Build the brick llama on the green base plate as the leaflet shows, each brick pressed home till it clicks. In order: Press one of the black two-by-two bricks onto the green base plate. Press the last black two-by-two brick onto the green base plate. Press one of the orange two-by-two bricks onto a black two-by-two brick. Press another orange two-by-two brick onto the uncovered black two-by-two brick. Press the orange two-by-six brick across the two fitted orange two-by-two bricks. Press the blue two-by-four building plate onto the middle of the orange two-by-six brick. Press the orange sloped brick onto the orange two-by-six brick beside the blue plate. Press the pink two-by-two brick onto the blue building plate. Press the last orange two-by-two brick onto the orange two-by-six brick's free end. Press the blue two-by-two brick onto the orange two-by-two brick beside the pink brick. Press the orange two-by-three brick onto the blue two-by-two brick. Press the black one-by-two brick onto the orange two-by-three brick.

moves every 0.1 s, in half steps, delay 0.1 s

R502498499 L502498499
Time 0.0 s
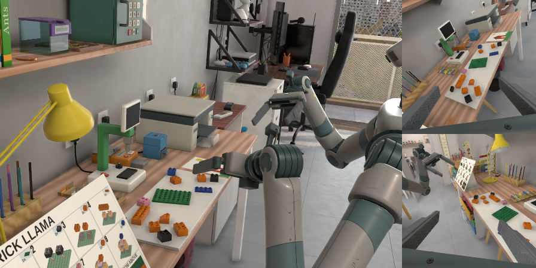C517 R569608651448538423426526563128e656649700 L519610524461546580592526529128e561658443

R502496499 L502496499
R502488499e497490499 L502488499e498490501
R502476499e499478498 L502476499e501478502
R502462499e499464498 L502462499e501464502
R504452498e500454500 L502452499e500454500
R502440499e496446502 L502440499e495444498
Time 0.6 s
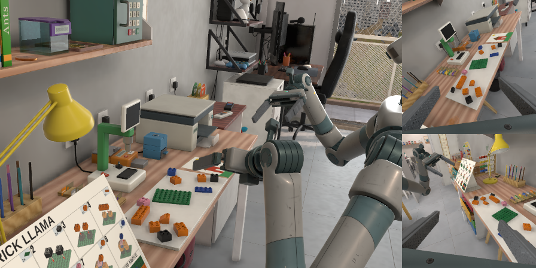C517 R569605651448538423427526563128e656646700 L519607524462546580592526529128e561654443

R502434499e494438505 L502434499e491436496
R502436499e495440503 L502436499e492438497
R502442499e498446501 L503442501e497444499
R502446499e499448498 L503446501e501448502
R502446499e499448498 L504444498e501448502
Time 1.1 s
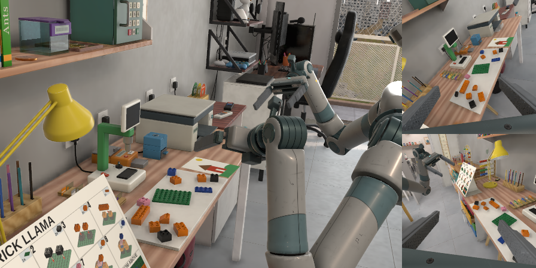C517 R569592651448538423427526563128e655634701 L519594524462546580592526529128e559642442

R502444499e499446498 L504444498e501448502
R502442499e498446501 L502444499e499446503
R504442498e498446501 L502442499e498446501
R504446500e500448500 L502446499e501448502
R503446501e499448498 L502446499e501448502
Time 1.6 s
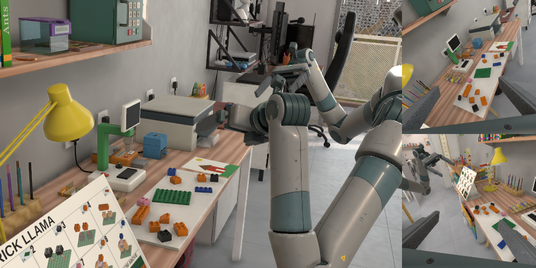C517 R569581651448538423427526563128e655622701 L519583524461546580592526529128e559630442

R502446499e499448498 L502446499e501448502
R502446499e497448499 L502446499e501448502
R502444499e498446501 L502444499e498446501
R502446499e499448498 L502446499e501448502
R502444499e499446498 L502444499e501446502
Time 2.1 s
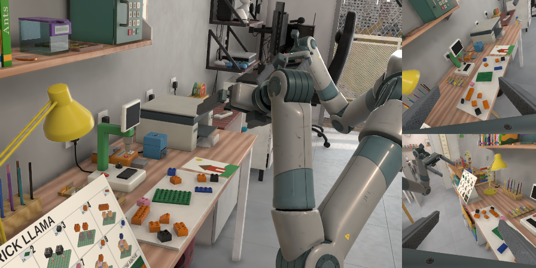C517 R569569651448538423427526563128e655611701 L519571524461546580592526529128e560619442

R502442499e497444499 L504442498e500444500
R504444498e500446500 L504444500e498446501
R504450498e499450498 L504448500e501452502
R504460498e504458494 L502458499e508462507
R502470499e502468495 L502470499e508474507
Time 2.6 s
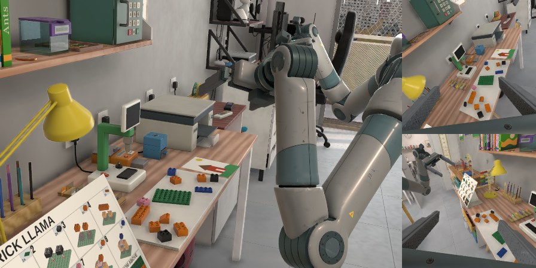C517 R569558651448538423427526563128e656599701 L519560524461546580592526529128e560607442

hold
hold
hold
hold
B503502502
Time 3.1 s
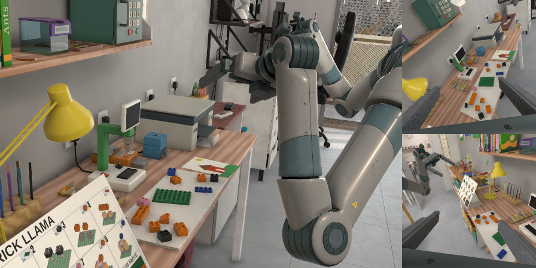C517 R569554651448538423427526563128e656596700 L519556524461546580592526529128e561604443

B513509506
B526518513
B537525519
B544530522
B546531522
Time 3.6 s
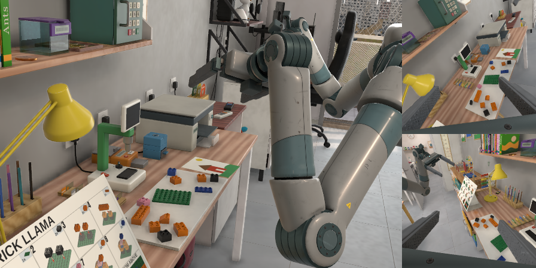C517 R556554646451538422424526560128e639596698 L510556517458546578591527532128e553604438

B542529521
B533522517
R516494502 B520514511
hold
hold
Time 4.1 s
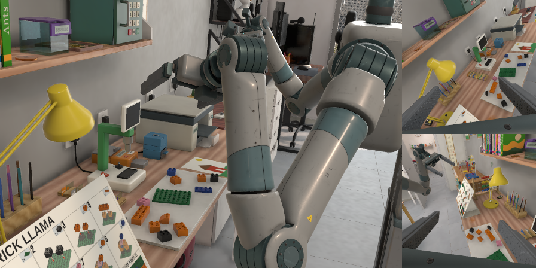C517 R524554633457539419421526555128e607595692 L487557502454546576589526538128e538604426

hold
hold
hold
hold
hold
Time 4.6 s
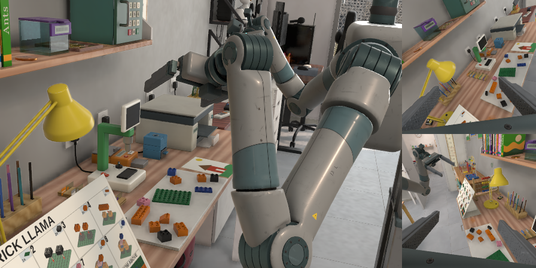C517 R526554634456538419421526555128e607595692 L489556503453546575588526538128e538604426

hold
hold
hold
hold
hold
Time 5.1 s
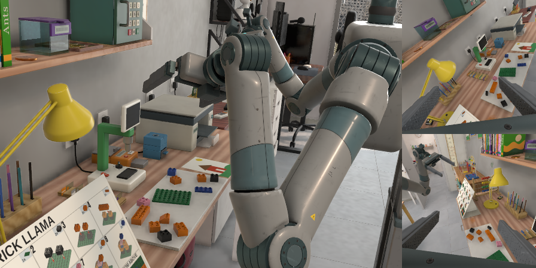C517 R526554634456538419420526555128e607595692 L489556502453546576588526538128e538604426

hold
hold
R502496493499498503500
R498492484497496503500e493500498
R493488471494492507500e488500496
R490484459490488508500e486500497
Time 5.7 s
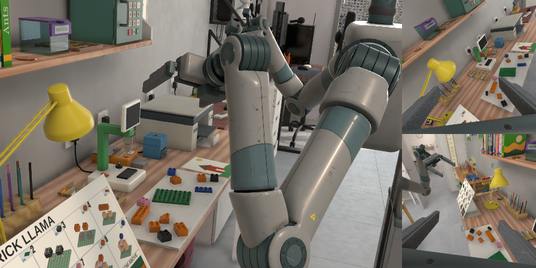C517 R525554633457537418420526554128e606596691 L489556502454546576589526538128e538604426

R487478449487486511500e480502493
R485474439484484513500e476502492
R483468429480482514500e470502490
R482464419476480516500e466502490
R481460411473480515500e463502487
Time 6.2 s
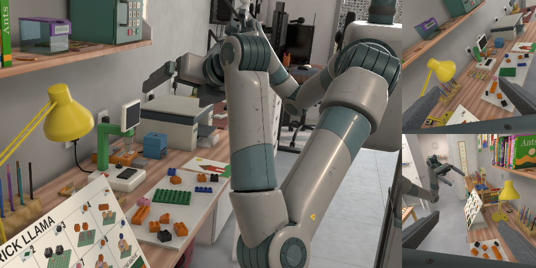C517 R522550622463526411413524543128e602596690 L489556502453546576589526538128e538604426

R479458407472480515500e460500485
R476454404467482515500e457500484
R473454403465484514500e455500483
R471456402464486512500e452500480
R466460402465490509500e451498478
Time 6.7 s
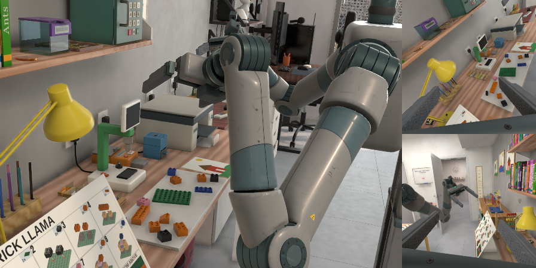C517 R517541602476503403405521524128e593595688 L489556502453546576588526538128e538604426

R462466401464494506500e451496478
R455474401464498501500e448494477
R450486404467502498500e448494477
R443498404472508494500e446490476
R437516404477512490500e448488475
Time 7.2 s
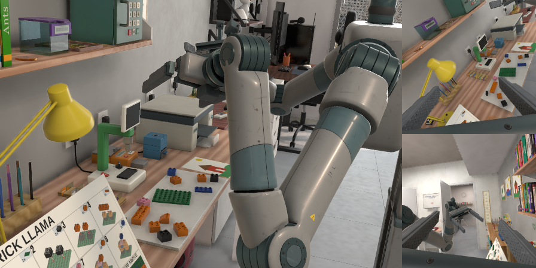C517 R508534581481477405404523514128e582594683 L488556502453546576588526538128e538604426

R435534403483516483500e448486475
R438550400488518479500e447484473
R443566398495520476500e445482474
R449582397501522474500e447482473
R456598403507524474500e447478473
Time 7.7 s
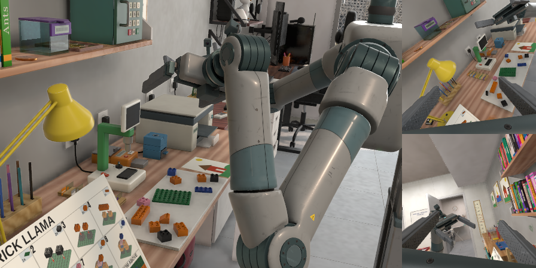C517 R494542560468468411409535520128e571592677 L488556502453546576588526538128e538604426

R463614411513524473500
R472628421520524475500
R478638433527522475500
R488642447530522478500e455468477
R494644462533522481500e459470477
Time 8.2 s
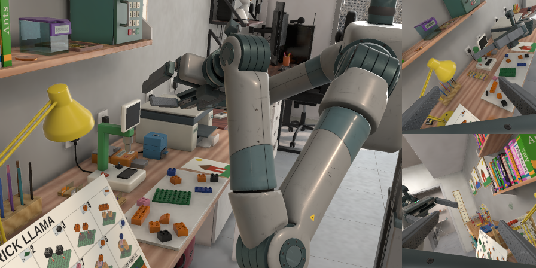C517 R486566540449483416421549538128e560588671 L488556502454546576589526538128e538604426

R502644471536520482500e462474478
R505638485537518484500
R511632496537516486500
R513622506536516488500
R516610513535514491500
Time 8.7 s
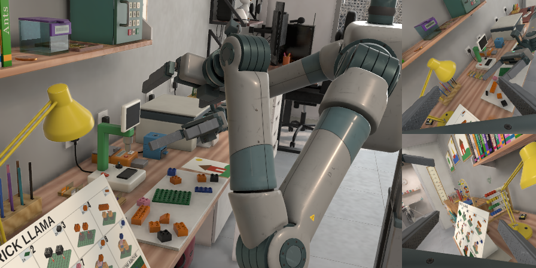C517 R485596534436511423435546560128e553583667 L488556502453546576589526538128e538604426

R515596518533512491500
R514582520529508493500e477474490
R512564521524506495500e479476491
R512550519518506495500e484482493
R510534513514504497500
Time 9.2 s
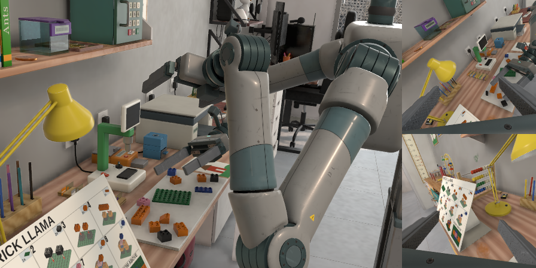C517 R487617538432531434442533575128e549580664 L488556502454546576589526538128e538604426

R507520508
hold
R503502503
hold
hold
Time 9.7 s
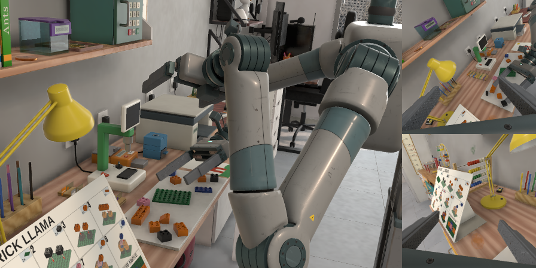C517 R488622539431535437444530578128e548578663 L488556502454546576589526538128e538604426

hold
hold
R505496502
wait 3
R504502509504502500460
R507508517506504500460
R510520526513504499460
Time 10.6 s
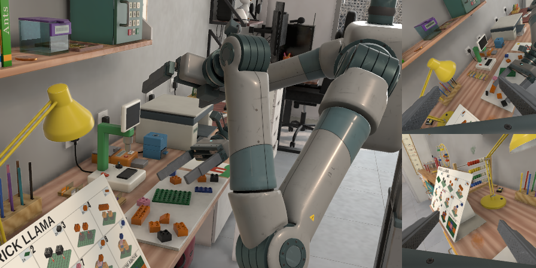C517 R489622540431536437444529578113e548578664 L488556502454546576589526538128e538604426

R511530534517504500460
R514542542523506500460
R514552546525508499500
R515562545529508497500
R514564542529506497500
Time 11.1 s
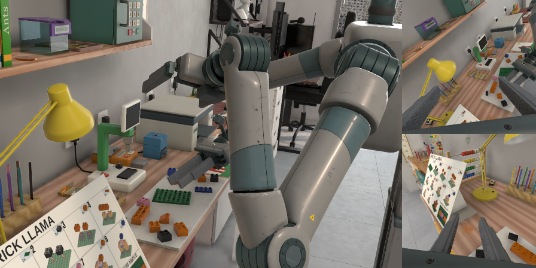C517 R491629547429544445448519583043e547576665 L488556502454546576589526538128e538604426

R513564538529506497500
R511560534525504497500
R509548529521504498500
R508536521516502498500
R505520513510502498500
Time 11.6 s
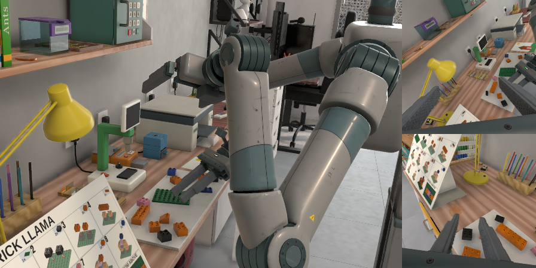C517 R493642555428554457451503587043e546576663 L488556502454546576589526538128e538604426

hold
hold
R503498501
hold
hold
R499492498500500500507
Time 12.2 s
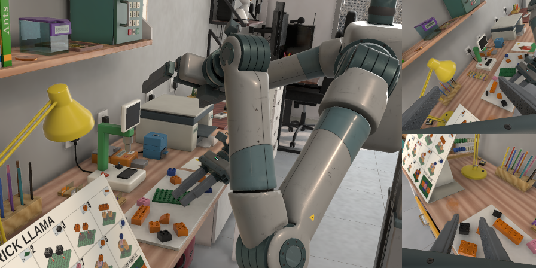C517 R493645556428557460452500588043e545576662 L488556502454546576589526538128e538604426

R494492496
R488514492
R482548488500498500500
R478574483
R475584480499496503500
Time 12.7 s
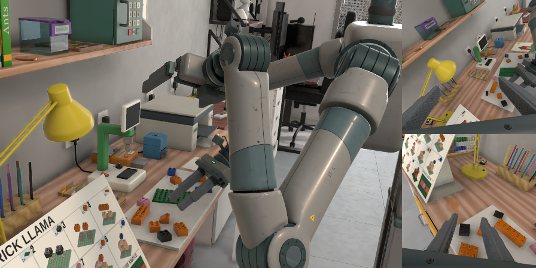C517 R490649554428557460452500587050e544577660 L488556502454546576589526538128e538604426

R474568478
R475548480
R483522485
hold
hold
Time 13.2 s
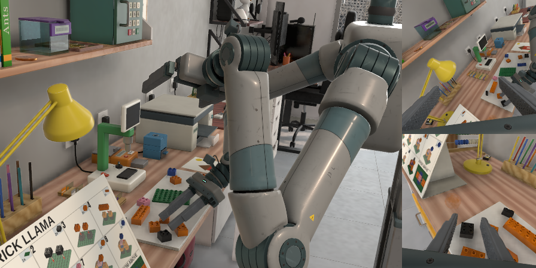C517 R485661550428556459450500587050e545586654 L488556502454546576589526538128e538604426

hold
R495508498
R492518495
R492530495
R497536497
R498534501
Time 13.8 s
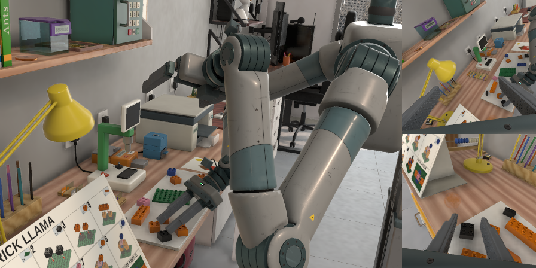C517 R484663549428556459450500587050e545587652 L488556502454546576589526538128e538604426

R500526500
R503514501
R503506501
hold
R501498502500500500460
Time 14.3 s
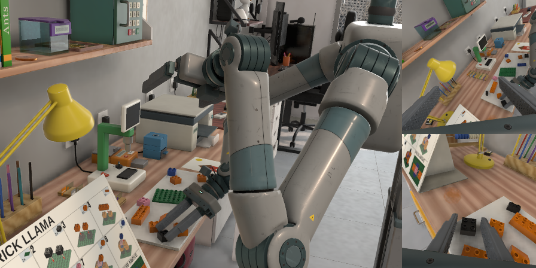C517 R483669549428556459450500587050e547591650 L488556502454546576589526538128e538604426

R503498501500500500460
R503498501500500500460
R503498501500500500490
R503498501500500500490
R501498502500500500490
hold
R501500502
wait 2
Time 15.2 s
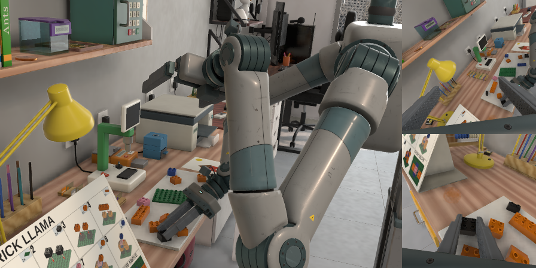C517 R483669549428556459450500587030e547591650 L488556502454546576589526538128e538604426

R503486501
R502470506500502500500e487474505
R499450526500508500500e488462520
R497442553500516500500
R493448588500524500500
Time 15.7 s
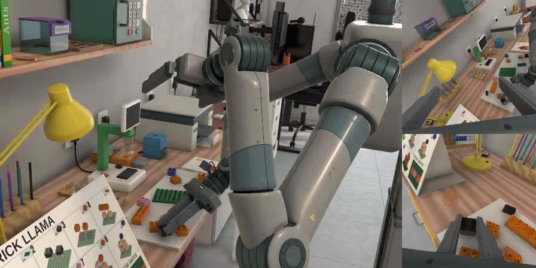C517 R483664551427556461452500588031e546588651 L488556502454546576589526538128e538604426

R489460616500528500500
R488480635500532500500
R487492644500534500500
R489502644500534500500
R488506646501534502500
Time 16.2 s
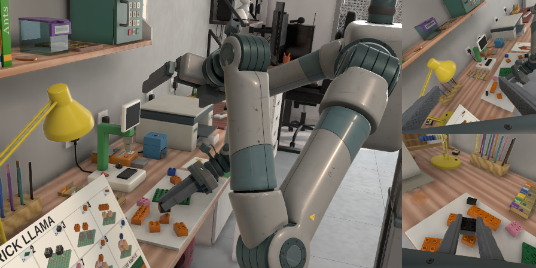C517 R480658577421557477472500596030e552583665 L488556502454546576589526538128e538604426

R490508645501534502500e547496555
R490508645501534502500e545494549
R491506638500534500500e541492544
R492504628500532500500e536492538
R496502605500526500500
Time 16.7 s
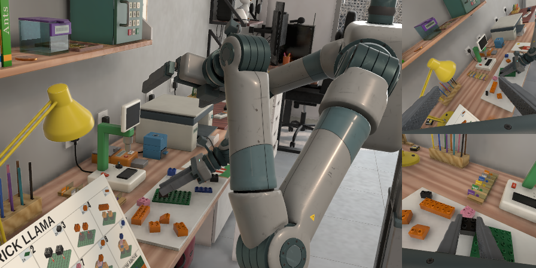C517 R478660607418556497497500600030e562582677 L488556502454546576589526538128e538604426

R498500578501518502500
R498500546501510502500
hold
R500498506500502500500
hold
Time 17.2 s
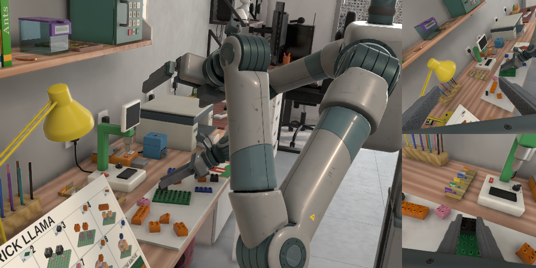C517 R477661620417556506507500600030e567581682 L488556502454546576589526538128e538604426

hold
hold
R502508506
R504518509
R504526509
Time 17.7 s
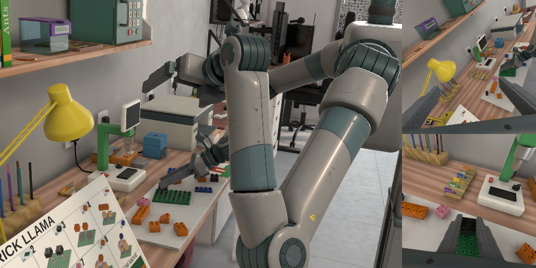C517 R477661620418556506507500600030e567581681 L488556502454546576589526538128e538604426

R504526505
R503520501
R502514499
R502508499
R503508501
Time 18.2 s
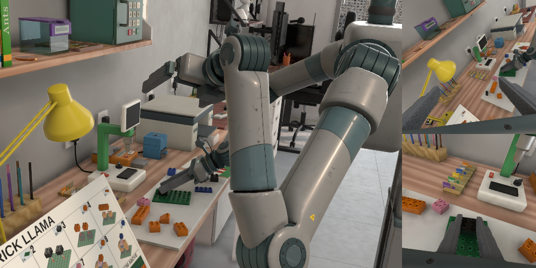C517 R477666621418556506507500600030e568584681 L488556502454546576589526538128e538604426

R504512500
R507518502499500496500
R510526503500500494500
R511532502499500492500
hold
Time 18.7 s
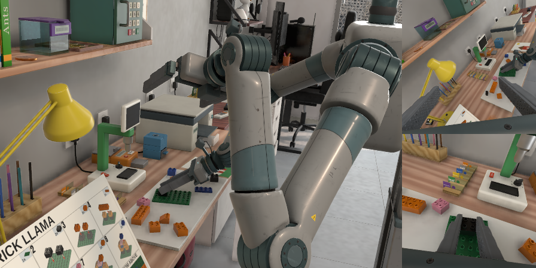C517 R477666621417556507507499600030e568585680 L489556502453546576588526538128e538604426

R513534501497500493500
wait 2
R507516502499500496500
R503500501499500498500
R502492499500500500500
R502488499
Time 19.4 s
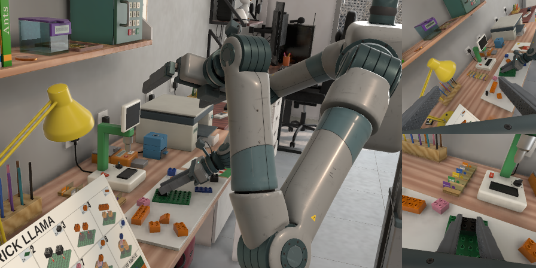C517 R477666621417556507508498600030e568585680 L489556502454546576589526538128e538604426

R502486499
hold
hold
hold
hold
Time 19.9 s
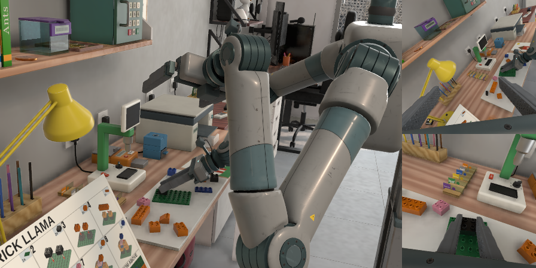C517 R477665621417556507507498600030e568584680 L489556502453546576588526538128e538604426

hold
hold
R503500501497500499500
R503502503497498499500
R501504504
R501506504
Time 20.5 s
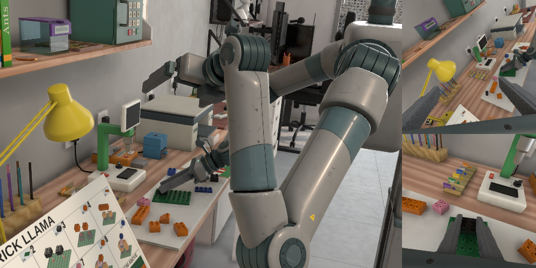C517 R477665621417556506507499600030e568584681 L488556502454546576589526538128e538604426

R503508501e496502495
R503510501e496502495
R504512500e496504495
R507516502499500496500
R511524500
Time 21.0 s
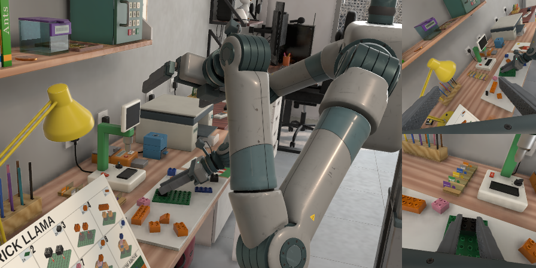C517 R477667621417556506507499600030e568584680 L489556502454546576589526538128e538604426

R513528501499502492500
R511524502
hold
hold
R507512502499500496500
R504502500500500500520
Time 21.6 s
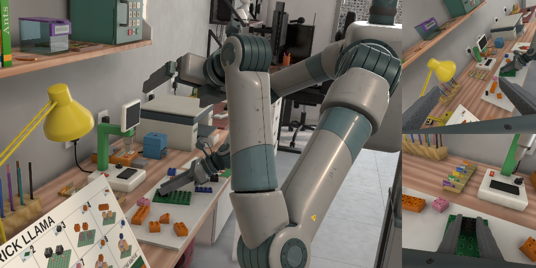C517 R477667621417556506507500600030e568585680 L489556502453546576588526538128e538604426

R503500501
hold
hold
R504492499
R502484499
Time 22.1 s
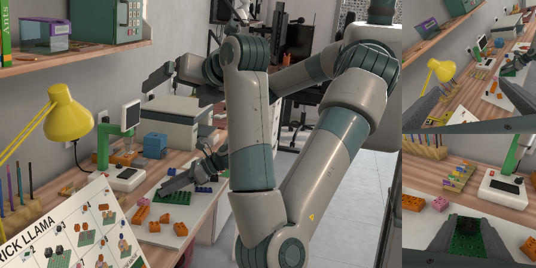C517 R477668621417556506507500600050e568585680 L488556502454546576589526538128e538604426

R504470505
R520460518
R542456537499500498500
R565466558
R583478575499498498500
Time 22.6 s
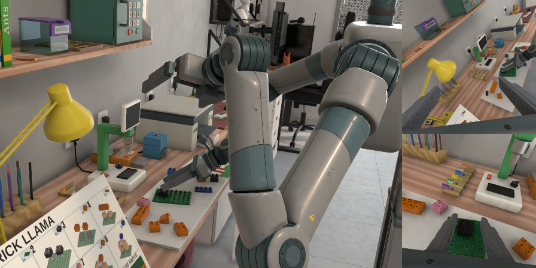C517 R480662623418556506507500600050e570581684 L488556502454546576589526538128e538604426

R593490584499498498500e591464568
R599498588
R598502586499498498500
R598504586500498496500
R597504589
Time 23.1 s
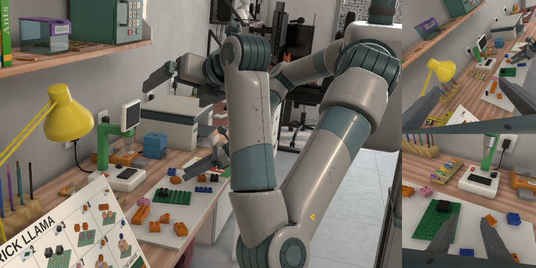C517 R499660640418558505506500600050e590574698 L489556502454546576589526538128e538604426

R596504587
R593506584499500498500e604462535
R587504576499500498500
R571502562
R552500546501500497500
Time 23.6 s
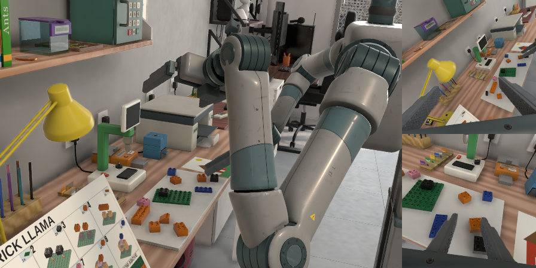C517 R518661659420559504505500600050e613566707 L489556502454546576589526538128e538604426

R532500526
hold
hold
hold
hold
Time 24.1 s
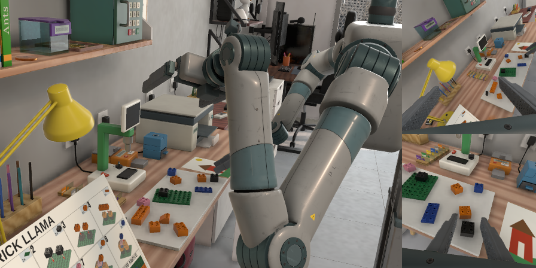C517 R525661665420560504505500600050e621563709 L488556502454546576589526538128e538604426

hold
hold
R500498500
R499498498
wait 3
R494508500
R490518502500498500500
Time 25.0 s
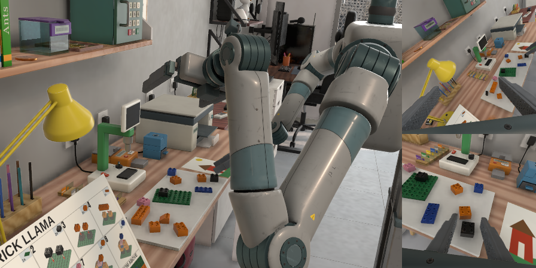C517 R525661665420560505505500600050e620563709 L489556502454546576589526538128e538604426

R488530502
R493536503
R497534499
R502528499
hold
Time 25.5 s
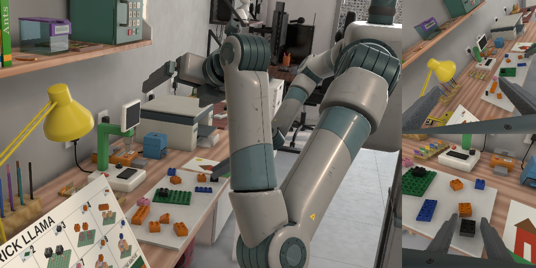C517 R523668665420560504504500600050e617567707 L488556502454546576589526538128e538604426

R502506499
hold
R502500499500500500460
R502498499500500500460
R502498499500500500460
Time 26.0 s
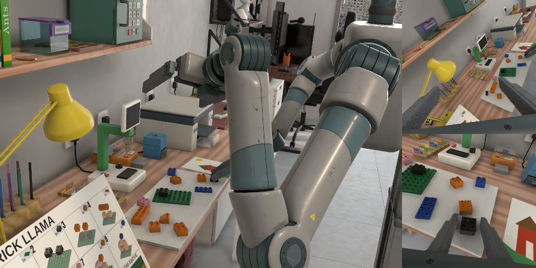C517 R523669665420560504505500600033e617568707 L489556502454546576589526538128e538604426

R502498499500500500490
R500498500500500500490
R500498500500500500490
hold
R502500499
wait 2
R502500499
hold
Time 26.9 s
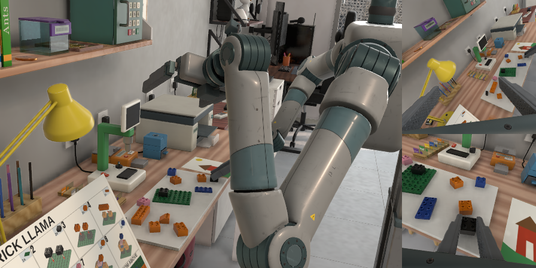C517 R523669665420560504505500600030e617568707 L489556502454546576589526538128e538604426

R501494497
R500480496
R492464484
R478452466e475484501
R462452440e447494495
R447458418500502500500e419510484
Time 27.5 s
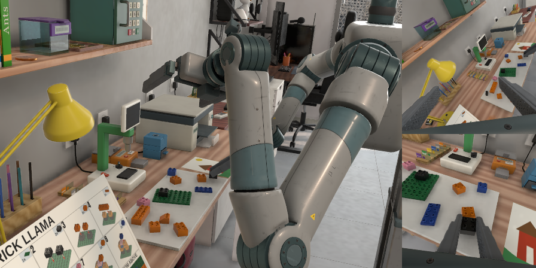C517 R521664662420560504505500600030e616566707 L489556502453546576589526538128e538604426

R436468402e402524474
R431474394e391532463
R430482390e386536454
R430488390e387540445
R431496394500502500500e388542438
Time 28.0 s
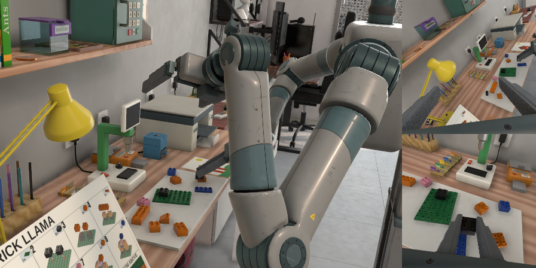C517 R507658641421561504505500600030e597571702 L488556502454546576589526538128e538604426

R435504399e397542433
R444510412e413538437
R459516432e435532448
R474514456
R488508479
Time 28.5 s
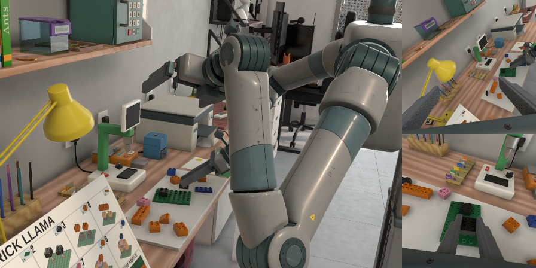C517 R494660622421561505506500600030e576579689 L488556502454546576589526538128e538604426

hold
hold
hold
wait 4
R504510500
R504520500
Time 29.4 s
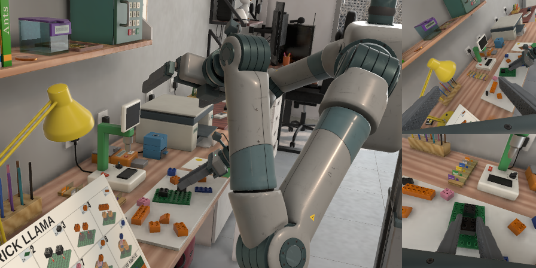C517 R493661620421561505506500600030e574581687 L488556502454546576589526538128e538604426

R504526500
R503526501
R503518501
R503514501
R502510499
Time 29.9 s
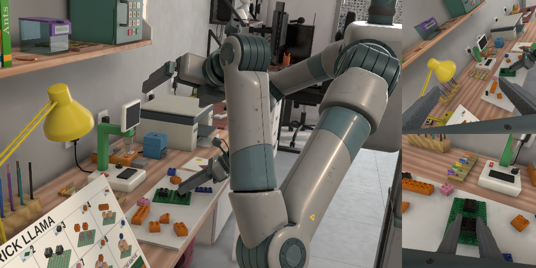C517 R493666620421561505506500600030e574583686 L488556502454546576589526538128e538604426

R504510499
R504512500
R506518500499502496500
R511526500500502494500
R513532501
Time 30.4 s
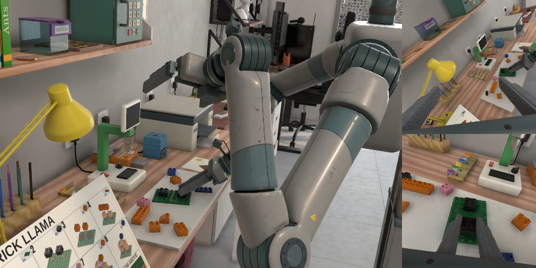C517 R493667620420560505507500600030e575585685 L489556502453546576588526538128e538604426

R513532501501500491500
hold
hold
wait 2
R509516501500500496500
R504502500500500500500
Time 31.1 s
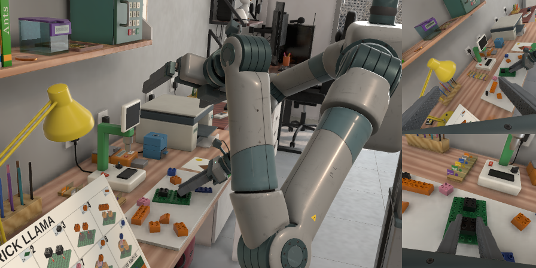C517 R493667620420560506507500600030e575585685 L489556502453546576588526538128e538604426

R503494501
R503490501
R503488501
hold
hold
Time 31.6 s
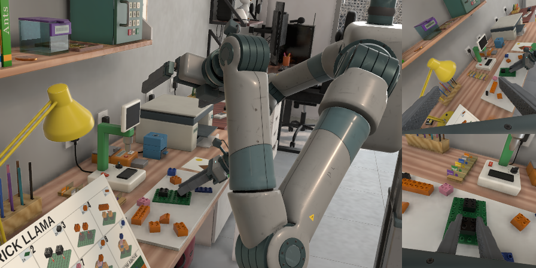C517 R493666620420560506507500600030e575584686 L488556502454546576589526538128e538604426

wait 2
R502500499
R501502497
R501504497502498499500
R502506499
R502508499
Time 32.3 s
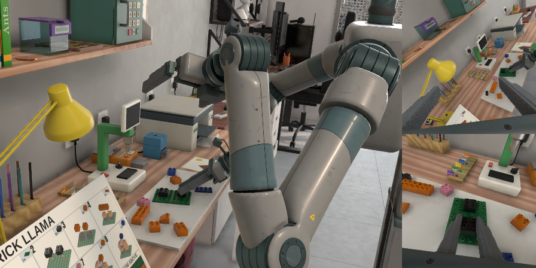C517 R493666620420560506507500600030e575584685 L488556502454546576589526538128e538604426

R502510499
R504512500
R507516502499500498500e496502495
R509522501498500494500
R511528502
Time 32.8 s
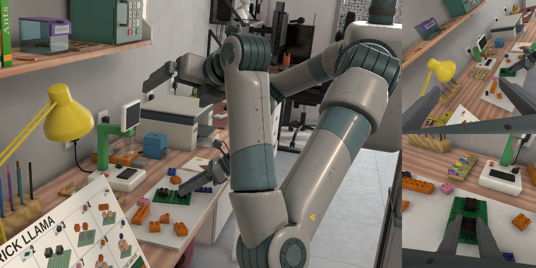C517 R493667620420560506507500600030e575585685 L489556502454546576589526538128e538604426

R511524502499500492500
hold
hold
hold
R507512502499500496500
R505504502500500500513
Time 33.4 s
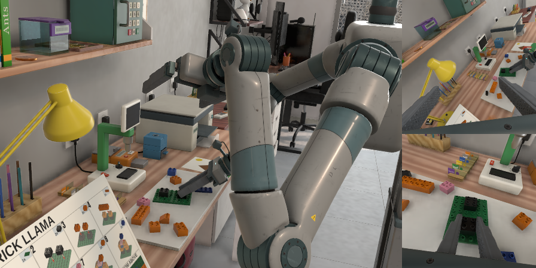C517 R494668620420560505507500600030e574585685 L489556502454546576589526538128e538604426

R503502501
hold
hold
hold
R503500501
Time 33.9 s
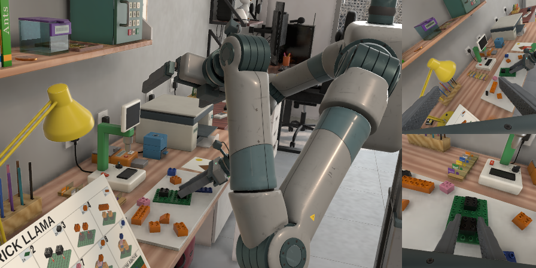C517 R494668620420560505507500600043e575585685 L488556502454546576589526538128e538604426

R503494501
R503484501
R501470497
R497452486500498500500
R491440467499494503500
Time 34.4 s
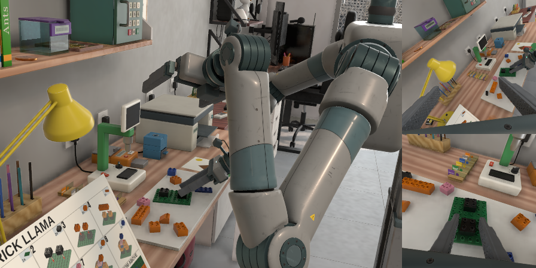C517 R494665620420560505506500600043e575584685 L489556502454546576589526538128e538604426

R482446438499490503500
R473460409500486504500e442496460
R470482389501484502500
R467496382501484504500
R466508380500484504500
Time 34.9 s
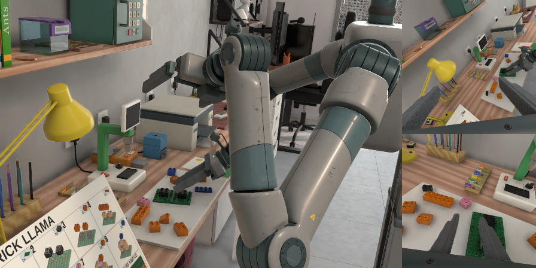C517 R489657604419559499498500600043e566582681 L488556502453546576588526538128e538604426

R466512380500484504500
R466514380499484503500
R469514381499484503500
R470512385499484503500e452518420
R472510395499484503500e456512425
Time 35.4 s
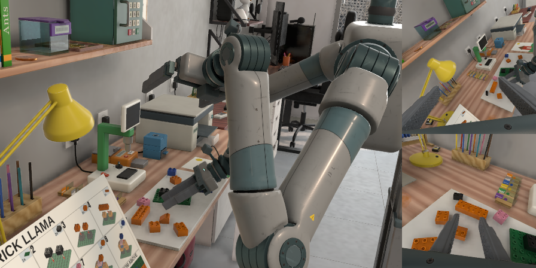C517 R481660578419557489487500599043e554588664 L488556502454546576589526538128e538604426

R476504415499488503500e464506439
R484502437499490503500
R493498464
R498498484
hold
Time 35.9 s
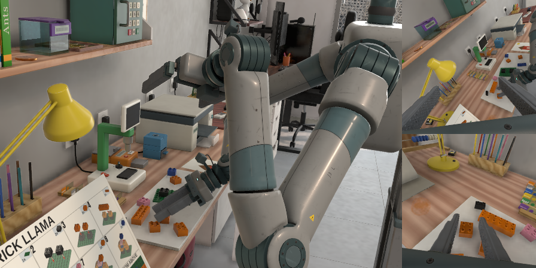C517 R477661563419556483479500598043e547590652 L488556502454546576589526538128e538604426

hold
hold
R496506500
R491516499
R491530499500498500500
R494536500
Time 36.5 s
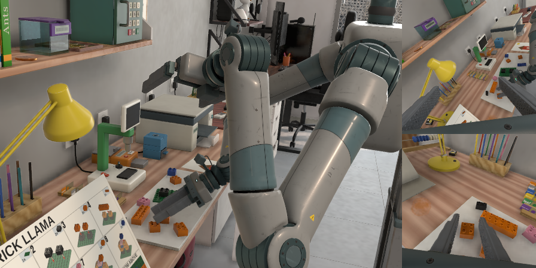C517 R476662562419556482479500598043e547591650 L488556502454546576589526538128e538604426

R498536501
R500528500
hold
R503506501
hold
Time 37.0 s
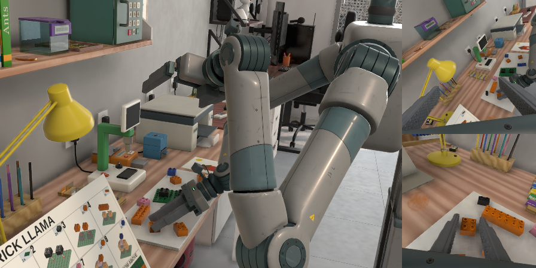C517 R475669562419556482478500598043e548594649 L488556502454546576589526538128e538604426

R503498501500500500460
R503498501500500500460
R503498501500500500469
R503498501
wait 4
R503500501
hold
hold
hold
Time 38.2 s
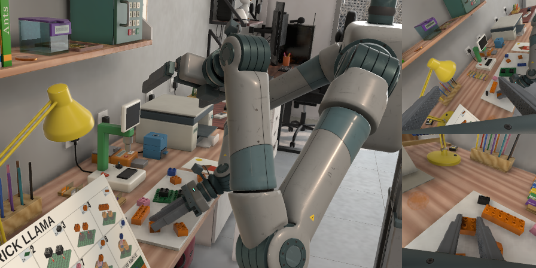C517 R475669562419556482478500598030e548594649 L488556502454546576589526538128e538604426

R501486504
R502470510
R502452533500504500500
R505446562500510500500
R506446594500514500500
R508452619501518502500e528460579
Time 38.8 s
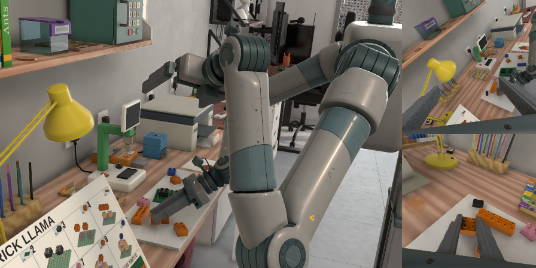C517 R475663567419556483480500598030e548591653 L488556502454546576589526538128e538604426

R507458635499518503500e538458586
R507466641501520502500
R508472643500520500500
R509478640500520500500
R510488636500520500500
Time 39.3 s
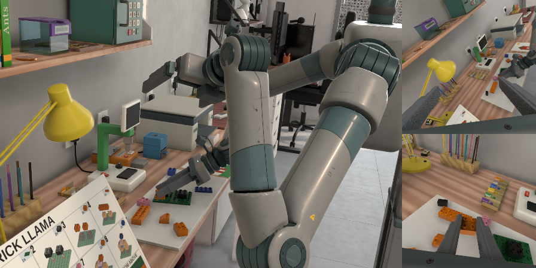C517 R476655594417556494493500600030e556582671 L488556502454546576589526538128e538604426

R508498626500518500500
R508508604500514500500
R506514577501512502500
R505510545
hold
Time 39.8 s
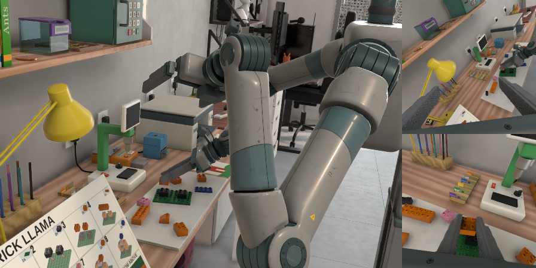C517 R478655618417556504505500600030e567579683 L489556502454546576589526538128e538604426

R502500506
hold
hold
hold
R502508499
R502520499499500498500
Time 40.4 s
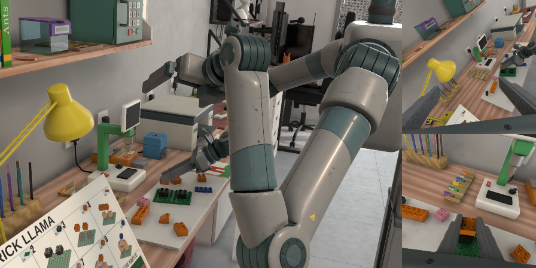C517 R478656621417555506507500600030e569579684 L488556502454546576589526538128e538604426

R502526499
R502526499e495510491
R502520499e495506493
R503514501
R503510501
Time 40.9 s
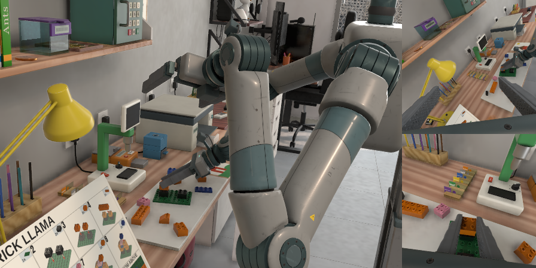C517 R478661621417556506507500600030e568581682 L488556502454546576589526538128e538604426

R503508501
R504512500
R507518502499500496500
R509524501500500494500
R511528502499500492500
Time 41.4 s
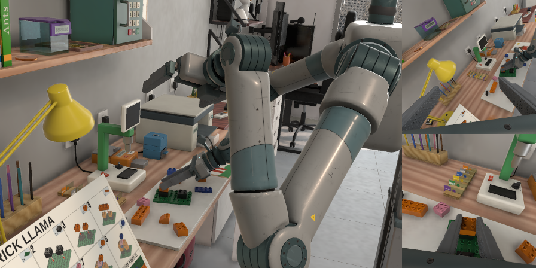C517 R478663621417556506507500600030e568582682 L489556502453546576588526538128e538604426

R511526502
hold
hold
R507514502499500496500
R504502500500500500520
R503500501
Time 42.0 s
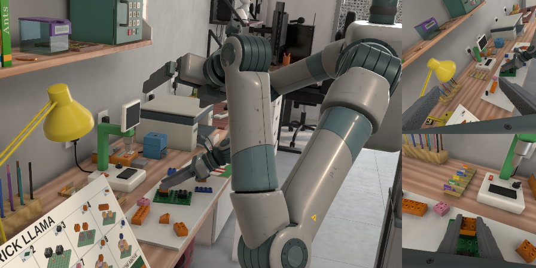C517 R478663621417556506507500600030e568583682 L489556502454546576589526538128e538604426

hold
hold
R504492499
R504482499
R506470504
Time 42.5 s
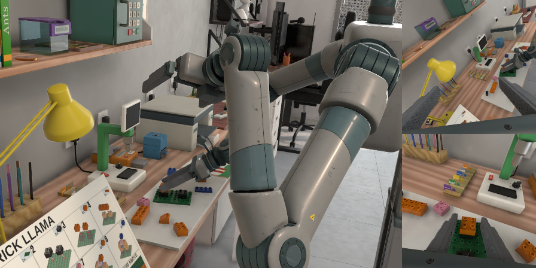C517 R478663621417556506507500600050e569583682 L489556502454546576589526538128e538604426

R519462522500496500500
R536462544499494498500
R559474569499488498500
R574490587499486498500e592452576
R583506599499484498500e606454575
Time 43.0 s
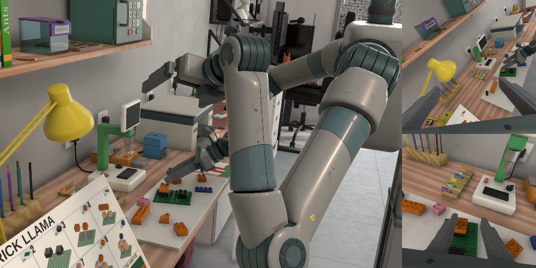C517 R483657626418556503504500600050e575577689 L488556502454546576589526538128e538604426

R584512600499482498500
R586516600499482498500
R585518598501482497500
R582516595501484497500
R576512586501484497500
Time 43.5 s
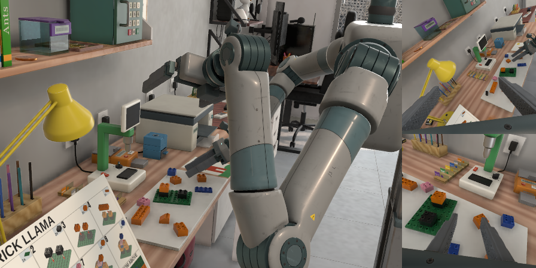C517 R500659647419558493491500600050e599568703 L489556502454546576589526538128e538604426

R564508572501488497500
R549504554499490498500
R528502532
hold
hold
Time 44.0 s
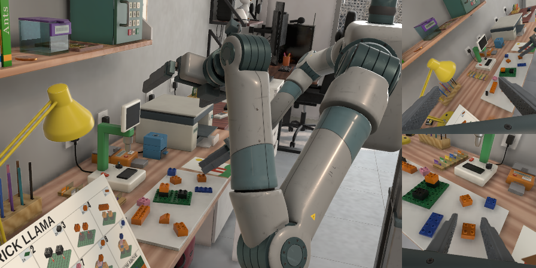C517 R513661662421559486482500598050e616563708 L489556502454546576589526538128e538604426

hold
hold
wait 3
R500496496
hold
hold
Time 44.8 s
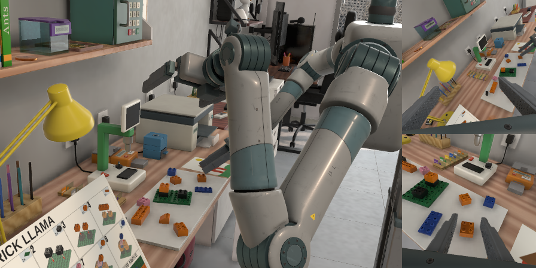C517 R513661662421559485482500598050e617563708 L489556502454546576589526538128e538604426

hold
hold
R495508498
R490518497
R489530498
R493536498
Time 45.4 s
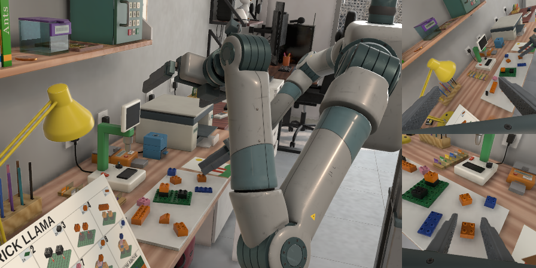C517 R511663662421559485482500598050e616564708 L489556502454546576589526538128e538604426

R497534499
R502528499
hold
R502506499
hold
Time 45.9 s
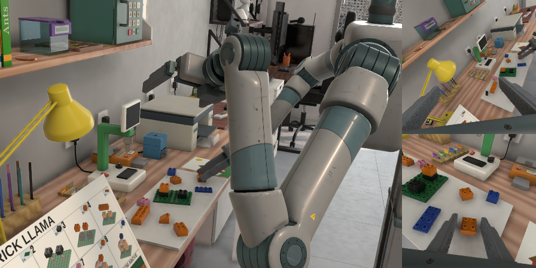C517 R511669662421559485482500598050e614569706 L489556502454546576589526538128e538604426

R500498500500500500460
R502498499502500499460
R502498499500500500460
R502498499500500500490
R502500499500500500490
R502498499500500500490
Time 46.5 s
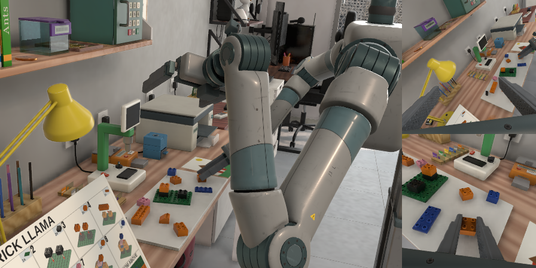C517 R511669662421559485482500598030e614569706 L489556502454546576589526538128e538604426

R502500499
hold
hold
R502502499
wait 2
R502488499e491486504
R500476496e490478506
R492458479500504500500e479472506
R484452459500508500500e468480502
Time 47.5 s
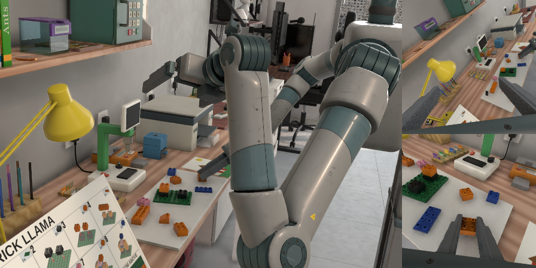C517 R511668662421559486482500598030e613568706 L489556502454546576589526538128e538604426

R474454433500512500500e446492493
R467460414500514500500e427506483
R462470403500516500500e410520473
R461476399500516500500
R460482397500516500500
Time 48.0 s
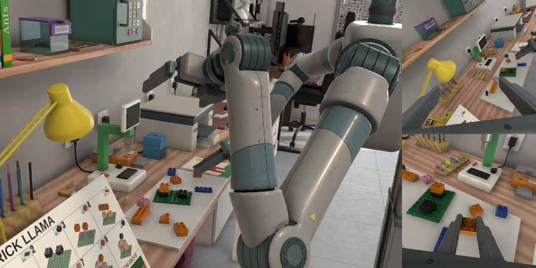C517 R505659648420559492490501600030e602567705 L489556502453546576588526538128e538604426

R461484399500516500500
R464486400500516500500
R466488408501514502500
R473492425501512502500
R480494443501510502500
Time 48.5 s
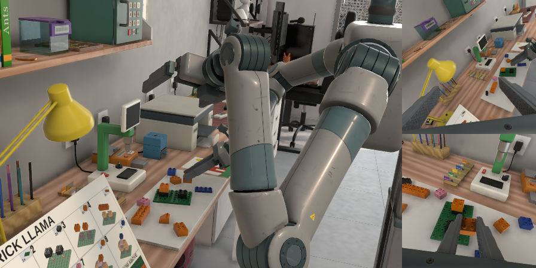C517 R497656627419559501502501600030e582576694 L488556502454546576589526538128e538604426

R490496468
Re480502486
hold
hold
hold
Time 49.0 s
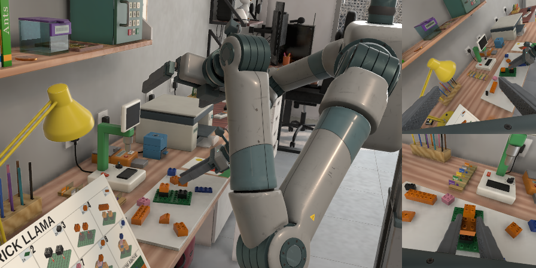C517 R494656620419559505506500600030e575579688 L488556502454546576589526538128e538604426

hold
hold
R501498502
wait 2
R503510501499500498500
R503520501
R504526500
R503526501
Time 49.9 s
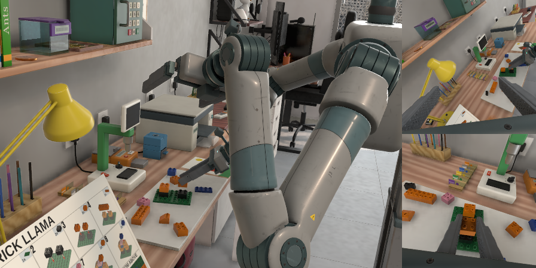C517 R494657620420559505506501600030e575580688 L488556502454546576589526538128e538604426

R503520501
R503514501
R503510501
R503508501
R504512500
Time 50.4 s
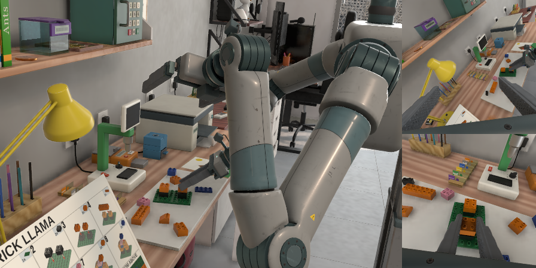C517 R494662620420559505506501600030e575582687 L488556502454546576589526538128e538604426

R507516502499500496500
R509522501500502494500
R511528502499502492500
R511524502
hold
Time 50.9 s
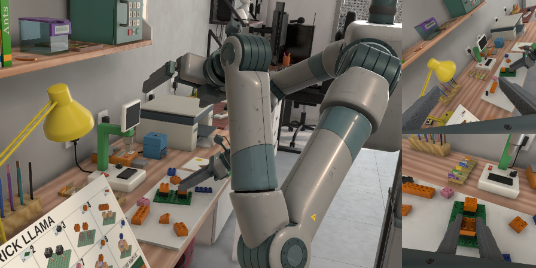C517 R494663620420559505507501600030e576583686 L489556502453546576588526538128e538604426

R511524502499500492500
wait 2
R507512502499500496500
R505502502500500500520
R503500503
hold
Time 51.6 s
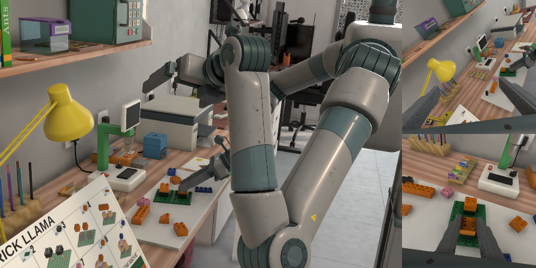C517 R495664620420560505507501600048e576584686 L488556502454546576589526538128e538604426

hold
R504492499
R502484499
R499472498500498500500
R491462488500490500500
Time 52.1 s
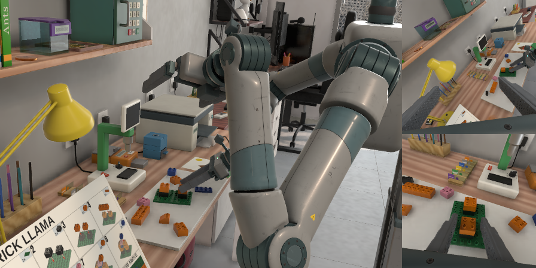C517 R494662620419559505507500600050e576583687 L489556502453546576589526538128e538604426

R482460477499480498500
R474466465499468498500
R470476460499460498500
R468486457501456497500
R467492455501456497500
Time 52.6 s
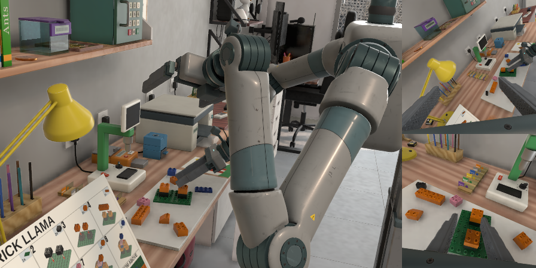C517 R490655615420560493491500600050e574576689 L488556502454546576589526538128e538604426

R467496455500456496500
R469498454500456496500
R470498456501454497500
R470500456501454497500
R471502458501454497500
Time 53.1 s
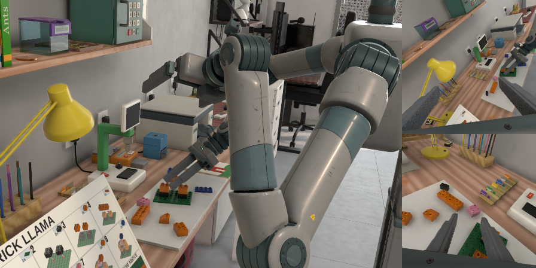C517 R483655605428562468460500591050e567566688 L488556502454546576589526538128e538604426

R471502458501456497500
R473504459501456497500
R471502458501456497500
R471504458503454497500
R473506459504454499500
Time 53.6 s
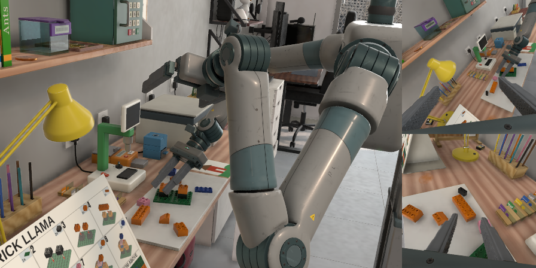C517 R476656596443563447432500573050e557559683 L488556502454546576589526538128e538604426

R474508461504456499500
R477508462504456499500
R475510463504456499500
R475512463504456499500
R478514466504458499500
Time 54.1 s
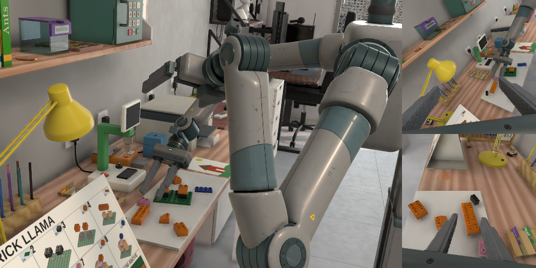C517 R470658587464565433412500547050e545557671 L488556502454546576589526538128e538604426

R480514469502462499500
R486512475502468499500
R491508482502476499500
R495504491
hold
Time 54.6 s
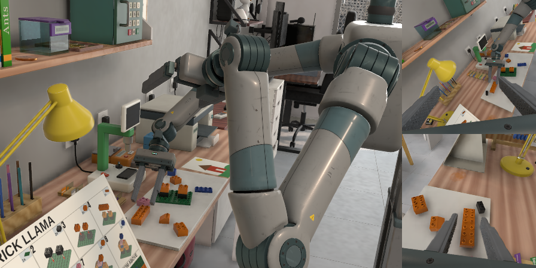C517 R465661581484567427402500521050e537562657 L488556502454546576589526538128e538604426

R502500499
hold
hold
hold
R502506495
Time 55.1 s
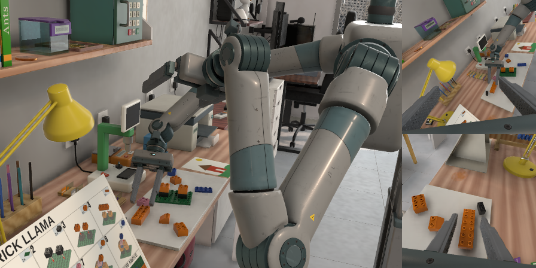C517 R465661580486567427402500519050e536563656 L488556502454546576589526538128e538604426

R500516489
R501528487
R501536491
R501534497
R502528499
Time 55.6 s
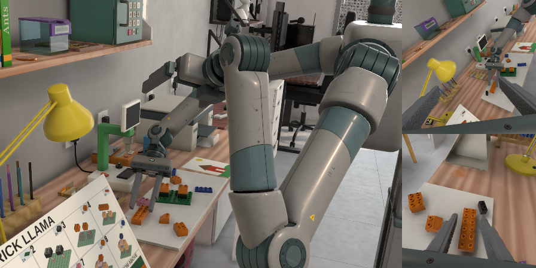C517 R465666578486567427402500519050e536567653 L488556502454546576589526538128e538604426

hold
hold
hold
R503498501500500500460
R503498501500498500460
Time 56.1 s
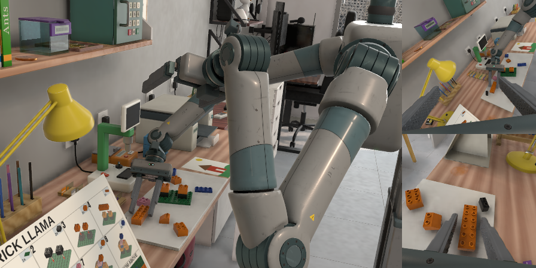C517 R465669578486567427402500519050e537570651 L488556502454546576589526538128e538604426

R503498501500498500460
R503498501501500502490
R503498501501500502490
R501498502500500500490
R501500502500500500500
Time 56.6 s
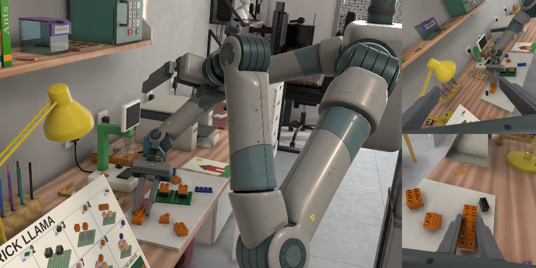C517 R465669578486567427402500519030e537570651 L488556502454546576589526538128e538604426

hold
R503500501
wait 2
R503486503500502500500
R504472505500506500500
R507460512498514501500
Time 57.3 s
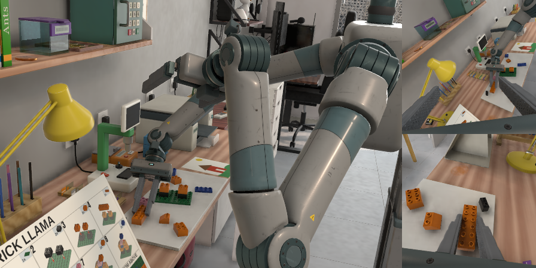C517 R464669579486567427402500519030e537570651 L488556502454546576589526538128e538604426

R512456521498524501500
R519460531498536501500
R521464539500542500500
R523470543500546500500
R524474544500546500500
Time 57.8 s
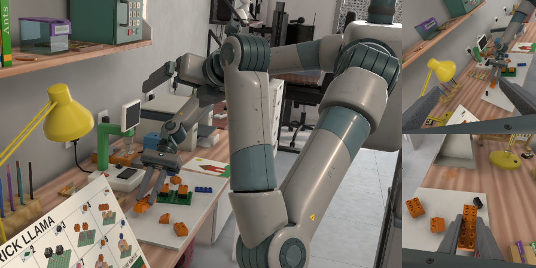C517 R467661584470567432409500541030e541561664 L489556502454546576589526538128e538604426

R524478546499548498500
R525478548499548498500
R526480550500548500500
R526482550500548500500e535494540
R528484551500548500500e536504538
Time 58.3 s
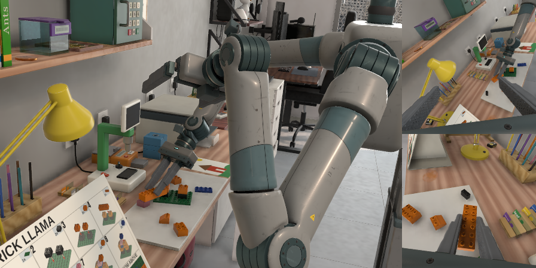C517 R472656594448567447428500570030e548553675 L488556502454546576589526538128e538604426

R528486551500548500500e535508534
R528484551500548500500
R528484551500548500500
R528486551500548500500
R530488555500548500500
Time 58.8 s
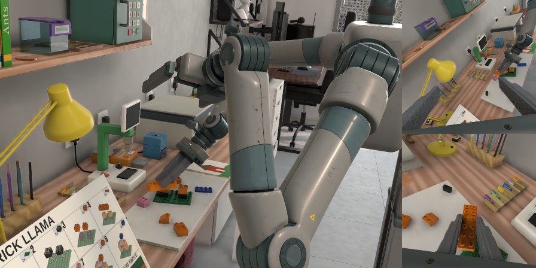C517 R477653605433567468457501590030e555554682 L488556502454546576589526538128e538604426

R532488554501548502500
R532488554501548502500
R531490552501546502500
R529494547500544500500
R526496539500536500500
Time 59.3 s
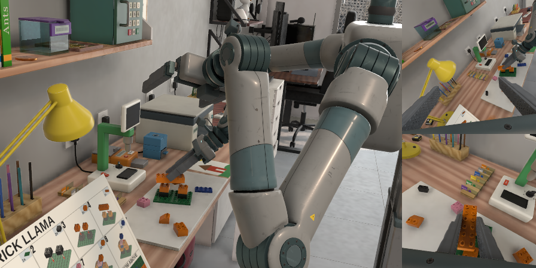C517 R483651616426567493491500600030e560559686 L489556502454546576589526538128e538604426

R520496529500526500500
R514496518500516500500
hold
R503500503
hold
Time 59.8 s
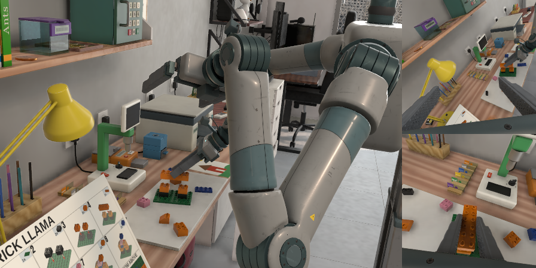C517 R487651621426567504506500600030e561562686 L488556502454546576589526538128e538604426

hold
hold
R502508499501500502500
R501518497
R501526497
R500526500
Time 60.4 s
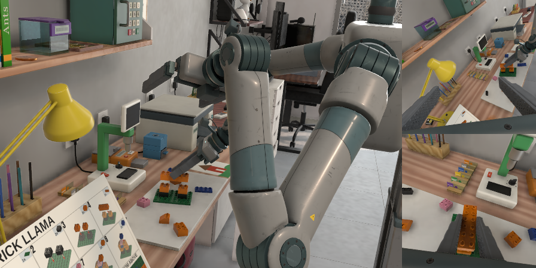C517 R486653620426567505506500600030e561563685 L488556502454546576589526538128e538604426

R501520502
R503514501
R504510499
R502508499
R504514500499502498500
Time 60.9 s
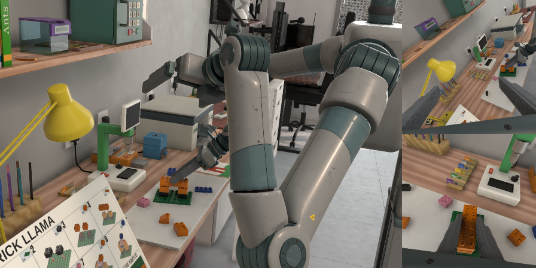C517 R486657620426567505507500600030e561566684 L488556502454546576589526538128e538604426

R509524501500502494500
R513536501499502492500
R518544502498502488500
R518542502
hold
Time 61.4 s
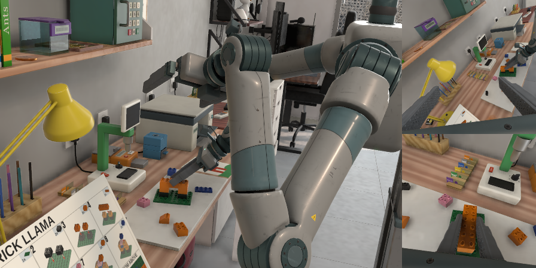C517 R486658620426567505507500600030e561567684 L489556502453546576588526538128e538604426

hold
R511522500500500494500
R504504500499500498520e495496498
R503500501500500500500
R496488500
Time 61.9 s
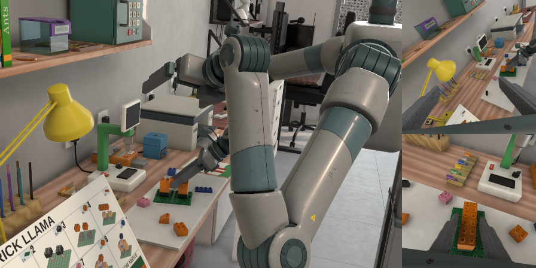C517 R487660620427568505507500600050e562568684 L488557502454546576589526538128e538604426

hold
R506492498
R503482501
R501470502500498500500
R507460506500488500500
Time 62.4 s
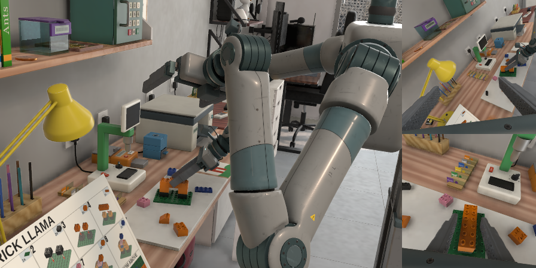C517 R487657620426567505507500600050e561567684 L489556502453546576588526538128e538604426

R513458510501476502500
R521466515499466503500
R524474518499458503532
R527484520499456503500e565464552
R527492520499454503500e571474550
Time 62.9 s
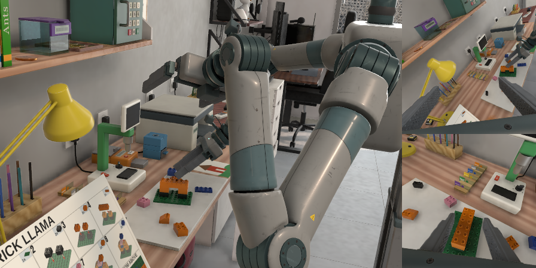C517 R489650622426566490487500599077e568558692 L489556502454546576589526538128e538604426

R527494520499454503500e570482543
R529496521499452503500e561478536
R531498520499452503500e555476532
R531502520499452503500
R531502520498454501500
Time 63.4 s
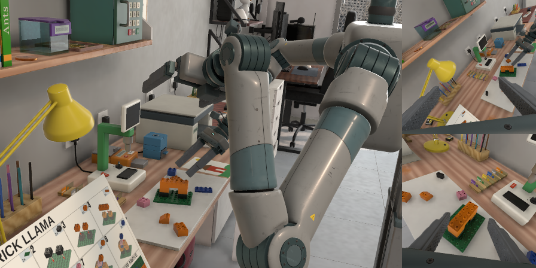C517 R495649627432565465454500589082e582553701 L489556502454546576589526538128e538604426

R531504520498454501500
R533506519498454501500
R533510519499452503500
R533512519499452503500
R533516519498452501500
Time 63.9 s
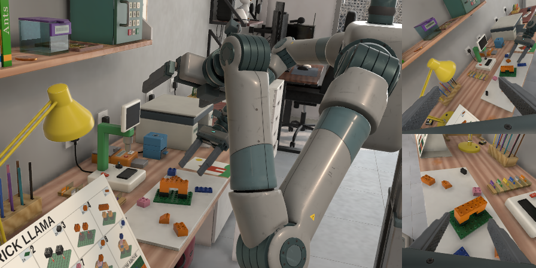C517 R501651631447563443427500568082e590552704 L489556502454546576589526538128e538604426

R533518519498454501500
R531518518498454501500
R531520518498454501500
R530520516498454501500
R532524516498454501500
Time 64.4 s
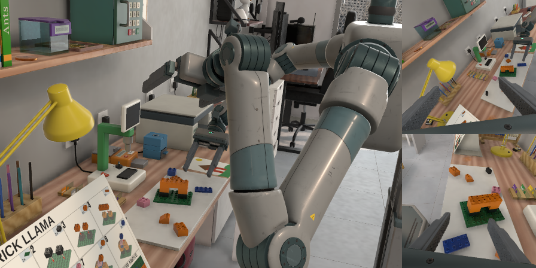C517 R508655635469562428408500539082e590557704 L489556502454546576589526538128e538604426

R530524516496454501500
R527524515498456501500
R525522514497460499500
R521518511497466499500
R516514509498474501500
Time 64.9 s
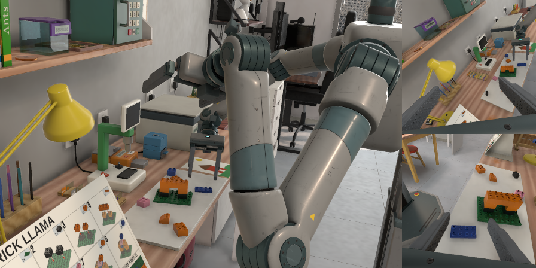C517 R513661639494561421400500508082e583563699 L488556502454546576589526538128e538604426

R510508505500484500500
hold
hold
hold
R502506493
R503516486
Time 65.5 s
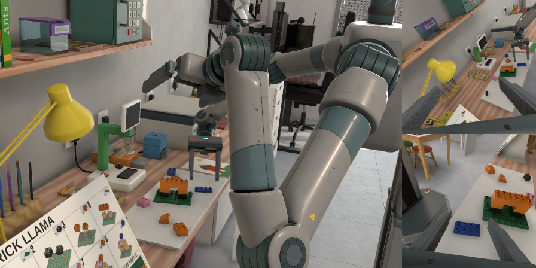C517 R515662640501560420400500498082e578566696 L489556502454546576589526538128e538604426

R502530484
R502538489
R500536494
R501528497
R502516499
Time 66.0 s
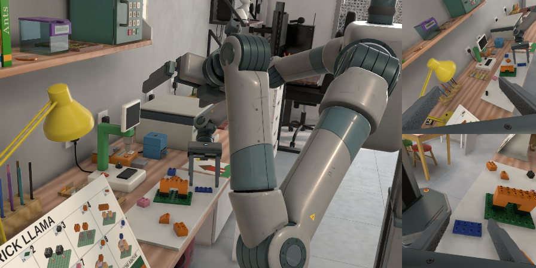C517 R515668637502560420400500498082e577570694 L488556502454546576589526538128e538604426

hold
hold
R503498501501500502460
R503498501501500502460
R501498502500500500460
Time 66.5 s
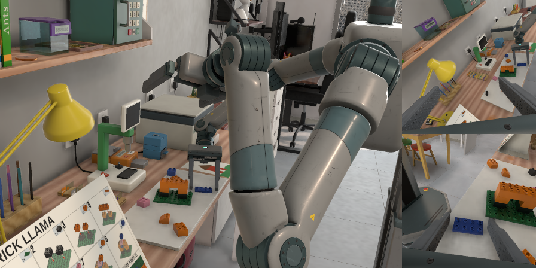C517 R515670637501560420400500499068e577572693 L489556502454546576589526538128e538604426

R500498500500500500490
R502498499500500500490
R502498499500500500490
hold
R502500499
hold
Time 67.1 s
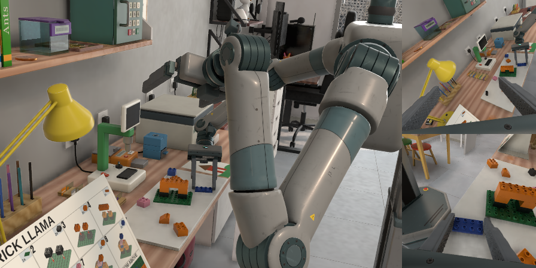C517 R515671637501560420400500499063e577572693 L489556502454546576589526538128e538604426

hold
R502486499500502500500
R499472498500506500500
R495460498500516500500e522466524
R494458496500526500500
R489458494500534500500
R486460491498540501500
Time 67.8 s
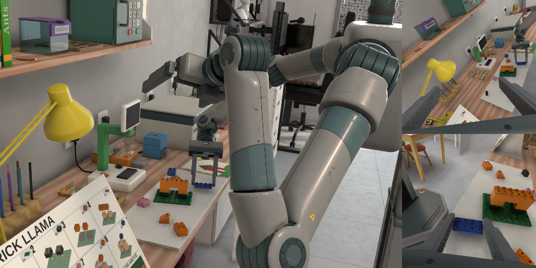C517 R514666637495561421400500506063e580567696 L488556502454546576589526538128e538604426

R479462489498544501500
R478464487498546501500
R475466486500546500500
R475468484501546502500
R472472483500546500500
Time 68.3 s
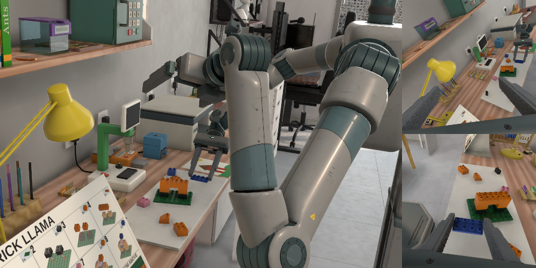C517 R510658635471561426407500537063e591562703 L489556502454546576589526538128e538604426

R471474481498546501500
R471478481498546501500
R471480481500546500500
R471480481501546502500
R471482479501546502500
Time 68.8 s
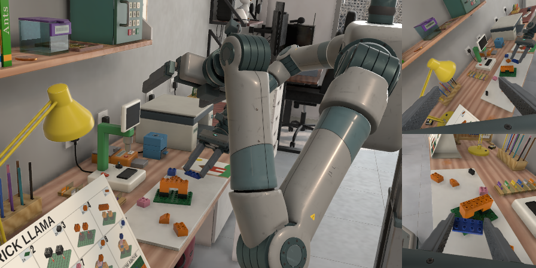C517 R503653631448560440425501566063e595558705 L489556502454546576589526538128e538604426

R471484479501546502500e477504492
R471484481500546500500e472512487
R472486483500546500500
R474488482500546500500
R474488482500546500500
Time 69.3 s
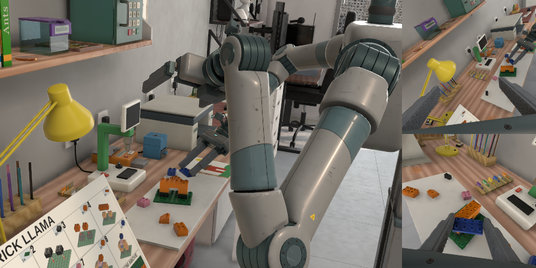C517 R496650627431560461451500587063e590559703 L489556502454546576589526538128e538604426

R474488482500546500500
R474490482500546500500
R476492482501544502500
R476492483501544502500
R479494485501540502500
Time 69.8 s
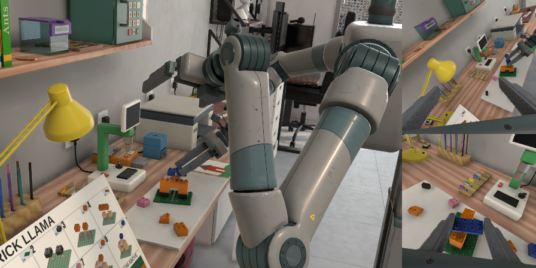C517 R490648623422560486482500598063e581566697 L488556502454546576589526538128e538604426

R482494488500534500500
R487498490500526500500
hold
hold
hold
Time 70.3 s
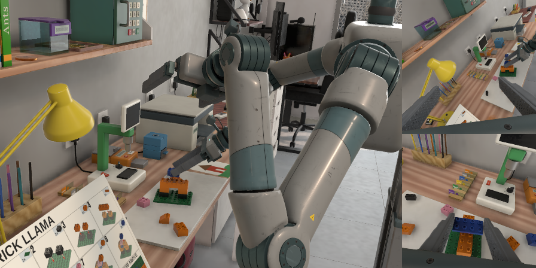C517 R487648620420560504505501600063e572573689 L488556502454546576589526538128e538604426

hold
R500508500
R500518500501500502500
R500524500
R503524501
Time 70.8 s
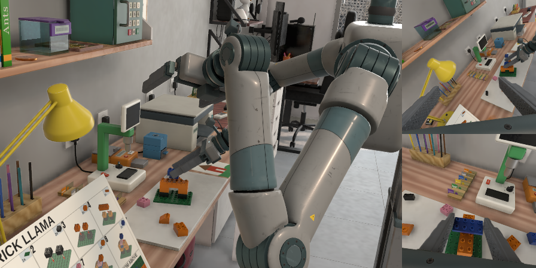C517 R486650620420560505506500600063e571575688 L488556502454546576589526538128e538604426

R503520501
R503514501
R503510501
R503508501
R504512500499500498500
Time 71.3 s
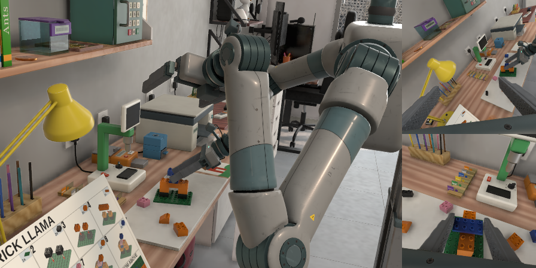C517 R486653620420560505506500600063e572577687 L488556502454546576589526538128e538604426

R507516502500500496500
R509524501500500494500
R511528502499502492500e493502494
R510524503e493502494
R511524502e494500496
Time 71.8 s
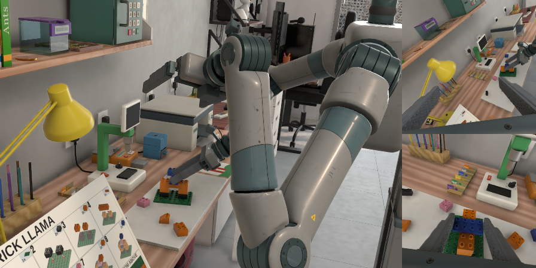C517 R486654620420560505506500600063e572578687 L489556502453546576588526538128e538604426

hold
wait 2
R507512502499500496500
R504502500500500500520
R502500499
hold
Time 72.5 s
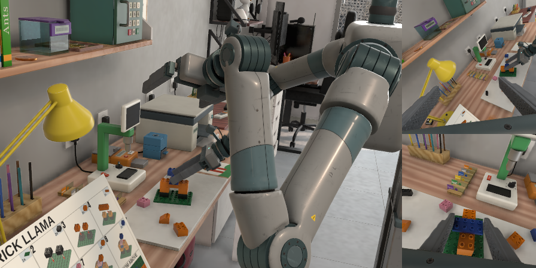C517 R487655620420560505506500600068e572578687 L488556502454546576589526538128e538604426

hold
R504494499
R504484500
R501472497
R500460483
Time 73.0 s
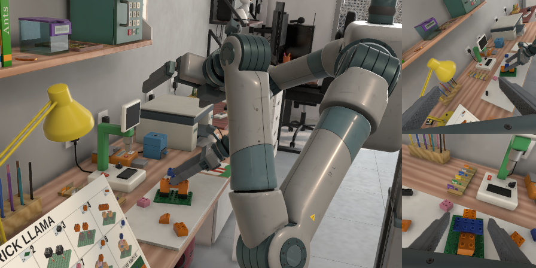C517 R487654620420560505506500600083e571577687 L489556502454546576589526538128e538604426

R497454458
R495464427501498502500
R492480402501498504468
R492498390500496504500
R489512384e437544415
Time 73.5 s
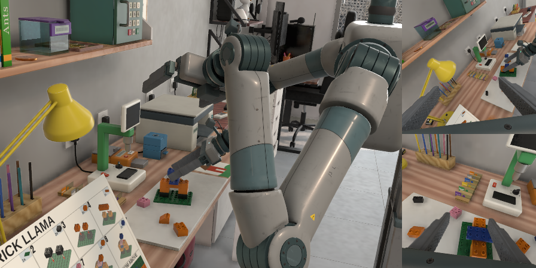C517 R486647610420559505506500600081e565577682 L489556502454546576589526538128e538604426

R491526388e441546409
R492536391501498502500
R495548403501498502500
R493554417500496504500
R497552437
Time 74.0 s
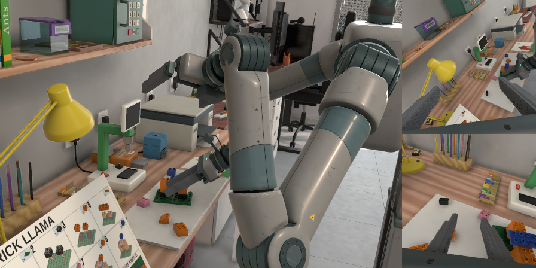C517 R483653586419558503504500600051e553588663 L488556502454546576589526538128e538604426

R498542456
R500524477
hold
hold
hold
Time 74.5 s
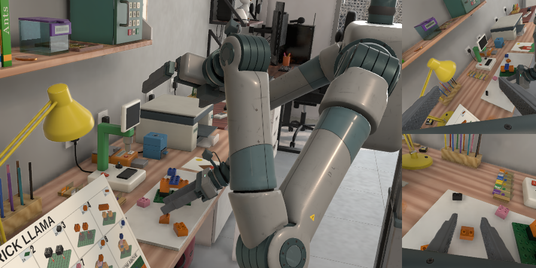C517 R482661577418557502503500600051e552595654 L488556502454546576589526538128e538603426

R494508502
R488518502
R488530502
R493536503
R499534503
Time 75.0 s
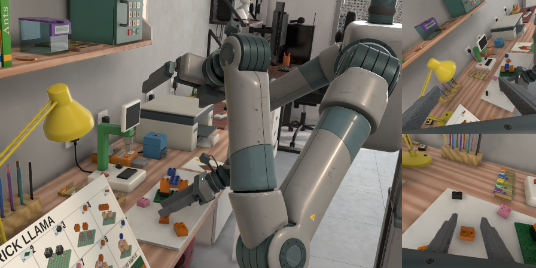C517 R480665577418557502503500600051e552596653 L488556502454546576589526538128e538604426

R503528501
hold
hold
hold
R501500502500500500460
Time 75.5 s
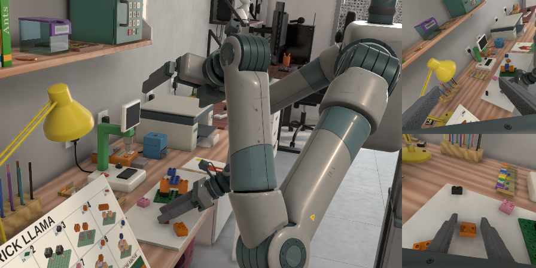C517 R480669577418557502503500600051e554598652 L488556502454546576589526538128e538604426

R501500502500500500460
R501498502500500500464
hold
R503498501
hold
hold
R502500499
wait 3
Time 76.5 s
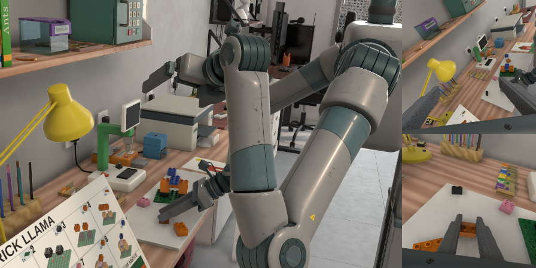C517 R480669577418557502503500600030e553598652 L489556502454546576589526538128e538604426

R501488502
R502474506
R499452520
R499438537500502500500
R498430561e499446558
R495428581e507438572
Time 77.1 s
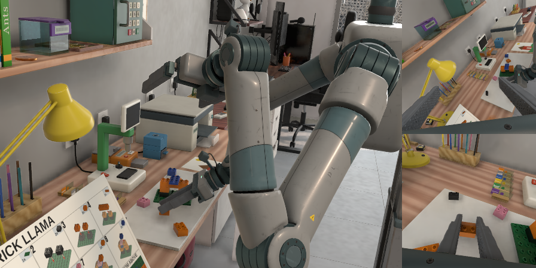C517 R480662581418557502503500600030e553595655 L488556502454546576589526538128e538604426

R494432597500502500500e517434582
R493436604e528436584
R493442608500504500500e534436583
R493450608e541440578
R494466607e545448573
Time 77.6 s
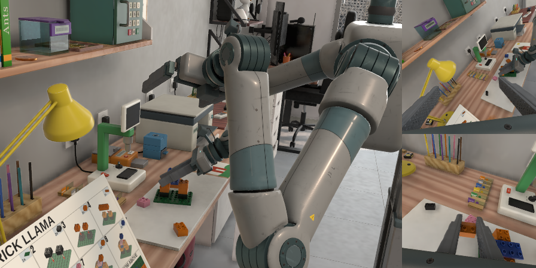C517 R478648601418557504505500600030e557581672 L488556502454546576589526538128e538604426

R495480603501502502500e546458564
R495494586
R497504563500502500500
R499506537500502500500
R500504517
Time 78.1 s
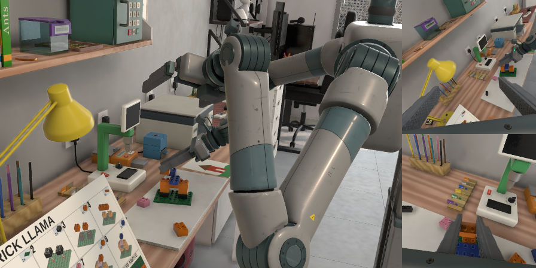C517 R476646619418557505506500600030e566573685 L489556502454546576589526538128e538604426

hold
hold
hold
R503508501499500498500
R504518500
R504524500499500498500
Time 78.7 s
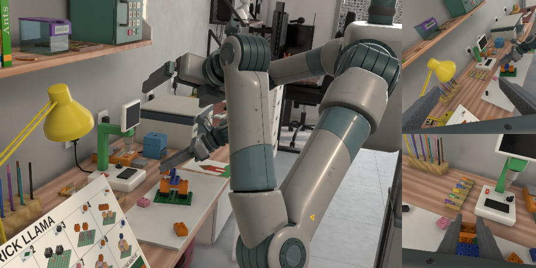C517 R476647621418557505506500600030e567573686 L488556502454546576589526538128e538604426

R504524500
R504520500
R504514500
hold
R504504500
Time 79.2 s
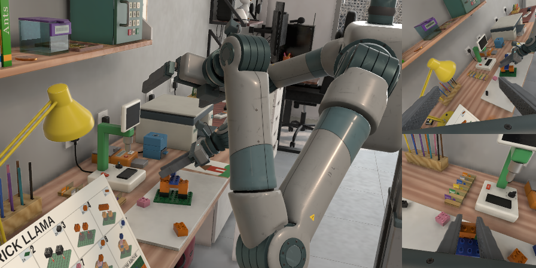C517 R477652621419558505507500600030e567576685 L488556502454546576589526538128e538604426

R504504500
R504506500
R504510500499500498500
R506518500499500496500
R509524501500500494500
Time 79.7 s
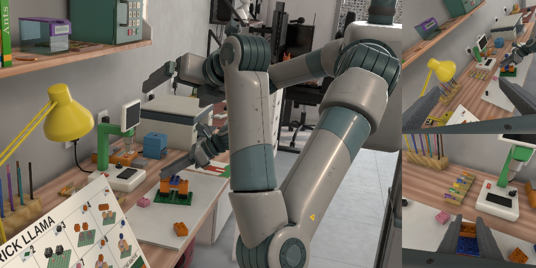C517 R477653621418558505506500600030e568576685 L489556502454546576589526538128e538604426

R511530500
R509526501500500494500
hold
hold
hold
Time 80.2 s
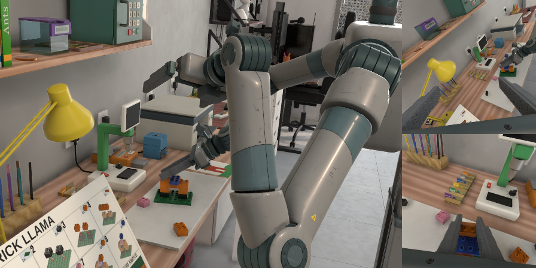C517 R477653621418557505507500600030e568577684 L489556502453546576588526538128e538604426

R507514502499500496500
R503502501500500500520
R503500501
hold
hold
R504492500
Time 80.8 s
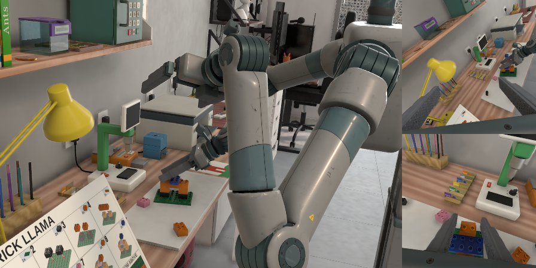C517 R477654621418557505506500600050e568578684 L488556502454546576589526538128e538604426

R503484501
R499470498500502500500
R491452488500508500500
R482440470501516502500
R463442448501526502500e425502433
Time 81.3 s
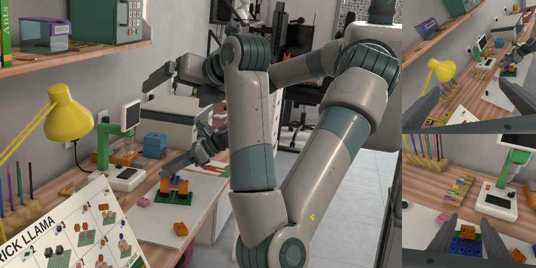C517 R477650620418557506508500600050e567576685 L488556502454546576589526538128e538604426

R450458427501536502500e404522396
R446500422501542502500e404548368
R453540428501544504500e420570355
R467572448501542504500
R481586469501540504500
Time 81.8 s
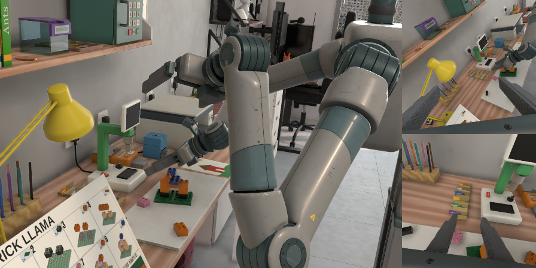C517 R467645607422556527532500595050e550581664 L488556502454546576589526538128e538604426

R493580488501532504500
R499564496501524502500
R503538501501514502500
R503518501
hold
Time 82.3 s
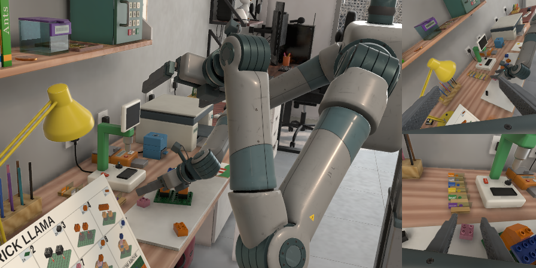C517 R464660603429555544552500585050e547594645 L488556502454546576589526538128e538603426

hold
hold
R495506504
R490516508
R490528508
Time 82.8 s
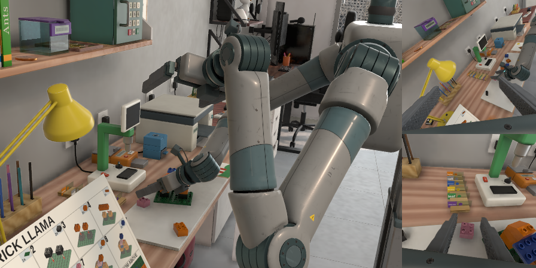C517 R464662603429554545553500585050e547595645 L488556502454546576589526538128e538604426

R494536507
R499534503
R501528502
R503516501
hold
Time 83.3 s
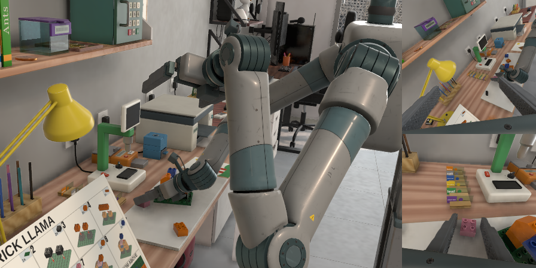C517 R462669604429554545553500585050e548598642 L488556502454546576589526538128e538604426

hold
R503498501500502500460
R503498501500502500460
R503498501500500500460
R501498502500500500490
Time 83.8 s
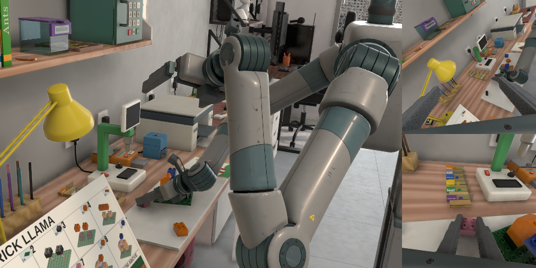C517 R462669604429555545553500584030e548598642 L488556502454546576589526538128e538604426

R501498502500500500490
R501498502500500500490
hold
hold
R503500501
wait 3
R503484501
R503468501500496500500
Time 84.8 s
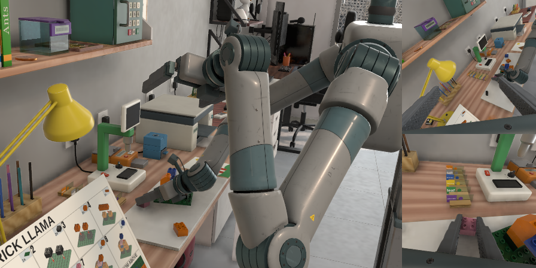C517 R462669604429554545553500585030e548598642 L488556502454546576589526538128e538604426

R504438500500488500500
R510418505498480501500e495448564
R525400514498470501500
R542394526500464500500
R566404543500460500500
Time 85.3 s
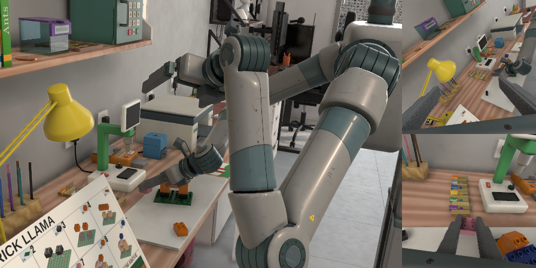C517 R464655605424555535542500591030e548591652 L488556502454546576589526538128e538604426

R584426555500460500500
R592454561501460502500
R594480560501462502500
R579500549500470500500
R559512537500478500500
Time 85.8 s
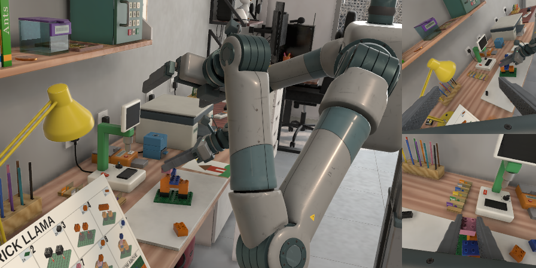C517 R481643616417554513515500599030e562577680 L489556502454546576589526538128e538604426

R534512521500486500500
R517508511
hold
hold
hold
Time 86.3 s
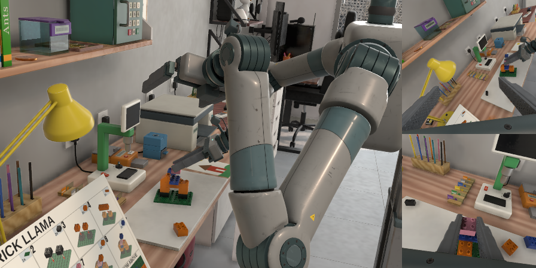C517 R487645620416554506507500600030e572575689 L488556502454546576589526538128e538604426

R503504501
R501510502
R501518502499500498500
R501520502e493504494
R498520501
R498516501
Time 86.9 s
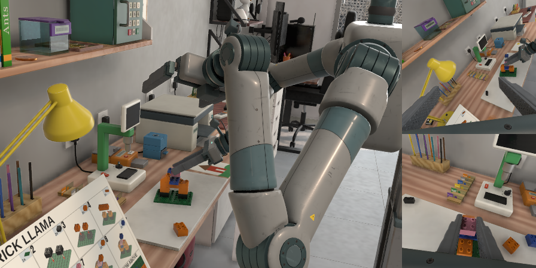C517 R487648620417555506507500600030e572576688 L488556502454546576589526538128e538604426

R498512501
R501510502
R503508501
R503508501
R504512500
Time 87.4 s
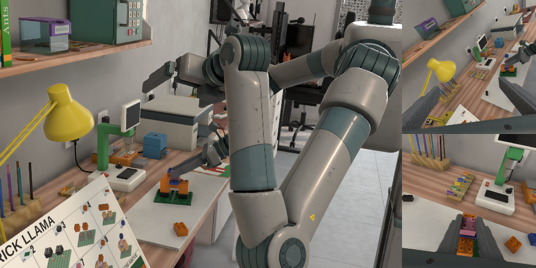C517 R486651620417555505507500600030e571577687 L488556502454546576589526538128e538604426

R507516502501500497500
R509524501500500494500
R511526502499500492500
R511526502
hold
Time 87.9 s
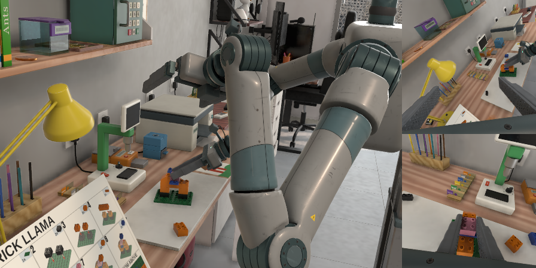C517 R486652620416555506507500600030e572578687 L489556502453546576588526538128e538604426

hold
R507514502499500496500
R503502501500500500520
R503500501
hold
hold
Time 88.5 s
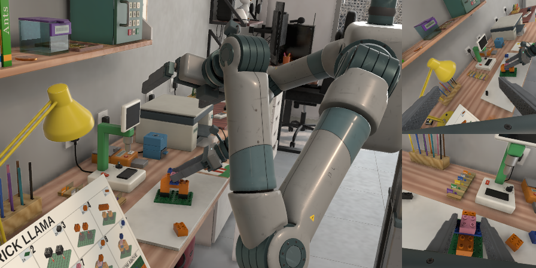C517 R487653620416554506507500600050e572579687 L488557502454546576589526538128e538604426

R504492499
R502484499
R501470502500498500500
R502452510500492500500
R502442521500482500500
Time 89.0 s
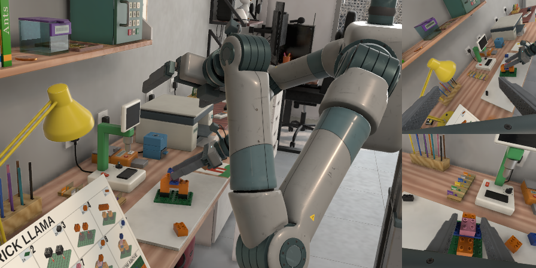C517 R487650620416554505506500600050e572577687 L488556502454546576589526538128e538604426

R503452542500472500500
R503470563499464498500
R504496578499458498500e580430561
R506514581499456498500e578444551
R508530581499456498500
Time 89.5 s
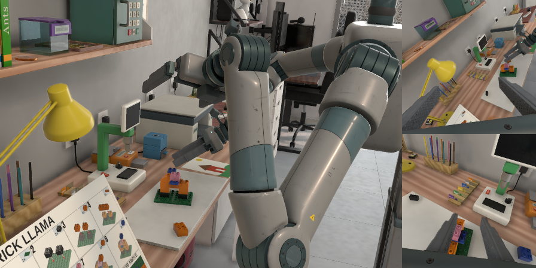C517 R486642629417555489487500599050e583563699 L489556502454546576589526538128e538604426

R508540576499456498500
R508548572499456498500
R511554567501458497500
R511558562501460497500
R512558553501462497500
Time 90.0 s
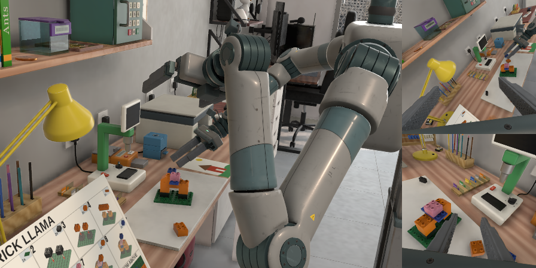C517 R487651645425556463456500590050e597562704 L489556502454546576589526538128e538604426

R512550542502468499500
R509538529500476500500
R506522515
hold
hold
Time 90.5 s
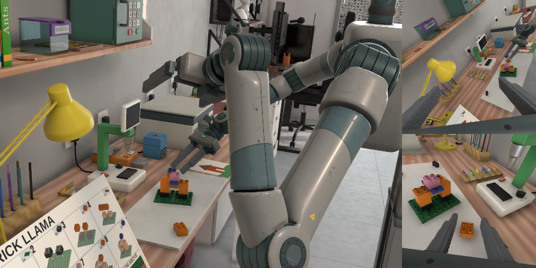C517 R489661654436557449438500578050e602575702 L489556502454546576589526538128e538604426

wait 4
R501498497
hold
R501498497
hold
hold
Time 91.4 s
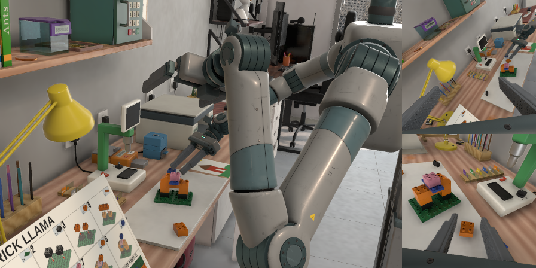C517 R489661654436556448437500578050e602575702 L489556502454546576589526538128e538604426

R496506495
R492516490
R492530490
R495536493
R497534497
R501528497
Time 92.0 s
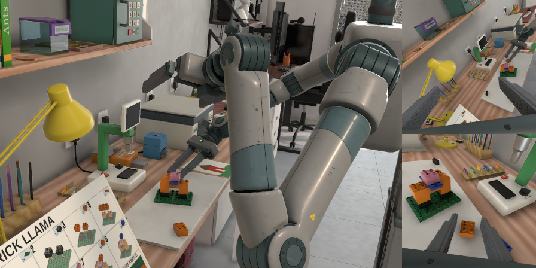C517 R487665653436556448437500578050e600579700 L488556502454546576589526538128e538604426

hold
hold
R502500499
R500498500500500500460
R500498500500500500460
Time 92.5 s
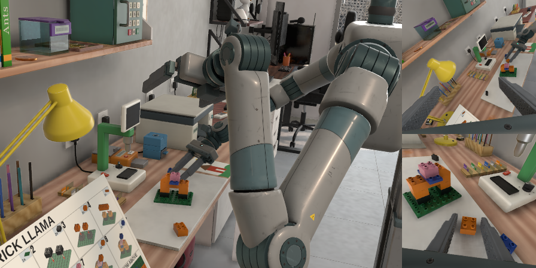C517 R487669653436556448437500578050e600582698 L489556502454546576589526538128e538604426

R500498500500500500469
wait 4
R502500499
hold
hold
R504488499
R503472497500502500500
R504452488500510500500
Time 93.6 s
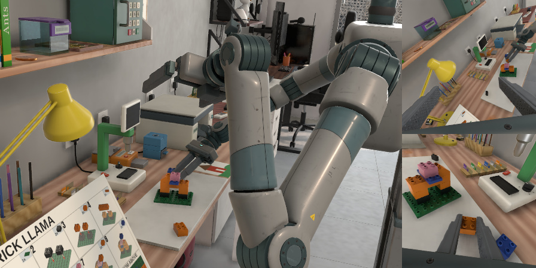C517 R487669653436557448437500578030e600582698 L489556502454546576589526538128e538604426

R504440477502518499500
R507434463500528500500
R511430451500536500500
R514434443498540501500e460420513
R517436440498542501500
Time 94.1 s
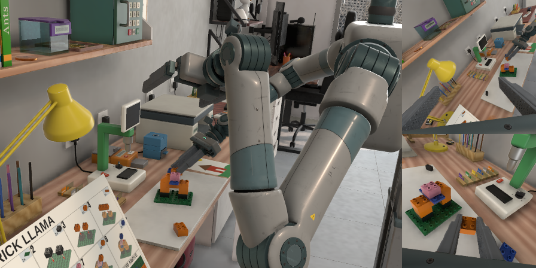C517 R488658647429557458450500586030e598569703 L489556502453546576588526538128e538604426

R519444439500542500500
R520448436500542500500
R522454434502542499500
R523462431500542500500
R523474431500540500500
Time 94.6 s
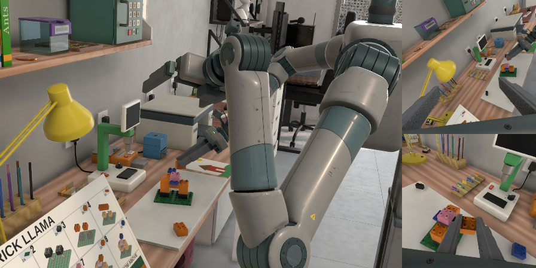C517 R491646633419556482478500598030e589561702 L489556502454546576589526538128e538604426

R522486436500538500500
R518498446500530500500
R515506460500524500500
R508506477
hold
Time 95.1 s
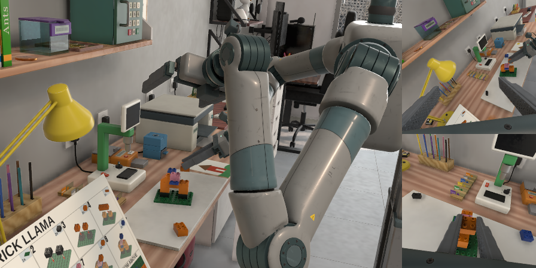C517 R495643621418557502503501600030e576571693 L488556502454546576589526538128e538604426

R504500499501502502500
hold
R502498499
hold
R500502500
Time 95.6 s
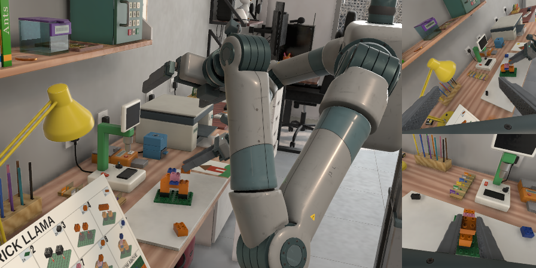C517 R496644619417556505506500600030e575573691 L489556502454546576589526538128e538604426

R500512500
R500522500
R500528500
R499530503e492510490
R499528503e492510490
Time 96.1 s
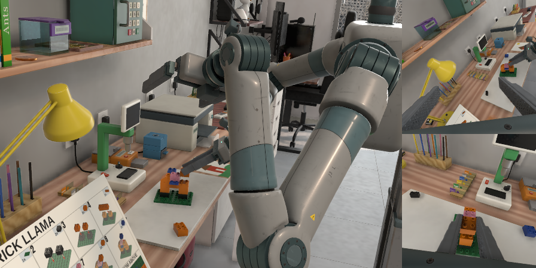C517 R495647619417556505506500600030e575575690 L488556502454546576589526538128e538604426

R499522503e492508490
R500516500e498508494
R502512499e498508494
R503510501e498506494
R504510500501500497500e499506496
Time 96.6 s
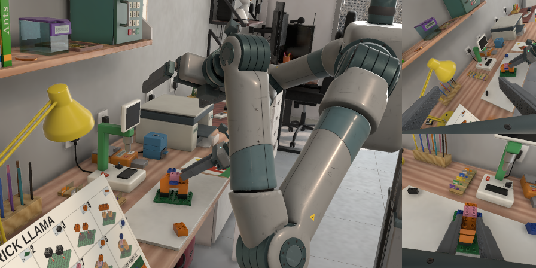C517 R495652619417556505506500600030e574577689 L488556502454546576589526538128e538604426

R506514500e499506496
R509522501500502494500
R511528502499502492500
R511532502
R511532502496500491500
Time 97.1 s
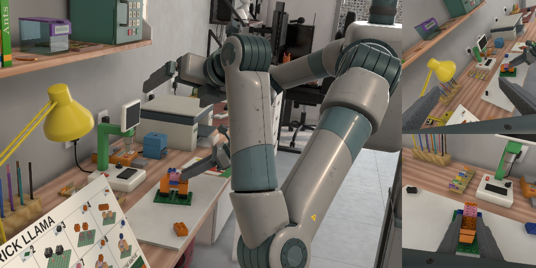C517 R495652619418556507507499600030e573578688 L489556502453546576588526538128e538604426

hold
hold
hold
R507516502499500496500
R502502499500500500500
R502494499
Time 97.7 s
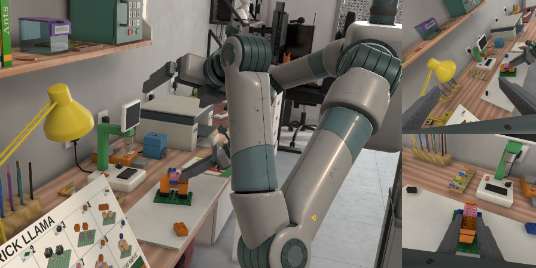C517 R495652619418556506507499600030e573578688 L489556502453546576588526538128e538604426

R502488499
R502486499
hold
hold
hold
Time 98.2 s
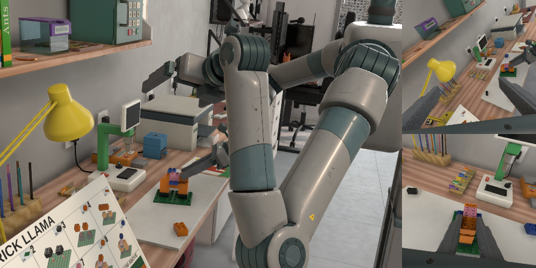C517 R495651619418556506507499600030e573577688 L488556502454546576589526538128e538604426

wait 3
R503500501
hold
hold
R503502503498500501500
R503502503497500499500
R501506504
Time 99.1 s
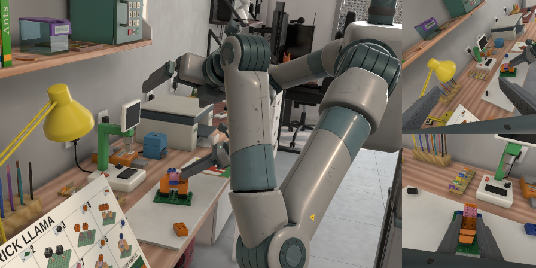C517 R495651619418556506507499600030e573577688 L488556502454546576589526538128e538604426

R501506502
R501508502
R503508501
R504512500499500498500
R507518502
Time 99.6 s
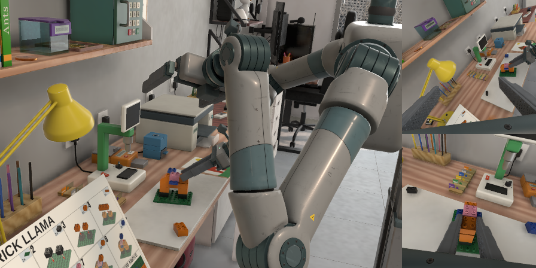C517 R495652619418557506507500600030e574577688 L488556502454546576589526538128e538604426

R510524503500500494500
R511530502499500492500
R511526502
hold
hold
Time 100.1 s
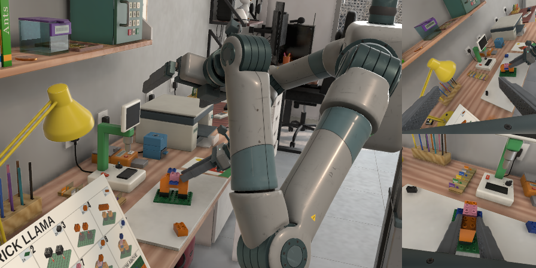C517 R495653619418557506507500600030e574578688 L489556502453546576588526538128e538604426

R507514502500500496500
R504504500500500500520
R503502501
hold
hold
R504492499
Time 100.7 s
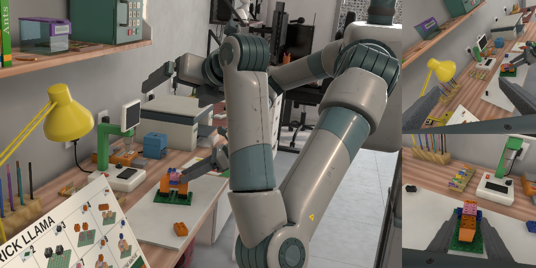C517 R495654620418557506507500600050e575579688 L488556502454546576589526538128e538604426

R504484500
R501470504
R498452516
R494440534e511448528
R487446567e529438542
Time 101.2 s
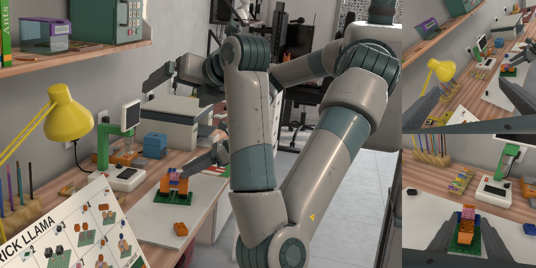C517 R494648621418557506507500600050e575576690 L488556502454546576589526538128e538604426

R483466595501502502500e547440550
R480490615e559452548
R479506622e561462541
R477520623e556472534
R478530620e549482526
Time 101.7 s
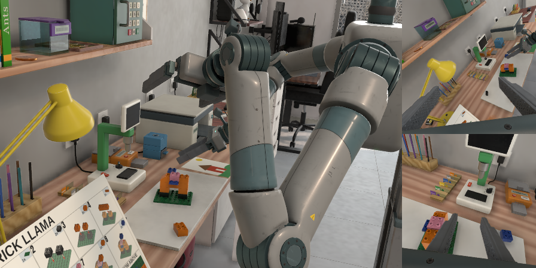C517 R490644642417556506508500600050e584565699 L489556502454546576589526538128e538604426

R478540616501502502500e541494518
R479546613e534506510
R481554602e523514504
R485560589
R489554566
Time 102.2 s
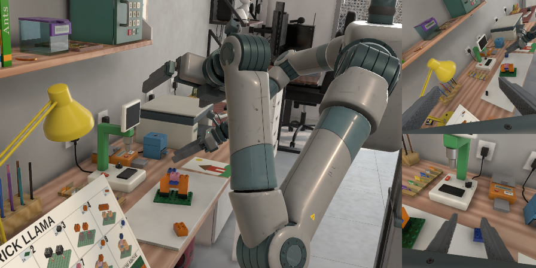C517 R485654665417555507508500600050e593564703 L489556502454546576589526538128e538604426

R495544547500502500500
R497526525
R500512511
hold
hold
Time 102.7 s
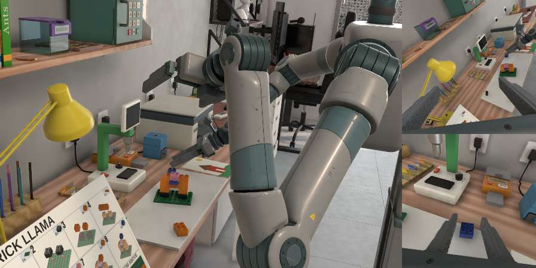C517 R484661673417555507509500600050e594568702 L489556502454546576589526538128e538604426

hold
R496508500
R489518500
R489530500
R492534501
R498534501
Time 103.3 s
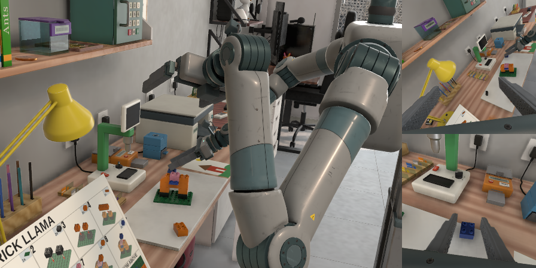C517 R482665674417555508509500600050e593570701 L488556502454546576589526538128e538604426

R501528497
R502514499
hold
hold
R502498499500500500460
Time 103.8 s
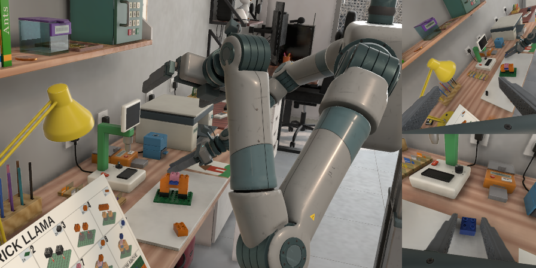C517 R482669673417555508509500600050e592574699 L489556502454546576589526538128e538604426

R502498499500500500460
R500498500501500502460
R500498500501500502490
R502498499500500500490
R502498499500500500490
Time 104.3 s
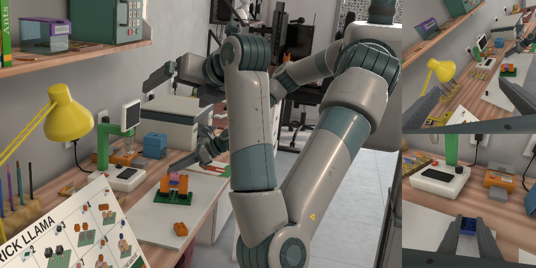C517 R482669673417555508509500600030e592574699 L489556502454546576589526538128e538604426

R502500499
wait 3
R502488499
R502474495
R507454480
R512444459
R519438433
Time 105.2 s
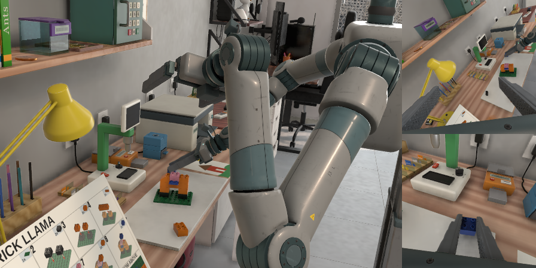C517 R482666672417555508509499600030e592572700 L488556502454546576589526538128e538604426

R522438414e482472503
R524440403500498500500e476478499
R526444396e472486494
R527450393e468496489
R528452390500498500500e464504484
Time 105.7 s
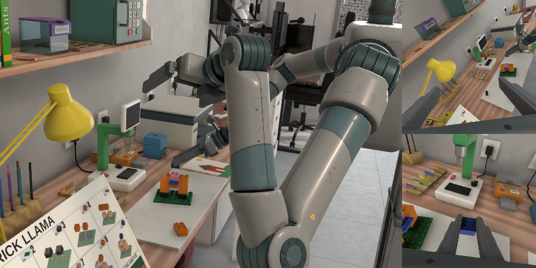C517 R486653655417555507508499600030e589567701 L489556502454546576589526538128e538604426

R528454390e457510478
R528458390e451514474
R528462395501498502500
R526470402
R522480419
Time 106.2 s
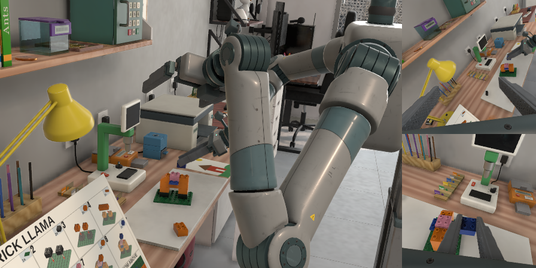C517 R492644632417555507507499600030e581569696 L489556502454546576589526538128e538604426

R517486438498498501500
R510494464
hold
R503498497
hold
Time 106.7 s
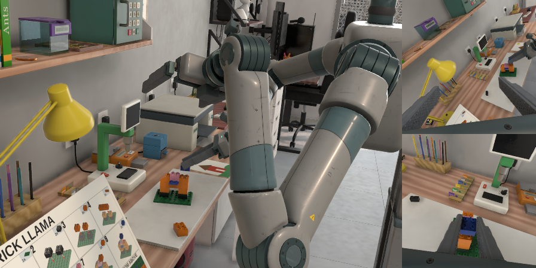C517 R495642620417555506506500600030e575573691 L488556502454546576589526538128e538604426

hold
R502508499
R499516498
R499524498
R500524500
R502520499
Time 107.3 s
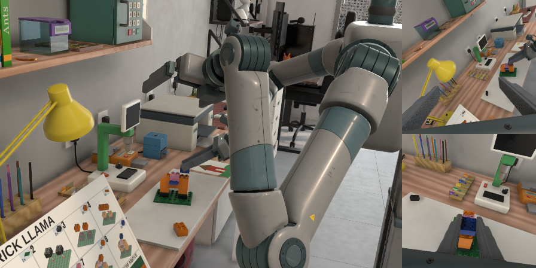C517 R495644619417555505506500600030e575574690 L488556502454546576589526538128e538604426

R503514501
R500508500
hold
R500504500
R501506502
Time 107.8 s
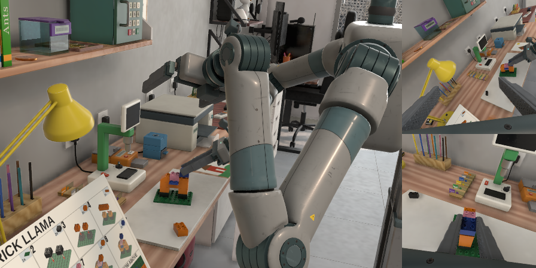C517 R494647619417555505506500600030e575576690 L489556502454546576589526538128e538604426

R503510501501500497500
R505516502500500496500
R508524503500500494500
R510528503499500492500
R511524502
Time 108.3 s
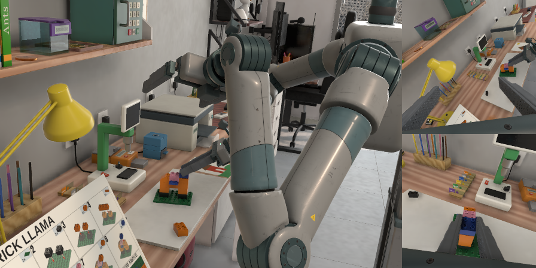C517 R494648619417555505506500600030e575577689 L489556502453546576588526538128e538604426

hold
hold
R507514502500500496500e492498497
R503504501500500500520e493496498
R502502499e495498498
R500498500
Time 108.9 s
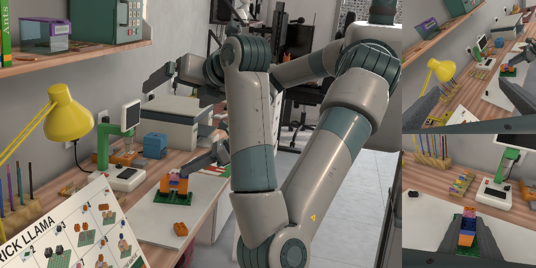C517 R494649619417555505506500600035e574577689 L489556502454546576589526538128e538604426

hold
R504492499
R502484499
R501470497
R502456482500496500500
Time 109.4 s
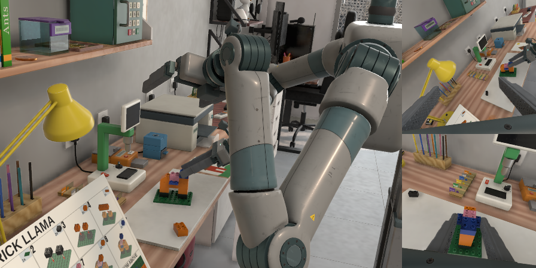C517 R494648619417555505506500600050e574576689 L489556502454546576589526538128e538604426

R504450462500492500500
R506466427499484498500
R504492400499480498516e447510458
R506520382499478498500e442528443
R504536378499478498500
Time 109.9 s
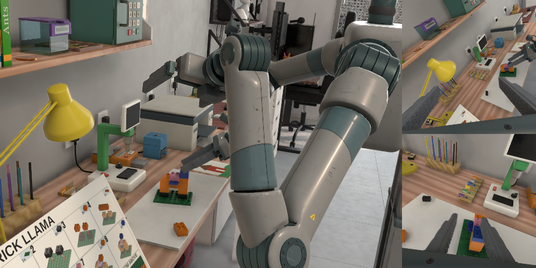C517 R495641609417556499499500600065e569574687 L489556502454546576589526538128e538604426

R507546379499476498500
R508550381499476498500
R508552383500476500500
R509552385500476500500
R509552389499476498500e462534429
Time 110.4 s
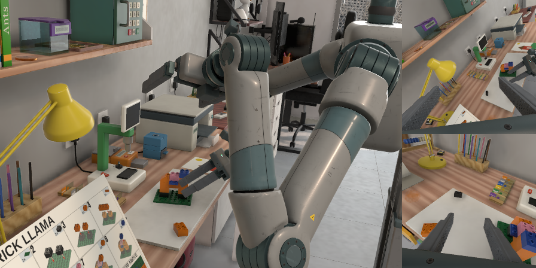C517 R495650583419557485482500598066e558583672 L488556502454546576589526538128e538604426

R508548398501478497500
R507538418501482497500
R507530440499488498500
R504516466
R503506486500496500500
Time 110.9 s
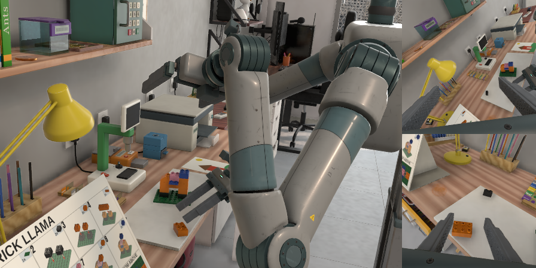C517 R496660563423558474468499595066e552590659 L488556502454546576589526538128e538604426

R503500497500498500500
hold
hold
R496506500
R490516497
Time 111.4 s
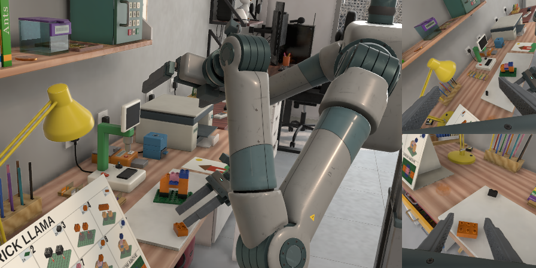C517 R496661561423558473467500594066e552591658 L488556502454546576589526538128e538604426

R489530498
R493536498
R498534501
R501526502
R503514501
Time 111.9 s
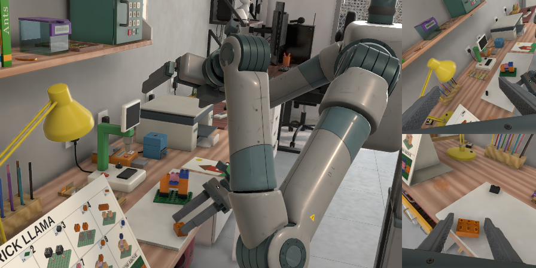C517 R494668560423558473467500594066e552594656 L488556502454546576589526538128e538604426

hold
hold
R503500501500500500460
R503500501500500500460
R503500501500500500460
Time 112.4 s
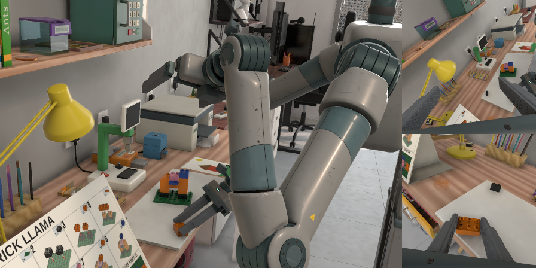C517 R494669560423558473467500594046e553595655 L488556502454546576589526538128e538604426

R503498501500500500490
R503498501500500500490
R503500501500500500490
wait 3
R503502501
hold
hold
R501486504500498500500
R503472507500496500500
R501452519500486500500
R502444533500476500500
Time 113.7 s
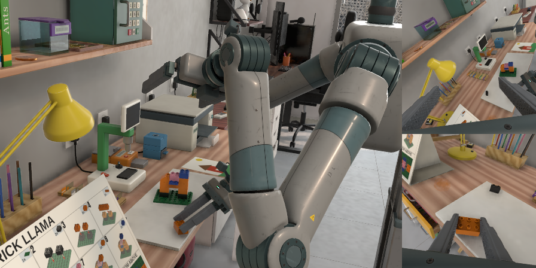C517 R495667561424558472465500594046e553594656 L488556502454546576589526538128e538604426

R501440551500464500500
R503444563498456501500
R504446571498452501500
R508448576500450500500
R507450579500450500500
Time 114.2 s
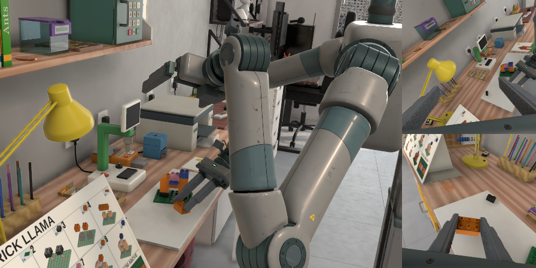C517 R495656573434558452441500581046e555575674 L488556502454546576589526538128e538604426

R508454581500450500500
R508456583500452500500
R509456584500452500500
R509458584499450498500
R509458584499450498500
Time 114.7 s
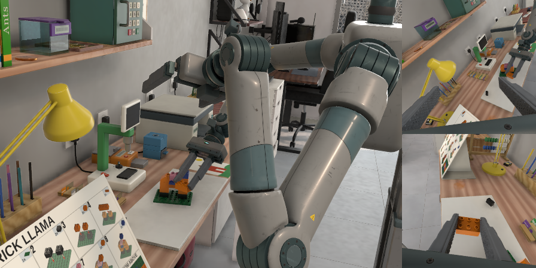C517 R496646590455558432416499555046e565557690 L488556502454546576589526538128e538604426

R510462586500450500500
R512464587500452500500
R512468586500454500500
R512472581500456500500
R511480567500464500500
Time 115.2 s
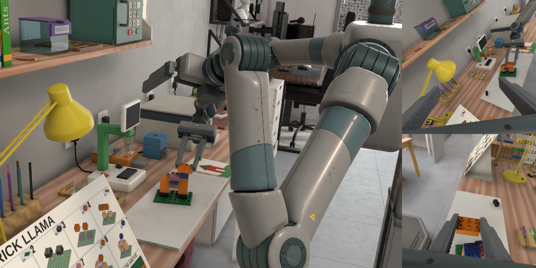C517 R497639608481558421403499523046e572552696 L489556502454546576589526538128e538604426

R509488550499472498500
R506494528
hold
hold
hold
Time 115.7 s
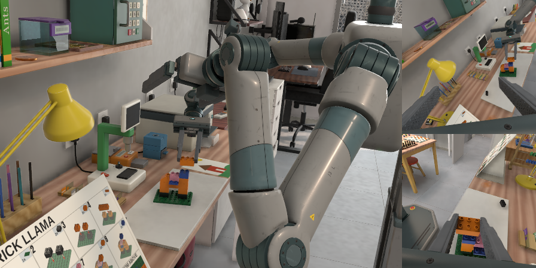C517 R498637617494558419400500507046e571552695 L488556502454546576589526538128e538604426

R502510499
R502520499501498502500
R502528499e487518488
R502526499
R502520499
R503514501
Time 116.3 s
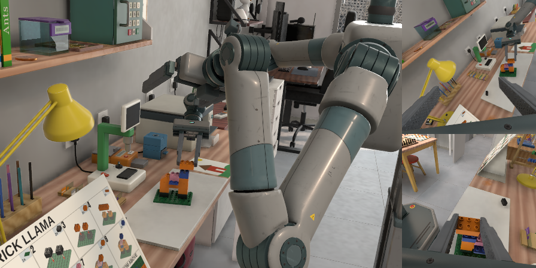C517 R498641616495558419400500506046e569554694 L488556502454546576589526538128e538604426

R503508501
R503508501
R504510499502500499500
R504516500
R506522500503500497500
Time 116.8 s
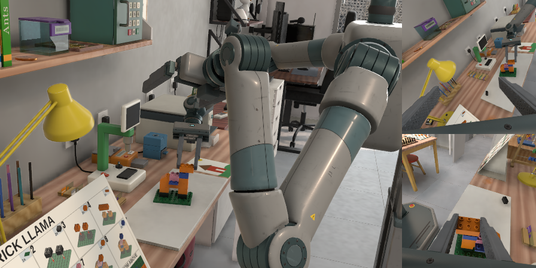C517 R498643617495558419400499506046e569556693 L489556502454546576589526538128e538604426

R509526501505500496500
R509524501
hold
hold
R506512500502500499500
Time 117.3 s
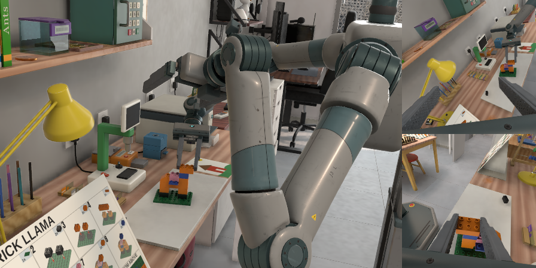C517 R498644617494558419400500507046e569556693 L489556502453546576588526538128e538604426

R503504501500500500520
R502502499
hold
hold
R504492500
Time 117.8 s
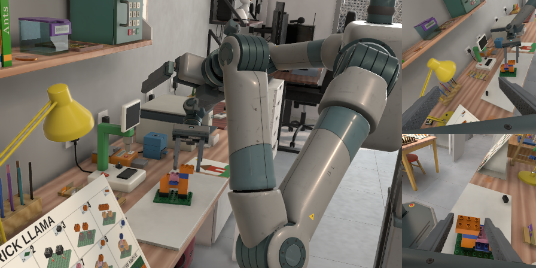C517 R498645617495558419400500506066e569557693 L488556502454546576589526538128e538604426

R502482499
R499468498500502500500
R489454487500510500500e504468509
R480446476500522500500e504462511
R466456455498532501500e500470506
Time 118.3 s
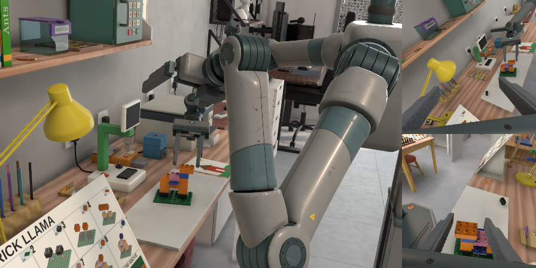C517 R497639615492558419400500510066e570554694 L488556502454546576589526538128e538604426

R452472442498540501484
R444494434496544501500
R441506431496546501500
R442516433496548501500
R444520434498548501500
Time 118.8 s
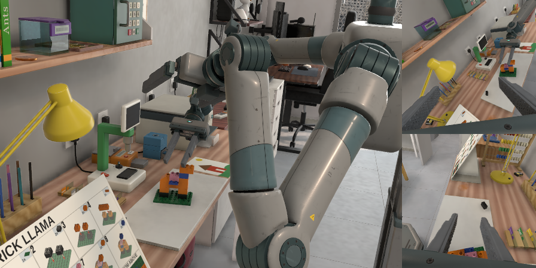C517 R486636603468557424408500538050e568550693 L488556502454546576589526538128e538604426

R445524436499548503500
R445524436499548503500
R446526437499548503500
R446526439499548503500
R447530441499548503500e438540428
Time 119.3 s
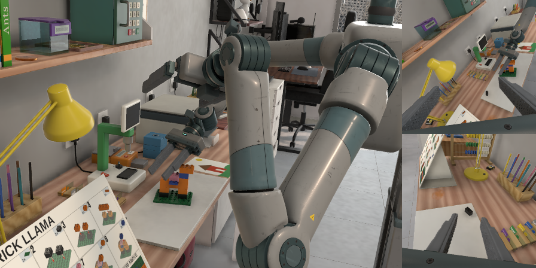C517 R474641589444556439427500568050e557553685 L488556502454546576589526538128e538604426

R450532442499548503500e442554422
R450536444499546503500
R451538446499546503500
R452542448499548503500
R454546449499548503500
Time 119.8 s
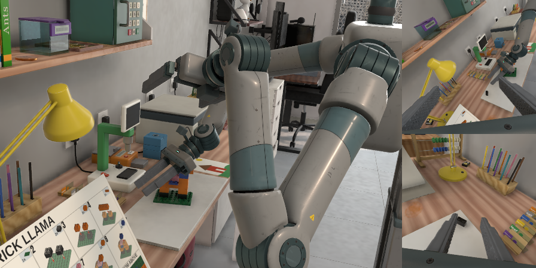C517 R462649576426554461453500588050e545563668 L488556502454546576589526538128e538604426

R461550455499546503500
R466548462501542502500
R475542473501534502500
R482532481501526502500
R492520490501516502500
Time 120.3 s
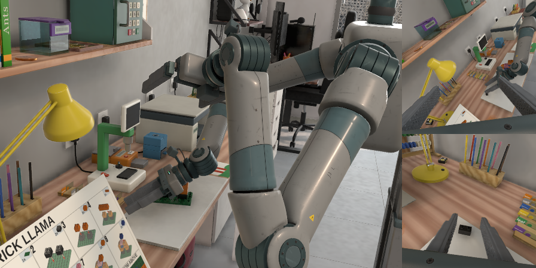C517 R454659568417554485482500598050e538579647 L488556502454546576589526538128e538603426

hold
hold
hold
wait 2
R496506500
R491516499
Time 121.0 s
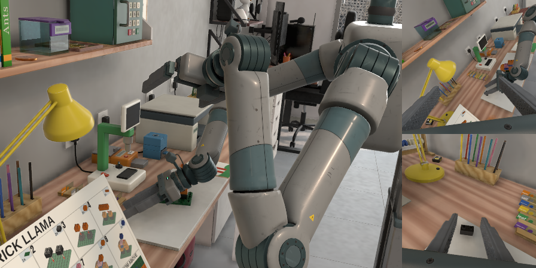C517 R453661567416553489487500599050e538583642 L488556502454546576589526538128e538604426

R489528500
R493534498498502501500
R497534499
R502526499
R503514501
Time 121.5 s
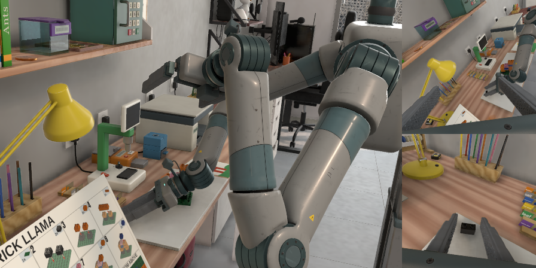C517 R451667566416553489488500599050e539587639 L488556502454546576589526538128e538604426

hold
hold
R503498501500500500460
R501498502500500500460
R501498502500500500464
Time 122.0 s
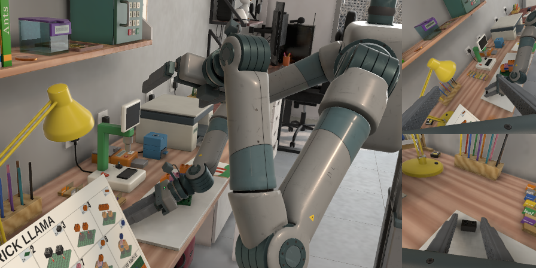C517 R451669566416553490488500599036e539588638 L488556502454546576589526538128e538604426

hold
R503498501
hold
hold
R503500501
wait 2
R503488503
R507472506
R516452519500502500500
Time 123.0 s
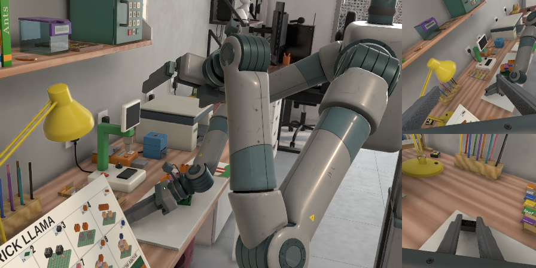C517 R452669566416553490488500599030e539588638 L488556502454546576589526538128e538604426

R529438536500504500500e497458546
R543430556501506502500
R556428573501508502500
R564432582500508500500
R568434587500510500500
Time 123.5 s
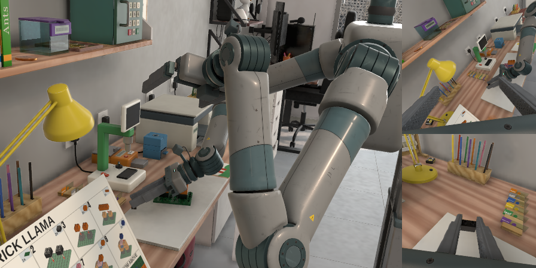C517 R459656576415553493491500600030e540580650 L488556502454546576589526538128e538604426

R570436591500510500500
R570440591500510500500
R570440593500510500500e548460584
R572442592501510502500e548458580
R572444592501510502500e558462583
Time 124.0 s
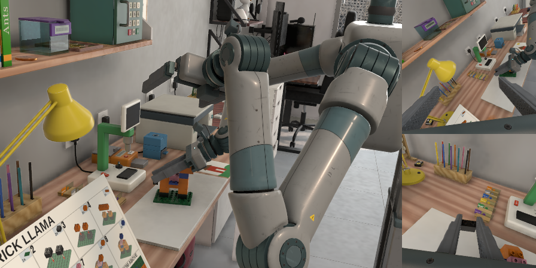C517 R474643595415553498498500600030e549572669 L488556502454546576589526538128e538604426

R572448592501510502500e563466579
R570456591500508500500e568466577
R567462585500508500500e567468568
R555474571500508500500
R542484554
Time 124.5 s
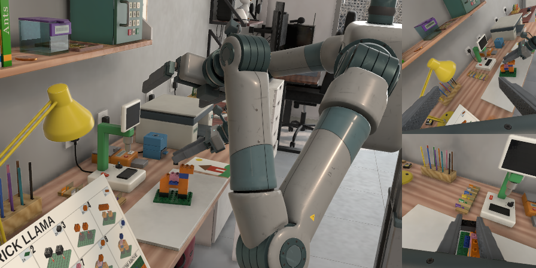C517 R488633614415553504504500600030e562564686 L489556502454546576589526538128e538604426

R525492531
R512496515
hold
hold
hold
R503508501
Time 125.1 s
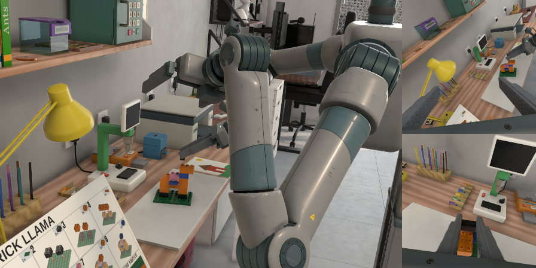C517 R492632619415553505506500600030e569562691 L488556502454546576589526538128e538604426

R503520501
R501526502
R501526502
R501520502
R502514499
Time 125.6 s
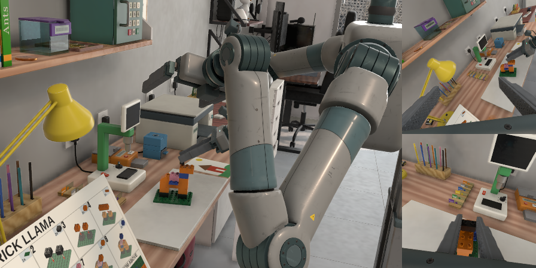C517 R492636620415553505506500600030e569565690 L488556502454546576589526538128e538604426

R502510499
R502508499
R504508500
R504514500499500498500
R507518502499500496500
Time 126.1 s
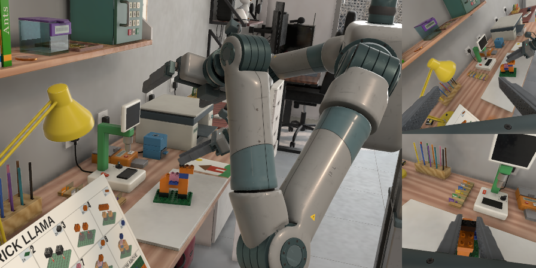C517 R492638619415552506506500600030e569567690 L489556502453546576588526538128e538604426

R507522502500500494500
hold
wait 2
R504512500499500496500
R503500501500500500500
R503494501
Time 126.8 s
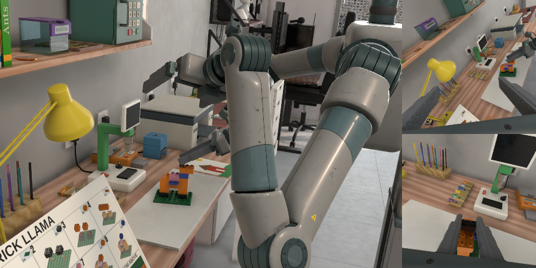C517 R492638619415552506506500600030e569567690 L489556502454546576589526538128e538604426

R503490501
R503488501
hold
hold
hold
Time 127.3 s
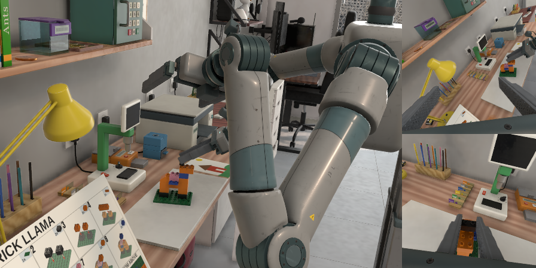C517 R492637619415552506506500600030e569566690 L488556502454546576589526538128e538604426

hold
R502500499
R502502499499500498500
R502504499
R503506501499500498500
R503508501
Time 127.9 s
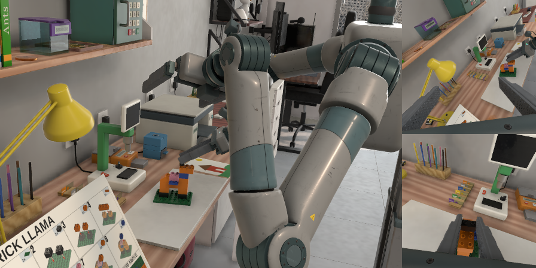C517 R492637619415553506507500600030e569566690 L488556502454546576589526538128e538604426

R503510501e494500496
R504510500
R504510500499500498500
R506514500
R506516500500500494500
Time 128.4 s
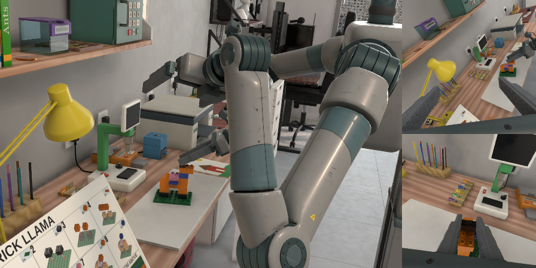C517 R492639619415553505507500600030e569566690 L489556502454546576589526538128e538604426

hold
hold
hold
R504508500499500498500
R503502501500500500520
hold
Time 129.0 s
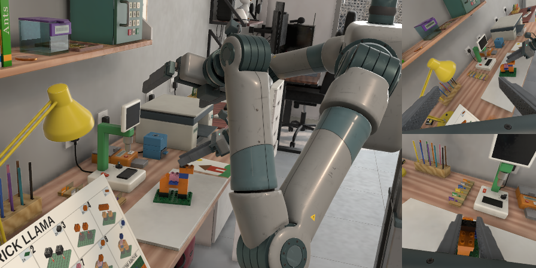C517 R492639619415553506507500600030e569566690 L489556502454546576589526538128e538604426

hold
R502494499
R502492499
R502482499
R504468500
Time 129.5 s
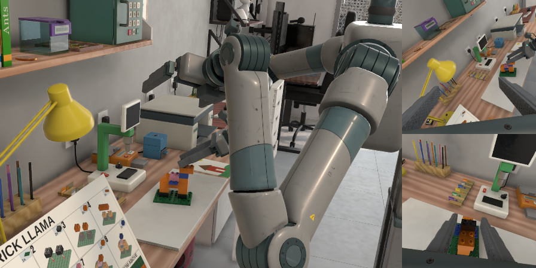C517 R492639619415553506507500600050e569567690 L489556502454546576589526538128e538604426

R517448500
R534434500
R563436497
R584452495e527492520
R586472495e528506517
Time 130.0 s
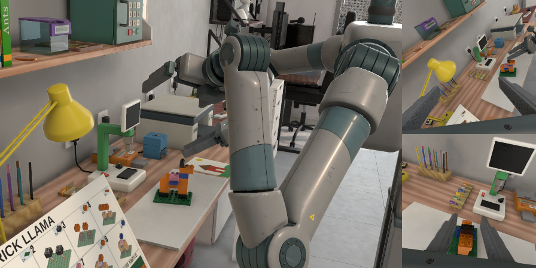C517 R497629619415553506507500600050e570562692 L488556502454546576589526538128e538604426

R569484497e521510509
R542492499e513508506
Re505504502
hold
hold
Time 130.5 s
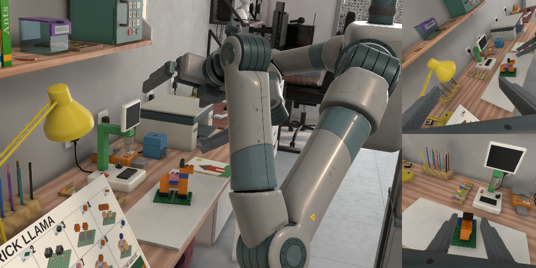C517 R510625618415553506507500600050e575563695 L489556502454546576589526538128e538604426

hold
hold
hold
hold
hold
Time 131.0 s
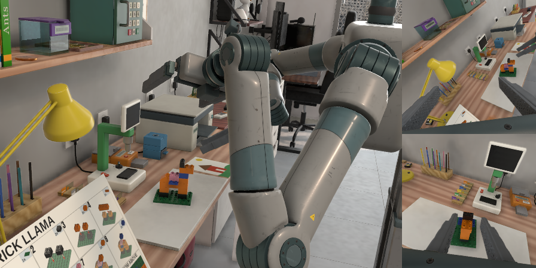C517 R510625618415553506507500600050e575563695 L488556502454546576589526538128e538604426

hold
hold
hold
hold
hold
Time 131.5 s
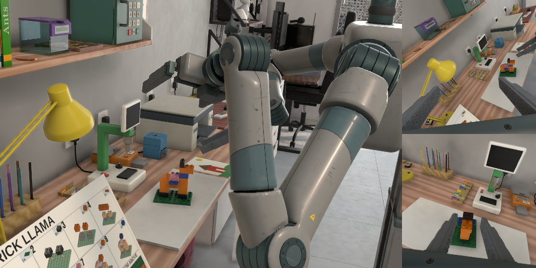C517 R510625618415553506507500600050e575563695 L488556502454546576589526538128e538604426

done
